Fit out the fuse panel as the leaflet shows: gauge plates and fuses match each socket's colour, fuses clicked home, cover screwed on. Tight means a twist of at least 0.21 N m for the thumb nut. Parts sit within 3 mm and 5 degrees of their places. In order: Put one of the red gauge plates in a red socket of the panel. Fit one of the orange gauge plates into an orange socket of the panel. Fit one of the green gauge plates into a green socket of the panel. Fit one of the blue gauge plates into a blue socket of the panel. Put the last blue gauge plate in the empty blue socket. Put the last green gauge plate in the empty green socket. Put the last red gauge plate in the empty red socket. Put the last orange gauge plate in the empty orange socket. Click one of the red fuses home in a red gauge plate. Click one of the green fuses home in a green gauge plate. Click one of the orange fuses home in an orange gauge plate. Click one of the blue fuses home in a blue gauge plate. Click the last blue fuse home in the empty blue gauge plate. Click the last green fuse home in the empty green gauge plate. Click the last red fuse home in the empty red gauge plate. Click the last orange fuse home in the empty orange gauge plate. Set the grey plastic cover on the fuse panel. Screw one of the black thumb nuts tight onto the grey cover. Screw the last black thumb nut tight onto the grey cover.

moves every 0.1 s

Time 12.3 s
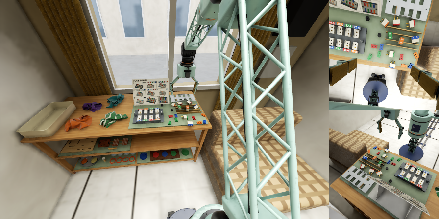C540 R541621451500600500599500512176e546476350

hold
B504500500
B514500500
B523499500
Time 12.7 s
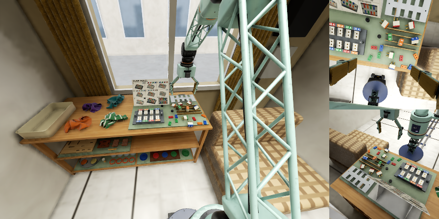C540 R541621451500600501599500512176e546476350

B521499500
hold
hold
hold
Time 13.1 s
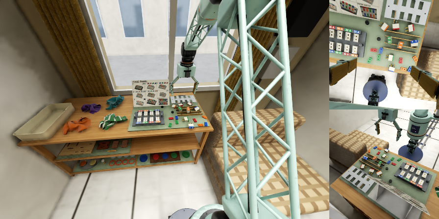C540 R541621451500600500599500512176e546476350

hold
hold
hold
R495498500500504500500
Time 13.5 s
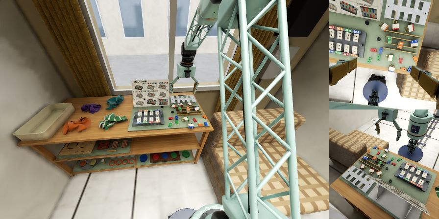C540 R540621451500600500599500511176e546476350

R488498501500509500460
R477508502500516500460
R470522503500522500460
R472532502500527500460
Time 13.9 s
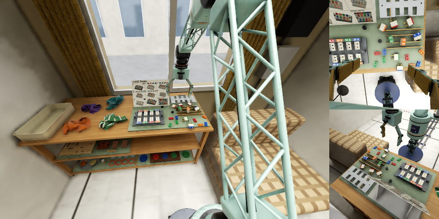C540 R530627452500600500599500483153e541478352

R477535501500528500460
R484537501501529501460
R488538502501529501460
R492538501501528501460
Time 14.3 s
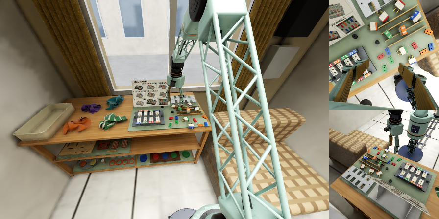C540 R524641453500600499584499446106e536486359

R493538501501528501460
R493539500501529500460
R494539500501529500465
R494541500501528500500
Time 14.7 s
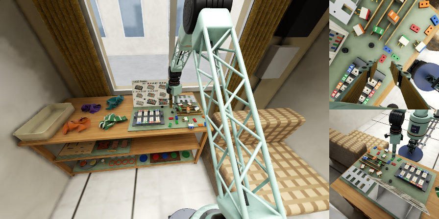C540 R521658453500600499553499415048e533494367

R495541500501527500500
R495538500501524501500
R497534500501519501500
R499525500501512500500
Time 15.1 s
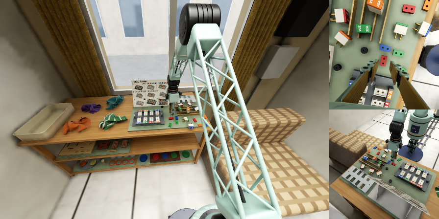C540 R519675453500600499518499402042e531504375

R499517500501506500500
R500508500
R500503500
hold
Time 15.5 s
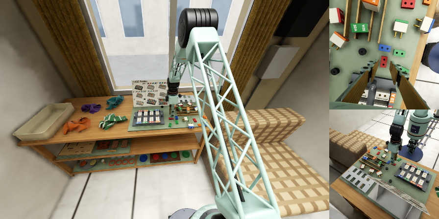C540 R519680453500600500513500401042e531506377

hold
R500510501
R499521501
R499523501
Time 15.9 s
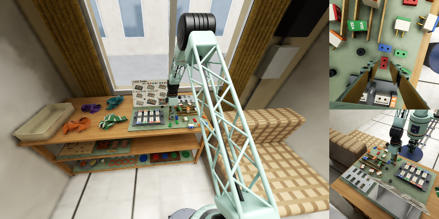C540 R518686453500600499513499401042e530509379

R500516500
R500508500
hold
hold
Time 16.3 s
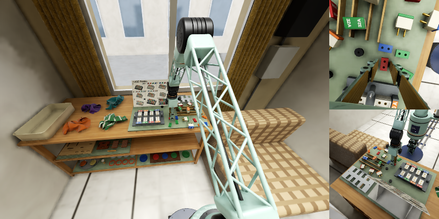C540 R518689453500600500513500401042e530512381

R500499500501500500472
hold
hold
hold
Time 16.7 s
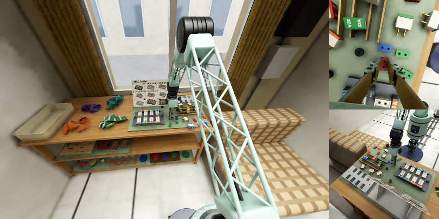C540 R518689453500600500513500401026e530512380

hold
hold
hold
hold
R500493500
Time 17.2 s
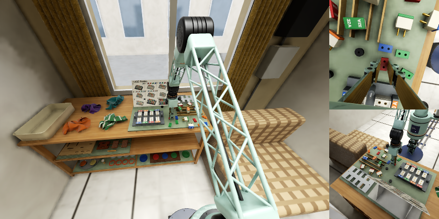C540 R518689453500600500513500401025e530512380

R499484500500499500500
R493473501500494500500
R485468502499488500500
R472464503499482499500
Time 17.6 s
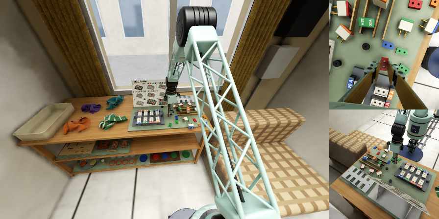C540 R515678454500600501523501403025e529505376

R459464506499476499500
R449471507499473500500
R445480508499471500500
R443491508500470501500
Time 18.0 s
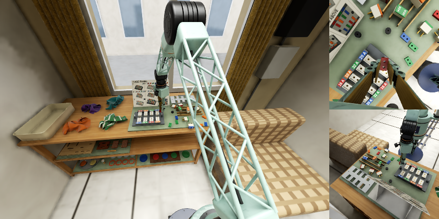C540 R492665457501600500563499423025e517503371

R443499508500471501500
R443504508500471501500
R443508508500470501500
R442509508501470502500
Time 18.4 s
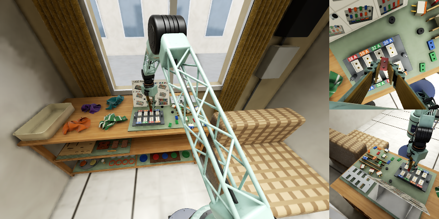C540 R467666461502600499591498458025e503511373

R442509508501471502500
R443508507501474502500
R446510506501477502500
R459516505501481502500
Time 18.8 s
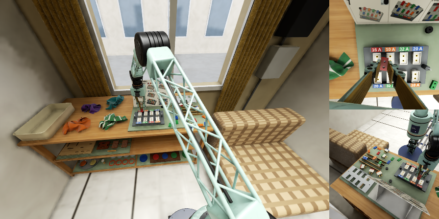C540 R443670464501600499600499495025e489522374

R473522504502486502500
R487522502502491502500
R496517500501495502500
R500509500
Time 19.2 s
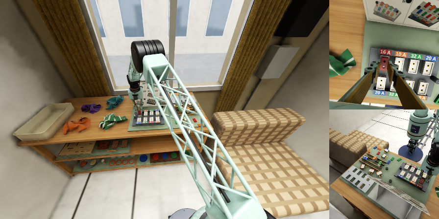C540 R438678464500600500600500508025e483530376

R501503500
hold
hold
R500504500
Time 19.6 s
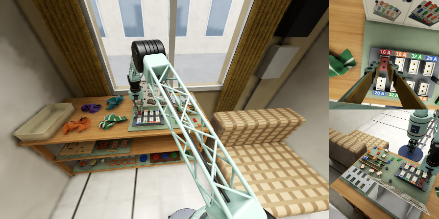C540 R438678464500600500600500508025e484529376

R499507501
R499508501
R500506500
hold
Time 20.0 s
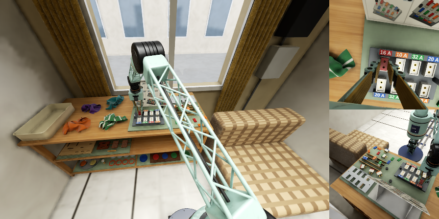C540 R438680465500600501600500507025e483531377

hold
R500501500
R500498499
R500498499500500500500
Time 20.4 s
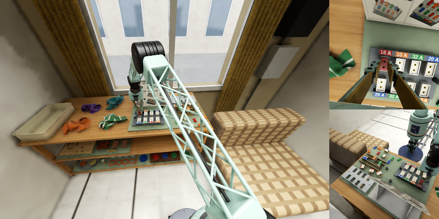C540 R438680464500600500600500508025e484531377

R501499499501500500500
R500504500
R500506500
hold
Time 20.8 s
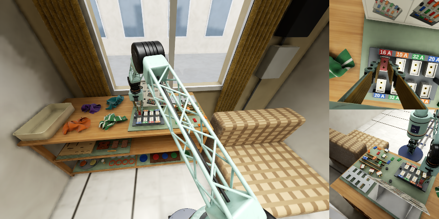C540 R438681464500600501600500508025e483531376

R500501500
hold
hold
R500501500500500500511
hold
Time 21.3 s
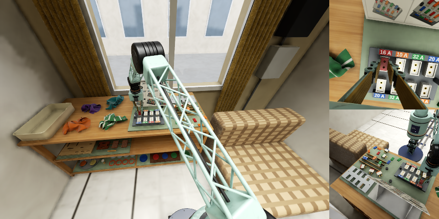C540 R438681464500600501600500508025e483531377

hold
hold
hold
hold
R500491500
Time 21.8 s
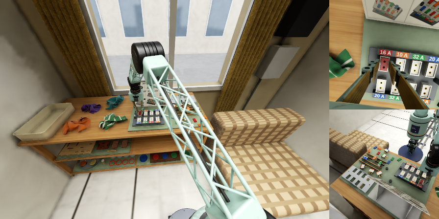C540 R438682464500600501600500508036e483531377

R503482499500500500506
R516477496500499500500
R531480493500496500500
R546486489500492500500
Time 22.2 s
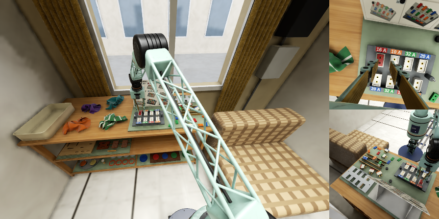C540 R445673462500600502599500510042e488522374

R556490487499488500500
R561494487499485499500
R562496488499483499500
R561498488498482499500
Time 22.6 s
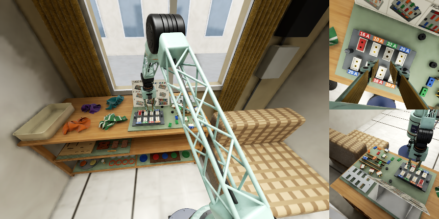C540 R470670457499600503595500532042e503509371

R562499489498482499500
R562500489498481498500
R562500489499481498500
R562501490499480498500
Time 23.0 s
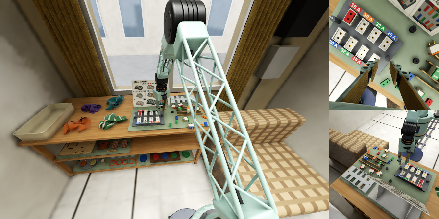C540 R497670452498600502582500558042e519501370

R562501489499480498500
R561502489499480498500
R562501489499480498500
R562503489499480498500
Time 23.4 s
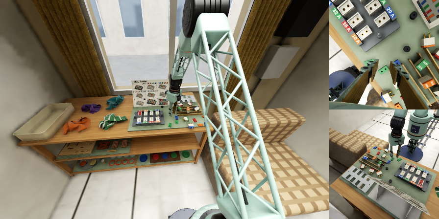C540 R524671447498600501560500580042e535496370

R562504488499480498500
R561503488499481498500
R561503488499481498500
R561505486499482498500
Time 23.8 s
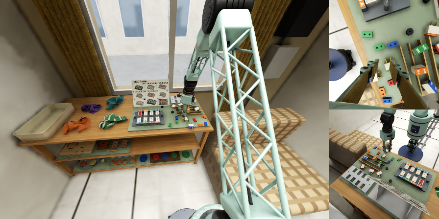C540 R551672441499600501533500594042e552494369

R560506485500482498500
R559507484500483498500
R556510483499485498500
R548513485499488498500
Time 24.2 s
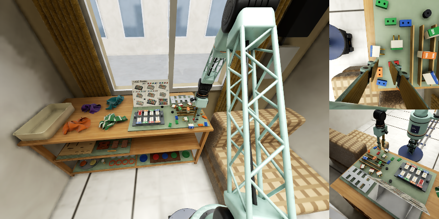C540 R577675434499600501508500600042e568494367

R537516487500491498500
R522516492500494498500
R510515497500496498500
R502509500
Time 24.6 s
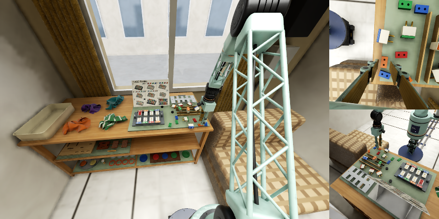C540 R588681430499600501497499600042e576497369

R500503500
hold
hold
R499507500
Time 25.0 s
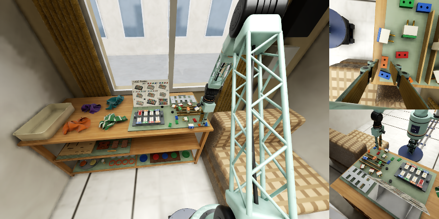C540 R588683430500600501496499600042e576498369

R499514500
R499516501
R500511500
R500505500500500500500
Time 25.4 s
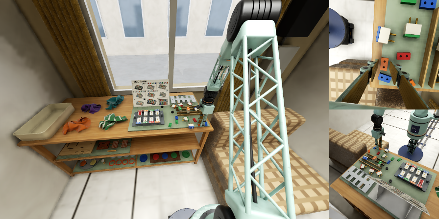C540 R588688430500600500496500600042e576502372

R500502500
hold
R500500500500500500472
hold
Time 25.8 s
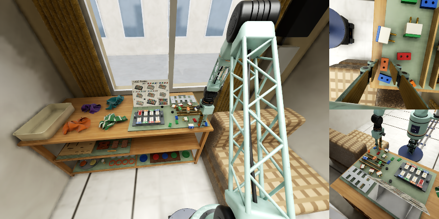C540 R588689430500600500496500600041e576502373

hold
hold
hold
hold
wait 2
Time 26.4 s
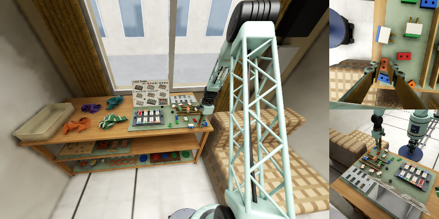C540 R588689430500600500496500600025e576502373

R500492500
R497484501
R486478505500501500500
R473478510500503500500
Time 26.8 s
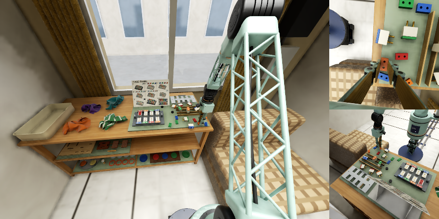C540 R585683431500600501497499600025e574498370

R458480515499508500500
R447484519499514500500
R442488521500518500500
R441489520500520501500
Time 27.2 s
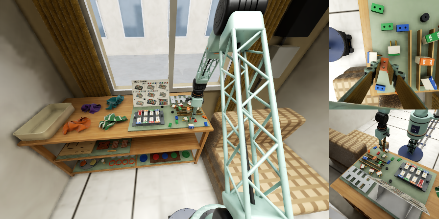C540 R567676437501600500513500599025e559496370

R440490519501522502500
R440491519501522502500
R439492519501523502500
R439494518500524502500
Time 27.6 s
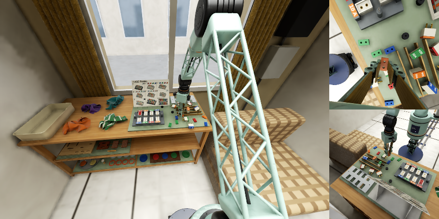C540 R538671447502600500549500587025e542497371

R440495517501524501500
R440496516501524501500
R439496515501524502500
R438498515501524502500
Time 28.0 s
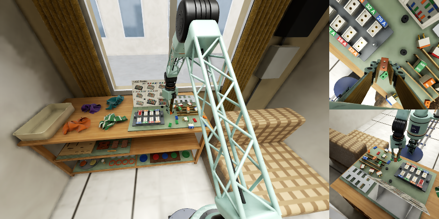C540 R511669454502600499578499563025e526502373

R438499514501524502500
R438500514501523501500
R439502513501521501500
R438504512501520502500
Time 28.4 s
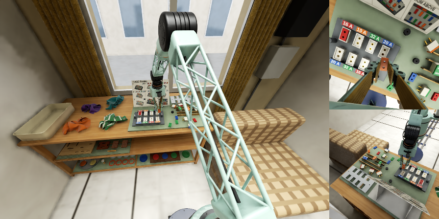C540 R487669460502600499593499536025e510510375

R439506511502519502500
R441509510502516502500
R450514508501510501500
R462517507501505501500
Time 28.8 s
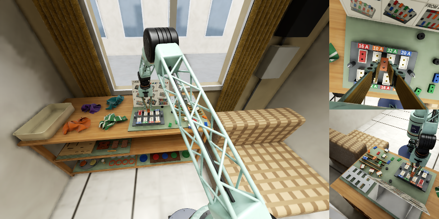C540 R461672464502600499600498510025e495521377

R478518505
R492516502
R499509501
R501503500
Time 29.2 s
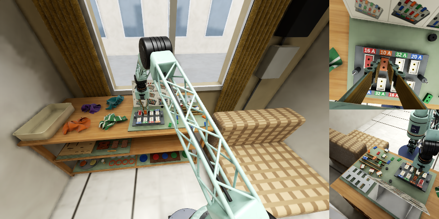C540 R452678466501600499600499507025e492527378

hold
hold
R501504500
R501507499
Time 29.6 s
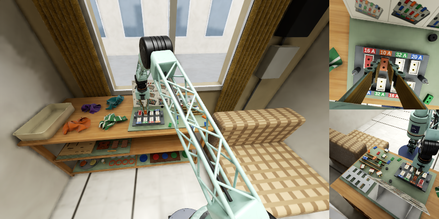C540 R452679466500600500600500507025e492527378

R501508499500499501500
R501506500
hold
R500506500
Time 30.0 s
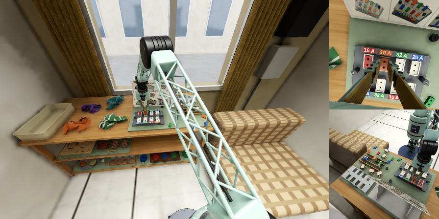C540 R453680466499600501600500508025e492526378

hold
hold
R500502500
R500499500
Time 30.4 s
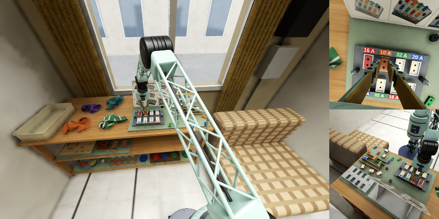C540 R453680466500600501600500508025e492526378

hold
hold
R500503500
R500506500
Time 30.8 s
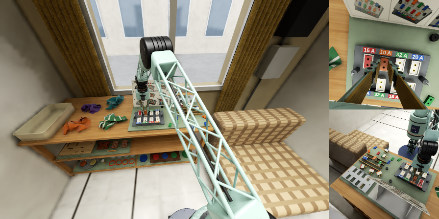C540 R453680466500600500600500508025e492527379

R500505500
hold
hold
R500501500500501500511
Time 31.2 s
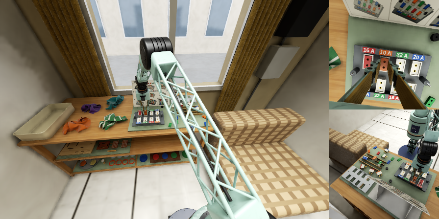C540 R453682466500600500600500508025e492527379

hold
R500501500500500500500
hold
hold
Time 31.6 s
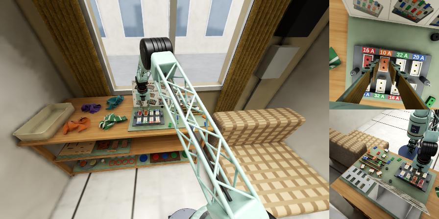C540 R453682466500600499600500508036e492528379

hold
R500500500
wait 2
R500494500
R503487499500500500506
R515482494
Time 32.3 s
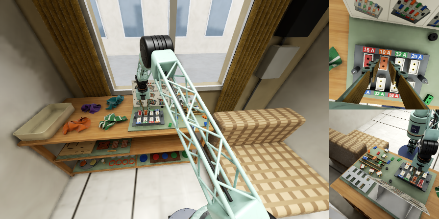C540 R454678465500600500600500508036e493526378

R529482489
R544485483
R553489479
R558493478
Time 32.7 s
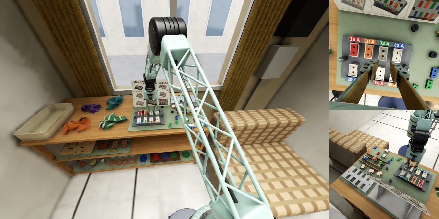C540 R474673457499600501600501508042e503512374

R559494479
R560496480
R560497481
R560500482
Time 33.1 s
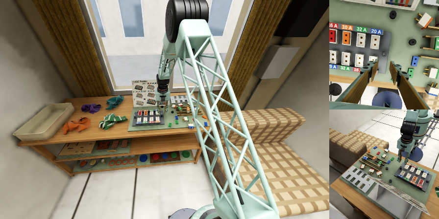C540 R500671448498600501600502508042e519501370

R560504483
R559508485499500498500
R557511487
R547517489
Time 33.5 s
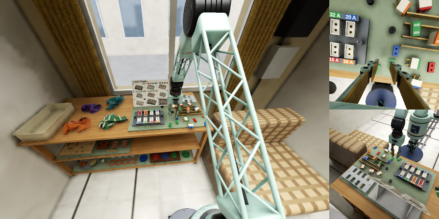C540 R525675442498600501600502508042e534497369

R534521492
R518522496
R507518499
R501509500
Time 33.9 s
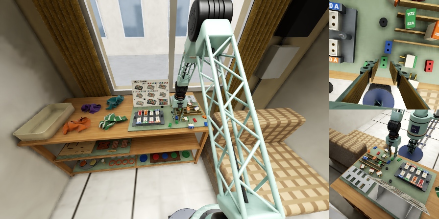C540 R532683440499600500600501508042e539501373

hold
R500500500
hold
hold
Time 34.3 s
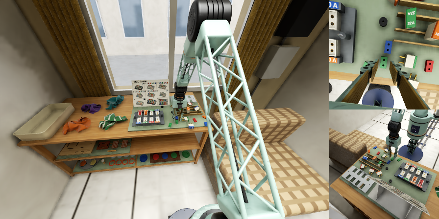C540 R532683440500600500600500508042e539501374

hold
R499507500
R498514500
R499515500
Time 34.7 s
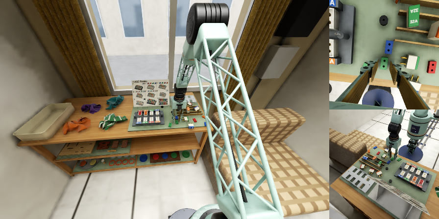C540 R532687440500600500600500508042e538503375

R500510500
R500505500
hold
hold
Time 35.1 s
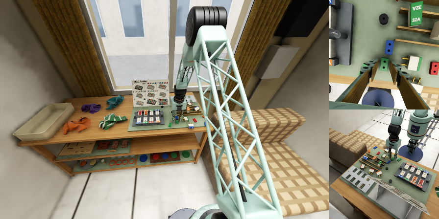C540 R531689440500600500600500508042e538505377

R500499500500500500472
hold
hold
hold
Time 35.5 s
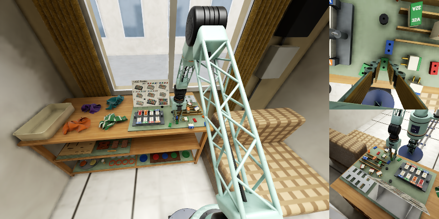C540 R531689440500600500600500508025e538505377

hold
hold
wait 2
R500491500
R499481500
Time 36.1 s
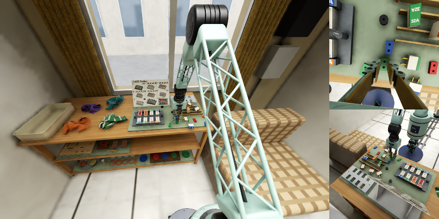C540 R531687440500600500600500508025e538504376

R492472501
R482470504
R468472508
R455476513
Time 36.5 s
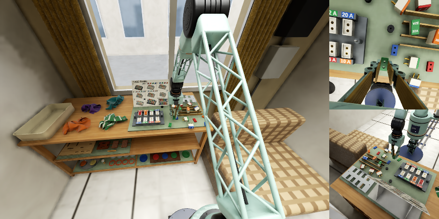C540 R524675442500600501600500507025e534497370

R448484517
R447490520
R446495522
R446497523
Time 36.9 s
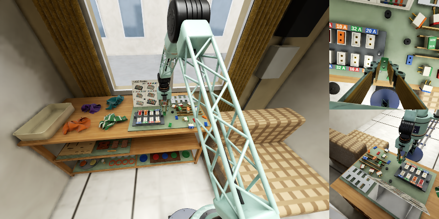C540 R498669452501600499600499507025e520501371

R446499523
R447501525
R450504524
R455507523
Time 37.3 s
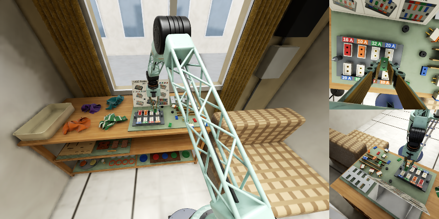C540 R476670462502600498600499508025e507511375

R466515518
R478521512
R489521507
R497516502
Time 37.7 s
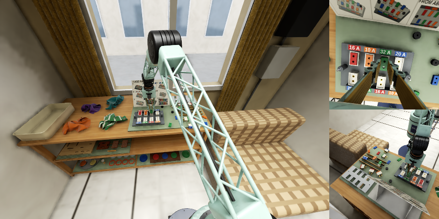C540 R468676467501600499600499508025e501522379

R500509500
hold
hold
hold
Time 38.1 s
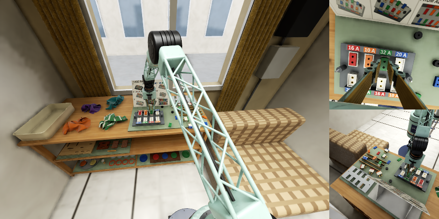C540 R467679467500600500600500508025e501522379

R500503500
R500506500
R500507500
R500506500
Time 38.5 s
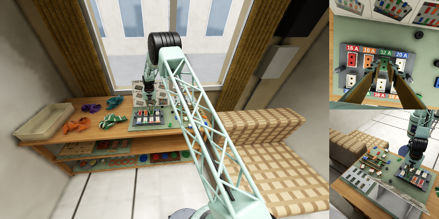C540 R467680467500600500600500508025e500523380

R500505500
hold
hold
R500501500
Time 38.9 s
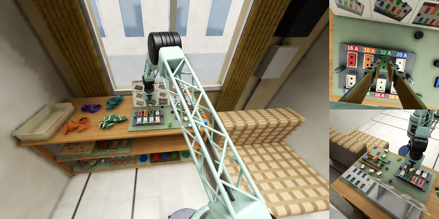C540 R467680467500600500600500508025e500523380

R500499500500500500500
R500498499
R500499499
R500503499
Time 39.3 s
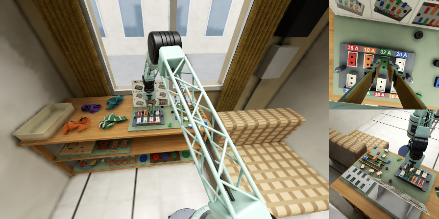C540 R468680467500600500600500508025e501522379

R500506500
R500505500
hold
hold
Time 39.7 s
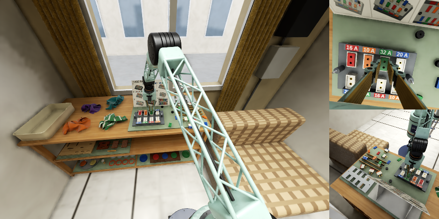C540 R468681466500600500600500508025e500523380

R500501500500499500511
hold
R500501500500500500500
hold
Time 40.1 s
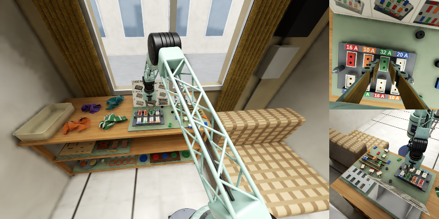C540 R468682466500600500600500508036e500523380

hold
hold
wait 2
R501492500
R503485500500500500506
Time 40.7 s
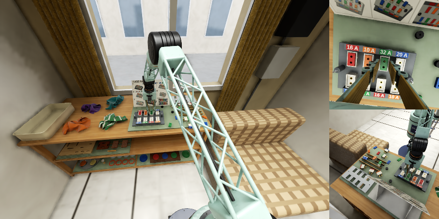C540 R468681466500600500600500508036e501523379

R514479499
R528479498
R545481498
R556487499
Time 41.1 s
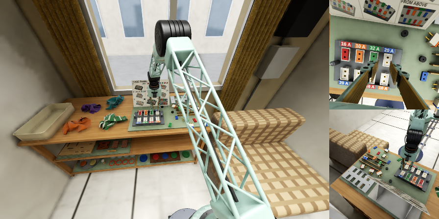C540 R482671466500600501600500508042e508514377

R560495500
R561500500
R560504498499501499500
R560508494
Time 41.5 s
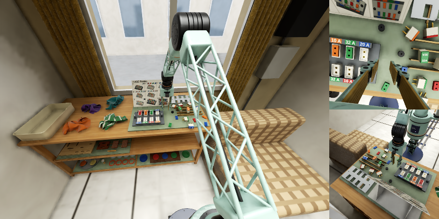C540 R509672465499600501600501508042e524509377

R557510487
R553512482
R542515482
R531518484
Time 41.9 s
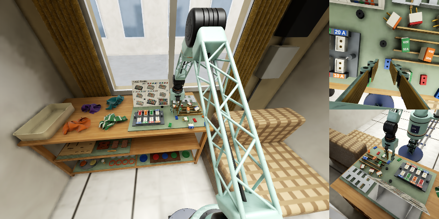C540 R530678458499600501600501507042e538506378

R516518490
R506515496
R500509500
hold
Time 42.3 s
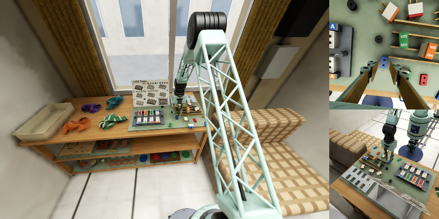C540 R533683456500600500600500507042e540508379

hold
hold
R500508500
R499514500
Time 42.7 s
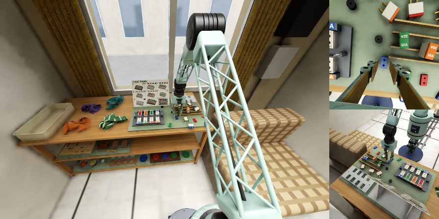C540 R533685456500600500600500507042e539509380

R499516500500499500500
R499511500
R500505500
hold
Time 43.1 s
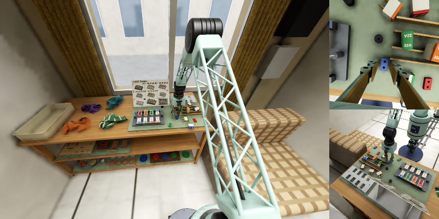C540 R532689456500600500600500508042e539513382

hold
R500500500500500500472
hold
hold
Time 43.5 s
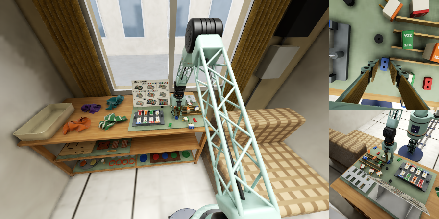C540 R532689456500600500600500508034e539512382

hold
hold
hold
hold
hold
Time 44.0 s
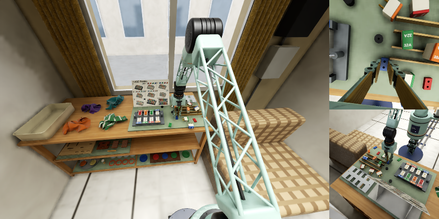C540 R532689456500600500600500508025e539512382

R500490500
R498480501
R490472505
R479472511
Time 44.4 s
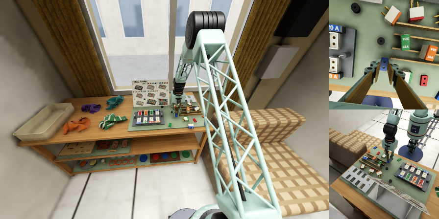C540 R529680458500600501600500508025e538508379

R465475519
R454480525
R446487524
R443492518
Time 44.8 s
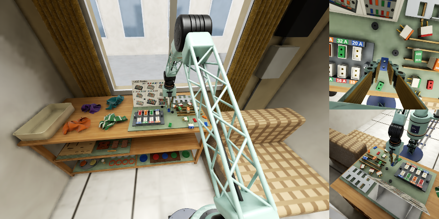C540 R512672466501600499600499508025e527510379

R442499510
R443504503
R451509498501501501500
R462514497
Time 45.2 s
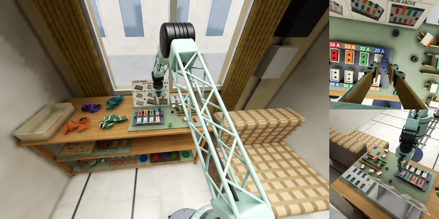C540 R487674468502600499600498507025e513516379

R478516498501500502500
R491515499
R499509499
hold
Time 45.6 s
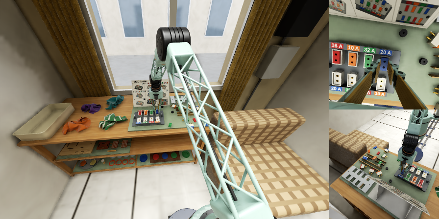C540 R483679468500600500600500508025e509519380

hold
hold
R499504499
R499507499
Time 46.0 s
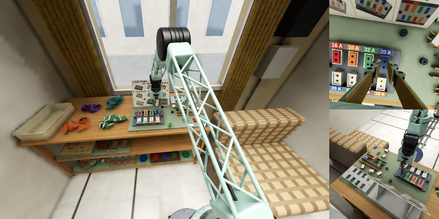C540 R482680468500600500600500508025e509519381

R500508500
R500506500
hold
hold
R501502500
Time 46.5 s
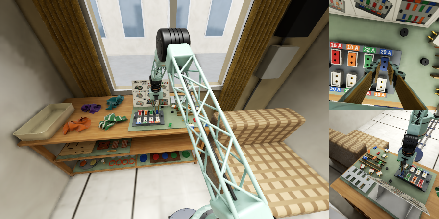C540 R482680468500600500600500508025e509520381

R501499500
hold
R500499501
R500503501
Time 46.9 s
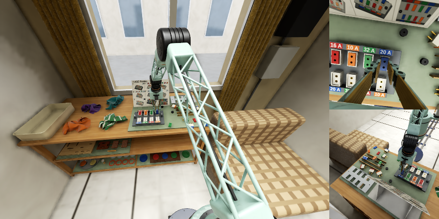C540 R483680468500600500600500508025e509520381

R500506500
R500505500
hold
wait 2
R500501500501500500511
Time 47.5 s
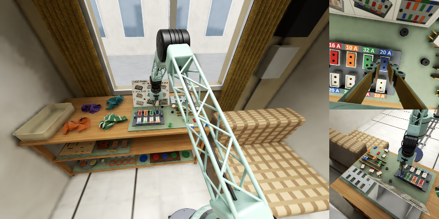C540 R483682468500600500600500508025e509521382

hold
hold
hold
hold
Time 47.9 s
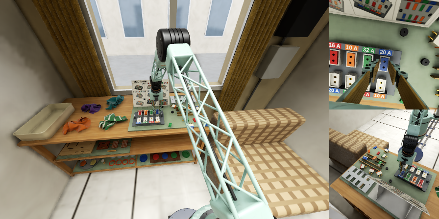C540 R483682468500600501600500508036e509520381

hold
R500495501
R503489501500500500506
R516486500
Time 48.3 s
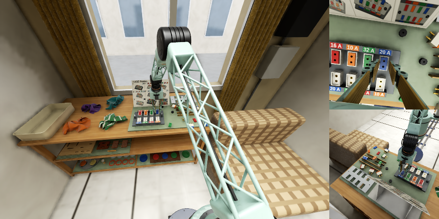C540 R484678468500600501600500508039e510519381

R532488500500502500500
R548494500500503501500
R558498498499503501500
R562501495499503500500
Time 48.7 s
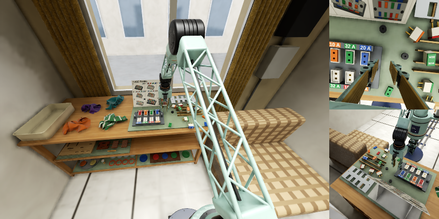C540 R506676467499600501600501504042e522513380

R561502493499504499500
R561500489499504499500
R561498486500504499500
R559497482500504499500
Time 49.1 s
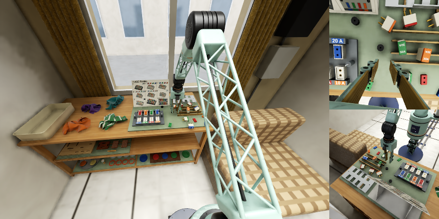C540 R529676463499600501600501498042e538508379

R558497479499504499500
R557497477499505498500
R557497476499505498500
R555497475499504498500
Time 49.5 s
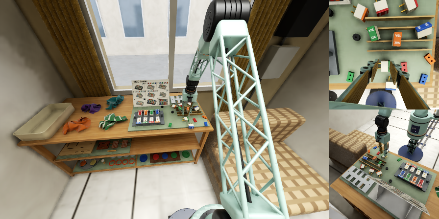C540 R557675451499600502600501491042e554501374

R556497475498504499500
R556499475498504499500
R557501476499504499500
R555504477499503498500
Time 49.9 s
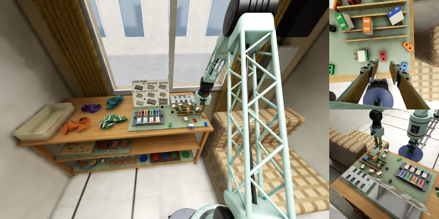C540 R582675440498600501599502485042e570497369

R554507479499503498500
R546511483
R536514487499502499500
R520516493
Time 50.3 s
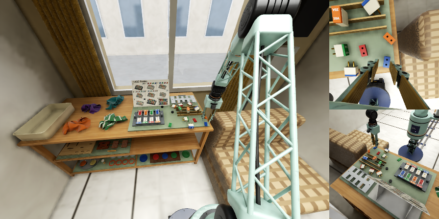C540 R600680433498600501598502482042e583498367

R509515497
R502509499499500498500
hold
hold
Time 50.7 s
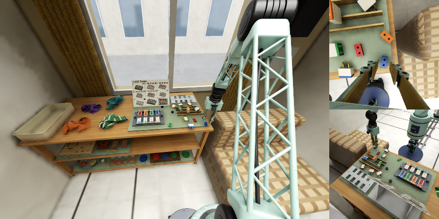C540 R602683433499600500598501482042e585500369

hold
R500507500
R499514501
R499515501
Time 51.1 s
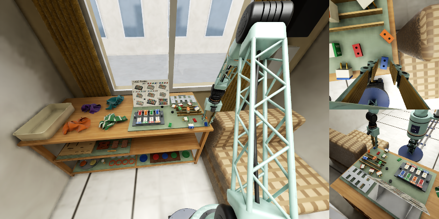C540 R601687433500600500598500482042e585502371

R500511500
hold
R500502500
hold
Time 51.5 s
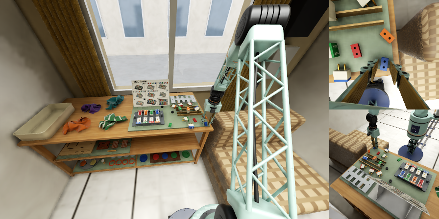C540 R602689433500600500598500482042e585504372

R500500500500500499472
hold
R500500500500500500500
R500500500
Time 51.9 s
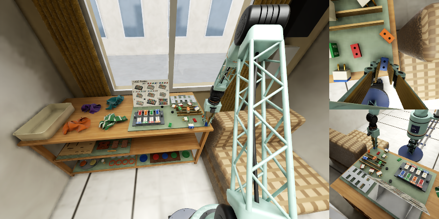C540 R602689433500600500598500482025e585504372

hold
hold
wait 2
R500492500
R497484500
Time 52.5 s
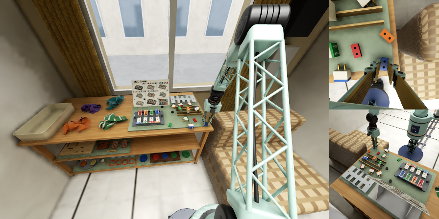C540 R601688433500600500598500482025e585503372

R486478500
R472480502500499500500
R456483503499498500500
R444487503499497500500
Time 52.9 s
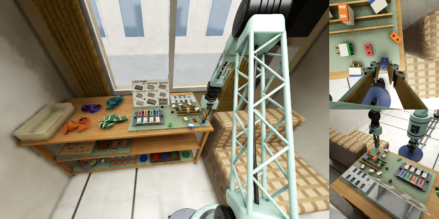C540 R590679434500600501599500483025e576497368

R439491503499497500500
R439493503500497501500
R439494503500497502500
R439495503
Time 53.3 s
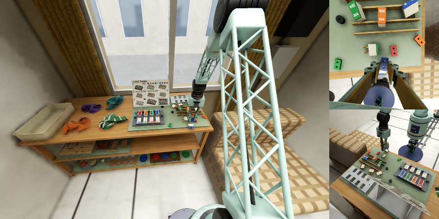C540 R563676435502600501599498488025e558494368

R439496503499497502500
R439496503499497502500
R439497503500497502500
R439497503500497502500
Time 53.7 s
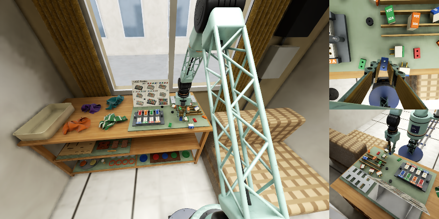C540 R536674436502600500600498492025e541494368

R438497503500497502500
R438498503500497502500
R439498503500496502500
R439497504500496502500
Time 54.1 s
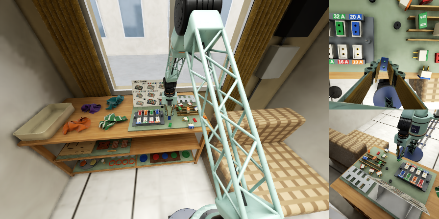C540 R509673438502600500600498497025e524495367

R438497504500497502500
R438498503500497502500
R439499503501497502500
R439498504501497502500
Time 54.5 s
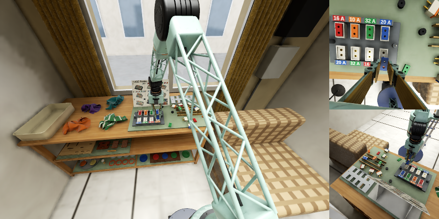C540 R482671439502600499600498501025e508499365

R438498504501497502500
R438499504500498502500
R440502503500498502500
R443505503501497502500
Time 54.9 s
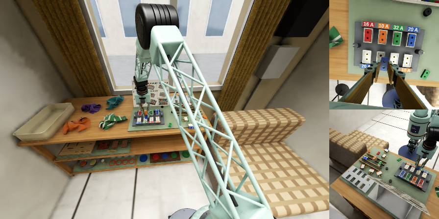C540 R455671441502600499600498505025e493506364

R453511503
R465517503501499502500
R481518502
R493516501
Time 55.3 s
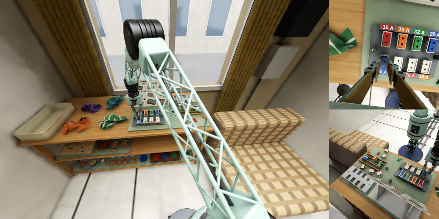C540 R440677441502600499600498507025e483514365

R500509501
hold
hold
hold
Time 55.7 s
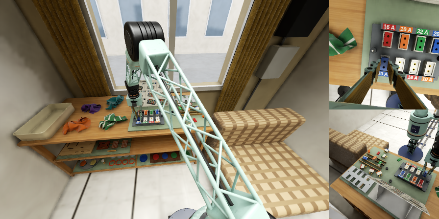C540 R439679442500600500600500507025e483515366

R501504500500499500500
R501506499
R500507499
R500505500
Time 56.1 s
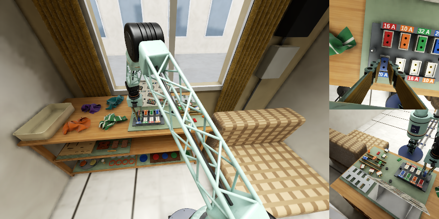C540 R439681442500600500600500508025e482516367

R500503500
hold
hold
R500500500
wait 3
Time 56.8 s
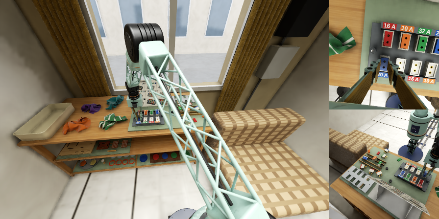C540 R439682442500600500600500508025e482516367

R500500500500500500511
hold
hold
hold
hold
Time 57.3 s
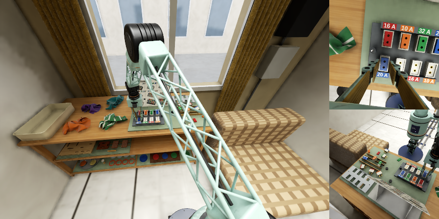C540 R439682442500600500600500508036e482516367

hold
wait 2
R500494500
R502487500500500500506
R511483498500501500500
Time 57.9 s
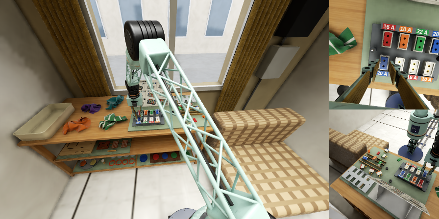C540 R440678442500600500600500508036e483514366

R523486497500503500500
R539492495500504500500
R551497493499505500500
R557500492499507500500
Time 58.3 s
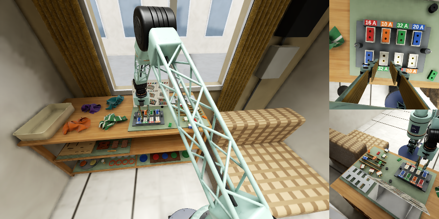C540 R458675439499600501600501501042e492506364

R558500492499507499500
R559500492499507499500
R558501492499508499500
R559501491499508498500
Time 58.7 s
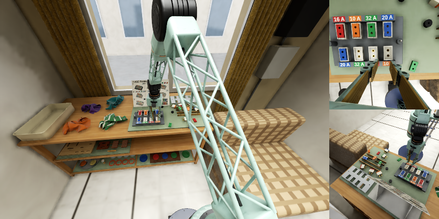C540 R484675435499600501599502489042e508499365

R558501492499507498500
R557502492499507498500
R554504493499506498500
R544509494499505498500
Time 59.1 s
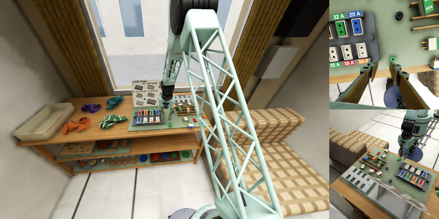C540 R508677432499600501598501480042e522495366

R533514496499504499500
R518517497
R507514499
R500508500500500498500
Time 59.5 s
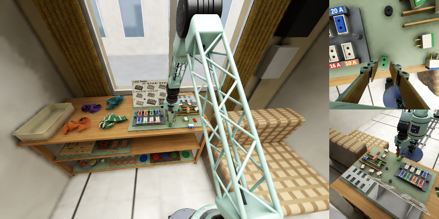C540 R515683430499600500597501477042e528497369

hold
hold
hold
R500508500500501500500
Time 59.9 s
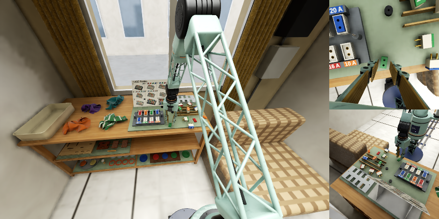C540 R515683431500600500597500477042e527498370

R500514501500502500500
R500515501
R500510500
R500505500
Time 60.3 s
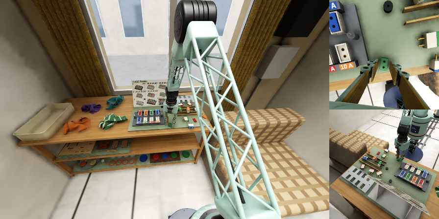C540 R515689431500600500597500475042e526502373

R500502500
hold
R500500500500500500472
hold
hold
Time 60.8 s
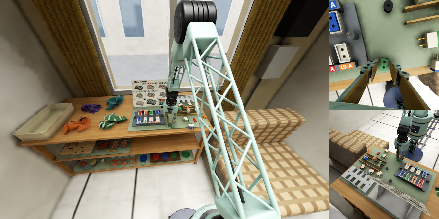C540 R515689431500600500597500475042e526502373

hold
hold
hold
hold
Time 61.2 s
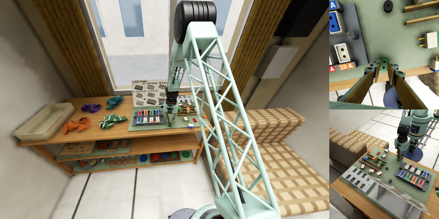C540 R515689431500600500597500475025e526502373

hold
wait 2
R500492500
R498484500
R489477502500498500500
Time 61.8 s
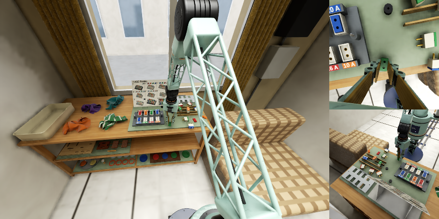C540 R515686431500600500597500475025e526500371

R476476505500496500500
R461477508499494499500
R449481510499493499500
R442486512500492500500
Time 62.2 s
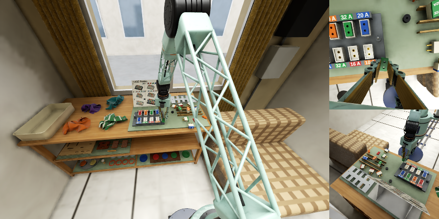C540 R499676434501600500599499483025e518497366

R441490512500491501500
R441493512500490502500
R441495512501490502500
R444496511501491502500
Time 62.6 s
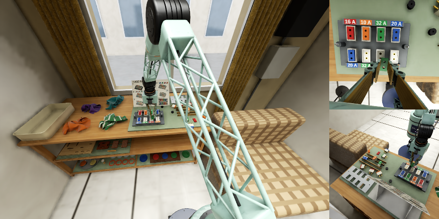C540 R470671440502600499600498499025e503501365

R448500510501493502500
R459509509501494502500
R472516506501495502500
R486520504
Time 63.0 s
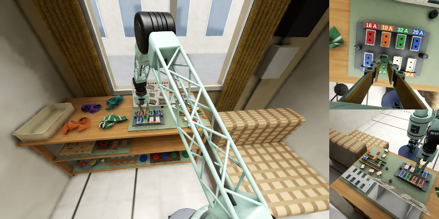C540 R456675443502600499600498507025e492509367

R496516501
R500509500
hold
R500500500
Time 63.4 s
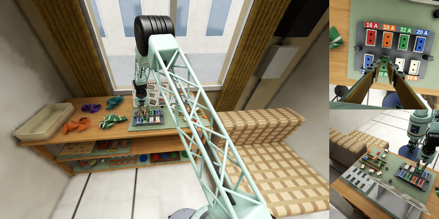C540 R454679443500600500600500507025e492511368

hold
hold
hold
R500503499
R500506499
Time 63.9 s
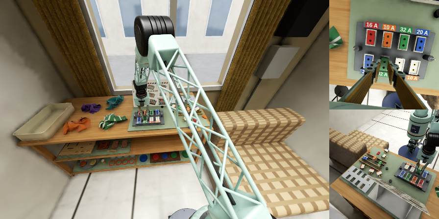C540 R454679443500600500600500507025e491511368

R500507499
R500506499
hold
R500501500
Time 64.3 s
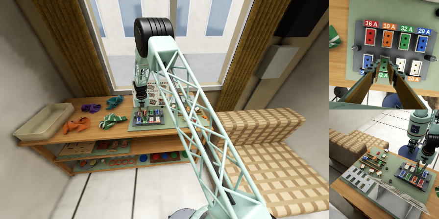C540 R454682443500600501600500507025e491512369

hold
hold
R500500500
hold
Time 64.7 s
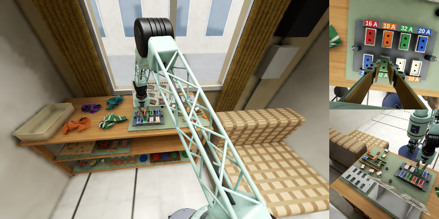C540 R454682443500600500600500507025e491513369

hold
hold
R500500500500500500511
hold
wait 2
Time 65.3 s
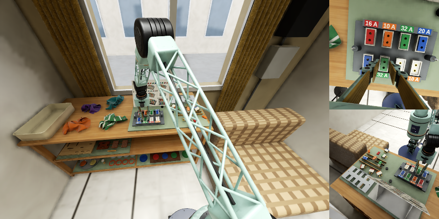C540 R454682443500600500600500507036e491513369

hold
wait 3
R500493500
R503486500500499500506
R514483500
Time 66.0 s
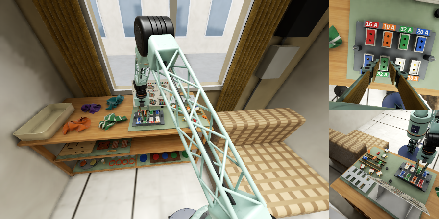C540 R455679443500600500600500508036e492511368

R528485501
R545491502
R557496502499499500500
R561500502499498500500
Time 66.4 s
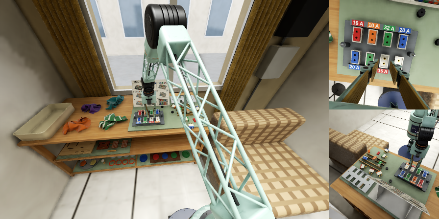C540 R473674444500600500600500509042e503504368

R561501502
R562500502500499499500
R562501502500499498500
R561501502500498498500
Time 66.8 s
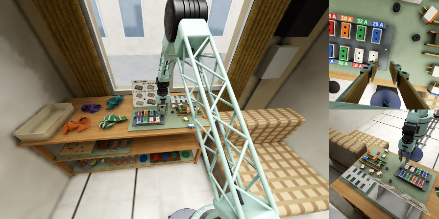C540 R500675444499600501599501511042e520500370

R561501502
R562500502499499498500
R562500502499498498500
R562500503
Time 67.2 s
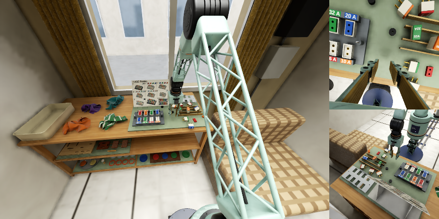C540 R527675445499600500599501514042e536498371

R562500502500499499500
R561501502500499499500
R561501502500499498500
R560502502500499498500
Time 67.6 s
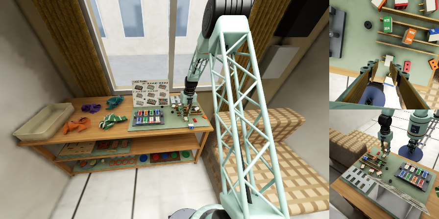C540 R550675445498600500599502516042e554498372

R558504502500499498500
R549509502500499498500
R537514502
R521516501
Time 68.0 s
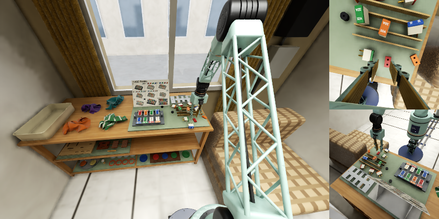C540 R575679446499600500598502517042e567502374

R508515500
R501509501
hold
hold
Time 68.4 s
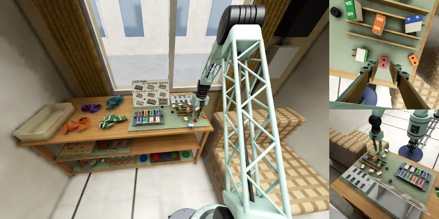C540 R578683446500600500599500517042e569504376

hold
R499507499
R498514499
R499516500
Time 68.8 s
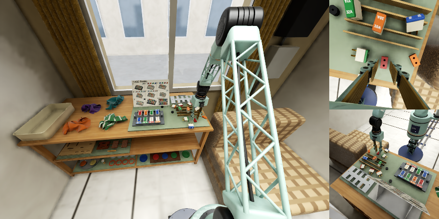C540 R577686446500600500598500517042e568506377

R500511500
R500505500
hold
hold
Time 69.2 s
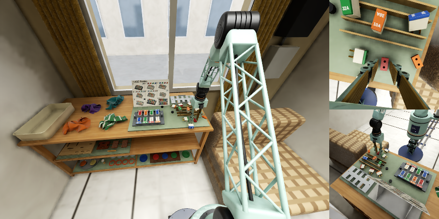C540 R577689446500600500599500517042e568508378

R500500500500500500472
hold
hold
hold
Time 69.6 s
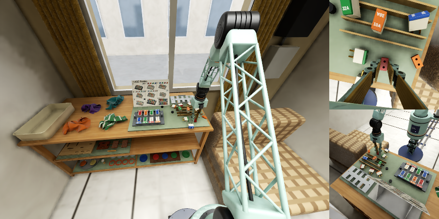C540 R577689446500600500598500517025e568508379

hold
hold
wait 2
R500491500
R498483500
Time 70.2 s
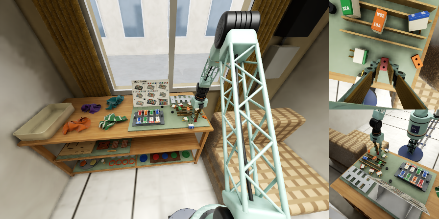C540 R577689446500600500598500517025e568507378

R487477499
R472478500
R456480500500501500500
R444484499
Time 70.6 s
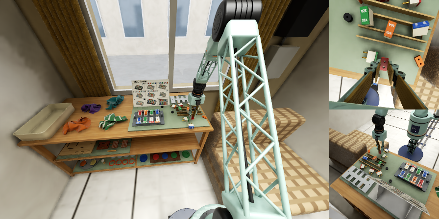C540 R566678446500600501599500516025e560500373

R439490498499501500500
R438492498499502501500
R438494498
R438494498500501502500
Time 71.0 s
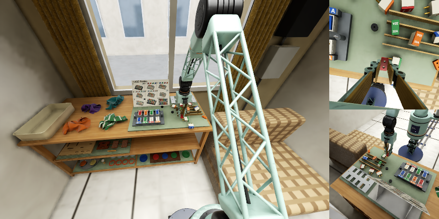C540 R539674445502600500599498514025e543497371

R438495498500502501500
R438495498
R438496499499502502500
R438496499
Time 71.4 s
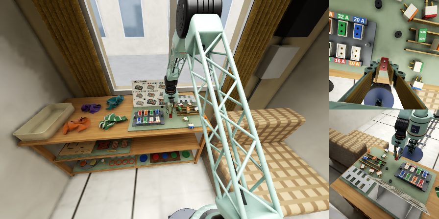C540 R512672445502600500599498511025e526498369

R438497499500501502500
R438497498500502502500
R440499498
R443502499500501502500
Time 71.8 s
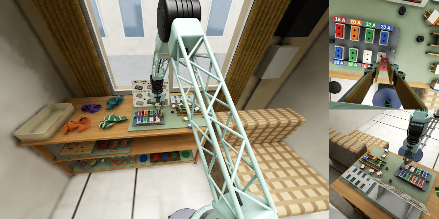C540 R485670444502600499600498509025e510501367

R454510500
R467517500
R483519500501501502500
R495516500
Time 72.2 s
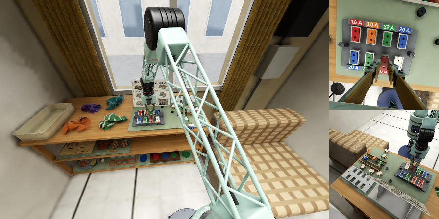C540 R469676444502600499600498508025e500507368

R500510501
hold
hold
hold
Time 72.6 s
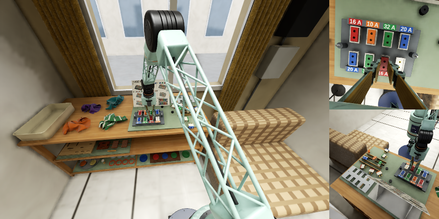C540 R469679444500600500600500508025e500508369

R501503499
R501506499
R501507500
R500506500
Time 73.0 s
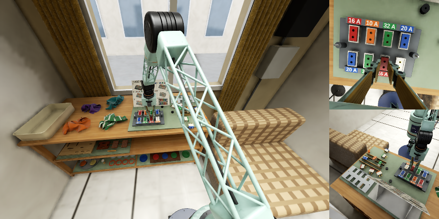C540 R469680444500600500600500508025e500509370

hold
hold
R500502500
R500499500
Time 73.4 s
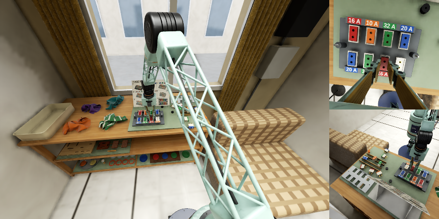C540 R469680444500600500600500508025e500509370

R500498500
R500499500
R500503501
R500506500
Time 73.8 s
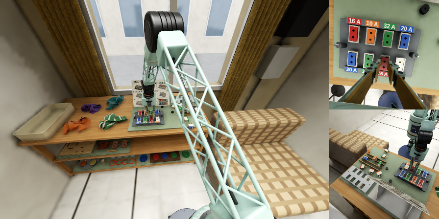C540 R469680444500600500600500508025e500509370

R500505500
hold
hold
R500502500
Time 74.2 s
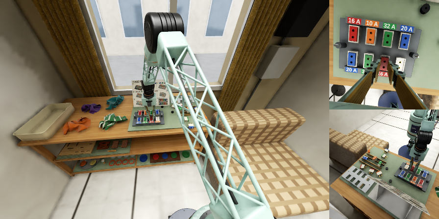C540 R469680444500600499600500508025e500509370

R500499500
R500498500
R500499500
R500503501
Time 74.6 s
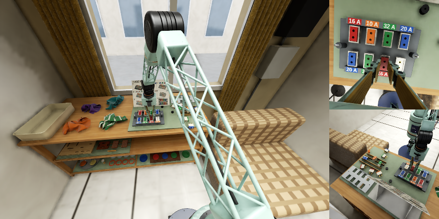C540 R469680444500600500600500508025e500509370

R500506501
R500505500
hold
hold
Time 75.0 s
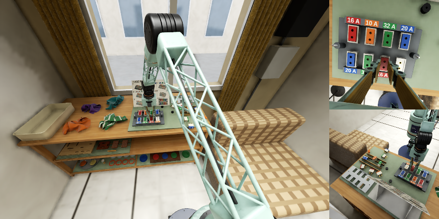C540 R469681444500600500600500508025e500510371

R500501500500499500511
hold
R500501500500500500500
hold
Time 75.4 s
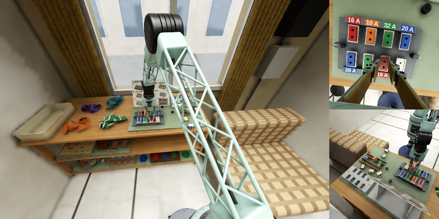C540 R469682444500600500600500508036e500510371

hold
hold
R500492500
R503485500500500500506
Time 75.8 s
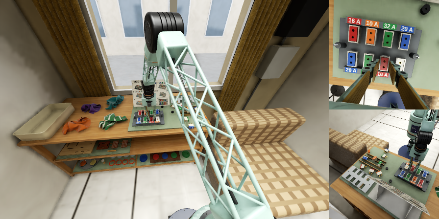C540 R469681444500600500600500508036e500509370

R514482501500499500500
R528485503500497500500
R545490505500494500500
R556496506499493500500
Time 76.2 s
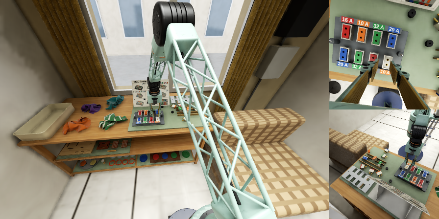C540 R484674445500600501599500515042e508503369

R561500507499492500500
R561501507500491500500
R561501507500491499500
R561501507500491498500
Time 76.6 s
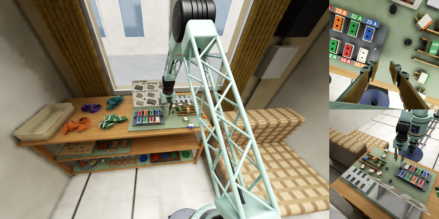C540 R508674448499600500596501526042e525501372

R561501507500490498500
R561501506500490499500
R561501506500490499500
R561500506500490498500
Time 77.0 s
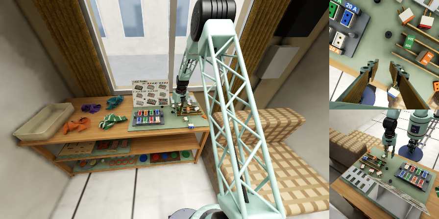C540 R538675451498600500590501543042e542501374

R561500506500490498500
R561501507500490498500
R561501507500490498500
R560501507500490498500
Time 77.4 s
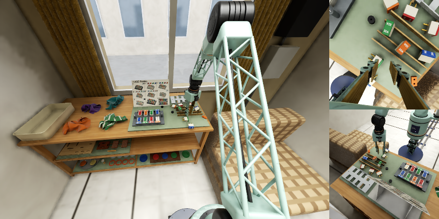C540 R565675454499600500582501557042e558502375

R561501507500491499500
R561501507501492499500
R560502506501492498500
R557504506501492498500
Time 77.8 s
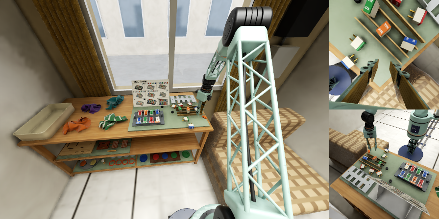C540 R591675456499600500574501567042e575506376

R548510506500494498500
R537514504500496498500
R521515503501497498500
R509514502
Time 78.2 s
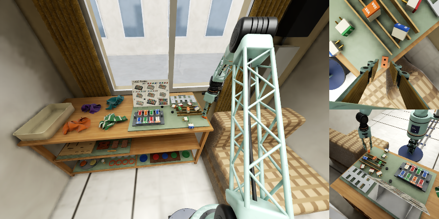C540 R605681458499600499570501572042e585512378

R501509500
hold
hold
hold
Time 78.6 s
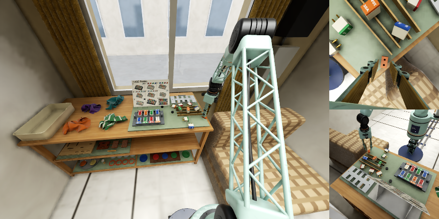C540 R605683457500600500570500572042e585513379

R500507501
R500514501
R500516501
R500511500
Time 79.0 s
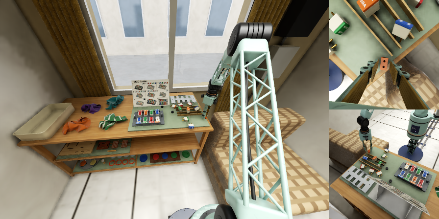C540 R605688458500600500570500572042e585516380

R500504500
R500501500
hold
R500500500500500500472
hold
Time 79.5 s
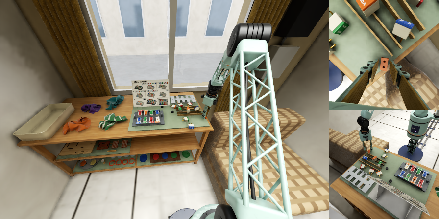C540 R605689458500600500570500572042e585517381

hold
hold
hold
hold
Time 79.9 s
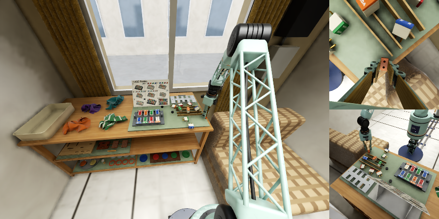C540 R605689458500600500570500572025e585517381

hold
hold
R500492500
R497483500500501500500
R486477498500502500500
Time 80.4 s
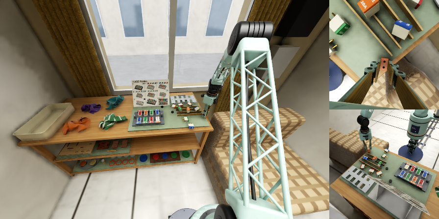C540 R605687458500600500570500571025e585514379

R472478497499504500500
R456482495499506500500
R445485494499508500500
R439490493499509500500
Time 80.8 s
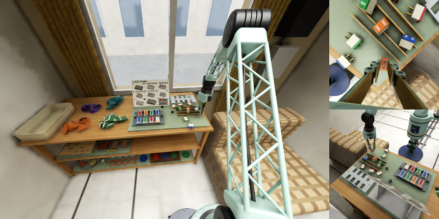C540 R591678456501600501575499566025e573506376

R439491493499510501500
R439494494499510501500
R439494494499511502500
R438495493499511502500
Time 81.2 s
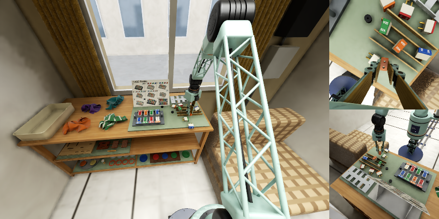C540 R560674453502600500586498551025e556501374

R438495493499511502500
R438496493499511502500
R439496493500511501500
R439496494500511501500
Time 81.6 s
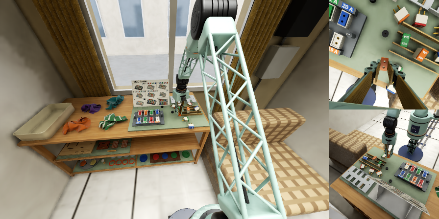C540 R537672450502600500593499538025e539499372

R438496494500511502500
R438498494499511502500
R438498493499510502500
R440499494500509502500
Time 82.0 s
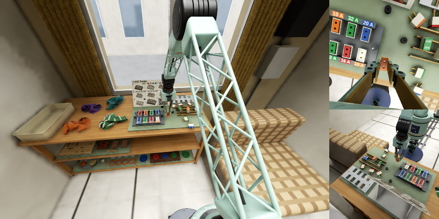C540 R509670448502600500598498521025e523499370

R444502494500508502500
R455510495500507502500
R467517497500505501500
R482519499
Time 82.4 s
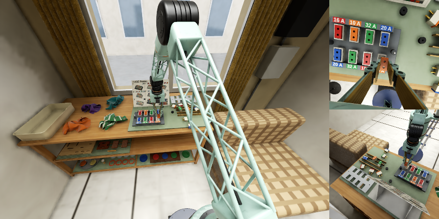C540 R486674445502600499600498509025e510503369

R494516500501501502500
R500509500
hold
R501500500
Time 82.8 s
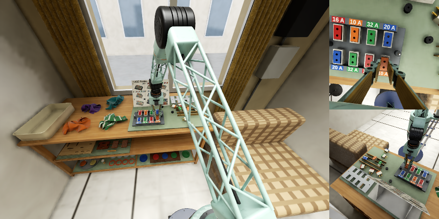C540 R484678445500600500600500508025e509505371

hold
hold
hold
R500503500
R500506500499500500500
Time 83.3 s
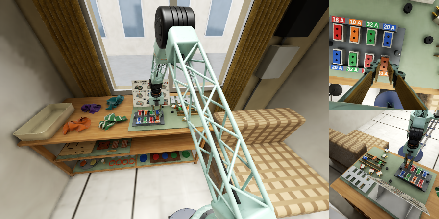C540 R484679445500600500600500508025e509506371

R500508500
R501506500
hold
hold
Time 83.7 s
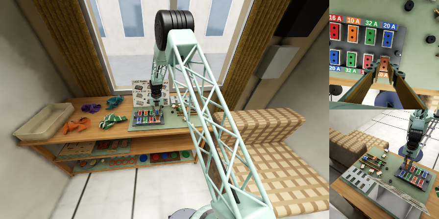C540 R484681445500600499600500508025e509508372

R500501500
hold
R500501500500500500511
hold
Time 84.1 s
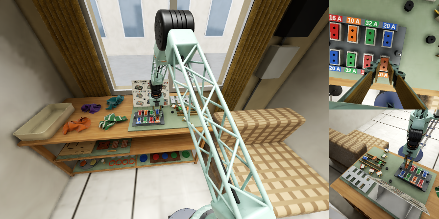C540 R484681445500600500600500508027e509507372

hold
R500500500
hold
hold
hold
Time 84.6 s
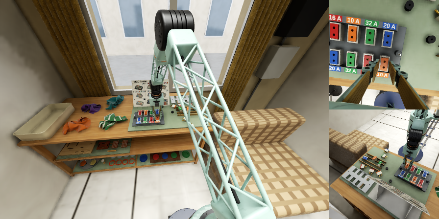C540 R484681445500600499600500508036e509508372

R500492500
R502484502500499500520
R512479509
R524482518500498500500
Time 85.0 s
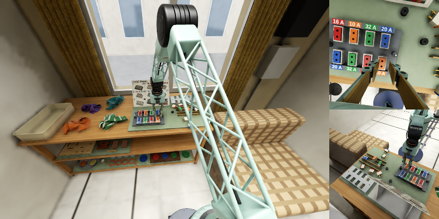C540 R488675448500600500600500509041e511504371

R538487527499496500500
R546490534500494500500
R551495536500494500500
R552496536500494500500
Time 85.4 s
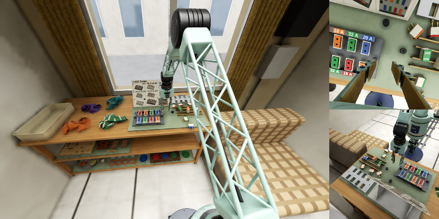C540 R505671460500600499599501516056e524507376

R551498537501493499500
R551497537501493499500
R551498537501493499500
R552498538502493499500
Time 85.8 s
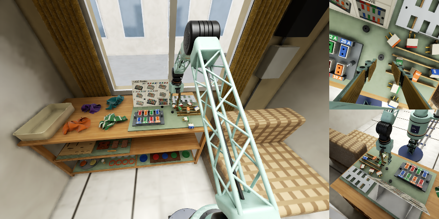C540 R531669478499600498596501528056e538514383

R551499537502493499500
R551498537502493499500
R551499537502493499500
R551499537502494499500
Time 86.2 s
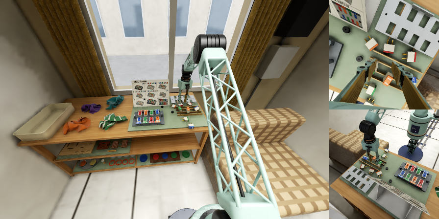C540 R553668494499600498592502539056e551526391

R550500537502494499500
R548502536502494499500
R541507531502496499500
R533513524502497498500
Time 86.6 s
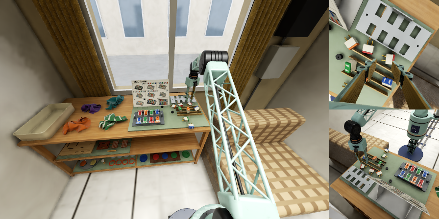C540 R573669508499600498589502545056e563543398

R518517515
R507516506502499499500
R501509502
hold
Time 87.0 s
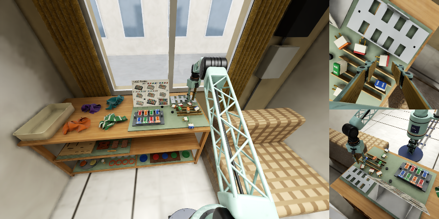C540 R577674511499600499588501547056e566551401

R498500500
R499500500501500499500
hold
R500501500
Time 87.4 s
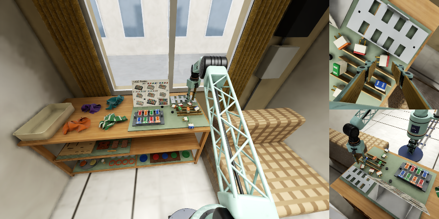C540 R576674511500600500588500547056e566550400

R500509500
R499517501
R499522501
R500521500
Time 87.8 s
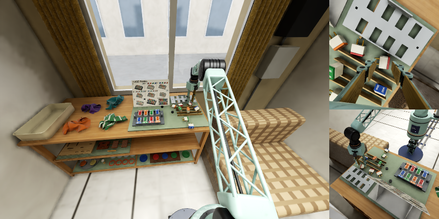C540 R576681511500600499588500547056e566554402

R501515500501501500500
R500511500
hold
R500502500
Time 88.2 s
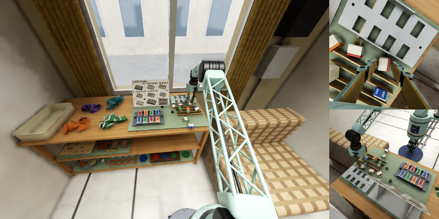C540 R576686511500600500589500546056e566556402

hold
R500500500500500500472
hold
hold
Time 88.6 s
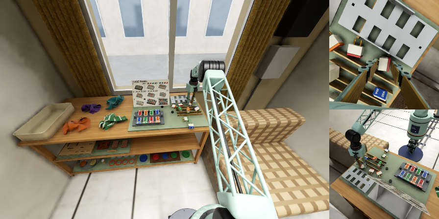C540 R576686511500600500589500546050e566556402

hold
hold
hold
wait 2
R500488500
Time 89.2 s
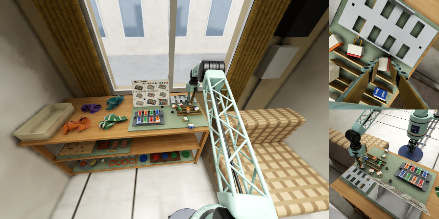C540 R576686511500600500589500546039e566556402

R499474499
R495464495
R488464489
R476469476499497500500
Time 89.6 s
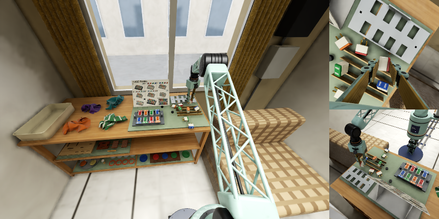C540 R575675509500600501589499546039e564544398

R465475466499494500500
R458483460499493500500
R457488458498492500500
R456494458497490500500
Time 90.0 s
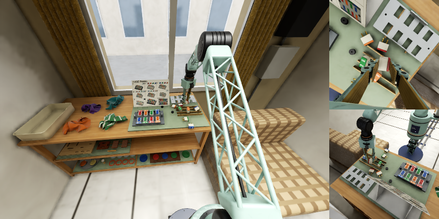C540 R557665492501600503583498555039e554521388

R456499458497490500500
R455505459497490501500
R455508459497490501500
R457514461497490501500
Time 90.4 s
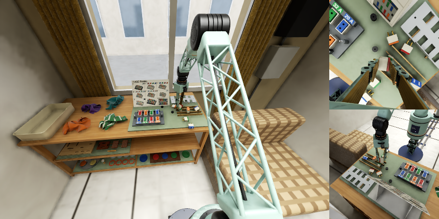C540 R537666474501600502574498567039e542509380

R459519463498491501500
R467525471498493501500
R476528479498495501500
R487530489498497501500
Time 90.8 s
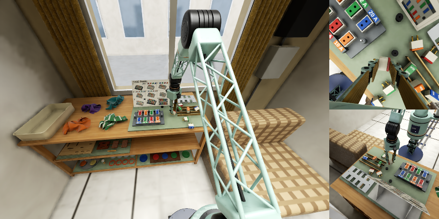C540 R523676461501600501566499575039e533508378

R496526496499498501500
R500519500
R500514500
R500506500
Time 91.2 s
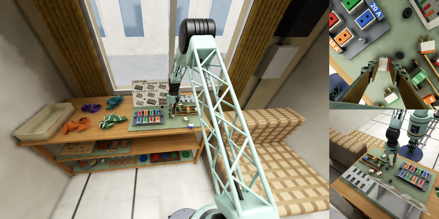C540 R521685460500600499565500576039e532513382

R500502500
hold
hold
R500501500500500500517
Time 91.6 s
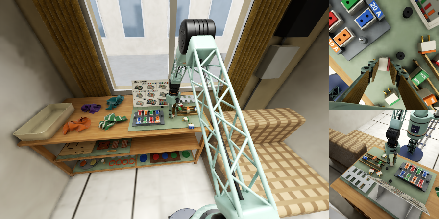C540 R521686460500600500565500576039e532513382

hold
hold
hold
hold
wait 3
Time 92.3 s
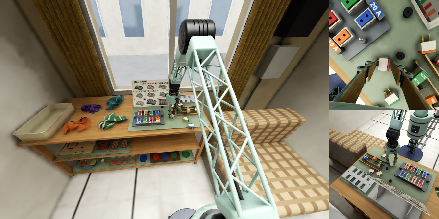C540 R521686460500600500565500576056e532513382

R500491500501500500500
R500483501501502500500
R501482501498508501500
R502488503494515502500
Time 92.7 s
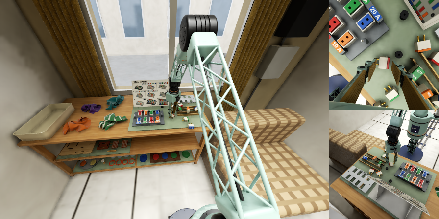C540 R522680461500600500569500573056e533510380

R503493503491522503500
R503494504489527503508
R504495504487528503500
R504497504485528503500
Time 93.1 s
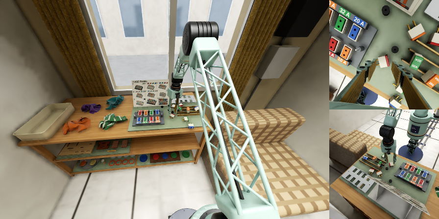C540 R523677462493599486590512541060e537516385

R504498504485528503500
R504498505484528503500
R504497505484527503500
R505499505483526503500
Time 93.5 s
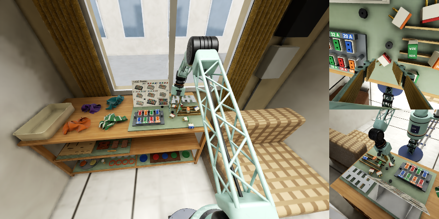C540 R525675464481593470598519497064e545529392

R504499504481525503500
R505499505480525503500
R505500506479524503500
R505501505479522503500
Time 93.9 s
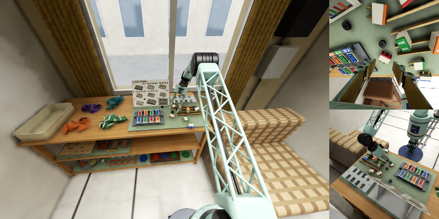C540 R526674466468584457591515461064e554548400

R503505504480519503500
R502506501482515502500
R500509499487509502500
R498510497491505502500
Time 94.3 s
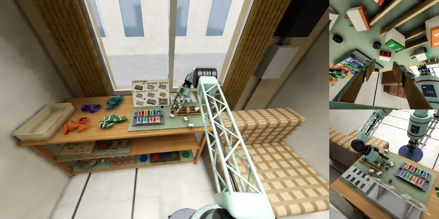C540 R528676467454570446577501436064e560568406

hold
hold
R500500499
hold
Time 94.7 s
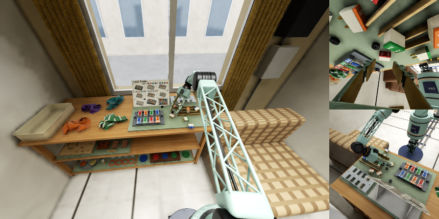C540 R527678467452567444576500435064e561573407

R499501499
R498507497
R496515495
R494520494
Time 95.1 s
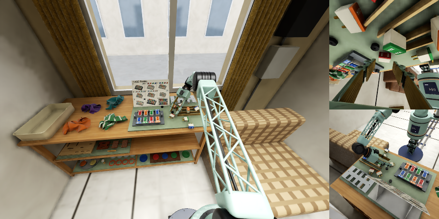C540 R526681465452567444576500435064e561573407

R494519493
R496514495
R498510497
hold
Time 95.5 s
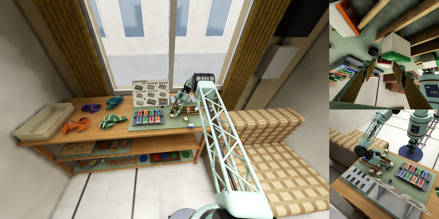C540 R524688463452567444576500435064e560575407

R499502499
hold
R500500500500500500472
hold
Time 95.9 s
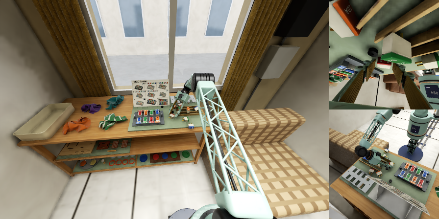C540 R524688463452567444576500435064e560575407

hold
hold
hold
hold
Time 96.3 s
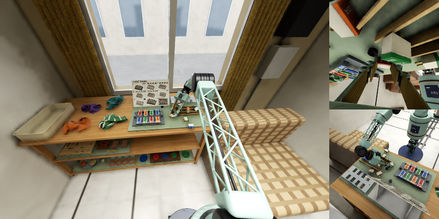C540 R524688463452567444576500435047e560575407

hold
hold
R500487500501500500500
R498474501501500499500
R491463502501500492500
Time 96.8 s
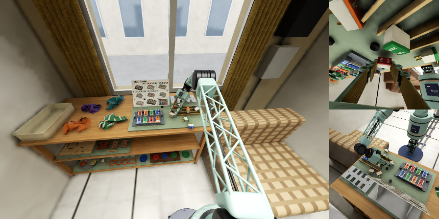C540 R523681463452568445575500434047e559570406

R480461504500499484500
R465462506501498476500
R454468508502499471500
R447476507503501469500
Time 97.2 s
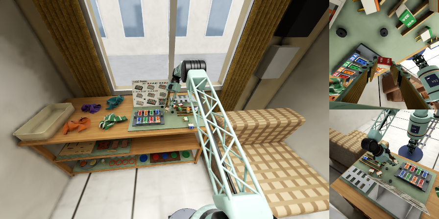C540 R508666466478581446570475433047e541555402

R446484505505502469500
R446491502507503470500
R446495500509504471500
R447498499511505472500
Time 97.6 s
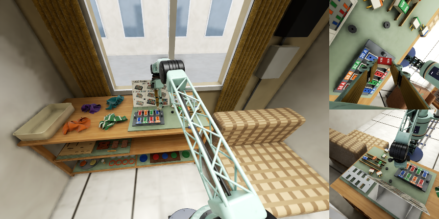C540 R488662467508588454552457427047e510554397

R447500498514506473500
R447501497516506474500
R447501496518506476500
R446500496521506477500
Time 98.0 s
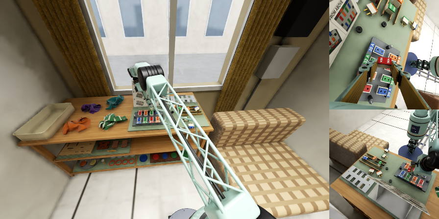C540 R466662466538588470527459413047e483558388

R444500496523505479500
R443502496524504482500
R445507496523504485500
R454512497520503488500
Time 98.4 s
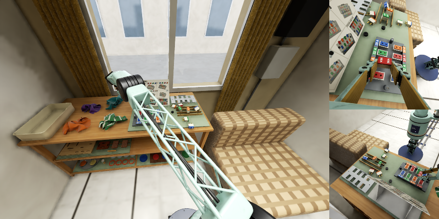C540 R439663464560580496510488401047e459567377

R467518497516501491500
R483520498510501494500
R493516500505501497500
R498511500
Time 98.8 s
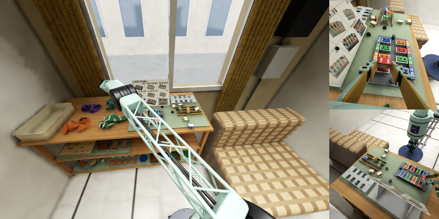C540 R433670464567574504507499400047e449578371

R500503500501500500500
hold
hold
R499505500
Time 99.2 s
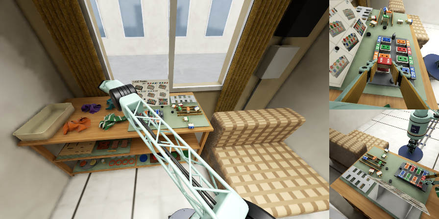C540 R433671464567574505507500400047e449578371

R499508500
R500507500
hold
hold
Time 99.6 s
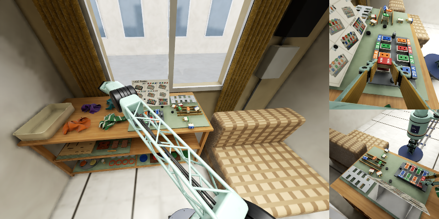C540 R432673464567574505507500400047e449580371

hold
R500505500
R500509500
R499512500
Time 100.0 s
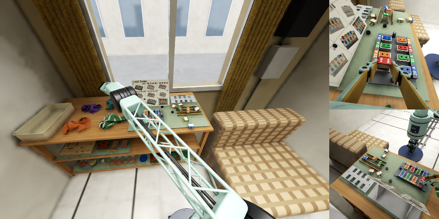C540 R432674464567574505507500400047e448581372

R500513500
R500512500
R500513500
R500511500499500501500
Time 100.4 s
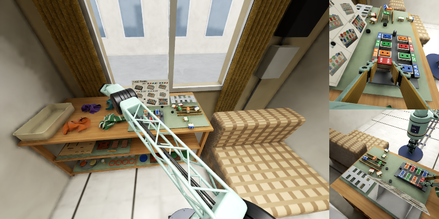C540 R432678464568573505508500400047e448584372

hold
hold
R500504500
R500501500499500501512
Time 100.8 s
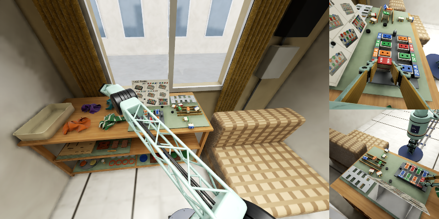C540 R432677464568573505508500400047e448585372

hold
hold
R500499500500500501500
hold
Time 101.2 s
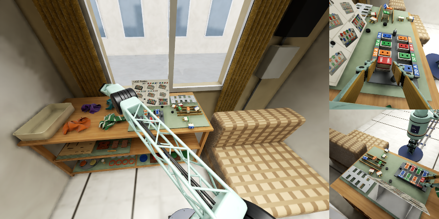C540 R432678464567574505508500400059e448584372

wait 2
R500500500
hold
R499498500
R496488500501500501500
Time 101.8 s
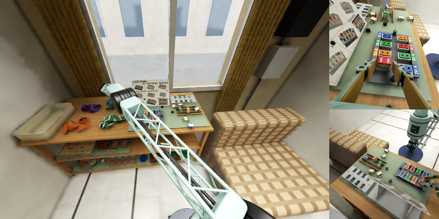C540 R432678464567574505508500400059e448583372

R493477500501499501500
R494469499501499501500
R500472498
R518478496497501500500
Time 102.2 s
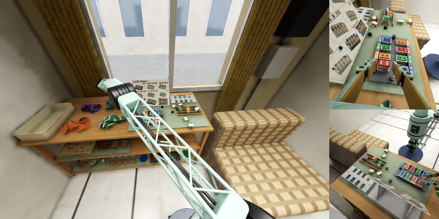C540 R430666463566575507509502400059e448574370

R537486495493502500500
R552494495486502505500
R558499493480501511500
R562501493478501515500
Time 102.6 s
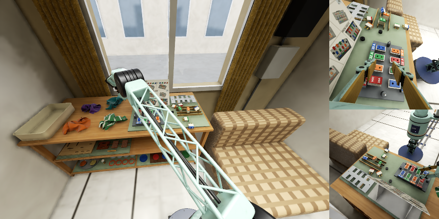C540 R450663461562579493509484402059e462556375

R561502492478502519500
R561502493480502522500
R562502493482502525500
R560502493484503527500
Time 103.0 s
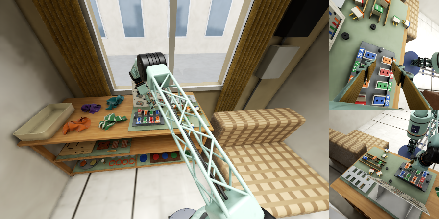C540 R474664458541587472516463408059e490541385

R559502494487504527500
R557502495491505527500
R556502494494506528500
R555501495496507527500
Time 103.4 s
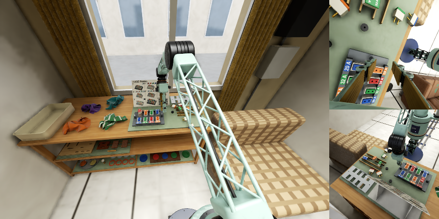C540 R502665454500590456529458414059e522531390

R554502495499508526500
R553503495501509525500
R556503495504510524500
R556505496506511522500
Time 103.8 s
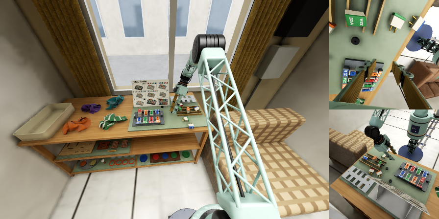C540 R525666452463584460532471410059e554525390

R557505496507512520500
R558506497508513518500
R559509496509513516500
R556512496509513513500
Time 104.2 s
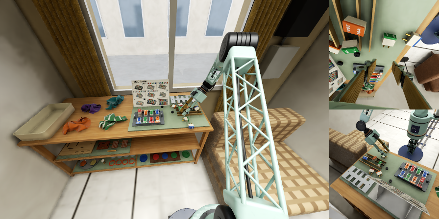C540 R546669450438575476522488403059e584524386

R546516497507511509500
R533517497505508506500
R515517498503505503500
R503515499501502501500
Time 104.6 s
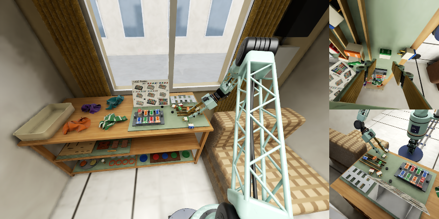C540 R564676448426567494508500400059e601528383

R498509500
R500502500500500499500
hold
hold
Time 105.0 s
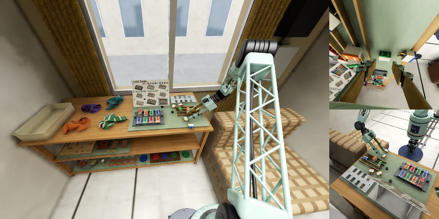C540 R564678448425566495508500400059e602530384

R496508500
R493515499
R491520499
R492518499
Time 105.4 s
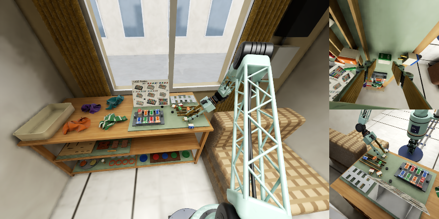C540 R562683448426567494508500400059e601533386

R494514500
R497510500
R499505500
hold
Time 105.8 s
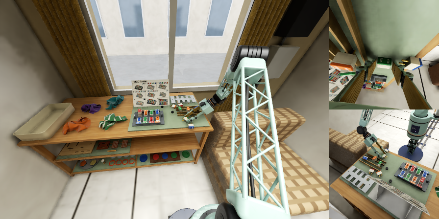C540 R560688448426567494508500400059e600536387

hold
R500500500500500500477
hold
hold
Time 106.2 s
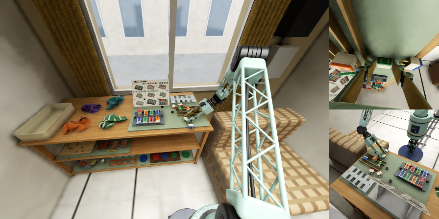C540 R560688448426567494508500400059e600536387

hold
hold
hold
hold
hold
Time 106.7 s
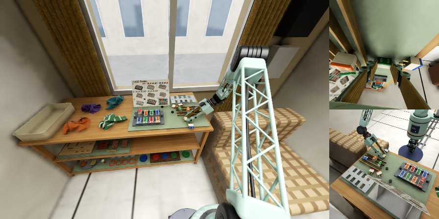C540 R560688448426567494508500400047e600536387

R500489500501500499500
R498478501501500498500
R489469503499497495500
R476468507496492492500
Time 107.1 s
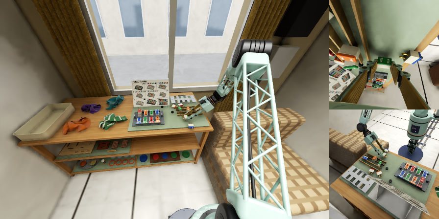C540 R558680449428569495508501400047e596528385

R460471510492488487500
R449476512491487482500
R444482512491488479500
R446485510492489477500
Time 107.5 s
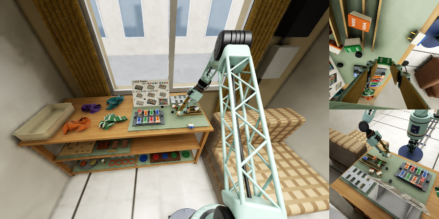C540 R539669453449582474523484404047e570522387

R448489508494491477500
R450490507497493476500
R451492506499494475500
R451492506501495473500
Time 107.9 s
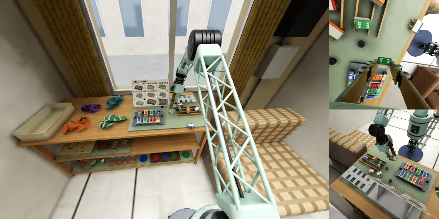C540 R517664456483592464525469408047e540522388

R450494506503496472500
R449494506506497472500
R448495507509497473500
R447495508512498473500
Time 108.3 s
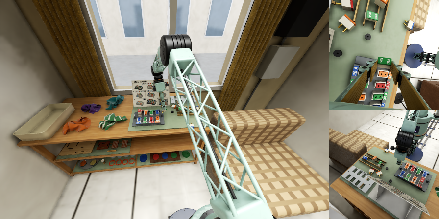C540 R496662459521593471516467407047e509526385

R445497510516498473500
R444501511518498475500
R444504511520498477500
R453512510518498481500
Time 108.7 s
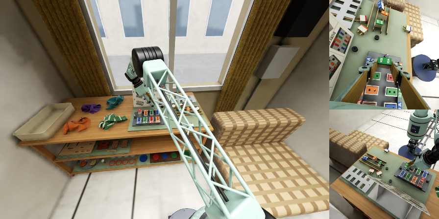C540 R473661464553584492507486401047e479538378

R465520508515498485500
R481524506510499491500
R492521502506499495500
R499512501503499498500
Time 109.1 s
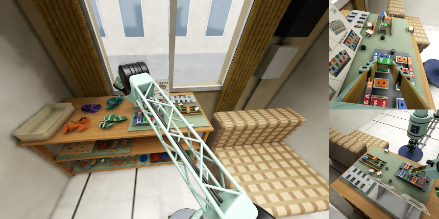C540 R463669466566575503507499400047e465552376

R499505500
hold
hold
R500504500
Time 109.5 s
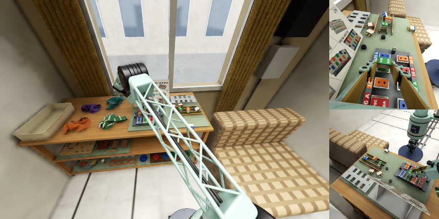C540 R463671466566575506508500400047e465552375

R500507500
R500506500499500499500
hold
hold
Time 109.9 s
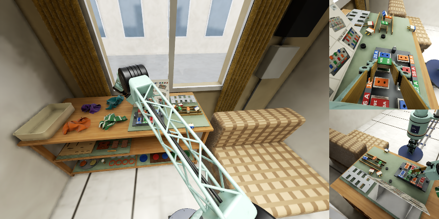C540 R463673466567574505508499400047e464554376

hold
R500505500
R500510500
R500512500
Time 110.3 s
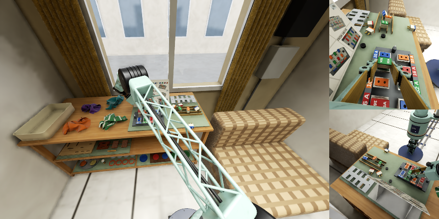C540 R462674466567574505508499400047e464556376

R500513499
R500512499
R501514500
R501511500
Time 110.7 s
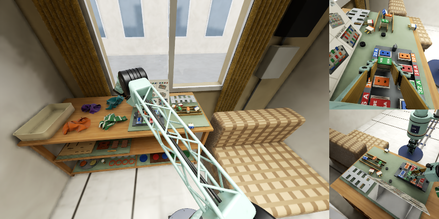C540 R462677466568573505508500400047e463558377

R501508500500500502500
hold
hold
R500505500
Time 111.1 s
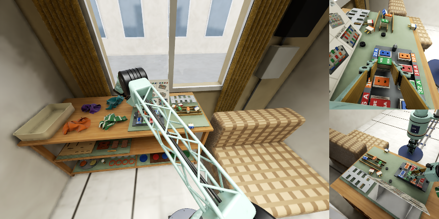C540 R462677466568573505508500400047e463558377

R500502500500500502512
R500501500
hold
hold
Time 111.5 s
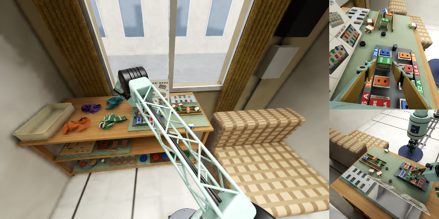C540 R462678466567574505508500400059e464557376

hold
hold
hold
hold
R496487500
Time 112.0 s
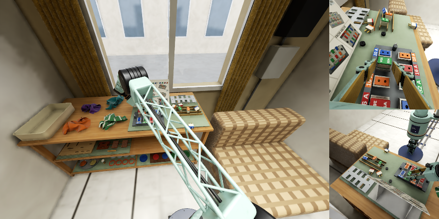C540 R462678466566575505508500400059e464556377

R493475500501499501500
R494468499502499501500
R502470500502500501505
R521477502499502502500
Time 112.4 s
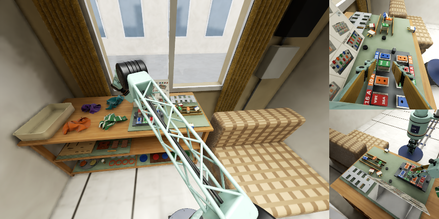C540 R460667466566575508509502400059e465547373

R542484504496504503500
R556494506493504507500
R562498506492503511500
R565498505492502513500
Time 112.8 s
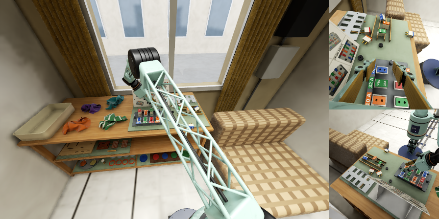C540 R483662468558581499505496400064e482535378

R564498505493502515500
R563498506494502516500
R564498506496502517500
R563499506498503517500
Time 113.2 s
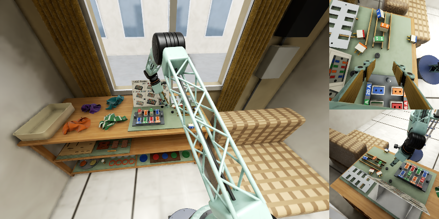C540 R507661470542590492505489401064e508522382

R563497506500503517500
R563498507502503516500
R564499507504503514500
R563501507505503513500
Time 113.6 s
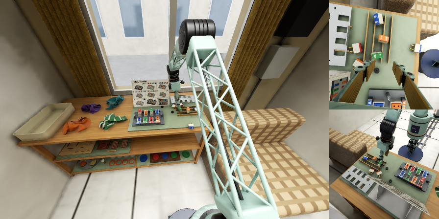C540 R538661473517598492503492400064e535513382

R561503506505503511500
R552508506504503508500
R540513505503503506500
R524516503502502503500
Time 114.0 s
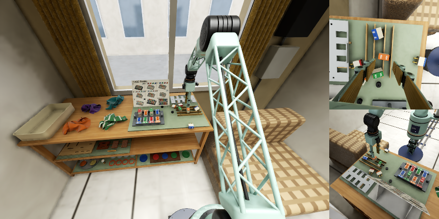C540 R561664475503600497499497400064e556511382

R511514501
R501509500
hold
hold
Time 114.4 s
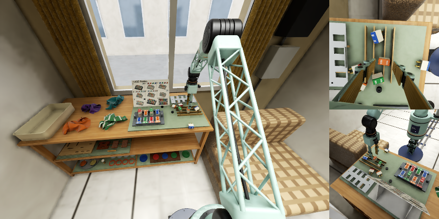C540 R564668476502600498498498400064e558513383

R499500500500500500500
hold
hold
R501508499501500501500
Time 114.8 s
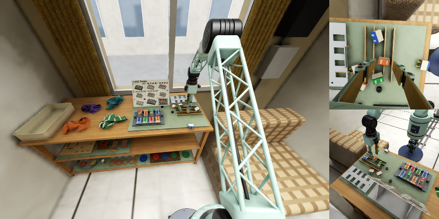C540 R564669476502600498499498400064e558513383

R501517499502501501500
R501522499
R500520500
R501516500
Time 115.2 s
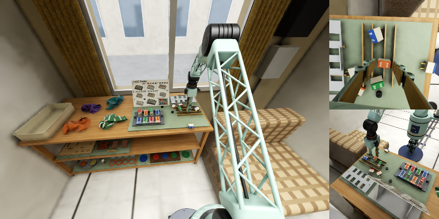C540 R564677475501600499498499400064e558517385

R501511500
R500505500
R500502500
hold
R500500500500500500472
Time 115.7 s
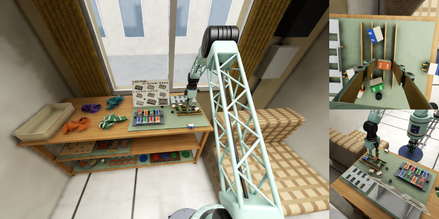C540 R564680476501600500498500400064e559518386

hold
hold
hold
hold
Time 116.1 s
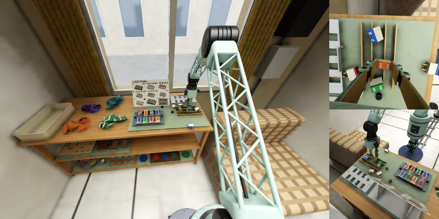C540 R564680476501600500498500400047e559518386

hold
hold
hold
R500489500
R498478499
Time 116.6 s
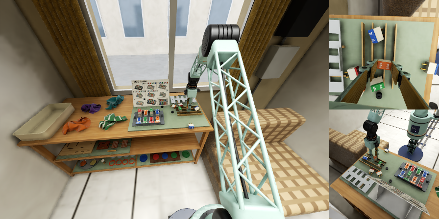C540 R564677475501600500498500400047e559517385

R489468497
R477465496500500500500
R461466494499499500500
R450469492
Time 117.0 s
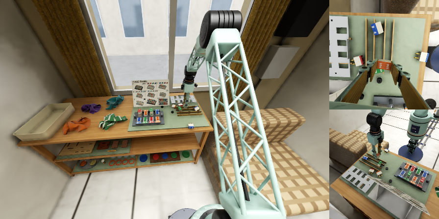C540 R552662473501600501498501400047e553508379

R444476492499498500500
R443480492
R441485492499499501500
R440488492499498501500
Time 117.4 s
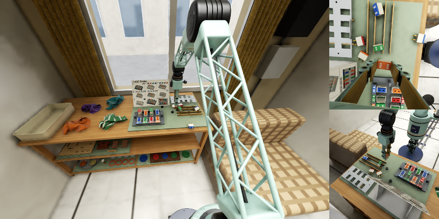C540 R526654470502600501500501400047e538501374

R439492494
R439495494499498501500
R439497494499498502500
R439498495500498502500
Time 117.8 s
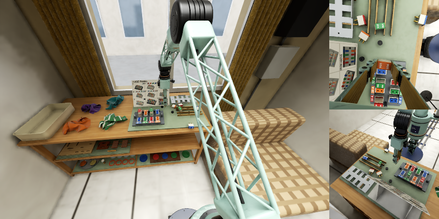C540 R503651468502600500503500400047e523502372

R439500495
R438502496500499502500
R439504497500498502500
R440508497
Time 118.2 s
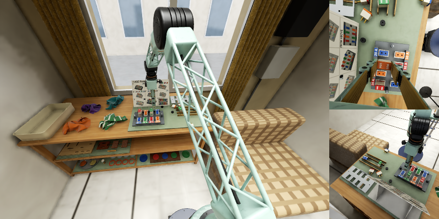C540 R473653466501600499506499400047e508506371

R444514497501499501500
R450519499501499501500
R465526500
R480531501501499502500
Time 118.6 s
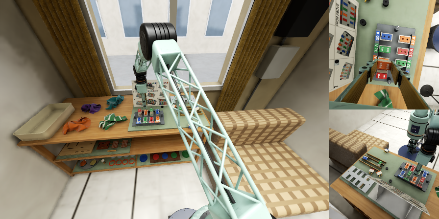C540 R454662465502600499507499400047e495516373

R492527501
R498518500
R502509500
hold
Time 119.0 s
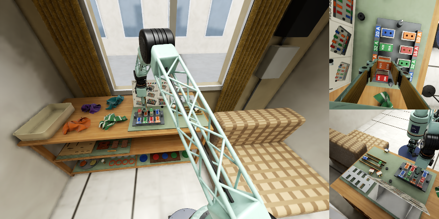C540 R453669465500600500507500400047e493520375

hold
hold
R499504500
R499508500500500499500
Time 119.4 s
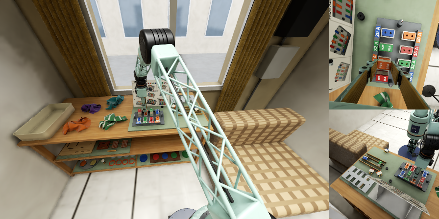C540 R452669465500600500507500400047e493520375

R499507500
R500502500
hold
hold
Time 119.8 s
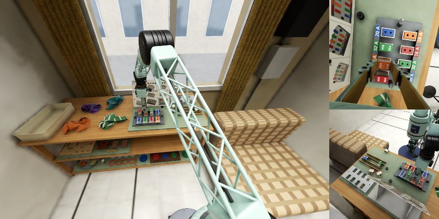C540 R452671465501600500507500400047e492521375

R500505500
R500510500
R500512500
R500513500
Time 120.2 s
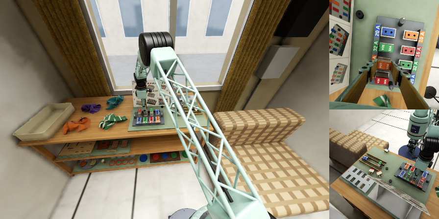C540 R452674465501600500508500400047e492523376

R500512500
R500514500
R500512499
hold
hold
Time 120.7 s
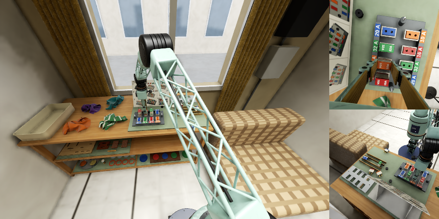C540 R452676466501600500508500400047e492524377

R500505500
R500501500500500500512
hold
hold
hold
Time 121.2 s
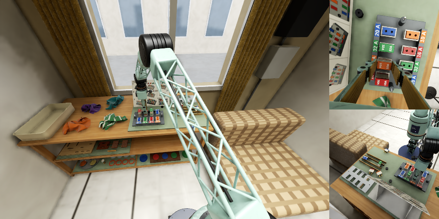C540 R452676466501600500508500400059e492524377

R500499500
hold
hold
hold
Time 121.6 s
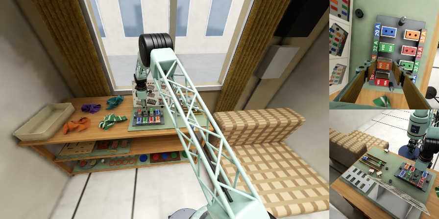C540 R452676466501600500508500400059e492524377

R500488500501500500500
R501476500502500501505
R508471501502498500500
R518476504500495499500
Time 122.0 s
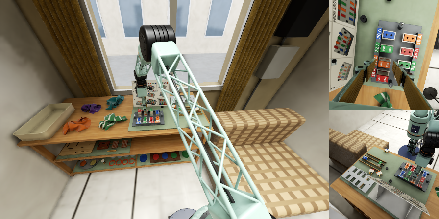C540 R455666466501600503510503401064e494518374

R535485506498489497500
R551492509497483496500
R558499511495479495500
R560502512494477494500
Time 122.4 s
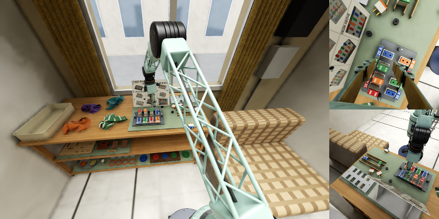C540 R473663469505600500532498405064e503515376

R560503512494476493500
R561502511493474493500
R560501511493473493500
R560502511492472493500
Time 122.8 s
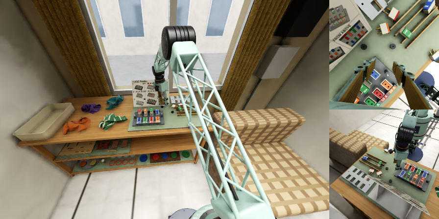C540 R503664475515599494569485430064e515518382

R559502510491472493500
R559502512490473494500
R559501511490473494500
R560502511489473494500
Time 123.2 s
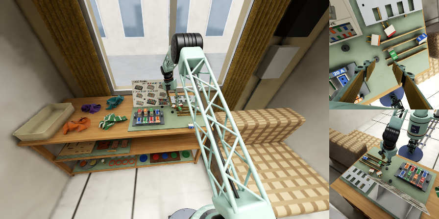C540 R526664478524596488589474462064e525524387

R560502512489474495500
R560503512489475496500
R560503511488476496500
R560503512488477496500
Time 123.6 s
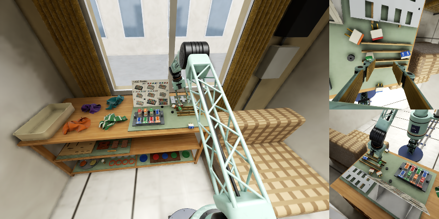C540 R555665484533592481594468508064e536533393

R559506512489480497500
R557508510490483497500
R549512508492486497500
R537515506494489498500
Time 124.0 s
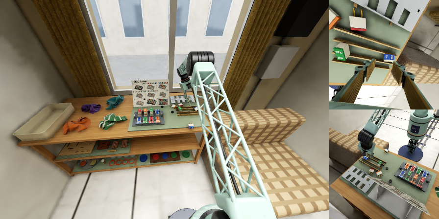C540 R576668487539589477589470533064e547544399

R523515504496493498500
R511514501497496498500
R504508500
hold
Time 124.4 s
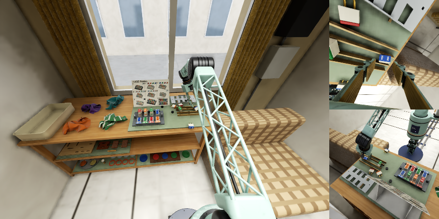C540 R583673488541588475587471541064e550551401

hold
R499501500501500499500
hold
hold
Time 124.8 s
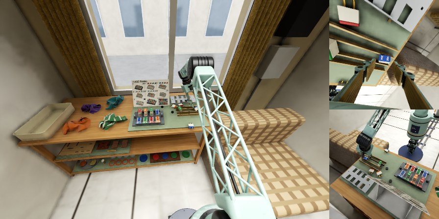C540 R583673488542587476586470541064e549550401

R503507500497501498500
R505515499494503497500
R507523500494503497500
R509521498496501498500
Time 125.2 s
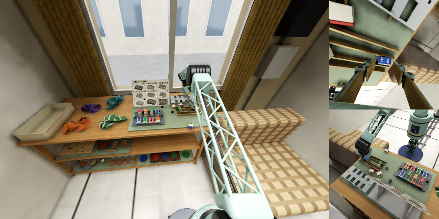C540 R585680488544584469587470540064e549562405

R507517499
R505512499
R502506500
R501502500
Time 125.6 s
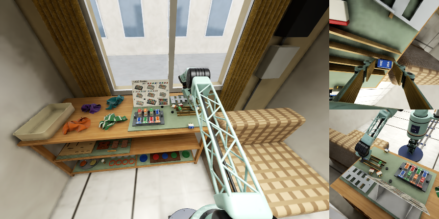C540 R587684488544584468586470541064e550567406

hold
R500500500500500500472
hold
hold
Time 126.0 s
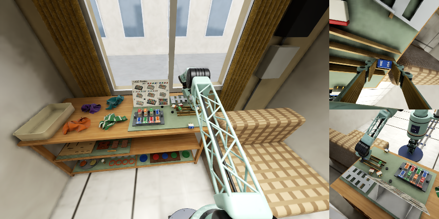C540 R587684488544584468586470541048e550567406

hold
hold
hold
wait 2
R500487500501500500500
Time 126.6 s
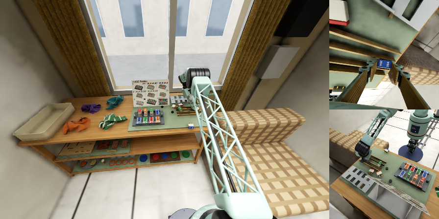C540 R587684488544584468586470541047e550567406

R498474500
R489466497500496506500
R477469494499491511500
R461472489497487517500
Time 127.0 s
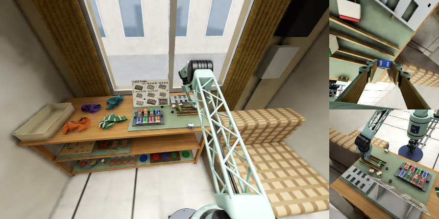C540 R582672486540587472585476547047e549552402

R448477488497483521500
R443482488497481523500
R442485489498481524500
R442488490500481525500
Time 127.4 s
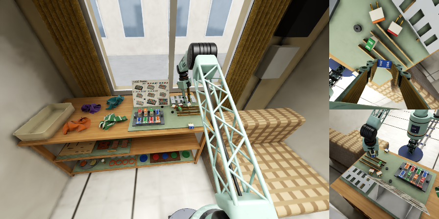C540 R559664481521595478571501571047e545532394

R442490491502481525500
R440491492504480525500
R439493492506480524500
R438494490507480523500
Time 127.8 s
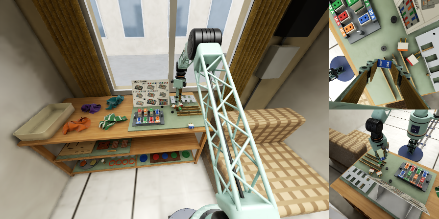C540 R533660478495599486543515589047e543519387

R438495490508481522500
R439498489508482520500
R440500488509483517500
R441504487509484515500
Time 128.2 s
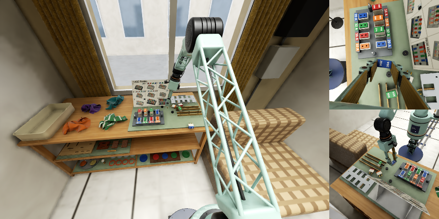C540 R509659473475597493515512598047e538511381

R444507487508486512500
R456514490506489510500
R468519493504493507500
R484520497502496505500
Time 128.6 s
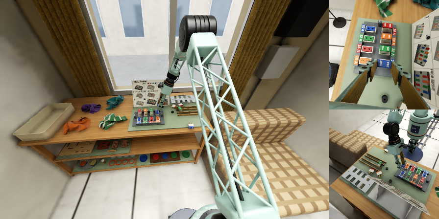C540 R487665468462593497494501600047e532511380

R494517498
R499510500
R500504500500500501500
hold
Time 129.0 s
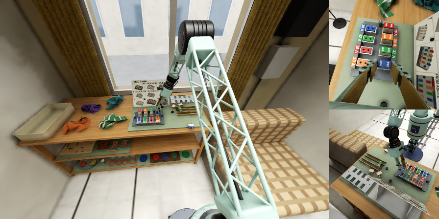C540 R485669468460591497492500600047e532514382

hold
R499505500
R499508500
R500507500
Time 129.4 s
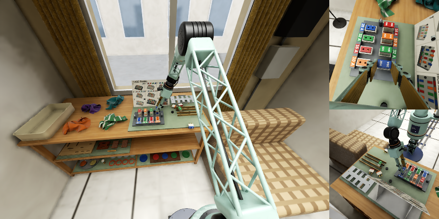C540 R485671468460591497492500600047e532515383

hold
R500499500
hold
hold
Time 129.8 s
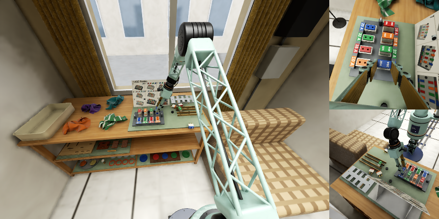C540 R485672468460591497492500600047e532516383

R500505500
R500510500
R499511500
R499512500
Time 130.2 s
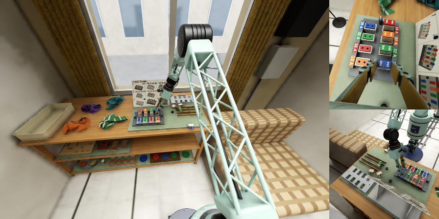C540 R485674468460591497492500600047e531517384

R499512500
R499514500
hold
hold
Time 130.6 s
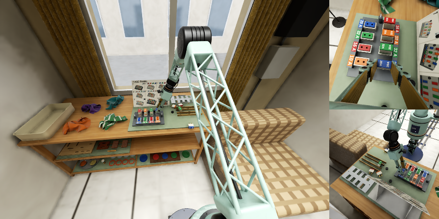C540 R485676468460591497492500600047e531519386

hold
R499504500
R499501500500501500512
hold
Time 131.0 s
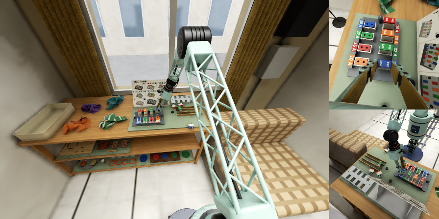C540 R485676468460592496493501600050e531519385

hold
R500500500
hold
hold
hold
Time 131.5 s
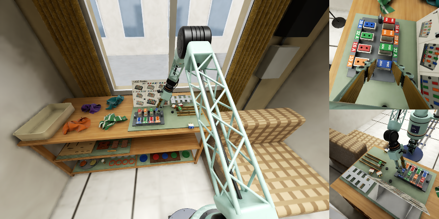C540 R485676468460591497493500600059e531519385

R503487500501500500500
R508474499503502499505
R519466493504510496500
R529468485504518492500
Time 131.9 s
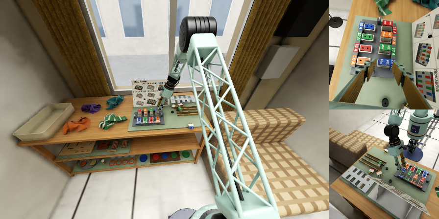C540 R487669468461592501496497600060e533509379

R539473477505524490500
R545480472506527489500
R546489470506528490500
R543495470506527492500
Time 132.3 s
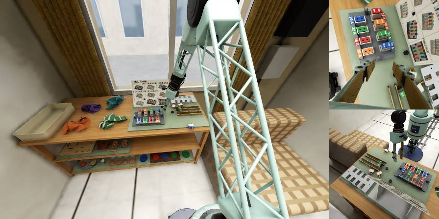C540 R507658456478595524537486592064e536487361

R537500474506523494500
R530503478505519497500
R525506481504516498500
R525508482504515498500
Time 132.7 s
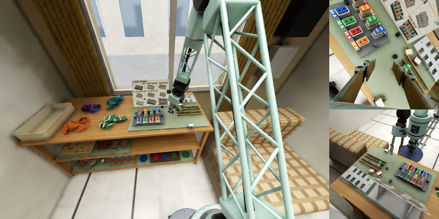C540 R521658446491592537562476574064e537480353

R522508484504512499500
R519510486503509500500
R517511487502507502500
R514508488503507502500
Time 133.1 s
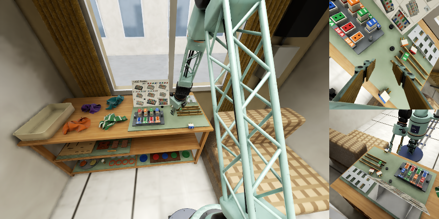C540 R528660441496590543573473563064e538479352

R514506490503507502500
R513504491503507501500
R513504492502507501500
R513504491503508502500
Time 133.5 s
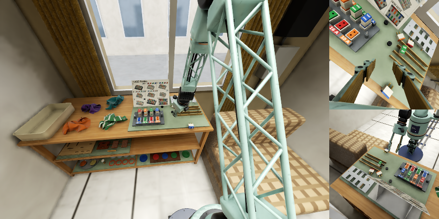C540 R533662437498588548579472555064e540479352

R524509483505514505500
R535514475508520509500
R543515469509523512500
R544515468509524514500
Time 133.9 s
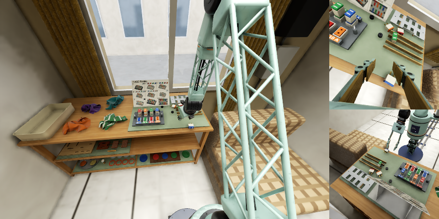C540 R547667427501582557594480527064e547482356

R541516472507522514500
R535520479505519513500
R524520488503513509500
R512518498502508505500
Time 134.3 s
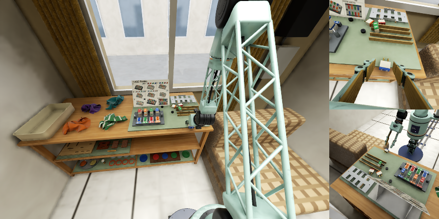C540 R562675417502577563600498499064e560491366

R503512502501504503500
hold
R501500500
R500500500
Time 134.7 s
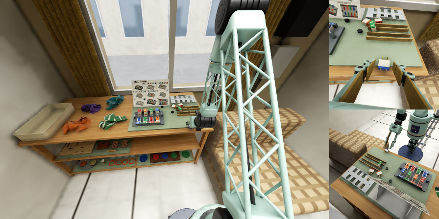C540 R563678418502577564600501496064e562495369

hold
hold
R500508503500501499500
R500516505
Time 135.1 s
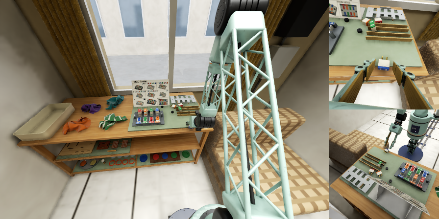C540 R563678418502577564600501495064e561496370

R500520507
R501519506
R500515505
R500510504
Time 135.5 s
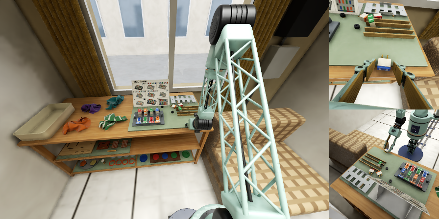C540 R563687421503577564600500495064e561505377

R500504501
hold
hold
R500500500500500500472
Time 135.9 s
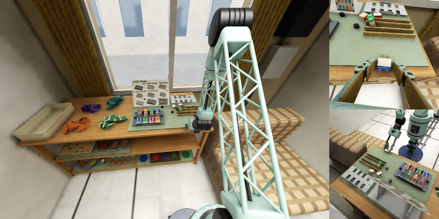C540 R563688421503577564600500495064e561506378

hold
hold
hold
hold
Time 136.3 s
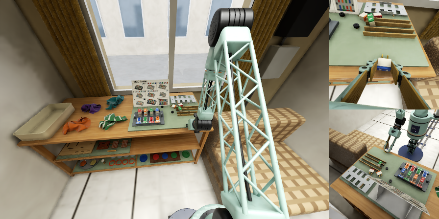C540 R563688421503577564600500495047e561506378

hold
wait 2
R500487500502500500500
R497474500
R487468502501502501500
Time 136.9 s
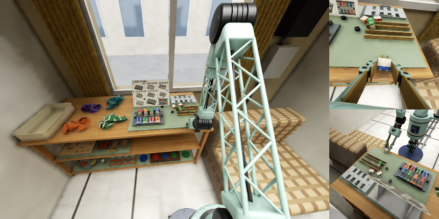C540 R563683421503575566600500495047e560501374

R475470505499504502500
R460474508496506503500
R448479509493508505500
R442485511491511507500
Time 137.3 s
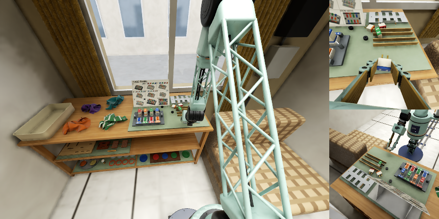C540 R547672424505579561599505486047e544488362

R439487511490514510500
R438489510488516514500
R439490510487517517500
R444492511487517519500
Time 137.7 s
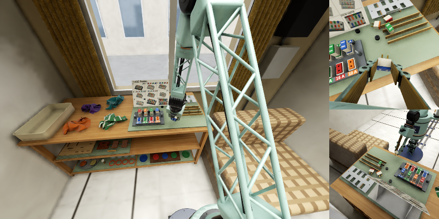C540 R523668428504587548592516463047e526481352

R448492511488517521500
R451492511487519522500
R450489513485519522500
R447487515485516522500
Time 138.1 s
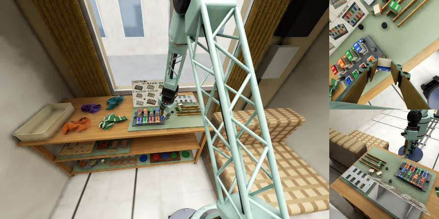C540 R498666432487595529567530432047e523482353

R450491514485516523500
R452492512484516525500
R452493512484515526500
R452496511484513526500
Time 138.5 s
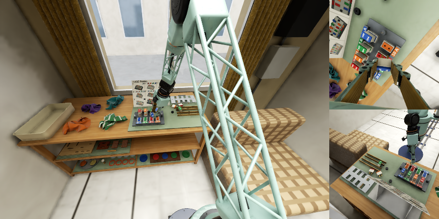C540 R478663436467593514542528414047e523488360

R452498511484512526500
R451500511483511526500
R451503510483510525500
R460512509485508522500
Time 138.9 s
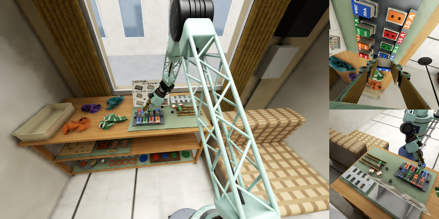C540 R452662440436577499516512402047e522502372

R473521506488507518500
R487524503492505512500
R498522501496503506500
R504514500
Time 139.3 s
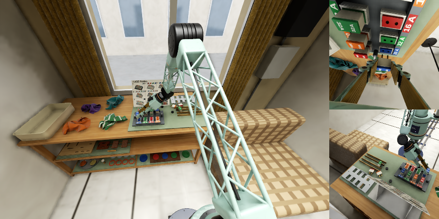C540 R443669442424564494508500400047e522517383

hold
hold
hold
hold
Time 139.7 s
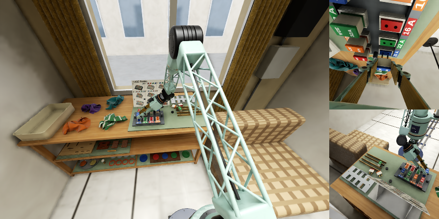C540 R444671442423564495507500400047e522518383

hold
R501501500
hold
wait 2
R501505499
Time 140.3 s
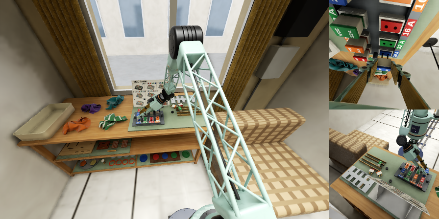C540 R444671442424564495507500400047e522518383

R501509499500500501500
hold
hold
R500499500500500500500
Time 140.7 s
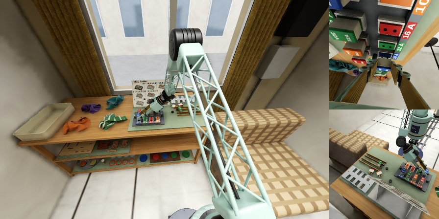C540 R444674442423563494508500400047e523520385

hold
hold
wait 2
R500499501
hold
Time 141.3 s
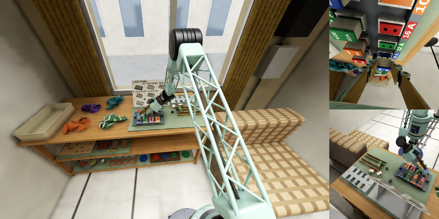C540 R444673442423563494508500400047e522520385

hold
hold
R500505500
R500510500
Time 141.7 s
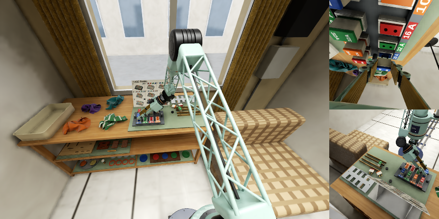C540 R444674442423563494508500400047e522521385

R500512500
R500512500
R500512500
R499513500
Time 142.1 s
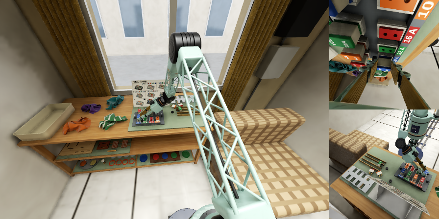C540 R444678442422563494508500400047e522524387

R499511499
hold
hold
R500504500
R500501500500500498512
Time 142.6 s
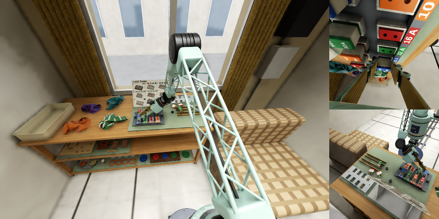C540 R444678442422563494508500400047e523524387

hold
hold
hold
hold
hold
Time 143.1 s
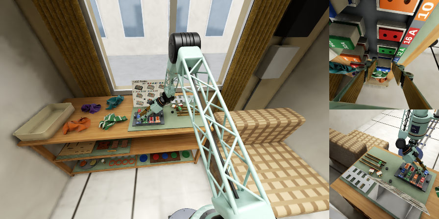C540 R444678442423564494508500400059e522524387

R505488500501501500500
R513476501501501500505
R528469504502501498500
R540471510502501495500
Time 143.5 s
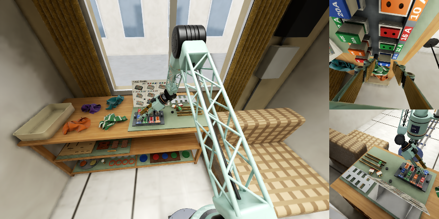C540 R451670443424565497506502400064e527516383

R550475513502499490500
R556484516502496484500
R558491519503495479500
R560495521504495476500
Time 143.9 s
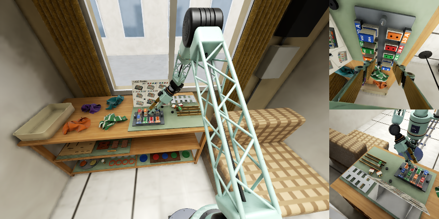C540 R474662449438578498510505401064e535505376

R560497522505495474500
R559500523506495473500
R558502523507496473500
R557503524509497474500
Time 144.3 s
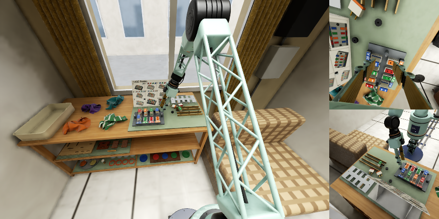C540 R500661459467595501519508402064e537500373

R557502524510497475500
R558501524510498475500
R558502525510498477500
R555503524509499480500
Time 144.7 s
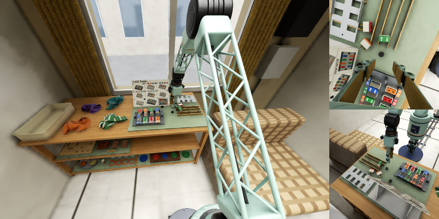C540 R525662469497599513527514405064e537498371

R548507521508499483500
R537512517506499487500
R523516511504499491500
R511516507502499493500
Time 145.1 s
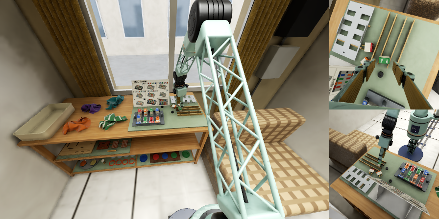C540 R541666476512597520531516406064e539502374

R503510503
hold
hold
hold
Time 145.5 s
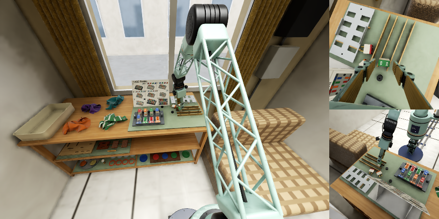C540 R542669477515597521532515406064e538504376

hold
hold
R500509502500500499500
R501518503500500498500
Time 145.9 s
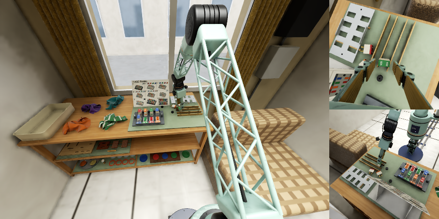C540 R542669477516596521532515406064e537505377

R501523504500500498500
R501520504
R500515503
R500512501
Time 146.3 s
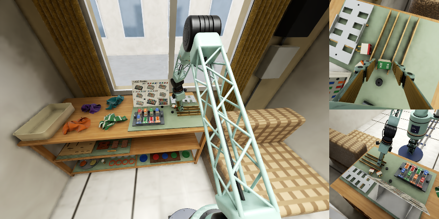C540 R542679479518596521532514406064e536511381

R500505500
hold
hold
R500500500500500500472
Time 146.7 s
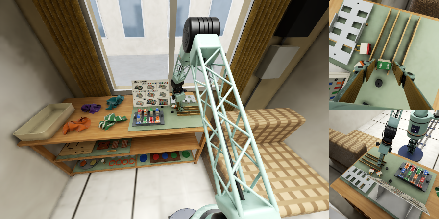C540 R542680479518596521532515406064e536512382

hold
hold
hold
hold
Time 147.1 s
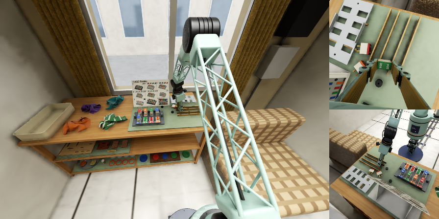C540 R542680479518596521532515406047e536512382

hold
hold
hold
R500487500501500500500
R498475500502500500500
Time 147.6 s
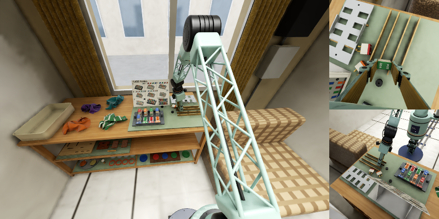C540 R542679478518596521532515406047e536511380

R487468497502499500500
R473472492501498501500
R458477484500499501500
R449482479498501502500
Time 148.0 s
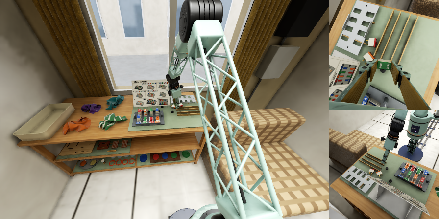C540 R528665474516596525533518407047e531501373

R445488474496503504500
R445490471495505505500
R445492470494506506500
R445494469493506506500
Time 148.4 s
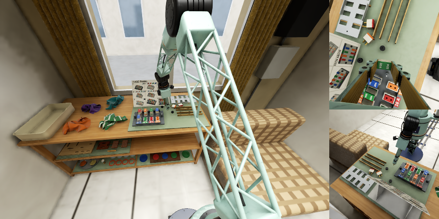C540 R505661461512598518525515404047e519496366

R445495470493506506500
R444495472494505506500
R443497475494505506500
R441500478493505506500
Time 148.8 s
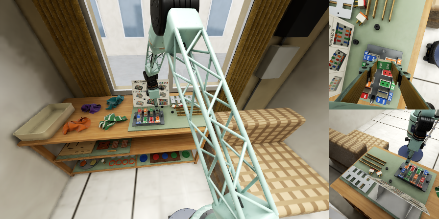C540 R480659450507599511516509402047e507494361

R441503482494505506500
R443507485495504506500
R453513488495503505500
R465519493496502504500
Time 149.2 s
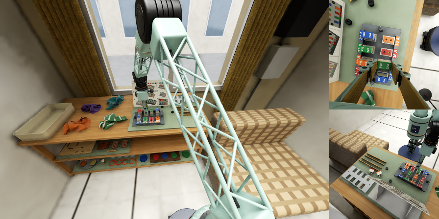C540 R458663444503600503510503401047e496500361

R481520497497502504500
R493517499497502503500
R499510500
hold
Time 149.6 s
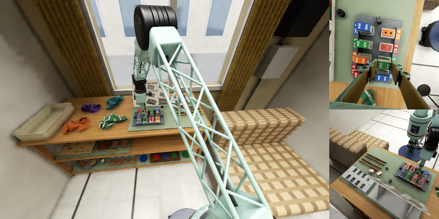C540 R454669443500600500508500400047e493505364

hold
hold
hold
hold
R500504500
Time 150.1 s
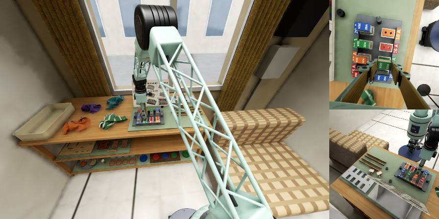C540 R454669443500600500508500400047e493505364

R500508500
R500507500
hold
hold
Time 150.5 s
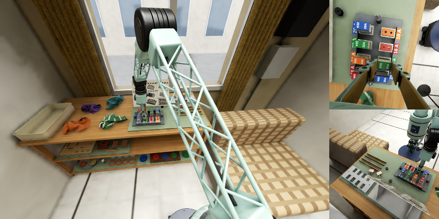C540 R454671443500600500508500400047e493507365

hold
R500505500
R500510500
R500512501
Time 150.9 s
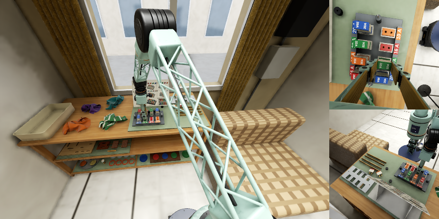C540 R454673443500600500508500400047e493508366

R500511500
R500512500
R500513500
R500512500
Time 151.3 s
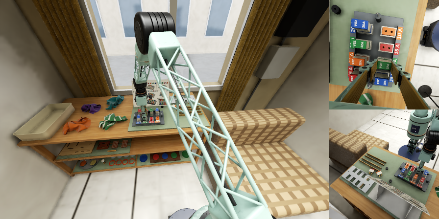C540 R454675443500600500508500400047e492509367

hold
R500508500
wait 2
R500505500
R500502500501500500512
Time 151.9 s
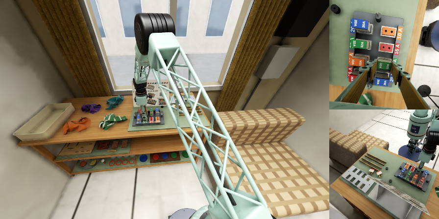C540 R454676443500600499508499400047e492510367

R500501501
hold
hold
hold
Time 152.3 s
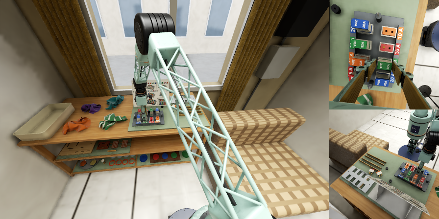C540 R454676443500600500508500400059e492510367

hold
R500488499501500500500
R501475500502500501505
R508468502505496501500
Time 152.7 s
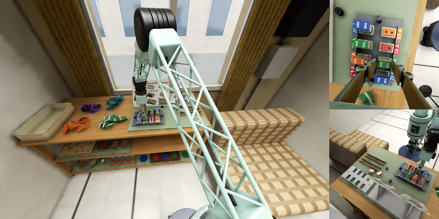C540 R454671443499600502508502400059e493506364

R518472507507491500500
R534480514509485499500
R548487520510480497500
R554494524511477496500
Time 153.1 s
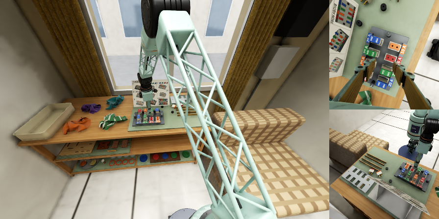C540 R465662448499599513525513404064e503495359

R553498526513475495500
R551502527513474493500
R548504527513474492500
R546505528513474492500
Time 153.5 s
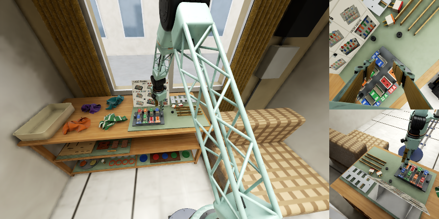C540 R488662459498596530561525425064e516491361

R545505527513475493500
R540506526512477493500
R536505524510480493500
R532504523509482494500
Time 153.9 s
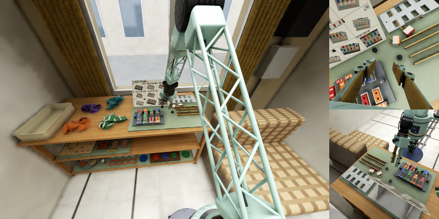C540 R508665470493589545588527460064e527493365

R530503521508484495500
R527502520508486495500
R526502520508488495500
R532503523510486494500
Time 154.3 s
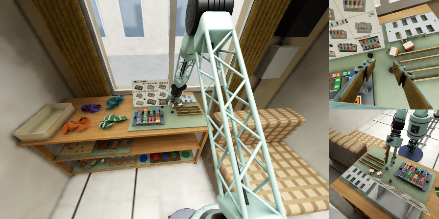C540 R518667477489585552595524482064e537496370

R543505527513481493500
R551507530515478492500
R552508530516479492500
R546510527514483493500
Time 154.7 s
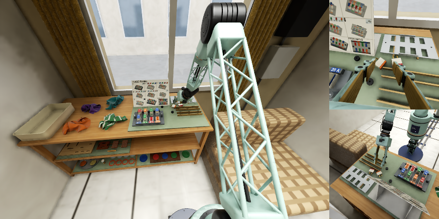C540 R537669489481576562598513514064e555504377

R537512524512487494500
R524514518509491496500
R511515512506494498500
R503511508504497499500
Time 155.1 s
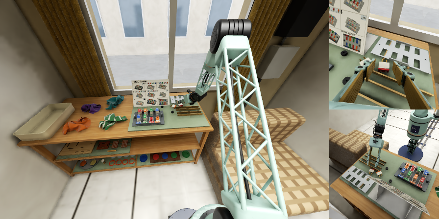C540 R551675498474568569594501535064e567514383

R500506503
hold
hold
hold
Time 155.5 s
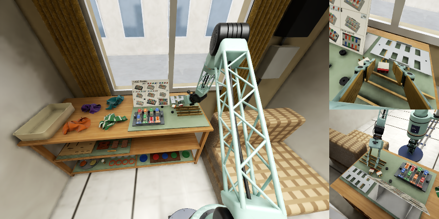C540 R551676499474567570594500535064e567516384

R499508503
R497516507
R496521509501501500500
R497519508
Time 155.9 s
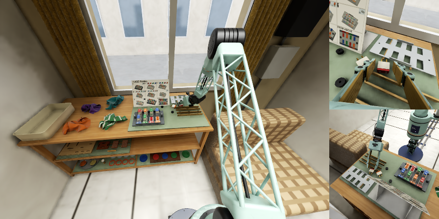C540 R550681501474567569594500535064e566521387

R498514506
R498510504
R499504502
R500501501
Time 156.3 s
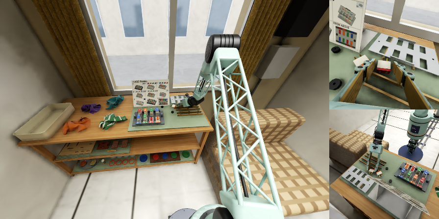C540 R549687503474566570594500534064e566526390

hold
R500500500500500500472
hold
R500500500
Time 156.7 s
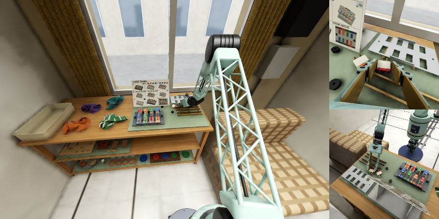C540 R549687503474566570594500534049e566526390

hold
hold
hold
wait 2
R500490500
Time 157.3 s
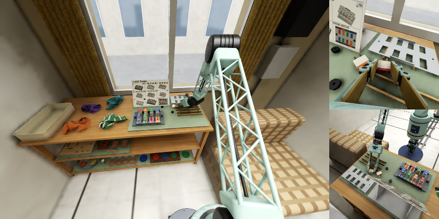C540 R549687503474566570594500534047e566526390

R498480499501501500500
R493474493498505500500
R485475486494510501500
R473478475489516503500
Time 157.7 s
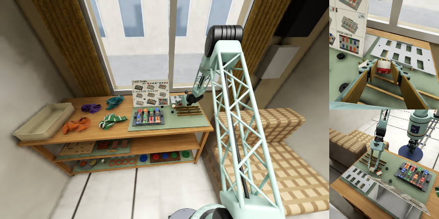C540 R546677500478568570596502527047e561516385

R463482467485520504500
R460485465484521505500
R462486467483521506500
R463487468483522509500
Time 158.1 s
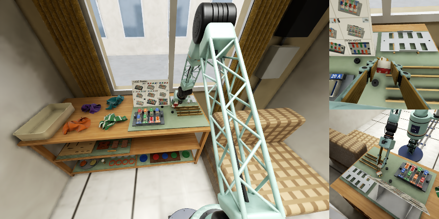C540 R531670487491580560599514495047e542502375

R463487468483522511500
R464487469483522512500
R463489470483522514500
R462490472484520515500
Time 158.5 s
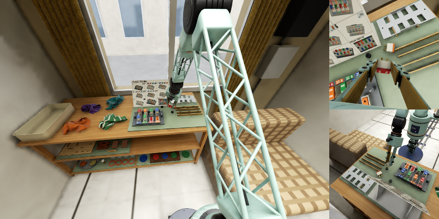C540 R518665475493589544589525463047e532494367

R465490474484519517500
R467491474483518519500
R467492475482518519500
R468492476482517520500
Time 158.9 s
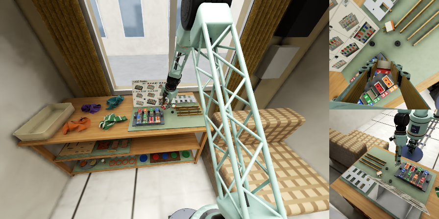C540 R501660462481595525563531429047e531491364

R467494476482516521500
R467497477482515522500
R466500477482515522500
R467507478481514521500
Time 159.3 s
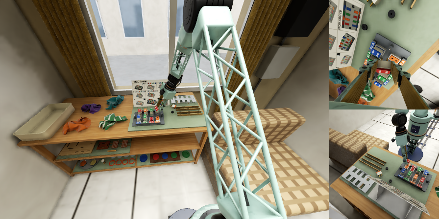C540 R487659452459591509534524409047e533494367

R468514479480513521500
R475521485482512519500
R485525491485511516500
R494523496490508512500
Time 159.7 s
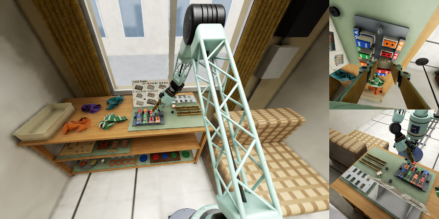C540 R476667445439579497512505401047e536506377

R499518499494504507500
R500510499497502503500
R500505500
hold
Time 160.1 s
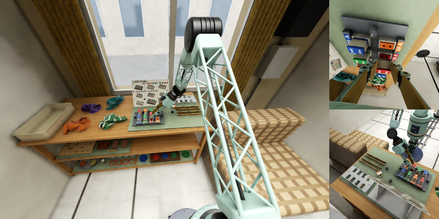C540 R475672445433574495508500400047e538512382

hold
R501504500
R501507499
R501506500500500501500
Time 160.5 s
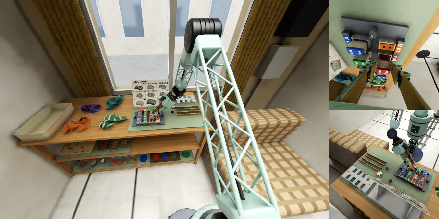C540 R476673445434575495508500400047e538513382

hold
hold
hold
R500505500
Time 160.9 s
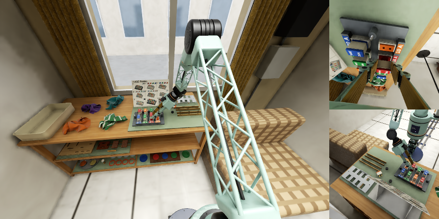C540 R476674445433574495508500400047e539513383

R500510500
R500513500
R500512500
R500511500
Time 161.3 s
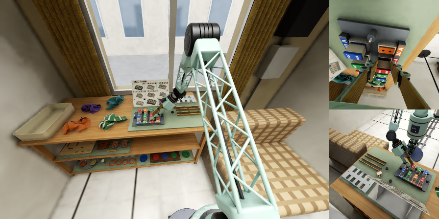C540 R476677445432573495508500400047e539516385

R500513500
R500510500
hold
hold
R500505500
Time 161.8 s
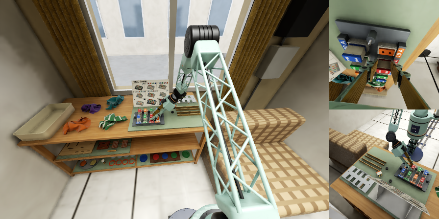C540 R476679445432573495508500400047e539518386

R500502500501500498512
R500501500
hold
hold
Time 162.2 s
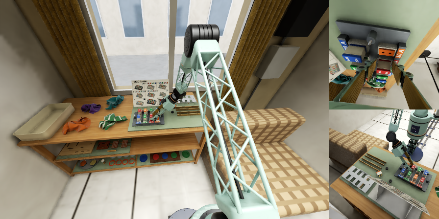C540 R476679445433574495508500400059e539517385

R500500500500500499500
hold
hold
R504488500501501500500
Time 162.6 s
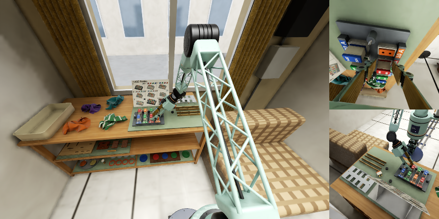C540 R476679445433574495508500400059e538517385

R510476501502502500505
R519468502502504500500
R527471504500505501500
R540481512498508502500
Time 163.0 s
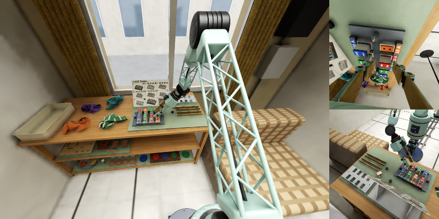C540 R484667446433574501502503400064e544507379

R549494521497510502500
R550505531498511502500
R547509538499511502500
R544510543499511502500
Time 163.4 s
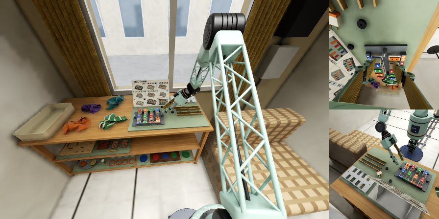C540 R502666456432572508488500401064e559510381

R542510545500511502500
R540508546502510503500
R540506546503510502500
R540506547503510502500
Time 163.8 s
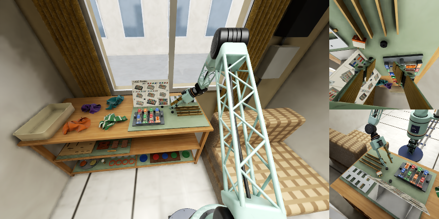C540 R523671477431570518473498404064e571521387

R537505545504510502500
R530509539504508501500
R520512531504506501500
R509515521
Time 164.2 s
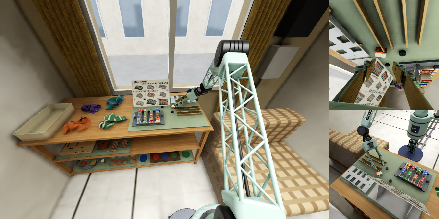C540 R537674494431567526464499407064e579532391

R501514511502503500500
R496508504
hold
hold
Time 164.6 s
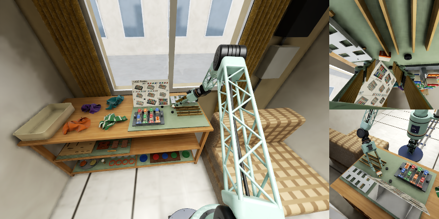C540 R537678497431567528462500407064e579536393

hold
R497508502
R494515503499500500500
R492520504
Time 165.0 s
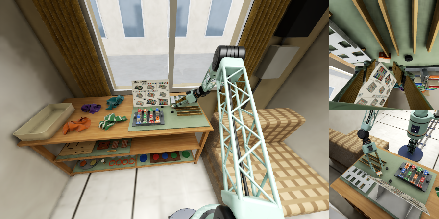C540 R536680497432567529462501408064e578538394

R493519503
R495515503
R496510502
R498504501
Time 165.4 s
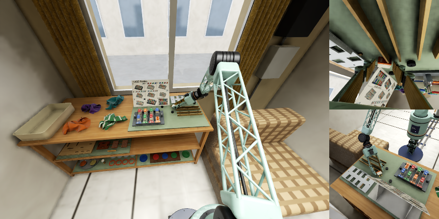C540 R533688499431567528462500407064e577544396

hold
hold
R500499500500500500472
hold
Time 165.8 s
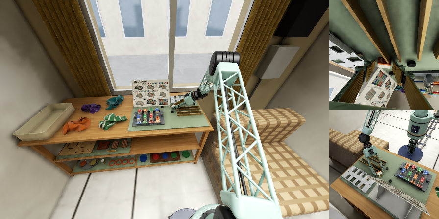C540 R533688499431567528462500408061e577544397

R500500500
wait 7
R500501500
hold
hold
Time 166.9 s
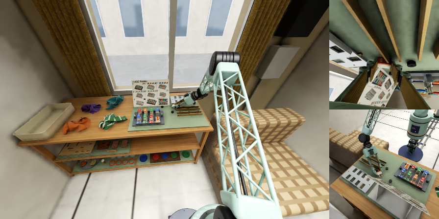C540 R533688499431567528462500408047e577544397

R500489500501500500500
R499477499502499499500
R498472497505496498500
R495476494508491496500
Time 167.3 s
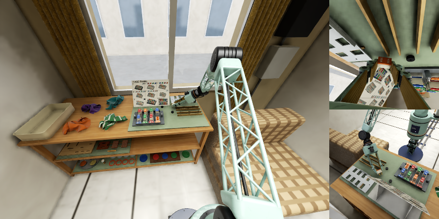C540 R533681499432567530463503407047e576537394

R491480490512485494500
R488482485516480493500
R486486484518478492500
R486488483517478492500
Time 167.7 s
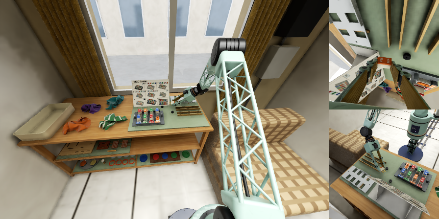C540 R528673493432567528491530405047e573528390

R486489483517477492500
R487492483517477492500
R487493484517477493500
R487493484517477494500
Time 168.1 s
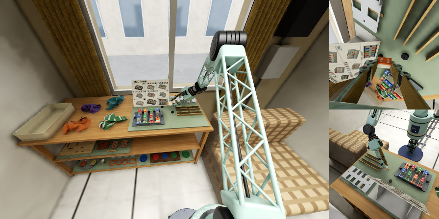C540 R522668485432569524527554420047e569522387

R487494485518476494500
R488494485518476494500
R488495484518477494500
R488495484518477494500
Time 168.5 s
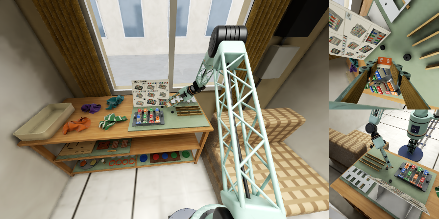C540 R516666478431570519556568453047e566518385

R487496485517477494500
R487496485517477495500
R488496485518477495500
R488496485518477495500
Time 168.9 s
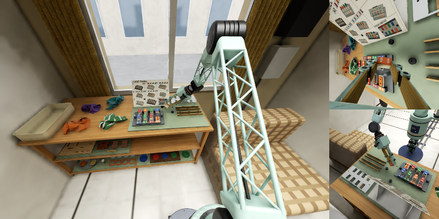C540 R511664473431571516570570490047e562514383

R488497485517476496500
R487497485517476496500
R487497485518476496500
R487497484518477497500
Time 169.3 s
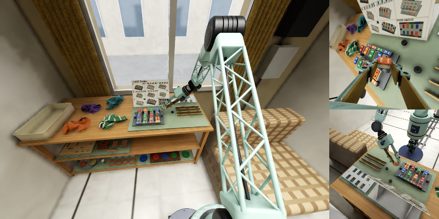C540 R506663466431572511570562535047e559511381

R488497484517477497500
R487497484517476497500
R486498483517475497500
R486498483517475498500
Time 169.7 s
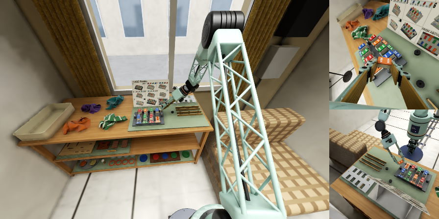C540 R499662458432573506550540577047e555508379

R487498483517476499500
R486500482517476499500
R485504481516476499500
R485507482515476499500
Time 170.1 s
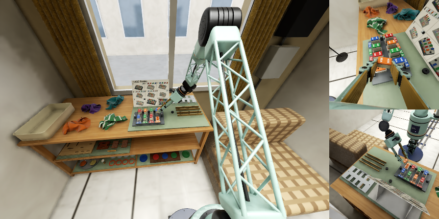C540 R494662451433574502523518596047e550506378

R490512487513479500500
R494516492510483500500
R497517497505490501500
R498515499
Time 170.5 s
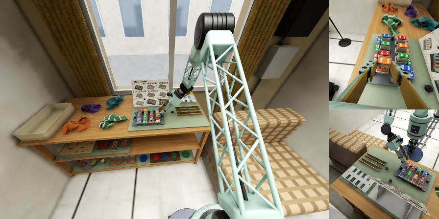C540 R490668446433574495493500600047e548510381

R500509500500500500500
hold
hold
hold
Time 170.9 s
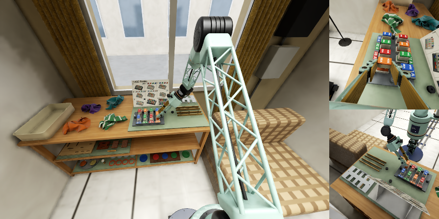C540 R489671446433574495493500600047e548511382

R500505500
R500508499
R500506500
hold
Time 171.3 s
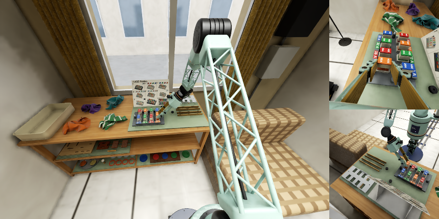C540 R489673446433574495493500600047e548513383

R501500500500500500500
hold
R500501500
R500505500
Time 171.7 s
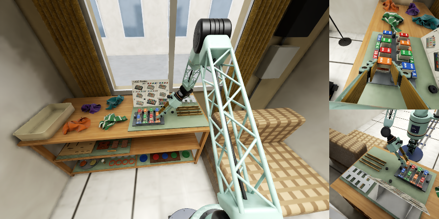C540 R490673446433574495493500600047e548513383

R500509500
R500512500
R500512499
R500512499
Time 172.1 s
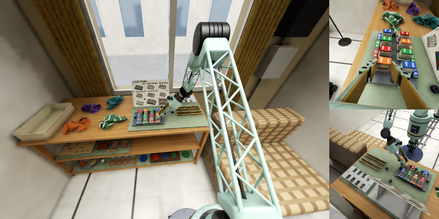C540 R490676446432573495493500600047e548516385

R499513499
R499510500
hold
hold
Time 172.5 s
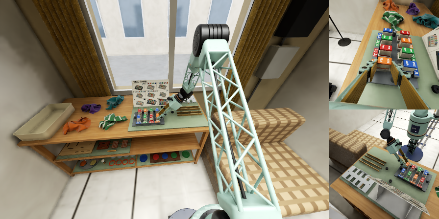C540 R490677446432573495492500600047e548517386

R499505500
R499502500500500498512
R499501500
hold
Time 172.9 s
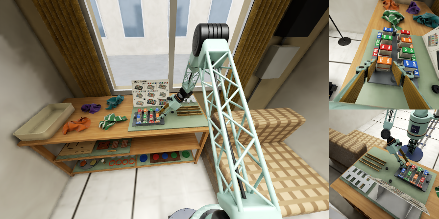C540 R490678446433574495492500600059e548517385

hold
hold
hold
R504489500
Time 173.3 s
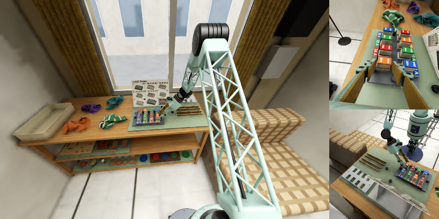C540 R490677446433574495492500600059e548516385

R510478502501501500462
R516473507502501500500
R520477514502501499500
R528486527502499497500
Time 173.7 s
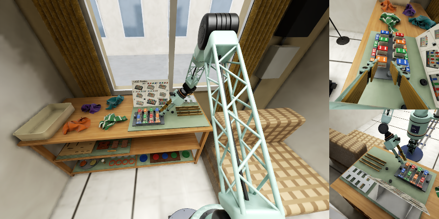C540 R497666451434575498494497600037e552509381

R535494537501498495500
R538502544500497494500
R539503544500496492500
R539503545501497490500
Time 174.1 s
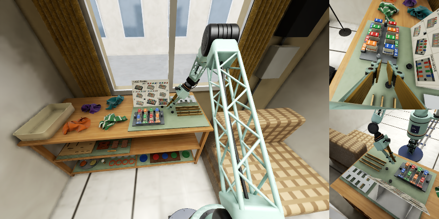C540 R512666466441580495489498599021e558517385

R538503545501497489500
R539503545501498487500
R540504545502499485500
R539504544502500484500
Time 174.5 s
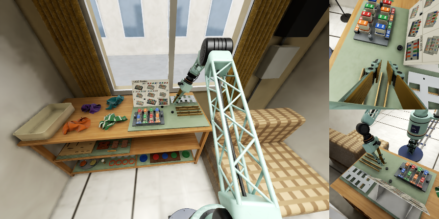C540 R532667488459591492484501599021e560529392

R540505545503501483500
R540506545504502482500
R539506544504502482500
R538508544505503483500
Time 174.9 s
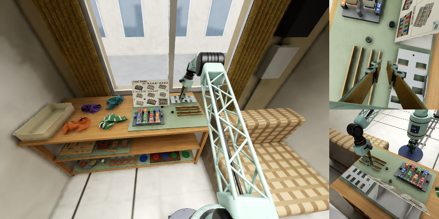C540 R547668505478597494486503599021e560545399

R536512542505505484500
R530516534505505486500
R521521526504503489500
R512520515503502492500
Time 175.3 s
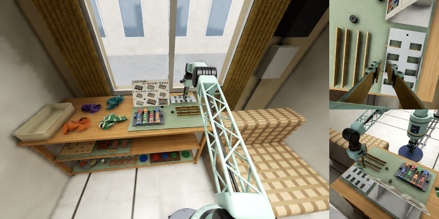C540 R561675520497600498492501600021e559565405

R505517507
R500509502502500497500
hold
hold
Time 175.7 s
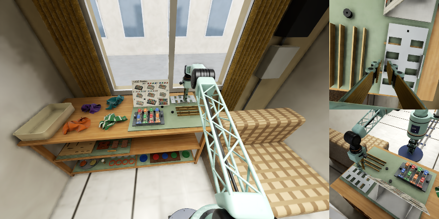C540 R562678521500600500492500600021e558568406

hold
R499511500
R499520500
R500523501
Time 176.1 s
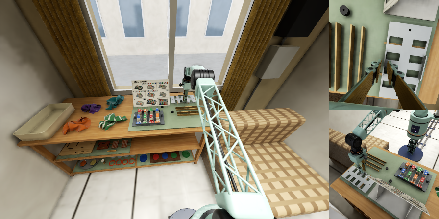C540 R562684521500600500492500600021e557570406

R500516500
R500508500
hold
hold
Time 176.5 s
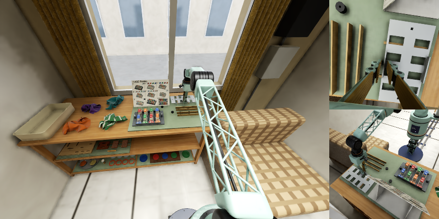C540 R562687521500600500492500600021e557572407

R500500500500500500479
hold
hold
hold
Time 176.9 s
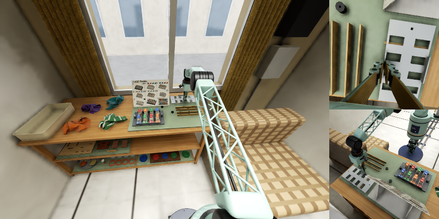C540 R562687521500600500492500600005e557572407

hold
hold
hold
hold
R500500495
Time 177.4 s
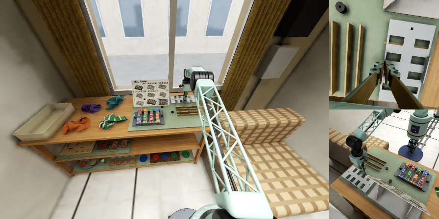C540 R562687520500600500492500600004e557572407

R501500488
R502500483
R502500481
R501500479500500500500
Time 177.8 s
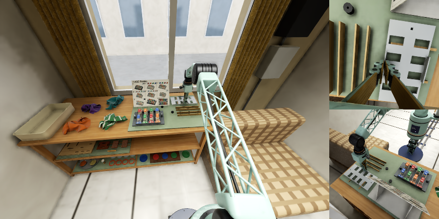C540 R562687513500600501492499600004e558560404

R502500479
R502500481
R502500485
R500500492
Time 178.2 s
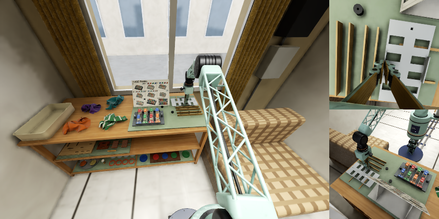C540 R563687506500600501492499600003e558549400

hold
R500500500
hold
R500500500500500500512
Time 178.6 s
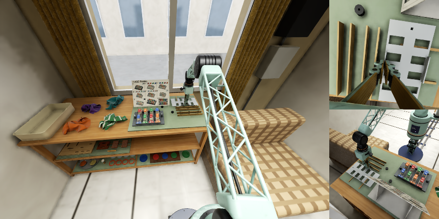C540 R563687506500600500492500600004e558549401

hold
hold
hold
hold
hold
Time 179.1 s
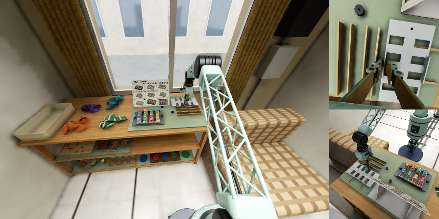C540 R563687506500600500492500600018e558549401

R500491500
R500483502500500500540
R499481510500500500540
R498487520500500500540
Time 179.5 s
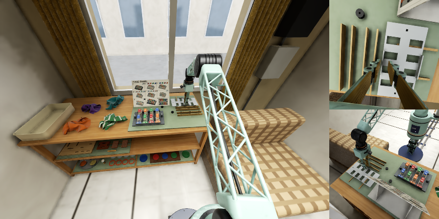C540 R563681508500600501492499600028e558547400

R497494528499500500540
R497497533500500500540
R497503532500500500540
R498506525501500500540
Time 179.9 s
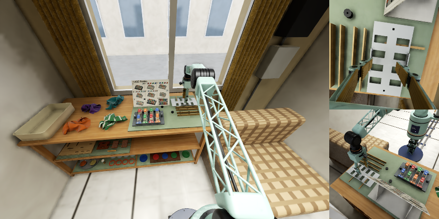C540 R562679521500600499492501600093e557568406

R498510517501500500540
R499513508501500500540
R500513504501500500540
R500506501501500500540
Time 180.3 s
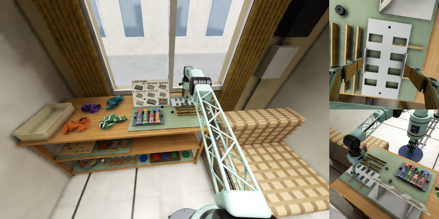C540 R561683525500600499492501600150e557581408

R500502501501500500529
hold
hold
R500507500
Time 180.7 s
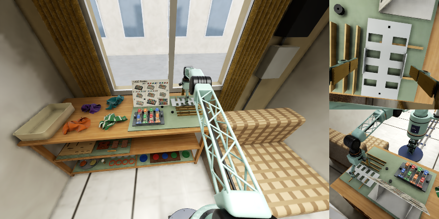C540 R561684525500600500492500600172e557580408

R501516500
R501521500
R500518500
R500510501
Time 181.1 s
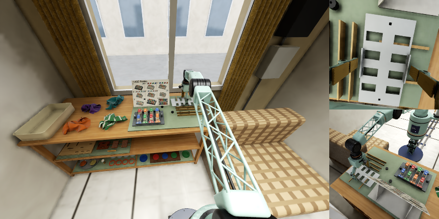C540 R562691524500600500492500600172e557584409

hold
R500501500
R500499500500500500472
R500500500
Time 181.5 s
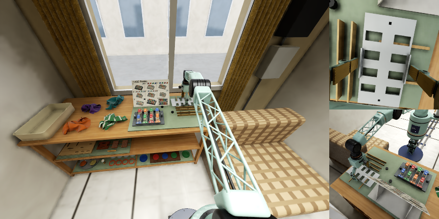C540 R562692525500600500492500600165e557585409

hold
hold
hold
hold
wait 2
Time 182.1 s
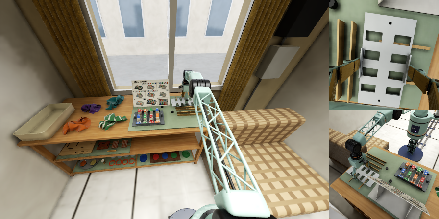C540 R562692525500600500492500600155e557586409

R500493500
R500486498
R503478490
R506476482
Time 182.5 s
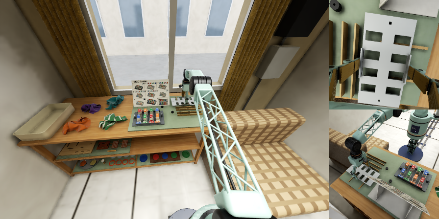C540 R562688523500600500492500600155e557577407

R506475474
R504479468
R502481464
R494481460
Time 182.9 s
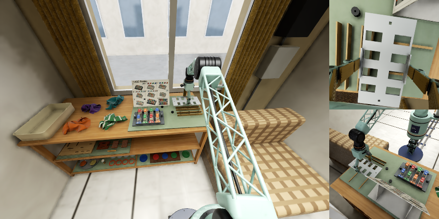C540 R564679510500600502492498600155e558547400

R483481454
R469483452
R457486457
R449490463
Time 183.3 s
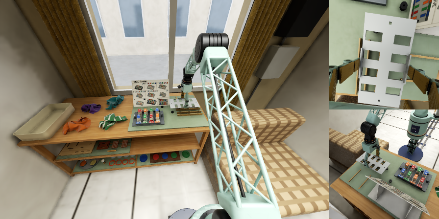C540 R554673492500600503492497600155e551523389

R445493469
R442494472
R440495475498500501500
R440495477
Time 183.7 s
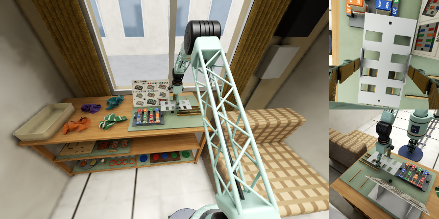C540 R527670477501600502493498600155e536513382

R440495478
R439495480
R438495480
R438495480
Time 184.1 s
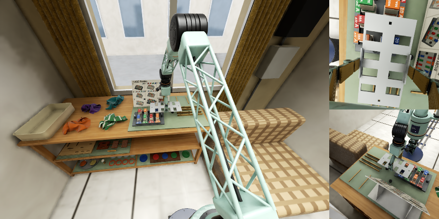C540 R500668468501600501493499600155e521509377

R439494480
R440494481
R441496481
R448501483
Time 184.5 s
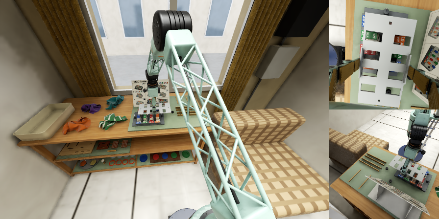C540 R474666459501600501493499600155e505508371

R458508486
R472514491
R487516496
R497512500
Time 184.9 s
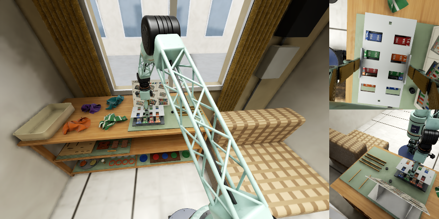C540 R461671455501600500493500600155e497512371

R501505501
hold
hold
hold
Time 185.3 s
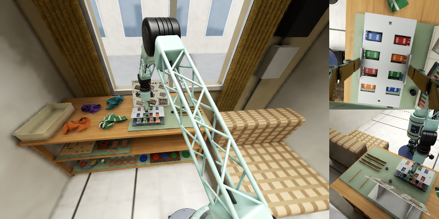C540 R461672455500600500493500600155e497512371

R500503500
R500506500499500499500
R500508500
R500506500
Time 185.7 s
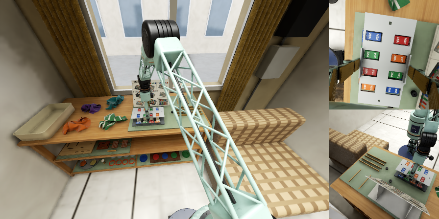C540 R461675455501600499493501600155e497514373

R500503500
hold
hold
hold
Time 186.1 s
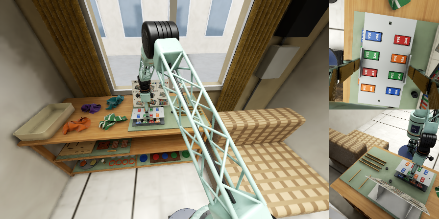C540 R461676455501600500493500600155e496515373

hold
R500504500
R500509500
R500512500
R500510500
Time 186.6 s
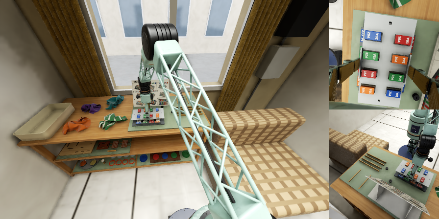C540 R461679455501600499492501600155e496517374

R499510500
R499510500
R500506500
hold
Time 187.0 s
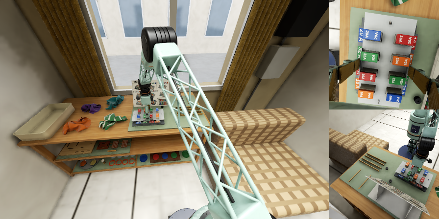C540 R461683455501600500492501600155e495519375

hold
hold
R500499500
hold
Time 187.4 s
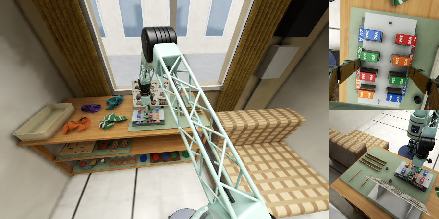C540 R461683455501600500492500600155e495519375

hold
hold
R500500500500500500515
hold
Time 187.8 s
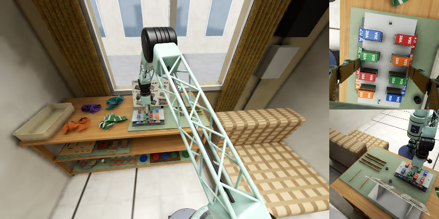C540 R461683455501600499492501600155e495519375

hold
hold
hold
hold
R500489500
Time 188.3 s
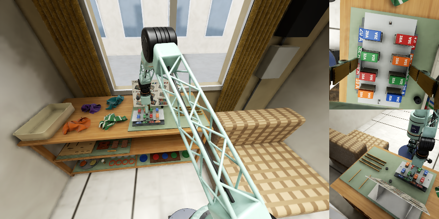C540 R461682455501600499492501600170e495519375

R501476500
R502462500
R506458502500499500460
R520461503500494500460
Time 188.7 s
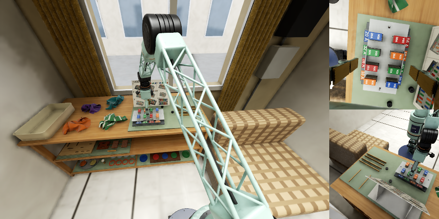C540 R463666456500600500490500600170e498510370

R535468507499488500460
R548481510499482500460
R555492513499477500460
R557504517499474500460
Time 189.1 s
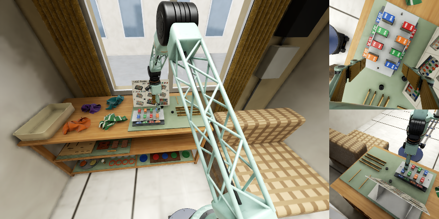C540 R481659459500600500466500594129e511503370

R554512519499473499460
R551520521500473499460
R549523522501473499460
R549524523501474499460
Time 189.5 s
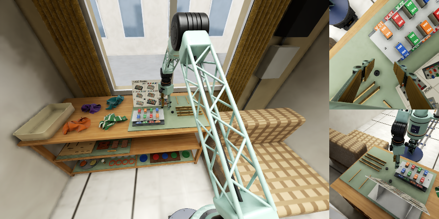C540 R507667469499600499427500568064e524509377

R547523522501476499500
R540522519501481499500
R530522514501486499500
R516520508502491499500
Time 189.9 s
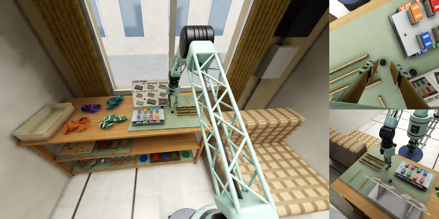C540 R523677476499600498411500546046e534518385

R507516503502495499500
R501508500
R499503500
hold
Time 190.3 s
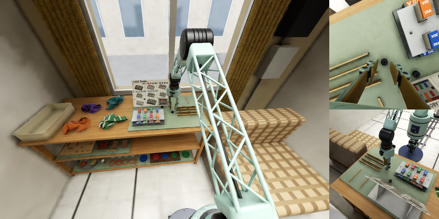C540 R523680477500600500410500543046e534521387

hold
R500509500
R500517500500499500500
R500519500
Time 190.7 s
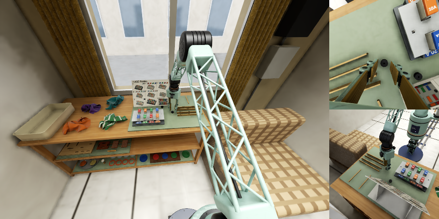C540 R523685477500600500410500543046e534523388

R500513500
R500507500
hold
hold
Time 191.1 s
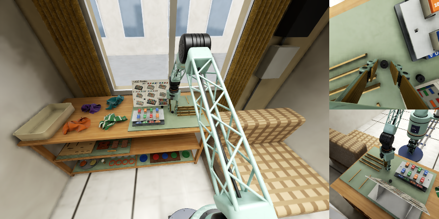C540 R523688477500600500410500543046e534525389

R500499500500500500476
hold
hold
hold
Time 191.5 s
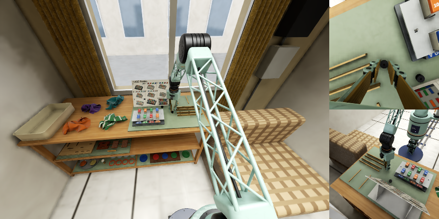C540 R523688477500600500410500543029e534525389

hold
hold
R500500500500500500492
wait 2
R499493500
R499485500
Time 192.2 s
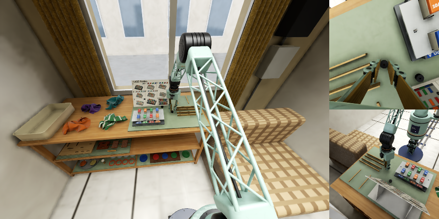C540 R523686477500600500410500543029e534524389

R495475497500498500500
R489471493500496500500
R479465485500493500500
R470463479499490499500
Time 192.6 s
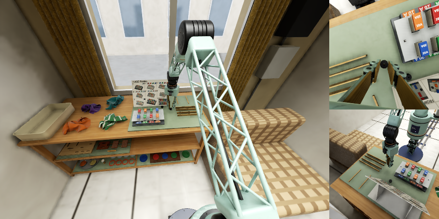C540 R516672472500600502406499535029e531514382

R463468474499489499500
R460476473498489500500
R463485474498490500500
R468493478498491500500
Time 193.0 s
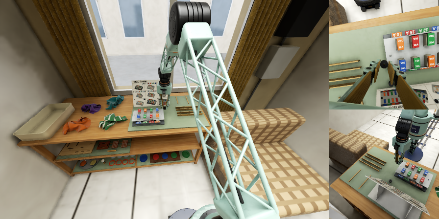C540 R500663461501600502402501520029e522503372

R477506484498494501500
R485516491498496501500
R494520496
R498515499499499501500
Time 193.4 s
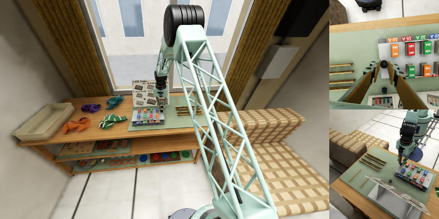C540 R495668457501600500401501515029e517505372

R500507500
R500503500
R500501499501500500500
hold
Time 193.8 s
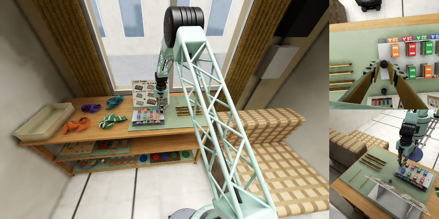C540 R495670457500600500401500514029e517506373

R500500500
hold
hold
R500503500
R501506501
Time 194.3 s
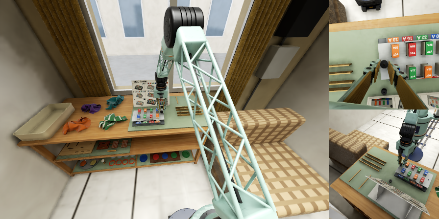C540 R495671457500600500401500514029e517506373

R501508501
R500507500
R500506500500500500500
R500508500
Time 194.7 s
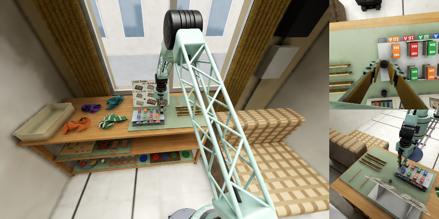C540 R495673458500600500401500514029e517507375

hold
hold
R500501501500517500500
R500501501500535500500
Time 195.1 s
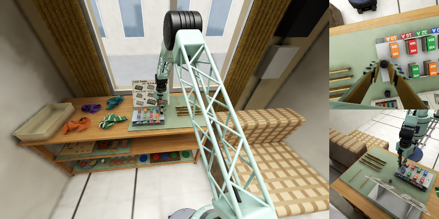C540 R495674458500600500403500524029e517508375

R501501501500541500500
R501501501500541500500
R500501501500541500500
R500501501500541500500
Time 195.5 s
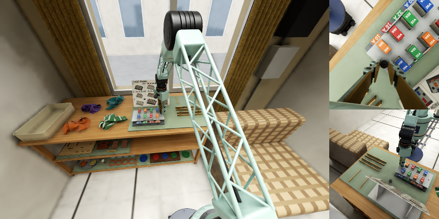C540 R495674458500600500435500576029e517508375

R500501501500541499500
R500501501500541499500
R500501501500541500500
R500501501500541500500
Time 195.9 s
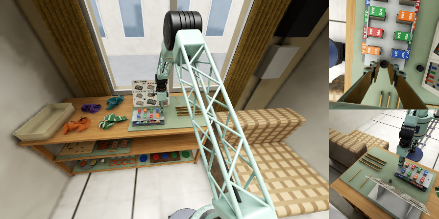C540 R495674457500600500492500600029e517508375

R500501501500540500500
R500501501500541500500
R500501501500541500500
R500500501500541500500
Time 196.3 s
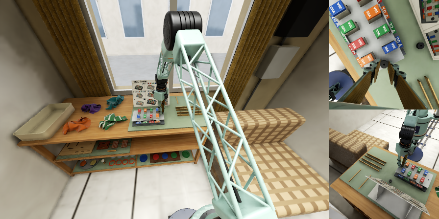C540 R495674457500600500552500586029e517508375

R500500501501541500500
R500500501501541500500
R500500501500541500500
R500500501500541500500
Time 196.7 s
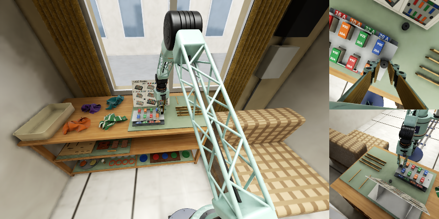C540 R495674457500600500592500539029e517508375

R500500501500541499500
R500500501500541500500
R501500501501541500500
R501500501501540499500
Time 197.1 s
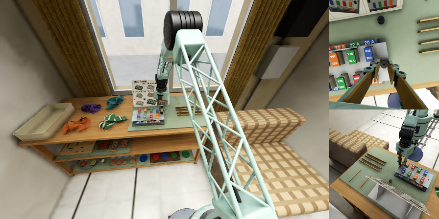C540 R495674457500600500598500478029e517508375

R500500501500540499500
R500500501500541500500
R501500501500541500500
R501500501500541500500
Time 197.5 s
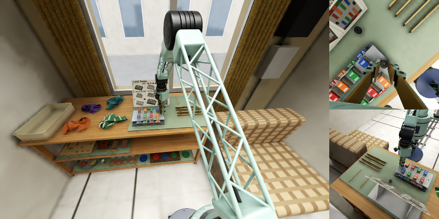C540 R495674457500600500561500420029e517508375

R501500501500541499500
R501500501500541499500
R501500501500541500500
R501500501500540500500
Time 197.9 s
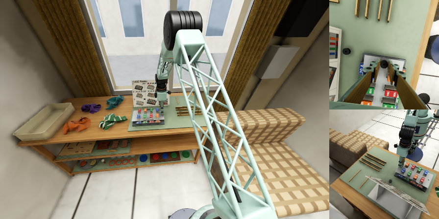C540 R495674457499600500503500400029e517508375

R501500501500540499500
R501500501500541499500
R501500501500541500500
R501500501501541500500
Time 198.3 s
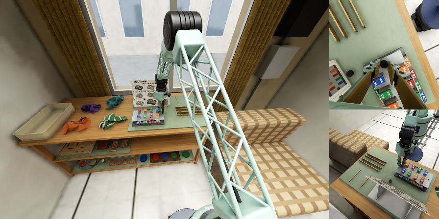C540 R495674457500600500444500417029e517508375

R501500501501541500500
R501500501500540500510
R501500501500519500506
R500499500500486500500
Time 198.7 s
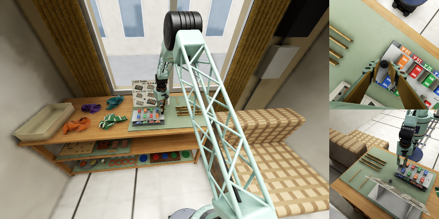C540 R495674458500600499415500447033e517508375

R500498500500465500500
R500498500501460500500
R500499500501460500500
R500500499500460500500
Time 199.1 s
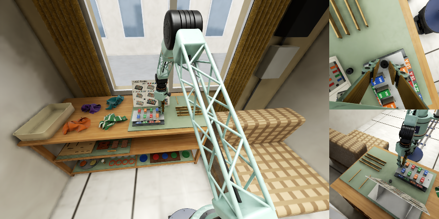C540 R495674458500600500464500407035e517508375

R499500500500460500500
R500500500500460500500
R500500500500460500500
R500500500500460500500
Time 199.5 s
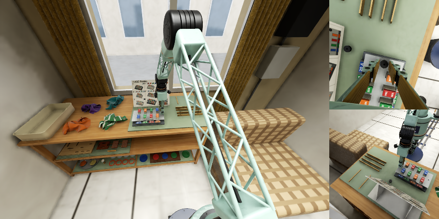C540 R495674457500600500517500402035e517508375

R500500500500460500500
R500500500500460500500
R500500500500460500500
R500500500500461500500
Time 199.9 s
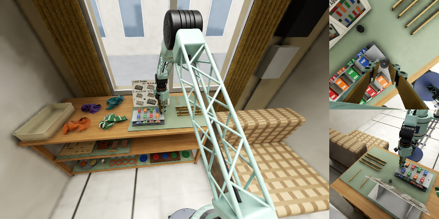C540 R495674457500600500577500436035e517507375

R500500500500461500500
R500500500500460500500
R500500500500460500500
R500500500500460500500
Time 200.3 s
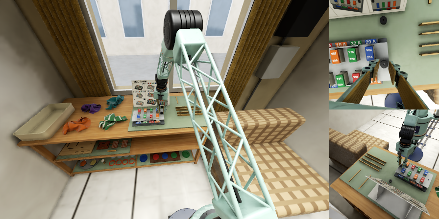C540 R495674457500600500600500492035e517507375

R500500501500460500500
R500500500500460499500
R500500500500461499500
R500500500500461500500
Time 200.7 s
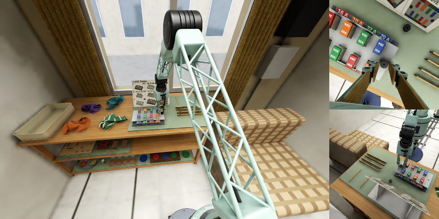C540 R495674458500600500586500550035e517508375

R501500500499460500500
R500500500499460500500
R499500500500460500500
R500500500500460500500
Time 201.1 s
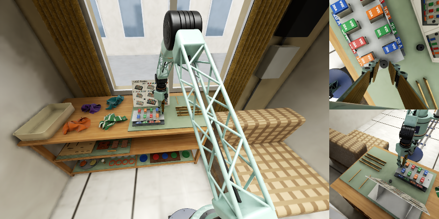C540 R495674458500600500541500591035e517508375

R500500500500460500500
R500500500500460500500
R500500499500460500500
R500500500500461500500
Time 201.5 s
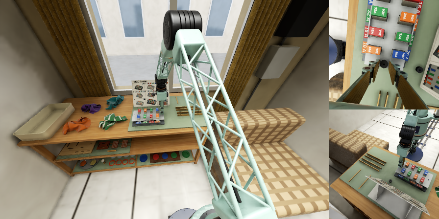C540 R495674457501600500480500598035e516508375

R500500500500461501500
R500500500500460501500
R501500500500460500500
R500501500500460500500
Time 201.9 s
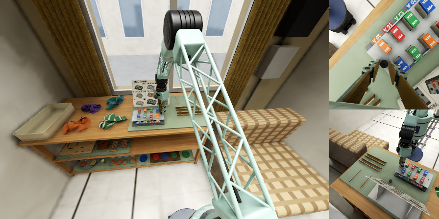C540 R495674458500600500427500569035e517508375

R500501500500460500500
R500500500500461500500
R500500500500461500500
R500500500500464500487
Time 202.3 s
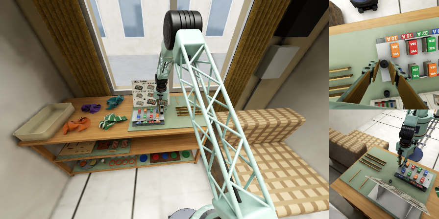C540 R495674458500600500401500515035e517508375

R500500500500491500500
R500500500500523500500
R500500500500538500500
R500500500500541500500
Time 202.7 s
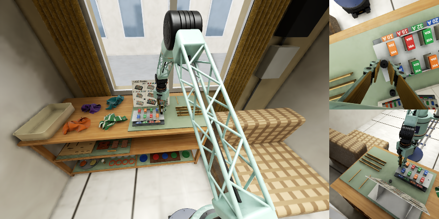C540 R495674457500600500411500546029e517508375

R500500500500540500500
R500500500500540500492
R500500500500540500500
R500500500500540500500
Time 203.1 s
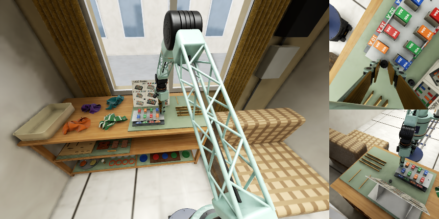C540 R495674457500600500447500585028e517508375

R500500500500540500500
R500500500500540500500
R500500500500540500500
R500500500500540500500
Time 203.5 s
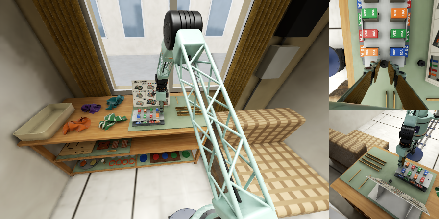C540 R495674457500600500506500600028e517508375

R500500501500540500500
R500500501500540500500
R500500501500539500500
R500500501500539500500
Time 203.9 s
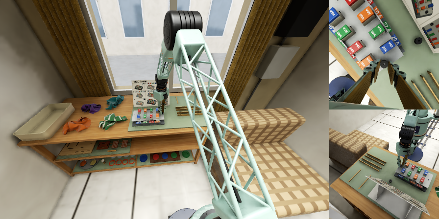C540 R495674457500600500568500573028e517508375

R500500501500540500500
R500500501500540500500
R500499501500540500500
R500499501500540499500
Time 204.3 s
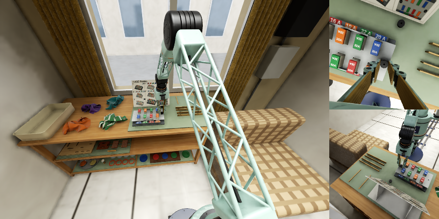C540 R495674457500600499598500520028e517508375

R500499501500540499500
R500499501501540500500
R500499501501540499500
R500499501500540499500
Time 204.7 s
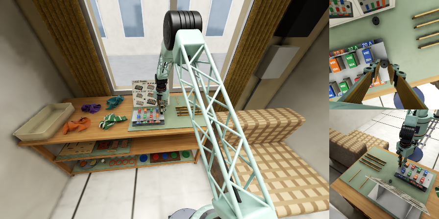C540 R495674457500600500594500466028e517508375

R500499501500539500500
R500499501500539500500
R500499501500540500500
R501499501501540500500
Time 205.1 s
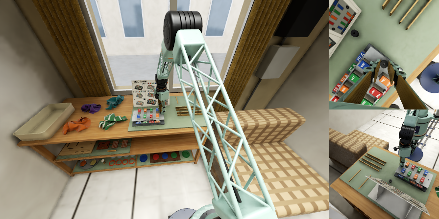C540 R494674457500600499551500414028e517508375

R501499501500540499500
R500499501500540499500
R500499500501540500500
R501499500501540500500
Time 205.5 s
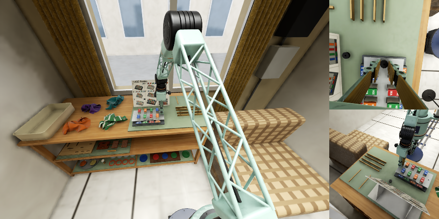C540 R494674457500600500492500400028e517508375

R501499501500540500500
R501499500500540500500
R501499500501540500500
R500499500500539499500
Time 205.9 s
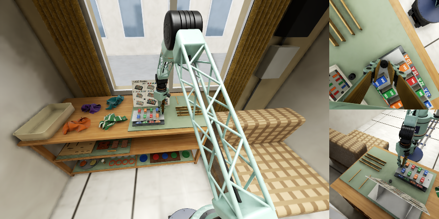C540 R495674457499600500436500424028e517508375

R500499500500539499500
R500499500500535499500
R501499500501520500500
hold
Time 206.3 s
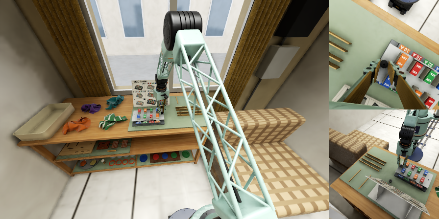C540 R495674457500600500411500455028e517508375

hold
R500499500500483500510
R500498500500466500506
R500498500500460500500
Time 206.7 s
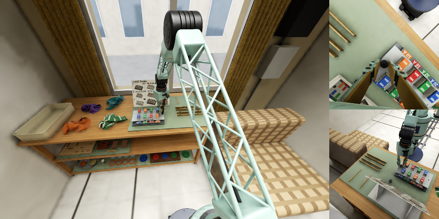C540 R495674458500600500430500429036e517508375

R500499500500459500500
R500501500500459500500
R500500500500460500500
R500500500500460500500
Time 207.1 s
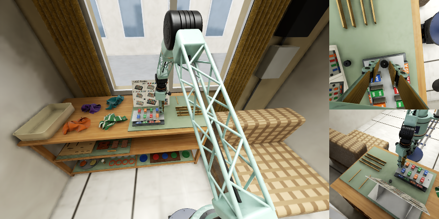C540 R495673458500600500485500401035e517508375

R500500500500460500500
R500500500500461500500
R500500500500460500500
R500500500500460500500
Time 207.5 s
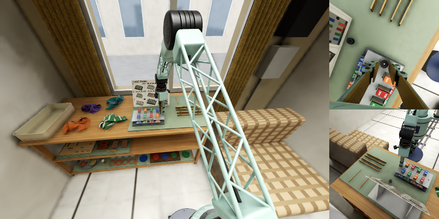C540 R495674458500600500545500411035e517508375

R500500500500461500500
R500500500500460500500
R500500500500460500500
R500500500500460500500
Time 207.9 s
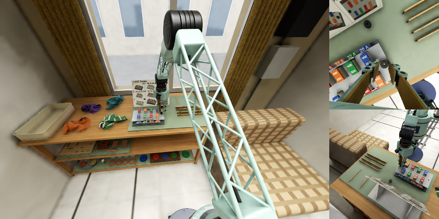C540 R495674458500600500585500447035e517508375

R500500500500460500500
R500500500500461500500
R500500500500461500500
R500500500500460500500
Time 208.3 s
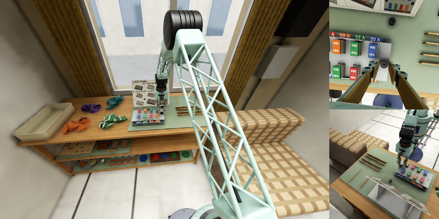C540 R495674458500600500600500505035e517508375

R500500500500460500500
R500500500500460500500
R500500500500460500500
R500500500500460500500
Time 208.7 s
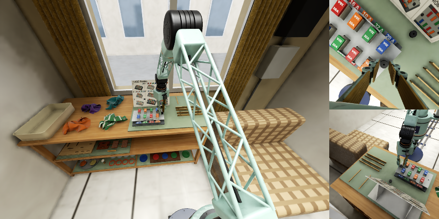C540 R495674458500600500573500568035e517508375

R500500500500461500500
R500500500500461500500
R500500500500460500500
R500500500500460500500
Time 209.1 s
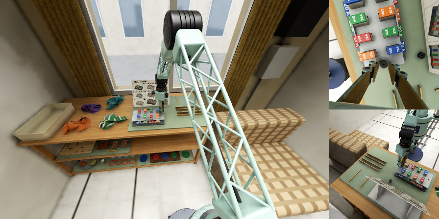C540 R495674458500600500528500596035e517508375

R500500500500460500500
R500500500500460500500
R500500500500461500500
R500500500500461500500
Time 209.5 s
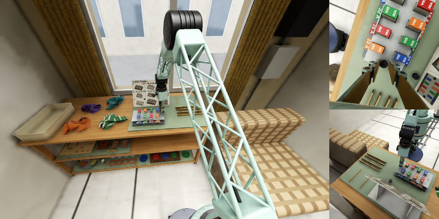C540 R495674458500600500460500592035e517508375

R500500500500460500500
R500501500500460500500
R501501500500460500500
R500501500500460500500
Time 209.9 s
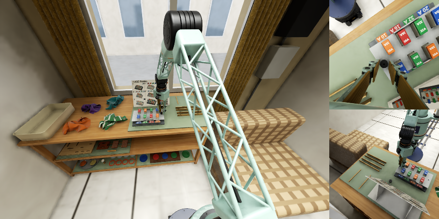C540 R495674458500600500414500552035e517508375

R500500499500460500500
R500500500500460500500
R500500500500473500487
R500500500500505500500
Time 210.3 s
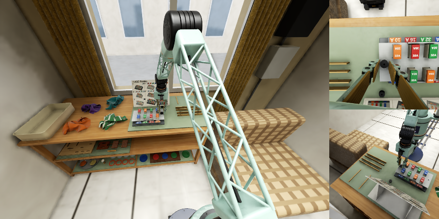C540 R495674458500600500400500509035e517508375

R500500500500531500500
R500500500500540500500
R500501500500540500500
R500500500500540500500
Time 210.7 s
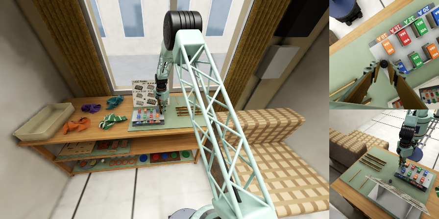C540 R495674458500600500423500564027e517508375

R500500500500540500500
R500500500500540500500
R500500500500540500494
R500500500500540500500
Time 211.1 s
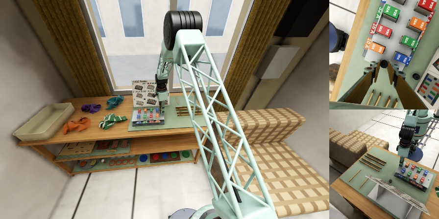C540 R495674457500600500467500594027e517508375

R500500500500540500500
R500500500500539500500
R500500501500539500500
R499500501500540500500
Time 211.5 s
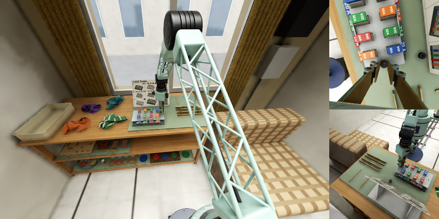C540 R495674457500600500527500596027e517508375

R499500501500540500500
R500500501500540500500
R500500501500540500500
R500499501500540500500
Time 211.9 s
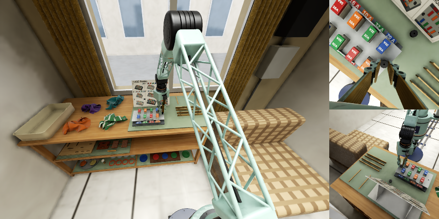C540 R495674457500600500583500556027e517508375

R500499501500540500500
R500499501500540500500
R500499501500540500500
R500499501500540500500
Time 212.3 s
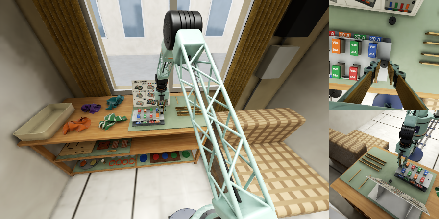C540 R495674457500600500600500506027e517508375

R500499501500539500500
R500499501500539500500
R500499501500540500500
R500499501500540500500
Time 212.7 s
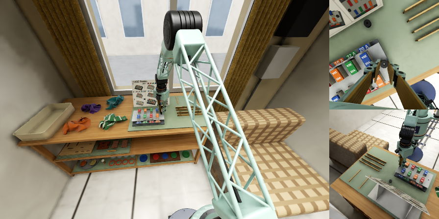C540 R495674457500600500581500441027e517508375

R501499501500540500500
R501499501500540500500
R501499501500540499500
R501499501500540499500
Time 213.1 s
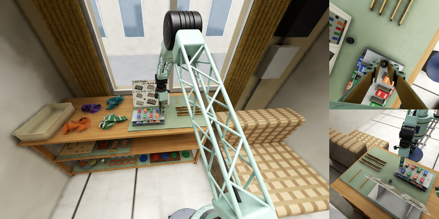C540 R495674457500600500531500405027e517508375

R501499501500540500500
R501499501500540500500
R501499501500540500500
R501499500500540500500
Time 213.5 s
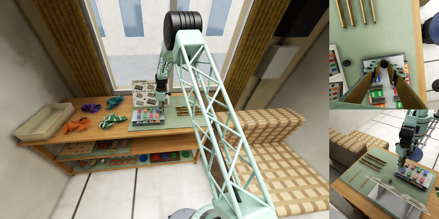C540 R495674457500600500478500402027e517508375

R501499500500540499500
R501499500500540499500
R501499500500540500500
R501499500501539500510
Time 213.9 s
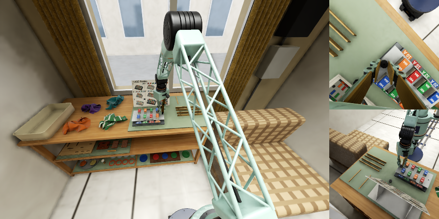C540 R495674457500600500421500439027e517508375

R501499500500518500508
R501498500500485500500
R500498500500465500500
R499498500500459500500
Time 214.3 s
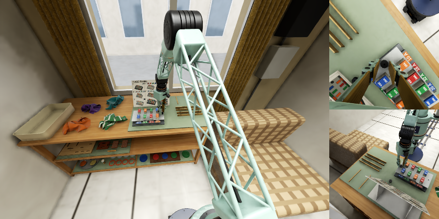C540 R495674458500600500437500422035e517508375

R500500500500459499500
R500500500500460500500
R500500500500460500500
R501500500500460500500
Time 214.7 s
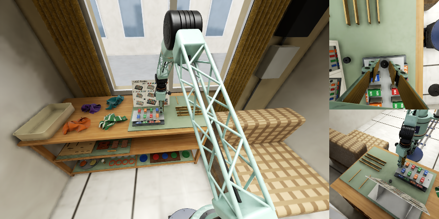C540 R495674458500600500495500400035e517508375

R500500499500460500500
R500500500500461500500
R500500500500461500500
R500500500500460500500
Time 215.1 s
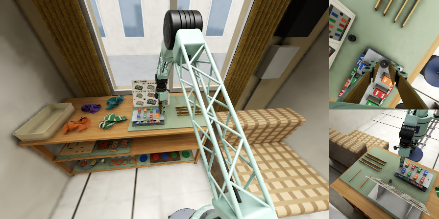C540 R495674457500600500553500415035e517508375

R500500500500460500500
R500500500499460500500
R500500500499460500500
R500500500500461500500
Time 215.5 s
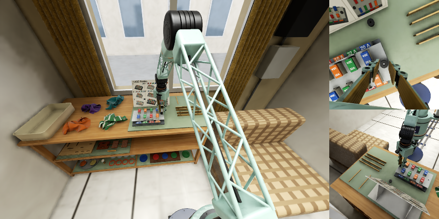C540 R495674457500600500592500462035e517508375

R500500500500461500500
R500500500500460500500
R500500500500460500500
R500500500500460500500
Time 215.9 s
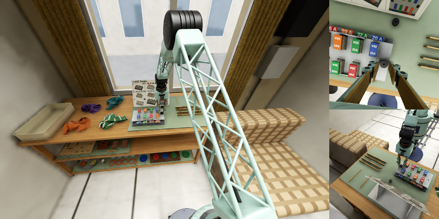C540 R495673458500600500598500522035e517508375

R500500500500460500500
R500500500500460500500
R500500500500461500500
R500500500500461500500
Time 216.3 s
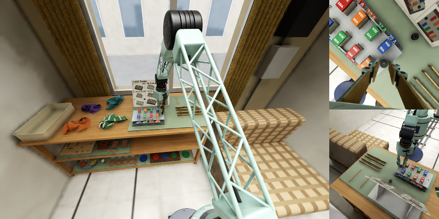C540 R495674458500600500567500574035e517508375

R500500500500460500500
R500500500500460500500
R500500500500460500500
R500500500500460500500
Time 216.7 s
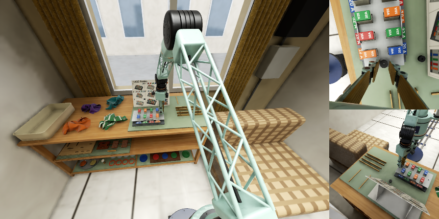C540 R495674457500600500511500599035e517508375

R500499500500460500500
R500500500500460500500
R500500500499461500500
R500500500499461500500
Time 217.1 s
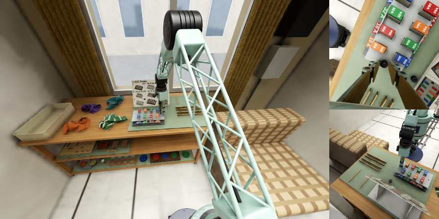C540 R495673458500600500452501588035e517508375

R500501500500460500500
R500502500500460500500
R500502500500460500500
R500502500500460500500
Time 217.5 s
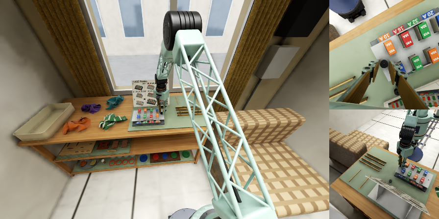C540 R495674458501600500414501550035e517508375

R500500500500460501500
R500500500500463501500
R500500500500476500500
hold
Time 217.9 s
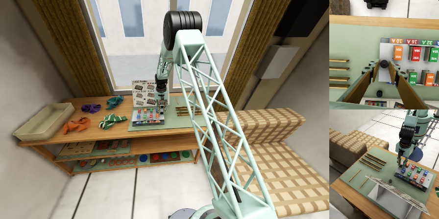C540 R495674458500600500400500500035e517508375

hold
hold
R500500500500517500487
R500500500500534500500
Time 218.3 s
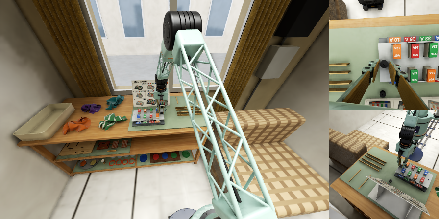C540 R495674458500600500401500510035e517508375

R500500500500540500500
R500500500500540500500
R500500500500540500500
R500500500500541500500
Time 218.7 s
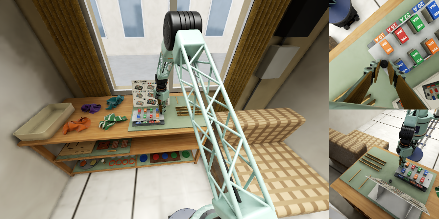C540 R495674458500600500430500572027e517508375

R500500500500540500494
R500500500500540500500
R500500500500540500500
R500500500500540500500
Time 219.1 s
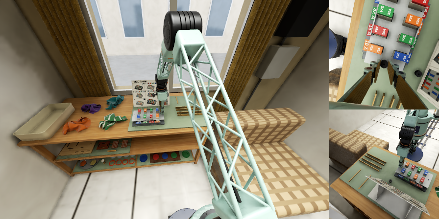C540 R495674457500600500485500599027e517508375

R500500500500540500500
R500500500500540500500
R500500500500540500500
R500500501500539499500
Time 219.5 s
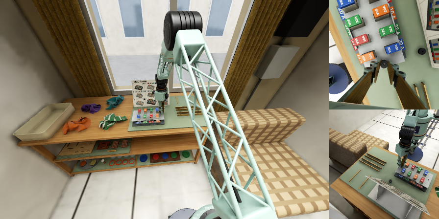C540 R495674457500600500538501593027e517508375

R500500501500539499500
R500500501501540500500
R500500501501540500500
R500500501501540500500
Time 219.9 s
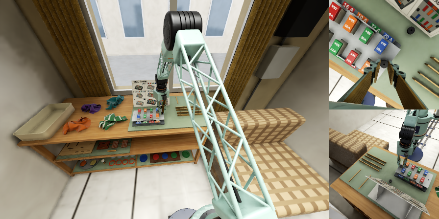C540 R495674457500600500584500554027e517508375

R500500501500540500500
R500500501500540500500
R500500501500540500500
R500500501500540500500
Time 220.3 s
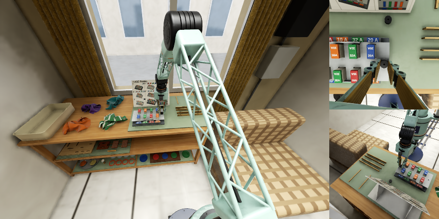C540 R495674457500600500600500495027e517508375

R500500501500540499500
R500499501500540499500
R500499501500539500500
R500499501500539500500
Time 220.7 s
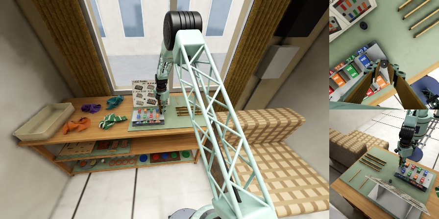C540 R495674457500600500579500438027e517508375

R500499501500540500500
R501499501500540500500
R501499501500540499500
R500499501500540499500
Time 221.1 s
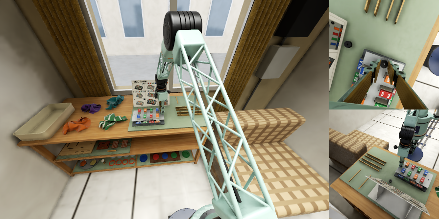C540 R495674457500600500521499402027e517508375

R500499501500540500500
R501499500501540500500
R501499500501540500500
R501499500500540500500
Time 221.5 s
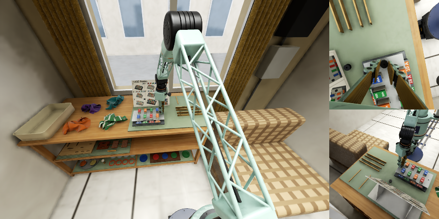C540 R495674457500600500460500408027e517508375

R501499500500540500500
R500499500500539500500
R500499500500540499500
R501499500500527499510
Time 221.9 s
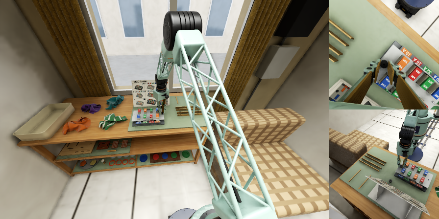C540 R495674457500600500419500442027e517508375

R501498500500496500508
R501497500500470500500
R501497500500460500500
R500499500500459500500
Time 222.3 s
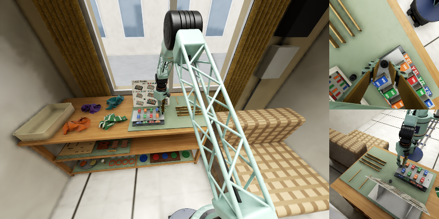C540 R495674458500600500446500416035e517508375

R500500500500460500500
R499500500500460500500
R500500500500460500500
R500500500500460500500
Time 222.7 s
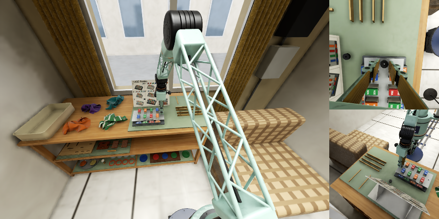C540 R495674458500600500497500400035e517508375

R500500500500461500500
R500500500500461500500
R500500500500461500500
R500500500500460500500
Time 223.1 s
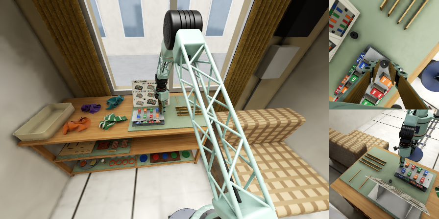C540 R495674458500600500561500421035e517508375

R500500500500460500500
R500500500500461500500
R500500500500461500500
R500500500499461500500
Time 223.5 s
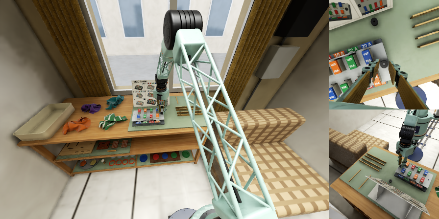C540 R495674458500600500595500470035e517508375

R500500500499461500500
R500500500500460500500
R500500500500460500500
R500500500500461500500
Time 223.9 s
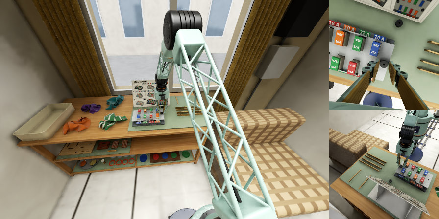C540 R495674458500600500597500523035e517508375

R500500500500461500500
R500500500500461500500
R500500500500460500500
R500500500500460500500
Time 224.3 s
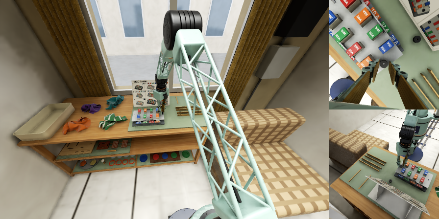C540 R495674458500600500560500580035e517508375

R500500500500461500500
R500500500500461500500
R500500500500460500500
R500500500500460500500
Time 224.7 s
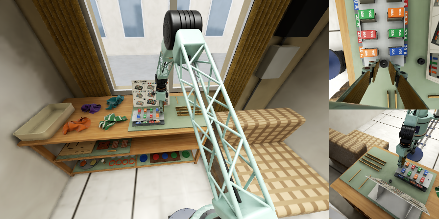C540 R495674458500600500504500600035e517508375

R500500500500461500500
R500500500500461500500
R500500500500461500500
R500502500499461500500
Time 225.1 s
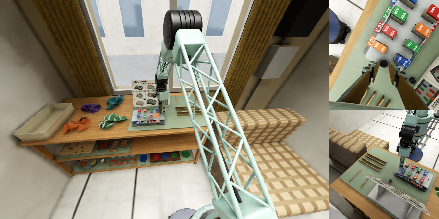C540 R495674458500600500446500584035e517508375

R500503500499460500500
R500502500500460500500
R500501499500461501500
R500500500500463500487
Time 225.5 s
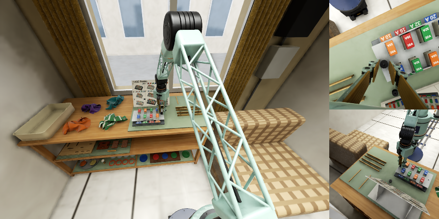C540 R495674458500600500411500545035e517508375

R501500500500476500500
R500500500500491500500
hold
hold
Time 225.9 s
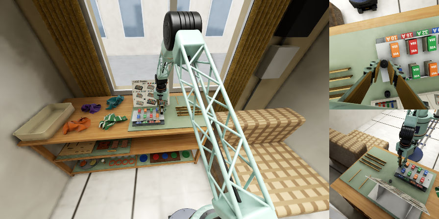C540 R495674458500600500403500524028e517508375

R500500500500501500493
R500500500500501500504
hold
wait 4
R500500500500517500500
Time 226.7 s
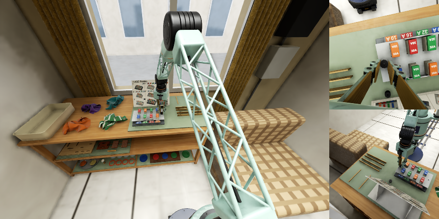C540 R495674458500600500403500524028e517508375

R500500500500534500500
R500500500500539500500
R500500500500539500500
R500500500500540500500
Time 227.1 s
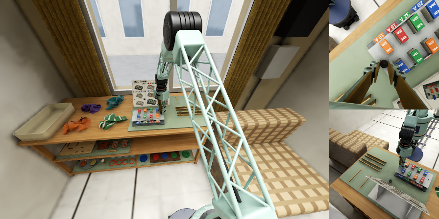C540 R495675458500600500431500572028e517508375

R500500500500539500500
R500500500500539500500
R500500500500540500500
R500500500500540500500
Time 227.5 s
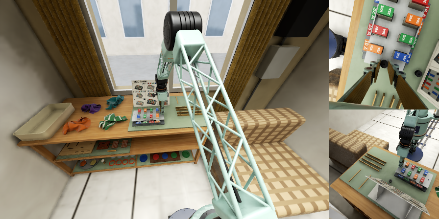C540 R495675457500600500477500597028e517508375

R500500500500539500500
R500500500500539500500
R500500500500539500500
R500500501500539499500
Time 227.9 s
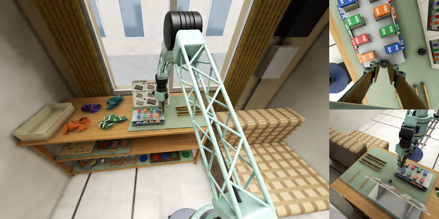C540 R495675457500600500544500590028e517508375

R500500501500540499500
R500500501501540500500
R500500501501539500500
R500500501501539500500
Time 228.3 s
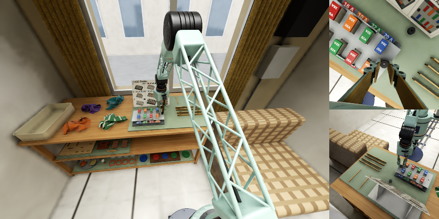C540 R495675458500600500587500549027e517508375

R500500501500539500500
R500500500500540500500
R500500500500540500500
R500500500501539500500
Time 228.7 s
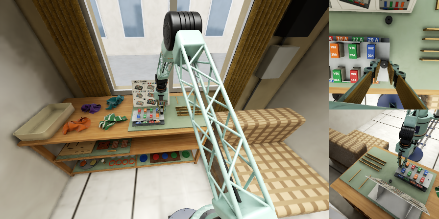C540 R495675457500600500599500489027e517508375

R501500500500539500500
R501500500500539500500
R500500500500539500500
R500499500500540500500
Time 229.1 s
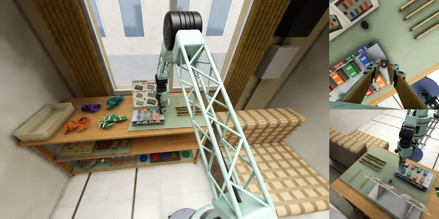C540 R495675457500600500576500435027e517508375

R500499500500540500500
R501499500500540500500
R500499500500541500500
R500500500500541500500
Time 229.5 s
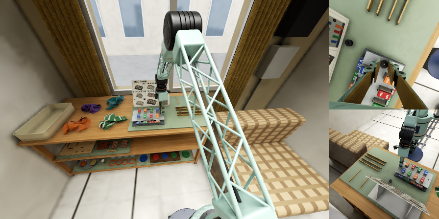C540 R495675457500600500526500403029e517508375

R500500500500491500500
R500500500500474500490
R500500500500482500490
hold
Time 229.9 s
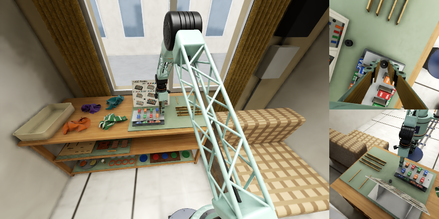C540 R495675457500600500533500406028e517508375

R500500500500500500504
R500500500500501500500
R500500500500507500500
R500500500500512500500
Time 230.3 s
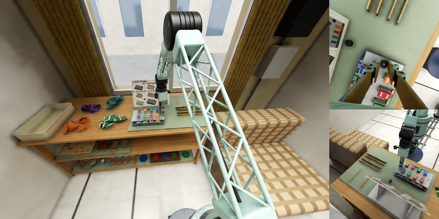C540 R495675457500600500533500406028e517508375

R500500500500515500500
R500500500500514500500
R500500500500509500500
hold
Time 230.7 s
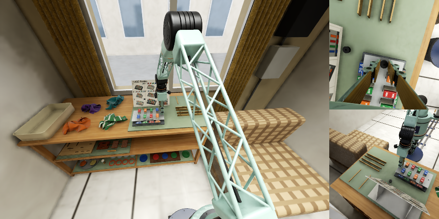C540 R495675457500600500515500401029e517508375

hold
R500498500500501500510
R500496500500501500506
R499495500
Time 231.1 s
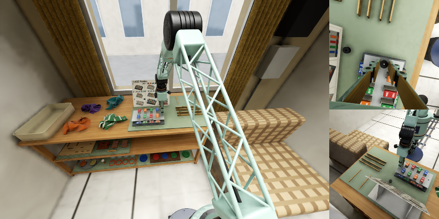C540 R495674457500600500514500401038e517508375

hold
hold
hold
hold
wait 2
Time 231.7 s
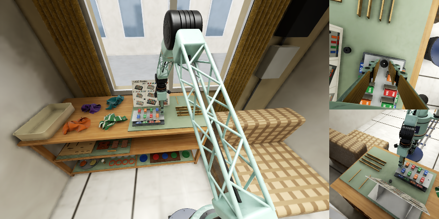C540 R494673457500600500513500401035e517508375

R500491500
R501483502500499500511
R501482510500494500500
R500490522500487500500
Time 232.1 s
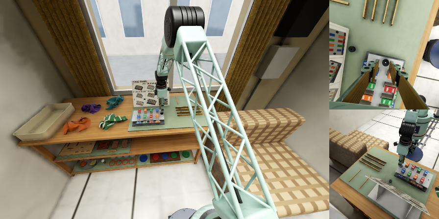C540 R495667461500600500520500402044e517505373

R500497532500479500500
R500501538500472500500
R500504539500470500500
R500505538501470500500
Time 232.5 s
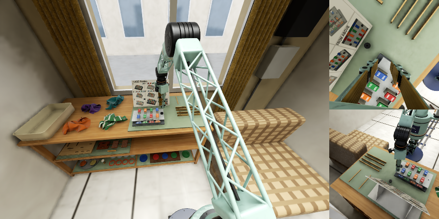C540 R495667476500600498558499418046e518516381

R500505536501470500500
R500507536502470500500
R499512536502470501500
R500514535502471501500
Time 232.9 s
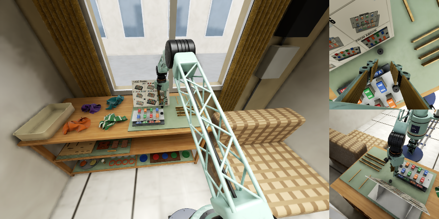C540 R495669490500600498585499447046e518530389

R500519530502475500500
R500521523502480500500
R500520513502486501500
R500517506502493501500
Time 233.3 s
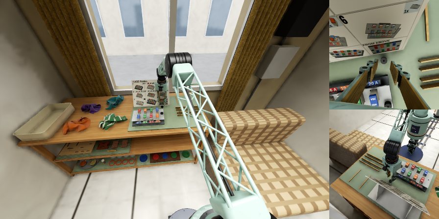C540 R495678500500600498597500477046e518545396

R500510502502497500500
hold
hold
hold
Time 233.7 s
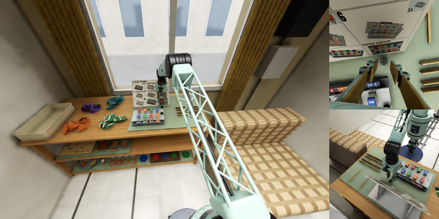C540 R495680500500600499598500479046e518546396

R499509500
R499518501
R500520501
R500514500
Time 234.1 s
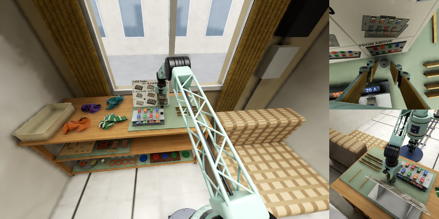C540 R495686500500600499598499479046e518549397

R500506500501501501500
hold
hold
R500499500500500500476
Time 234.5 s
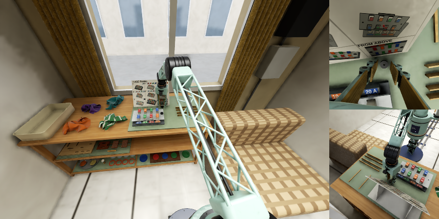C540 R495688500500600500598500478046e518550397

hold
hold
hold
hold
hold
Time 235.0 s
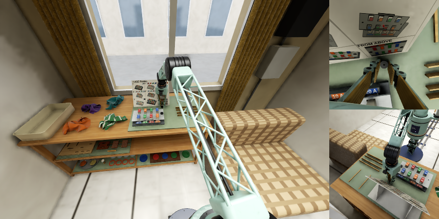C540 R495688500500600500598500478028e518550397

R500500500500500500492
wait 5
R500492500
R499483499500498500500
R494472493500492500500
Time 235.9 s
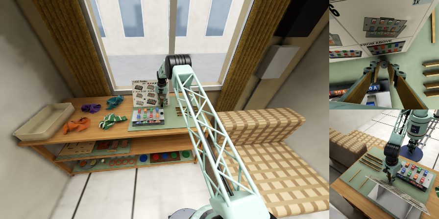C540 R494683500499600500598501481028e518547396

R488467486500486499500
R476465475500480499500
R465467468499474499500
R457473466498471499500
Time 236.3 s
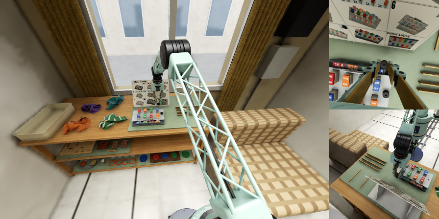C540 R483668489500600502599500515028e513530388

R455479466498470499500
R454484468498469500500
R454485469498469500500
R454488470498470500500
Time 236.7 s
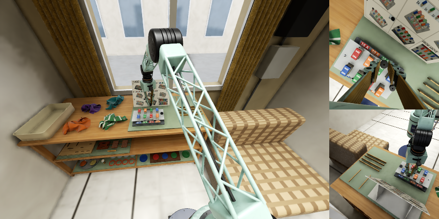C540 R463661475500600502582499558028e501520378

R453491470498470500500
R452493470498470500500
R451496469498470500500
R451501468499471501500
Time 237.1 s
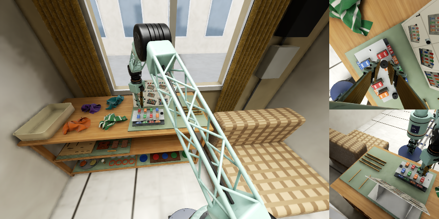C540 R441659462501600500547499588028e489516371

R453507469499473501500
R464516477499478501500
R476524485499484501500
R489525493499490502500
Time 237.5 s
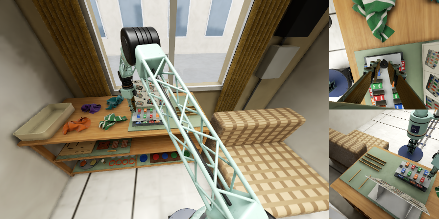C540 R427666452501600500518500598028e479519366

R497519498500495502500
R501509501
hold
R501500500500500500500
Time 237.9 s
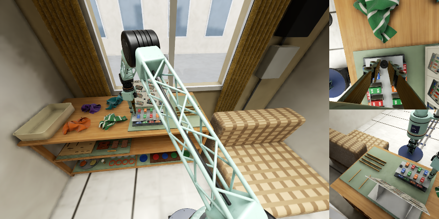C540 R427670452500600500515500599028e478521368

hold
hold
R500503500
R500506499
R500507500
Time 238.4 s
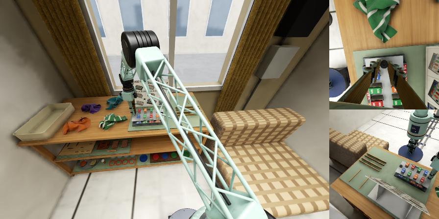C540 R427671452500600500515500599028e478522368

R500506500
R500506500
R500506500
hold
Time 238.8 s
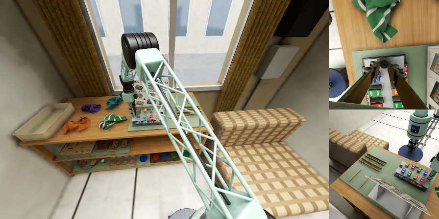C540 R427674452500600500515500599028e478523369

hold
R500501500500517500500
R500501500500533500500
R500501500500539500500
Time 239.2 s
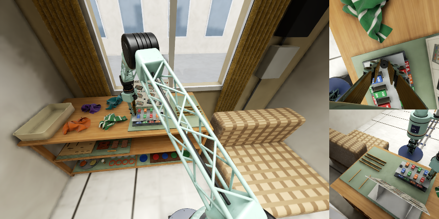C540 R427674452500600500539500592028e478523369

R500501500500539500500
R500501500500539500500
R500501500500539500500
R499501500500539500500
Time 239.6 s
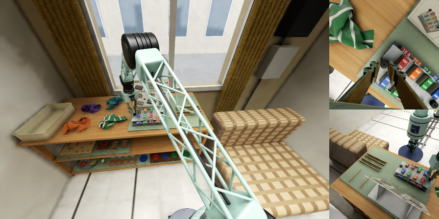C540 R427674452500600500585500553028e478523369

R499501500500539500500
R500501500500539500500
R500501500500539500500
R499501500500539500500
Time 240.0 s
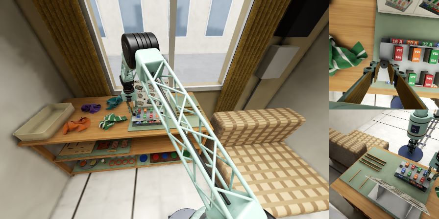C540 R427674452500600500600500503028e478523369

R499501500500539500500
R499501500500539500500
R499501500500539500500
R499501500500539500500
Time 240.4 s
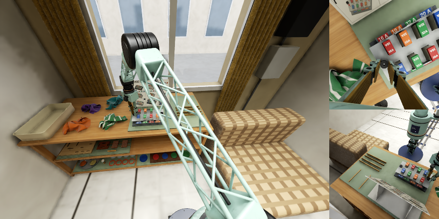C540 R427674452500600500580500440028e478523369

R499501500500539500500
R499501500500539500500
R499501500500540500500
R499501500500539500500
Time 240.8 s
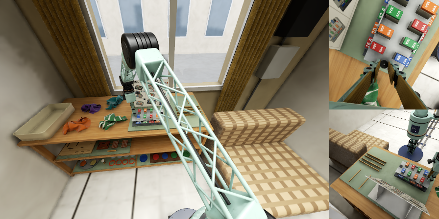C540 R427674452500600500531500405028e478523369

R499501500500539500500
R499501500500539500500
R499501500500539501500
R499501500500539501500
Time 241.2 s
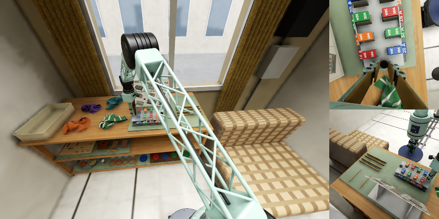C540 R427674452500600500479500402028e478523369

R499501500500539500500
R499501500500537500510
R499500500500512500506
R500499500500479501500
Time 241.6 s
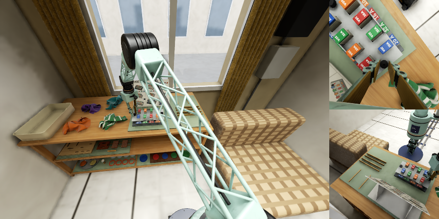C540 R427674452500600500433500425038e477523369

R500498500500462500500
R501498501500459500500
R500500500500460500500
R501501500500460500500
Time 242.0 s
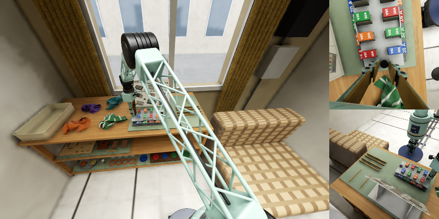C540 R427674452500600500487500401035e478523368

R500500500500460500500
R500500500499460500500
R500500500499460500500
R500500500500460500500
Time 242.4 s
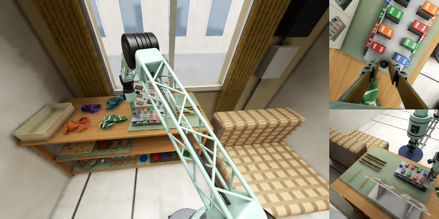C540 R427674452500600500547500412035e478523369

R500500500500461500500
R500500500500461500500
R500500500500460500500
R500500500500460500500
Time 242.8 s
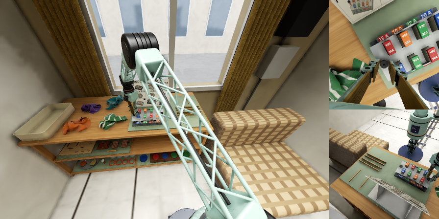C540 R427674452500600500589500455035e478523369

R500500500500460500500
R500500500500460500500
R500500500500461500500
R500500500500461500500
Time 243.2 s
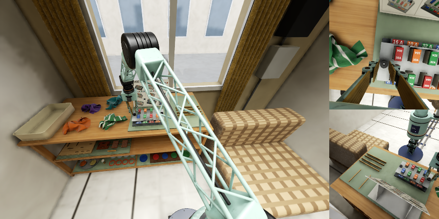C540 R427674452500600500599500515035e478523369

R500500500500460500500
R500500500500460500500
R500500500500460500500
R500500500500460500500
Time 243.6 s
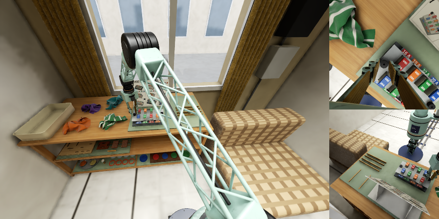C540 R427674452500600500577500563035e478523368

R500500500500460500500
R500500500500461500500
R500500500500461500500
R500500500500460500500
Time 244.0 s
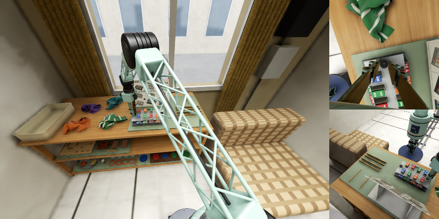C540 R427674452500600500527500596035e478522368

R500500500500460500500
R500500500500460500500
R500500500500460500500
R500500500500461500500
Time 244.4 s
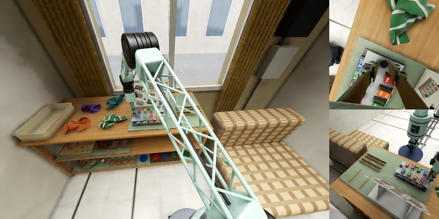C540 R427674452500600500458500591035e478523369

R500500500500461500500
R500500500500460500500
R500500500500460500500
R500501500500460500500
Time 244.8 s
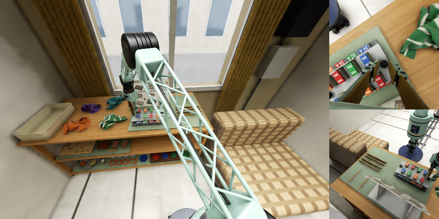C540 R427674452500600500418500557035e478523369

R500500500500460500500
R500500500500460500500
R500500500500461500500
R500500500500469500487
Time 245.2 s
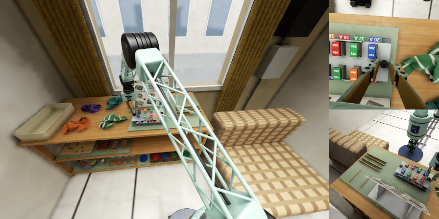C540 R427674452500600500400500498035e478523369

R500500500500498500500
R500500500500527500500
R500500500500539500500
R500500500500541500500
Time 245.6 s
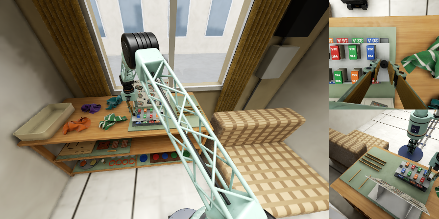C540 R427674452500600500401500514029e478523369

R500500500500540500492
R500500500500540500500
R500500500500540500500
R500500500500540500500
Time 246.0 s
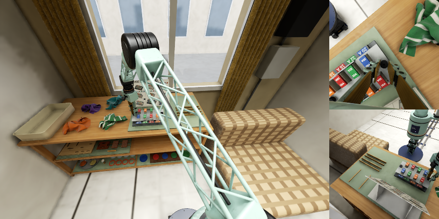C540 R427674452500600500428500570029e478523369

R500500500500540500500
R500500500500540500500
R500500500500540500500
R500500500500540500500
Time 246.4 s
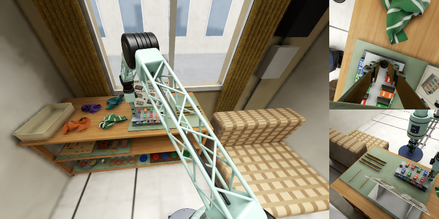C540 R427674452500600500482500598029e478523369

R500500500500539500500
R500500500500539500500
R500500500500540500500
R500500500500540500500
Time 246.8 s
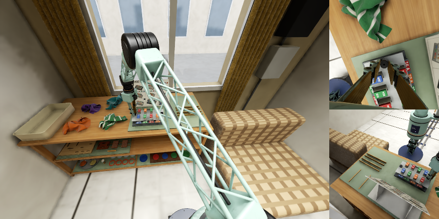C540 R427674452500600500542500591029e478523369

R500500500500540500500
R500500500500540500500
R500500500500540500500
R500500500500540500500
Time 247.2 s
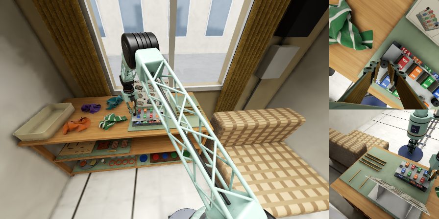C540 R427674452500600500587500550029e478523369

R500500500500540500500
R500500500500539500500
R500500500500539500500
R500500500500540500500
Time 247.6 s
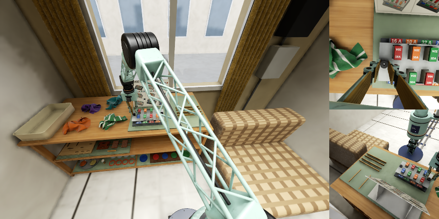C540 R427674452500600500600500491029e478523369

R500500500500540500500
R500500500500540500500
R500499500500540500500
R500499500500540500500
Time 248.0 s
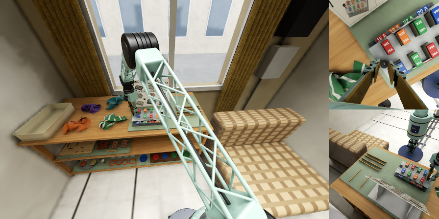C540 R427674452500600500576500435029e478523368

R500499500500540500500
R500499500500540500500
R500499500500540500500
R500499500500540500500
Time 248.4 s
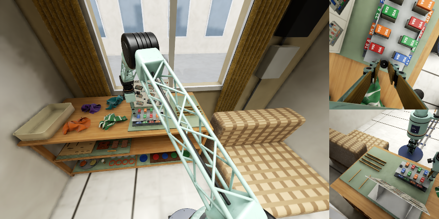C540 R427674452500600500531500405029e478523368

R500499500500539500500
R500499500500540500500
R500499500500540500500
R500499500500540500500
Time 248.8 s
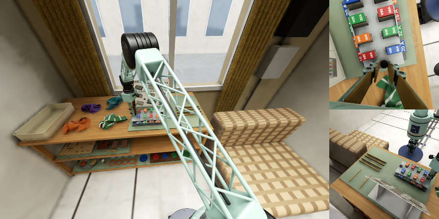C540 R427674452500600500464500407029e478523369

R500499500500540500500
R500499500500532500500
R500499500500516500500
hold
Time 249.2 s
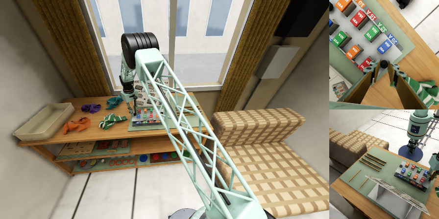C540 R427674452500600500427500431029e478523369

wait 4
R500498500
hold
hold
R500498501500483500510
R500497501500466500506
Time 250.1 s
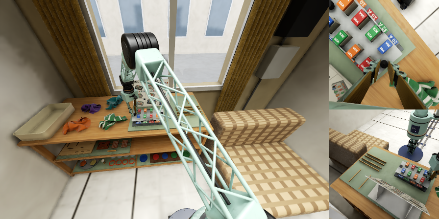C540 R427674452500600500434500425030e478523369

R500497500500460500500
R501500499500460500500
R500501500500459500500
R500500500500460500500
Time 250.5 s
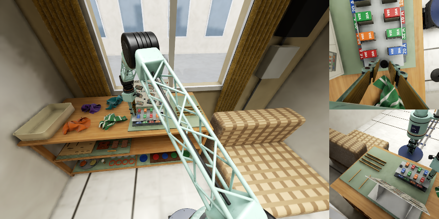C540 R427673452500600500490500400035e478522368

R500500500500460500500
R500501500500460500500
R500500500499460500500
R500500500499460500500
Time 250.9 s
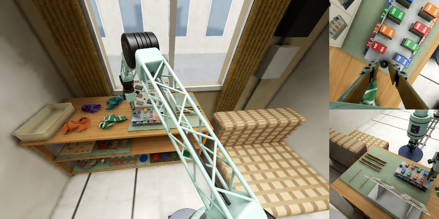C540 R427673452500600500550500413035e478523369

R500500500500461500500
R500501500500461500500
R500500500500460500500
R500500500500460500500
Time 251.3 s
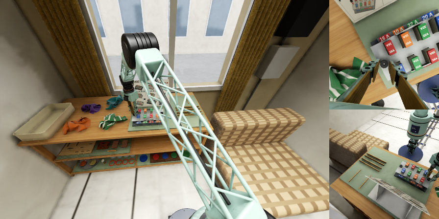C540 R427673452500600500591500458035e478523369

R500500500500460500500
R500500500500460500500
R500500500500461500500
R500500500500461500500
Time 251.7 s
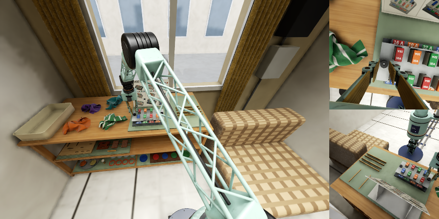C540 R427673452500600500599500510035e478523368

R500500500500460500500
R500500500500460500500
R500500500500460500500
R500500500500460500500
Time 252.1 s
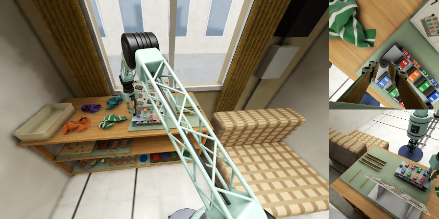C540 R427673452500600500570500572035e478523368

R500500500500461500500
R500500500500461500500
R500500500500460500500
R500500500500460500500
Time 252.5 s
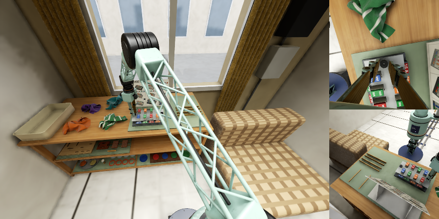C540 R427673452500600500516500599035e478523368

R500500500500460500500
R500500500500460500500
R500500500500460500500
R500500500500461500500
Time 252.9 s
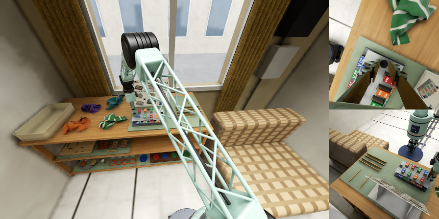C540 R427673452500600500455500590035e478523368

R500500500500461500500
R500500500500460500500
R500500500500460500500
R500501500500460500500
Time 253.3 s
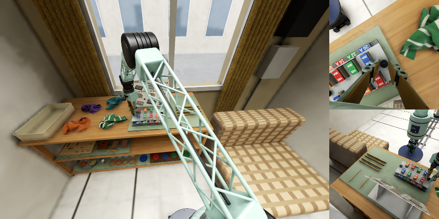C540 R427673452500600500412500548035e478523368

R500501500500460500500
R500501500500460500500
R500500500500460500500
R500500500500473500487
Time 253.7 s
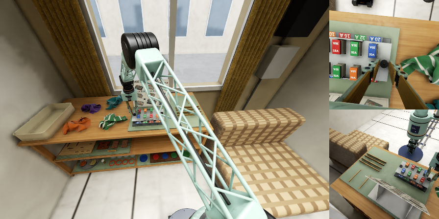C540 R427674452500600500401500487035e478523368

R500500500500505500500
R500500500500531500500
R500500500500540500500
R500500500500541500500
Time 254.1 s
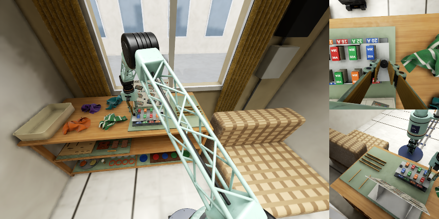C540 R427674452500600500402500517029e478523369

R500500500500541500500
R500500500500540500492
R500500500500540500500
R500500500500540500500
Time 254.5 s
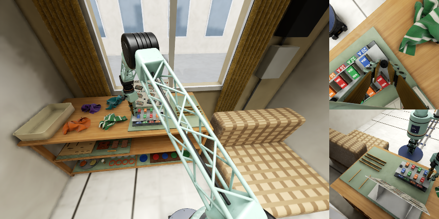C540 R427674452500600500430500572029e478523369

R500500500500540500500
R500500500500540500500
R500500500500540500500
R500500500500540500500
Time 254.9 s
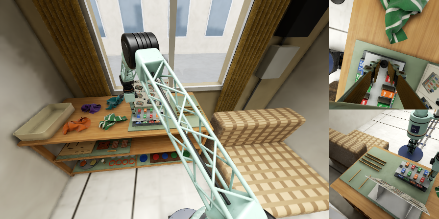C540 R427674452500600500485500599029e478523369

R500500500500540500500
R500500500500539500500
R500499501500539500500
R500499501500540500500
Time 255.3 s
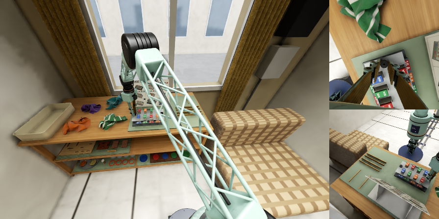C540 R427674452500600500544500590029e478523369

R500499501500540500500
R500499501500540500500
R500499501500540500500
R500499501501540500500
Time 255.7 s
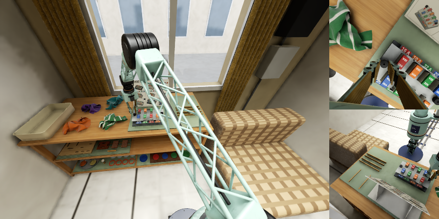C540 R427674452500600499588500547029e478523369

R500499501501540500500
R500499501500540500500
R500499501500540500500
R500499501500540500500
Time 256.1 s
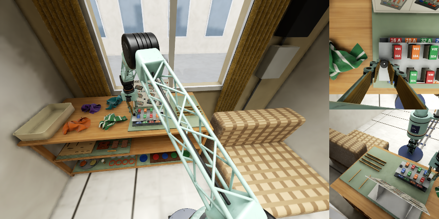C540 R427674452500600499599500487029e478523369

R500499501501539500500
R500499501500539500500
R500499501500540500500
R501499501500540500500
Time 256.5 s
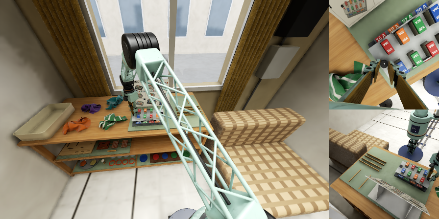C540 R427674452499600500574500433029e478523369

R501499501500540499500
R501499501500540499500
R500499501500540499500
R501499501500540500500
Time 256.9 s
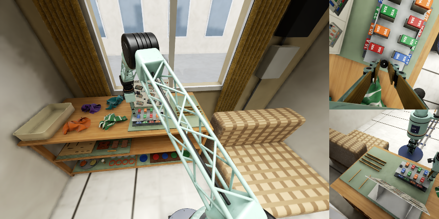C540 R427674452500600500521500402029e478523369

R501499500500540500500
R501499500500540500500
R501499500500540500500
R501499500500539500500
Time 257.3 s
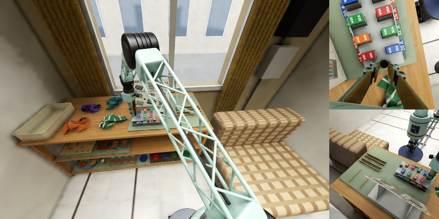C540 R427674452500600500460500408029e478523369

R501499500500539500510
R501499500500519499506
R501498500500486499500
R500498500500465500500
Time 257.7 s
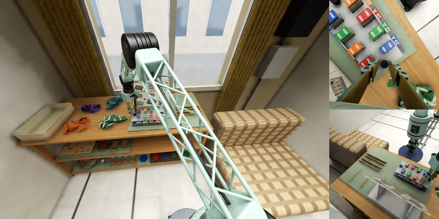C540 R427674452500600500435500424039e478523369

R500499500500459500500
R500500500500459500500
R499501500499460500500
R500500500499460500500
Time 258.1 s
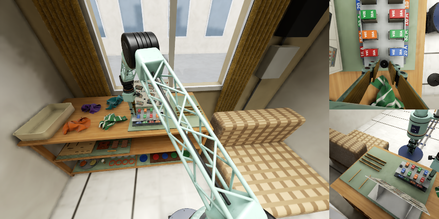C540 R427673452500600500499500400035e478523369

R500500500500460500500
R500500500500460500500
R500500500500460500500
R500501500500460500500
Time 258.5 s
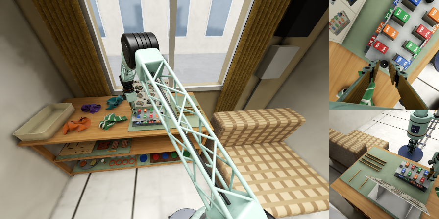C540 R427673452500600500557500418035e478523368

R500500500500460500500
R500500500500461500500
R500500500500461500500
R500499500500460500500
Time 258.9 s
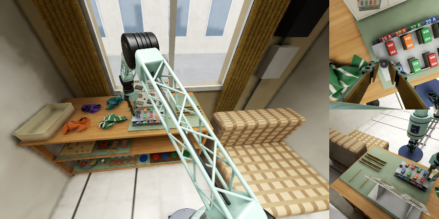C540 R427673452500600500594500466035e478523368

R500500500500460500500
R500500500500460500500
R500500500500460500500
R500500500499461500500
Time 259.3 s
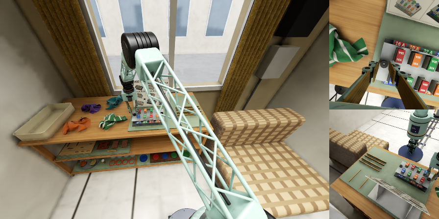C540 R427673452500600500596500527035e478522368

R500500500499461500500
R500500500500460500500
R500500500500460500500
R500500500500460500500
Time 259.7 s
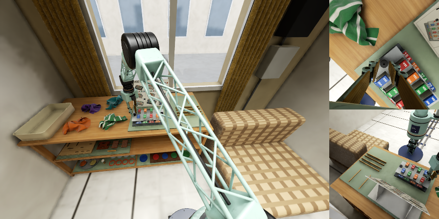C540 R427673452500600500563500578035e478523369

R500501500500460500500
R500500500500460500500
R500500500500460500500
R500500500500461500500
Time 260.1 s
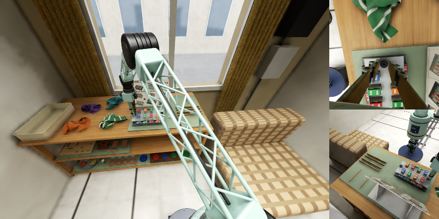C540 R427673452500600500506500600035e478523369

R500500500500461501500
R500500500500460500500
R501500500500460500500
R500500500500460500500
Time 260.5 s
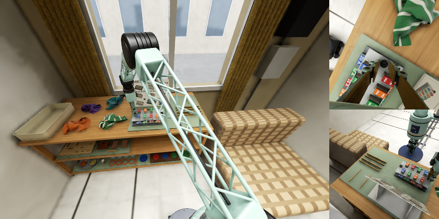C540 R427673452500600500447500585035e478523369

R500500500500460500500
R499500500500460500500
R500501500500461500500
R501502500500461500500
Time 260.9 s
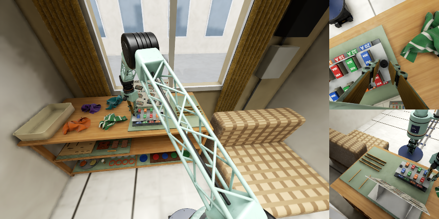C540 R427673452500600500408500539035e478523369

R500502500500460500500
R500500500500460500500
R500499500500462500500
R500500500500476500500
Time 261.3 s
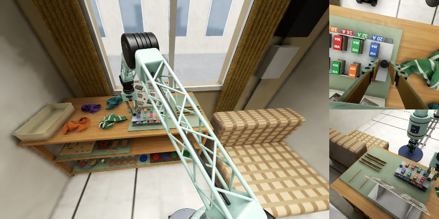C540 R427674452500600500401500486035e478523369

hold
hold
hold
R500500500500517500487
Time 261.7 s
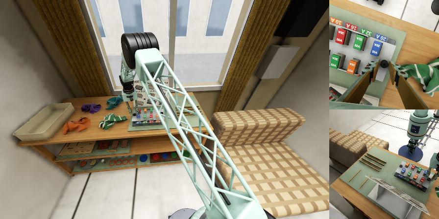C540 R427674452500600500404500473035e478523369

R500500500500534500500
R500500500500540500500
R500500500500540500500
R500500500500540500500
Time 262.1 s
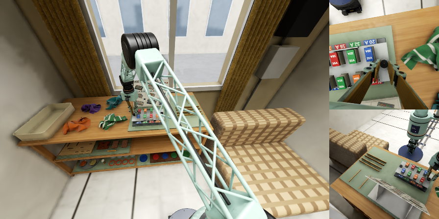C540 R427674452500600500404500528029e478523369

R500500500500540500492
R500500500500540500500
R500500500500540500500
R500500500500540500500
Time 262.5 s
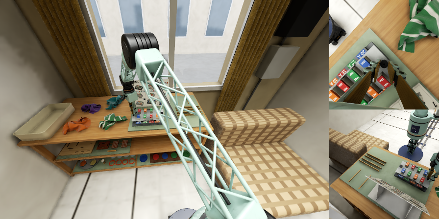C540 R427674452500600500432500574029e478523369

R500500500500540500500
R500500500500540500500
R500500500500540500500
R500499500500540500500
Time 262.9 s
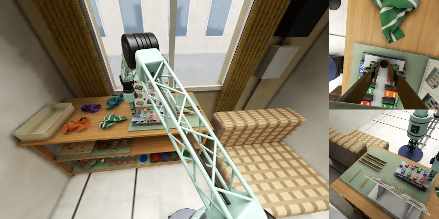C540 R427674452500600500488500599029e478523369

R500499500500539500500
R500499500500539500500
R500499501500540500500
R500499501500540500500
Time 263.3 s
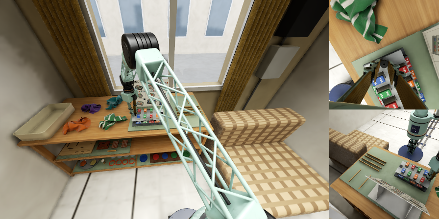C540 R427674452500600500554500584029e478523369

R500499501500540500500
R500499501500540500500
R500499501500540500500
R500499501500540500500
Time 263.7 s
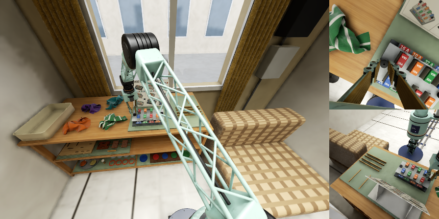C540 R427674452500600499593500538029e478523369

R500499501501540500500
R500499501501540500500
R500499501500540500500
R500499501499540500500
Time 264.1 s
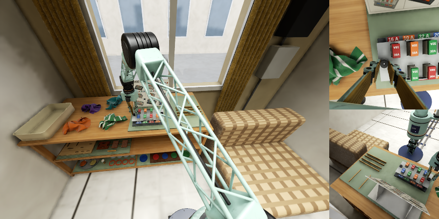C540 R427674452500600500597500477029e478523369

R500499501500539500500
R500499501501539499500
R500499501500540499500
R501499501500540500500
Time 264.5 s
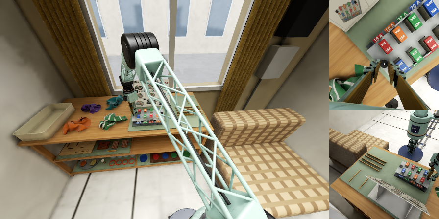C540 R427674452500600500566500425029e478523369

R501499501500540500500
R501499501500540500500
R501499501500540500500
R501499501500540500500
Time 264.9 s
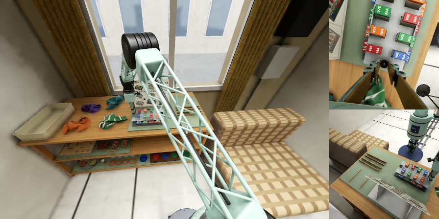C540 R427674452500600500518500402029e478523369

R501499500500540499500
R501499500500540499500
R501499500500539500500
R501499500500540500500
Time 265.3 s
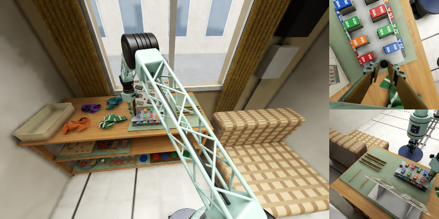C540 R427674452500600500451500413029e478523369

R501499500500527500510
R501498500500496500506
R501497500500470500500
R500499500500461500500
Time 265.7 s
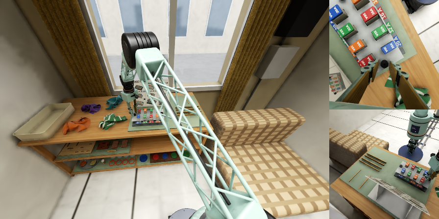C540 R427673452500600500443500418039e478522369

R499500500500460500500
R500500500500460500500
R500500500500460499500
R500500500500461500500
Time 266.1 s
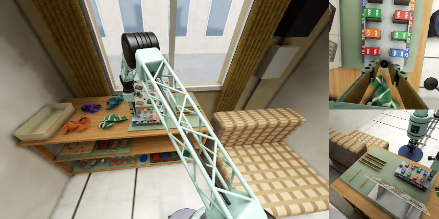C540 R427673452500600500509500400035e478522368

R500500500500461500500
R501500500500461500500
R499500500500461500500
R500500500500461500500
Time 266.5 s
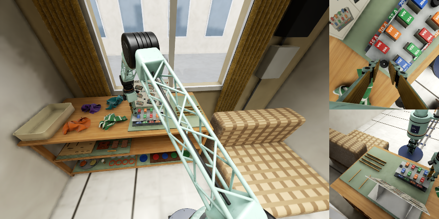C540 R427673452500600500564500423035e478522368

R500500500500461500500
R500500500500461500500
R500500500500461500500
R500500500500461500500
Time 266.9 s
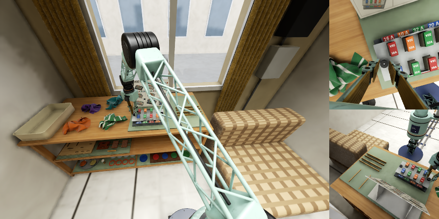C540 R427673452500600500596500473035e478522368

R500500500500461500500
R500500500500461500500
R500500500500461500500
R500500500500461500500
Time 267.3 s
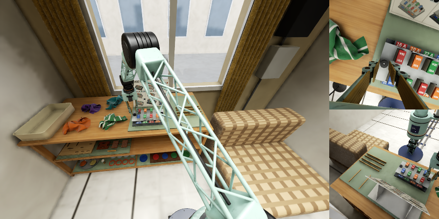C540 R427673452500600500595500533035e478522369

R500500500500460500500
R500500500500460500500
R500501500500461500500
R500501500500461500500
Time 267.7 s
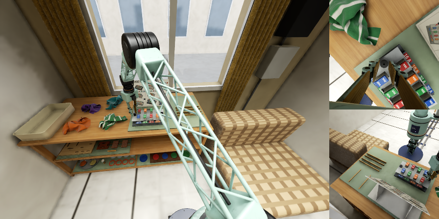C540 R427673452500600500559500581035e478523369

R500502500500461500500
R500502500500461500500
R500502500500461500500
R500500500500461500500
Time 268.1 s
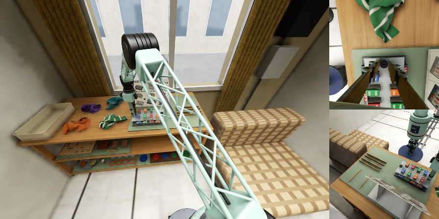C540 R427674452500600500509500600035e478523369

R500500500500473500487
R500500500500505500500
R500500500501531500500
R500500500501539500500
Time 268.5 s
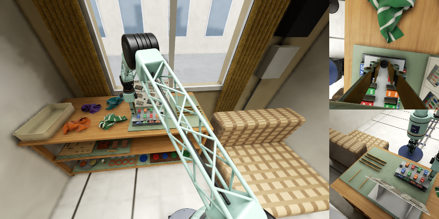C540 R427674452500600500501500600028e478523369

R500500500500540500500
R500500500500540500493
R500500500500540500500
R500500501500539500500
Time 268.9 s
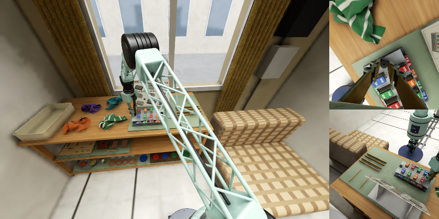C540 R427674452500600500558500581028e478523369

R500500500500539500500
R500500500500539500500
R500500500500539500500
R500500500500539500500
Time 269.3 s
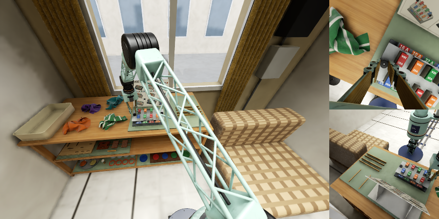C540 R427674452500600500591500541028e478523369

R500500500500539500500
R500500500500540500500
R500500501500540500500
R500500501500539500500
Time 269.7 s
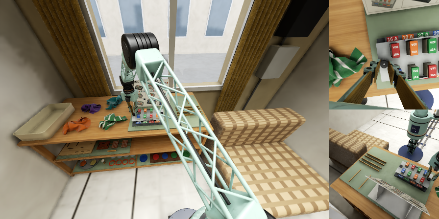C540 R427674452500600500596500473028e478523369

R500500500500539500500
R500500500500539500500
R500499500500539500500
R500499500500539500500
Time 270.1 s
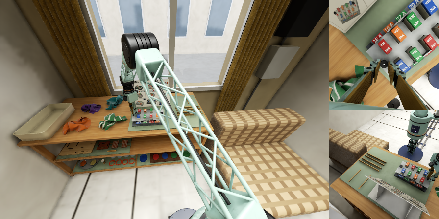C540 R427674452500600500564500423028e478523369

R500499500500539500500
R500499501500539500500
R500499501500539500500
R500499500500539500500
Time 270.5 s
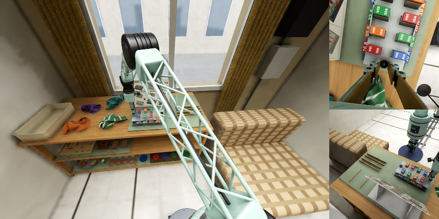C540 R427674452500600500509500400028e478523369

R500499500500540500500
R500499500500540500500
R500499500500539500500
R500499501500539500500
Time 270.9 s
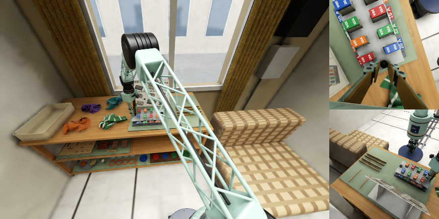C540 R427674452500600500457500410028e478523369

R500499501500533500500
R500499500500517500500
hold
R500499500500500500500
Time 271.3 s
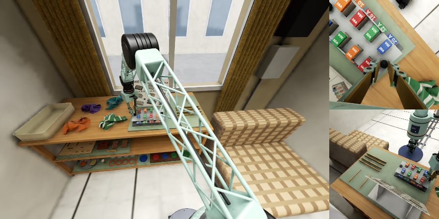C540 R427674452500600500427500432028e478523369

hold
R500499500500494500510
R500498501500478500507
R500497500500465500500
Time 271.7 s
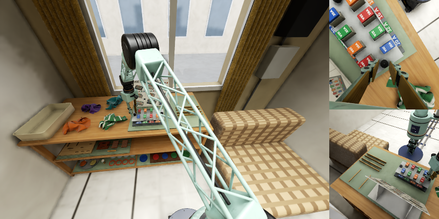C540 R427674452500600500438500422038e478523369

R500498500500461500500
R500499500500460500500
R500500500500460500500
R500501500500460500500
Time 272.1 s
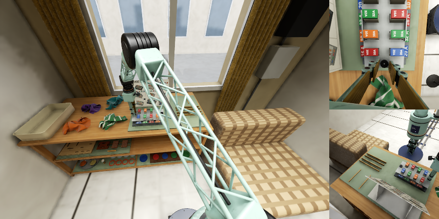C540 R427673452500600500494500400035e478523368

R500500500500460500500
R500500500500461500500
R500500500500461500500
R500500500500460500500
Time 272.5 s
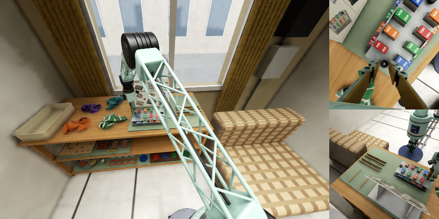C540 R427673452500600500553500415035e478523368

R500500500499460500500
R500500500500460500500
R500501500500461500500
R500500499500461500500
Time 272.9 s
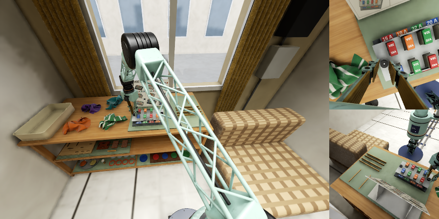C540 R427673452500600500595500468035e478523369

R500500500500460500500
R500500500500460500500
R500500500500461500500
R500501500500461500500
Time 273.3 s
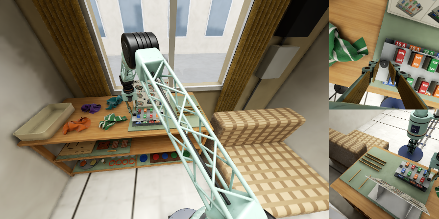C540 R427673452500600500598500521035e478523368

R500502500500461500500
R500503500500460500500
R501502500500460500500
R501500500500461500500
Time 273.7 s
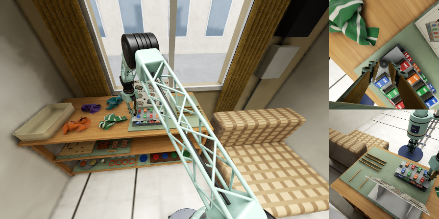C540 R427674452500600500568500574035e478523369

R500500500500464500487
R499500500500479500500
hold
R500500500500500500500
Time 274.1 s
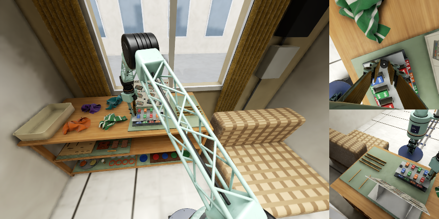C540 R427674452500600500539500592029e478523369

hold
R500500500500500500492
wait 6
R500501501500517500500
R500501501500534500500
R500501500500540500500
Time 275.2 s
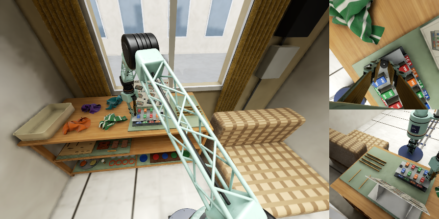C540 R427674452500600500561500579028e478523369

R500501500500540500500
R500501500500540500500
R500501500500540500500
R500500500500539500500
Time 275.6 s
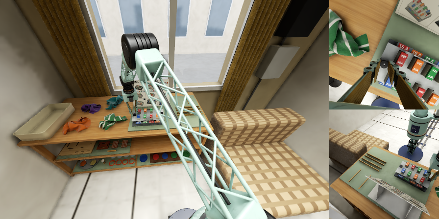C540 R427674452500600500593500537028e478523369

R500500500500531500500
R500500500500520500504
R500500500500514500500
R500500500500514500500
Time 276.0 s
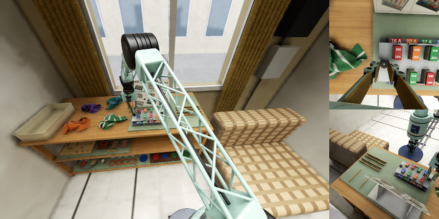C540 R427675452500600500600500495027e478523369

R500500500500514500500
R500500500500495500500
hold
hold
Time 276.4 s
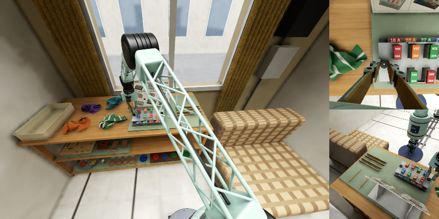C540 R427675452500600500600500493027e478523369

hold
hold
R500500500500505500500
R500500500500511500500
R500500500500514500500
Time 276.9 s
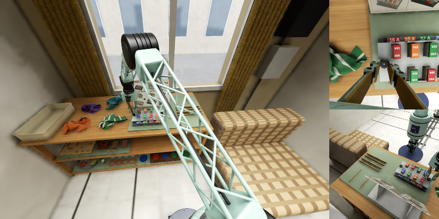C540 R427675452500600500599500487027e478523369

R500500500500514500500
R500500500500509500500
R500500500500504500500
hold
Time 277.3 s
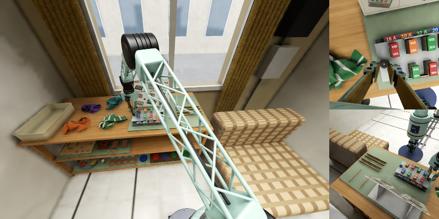C540 R427675452500600500597500475027e478523369

hold
R500498500500502500510
R500496500500502500508
R500495499
hold
R500500500
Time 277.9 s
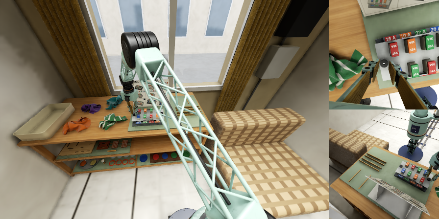C540 R427673452500600500597500474035e478522368

hold
hold
hold
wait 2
R500491500
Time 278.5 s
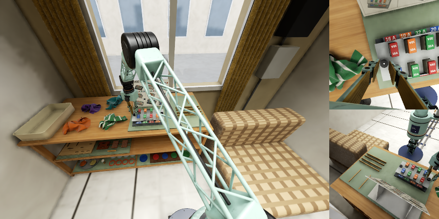C540 R427673452500600500596500474035e478522368

R500480499500500500540
R502465497500500500540
R503454495500500500540
R506446491499500500540
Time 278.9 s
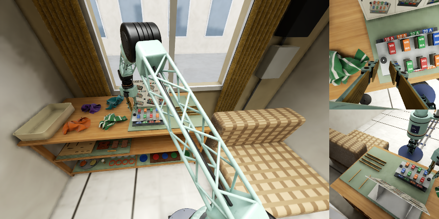C540 R428660451500600501596500474044e481514364

R507446487499500500540
R510456482499500499532
R511467480
R509478484
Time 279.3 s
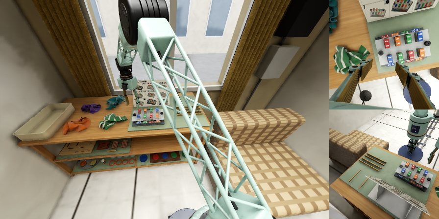C540 R432640444499600502596501474090e486498354

R506485491
R503493496
hold
hold
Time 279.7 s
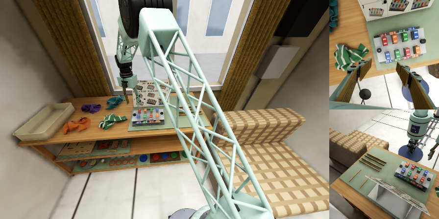C540 R434636441500600501596500474090e488495352

hold
hold
hold
hold
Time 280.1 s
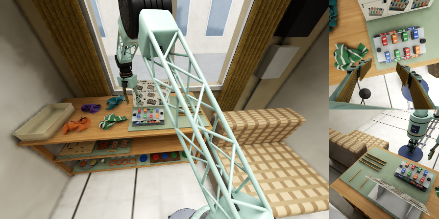C540 R434636441500600500596500474090e487496352

hold
hold
hold
hold
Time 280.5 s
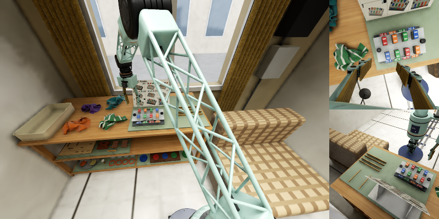C540 R434636441500600500596500474090e487496352

hold
hold
hold
hold
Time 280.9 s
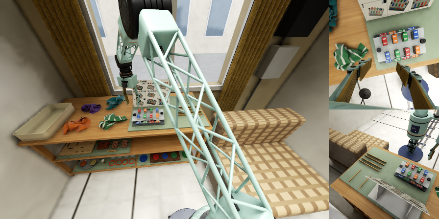C540 R434636441500600500596500474090e487496352

done
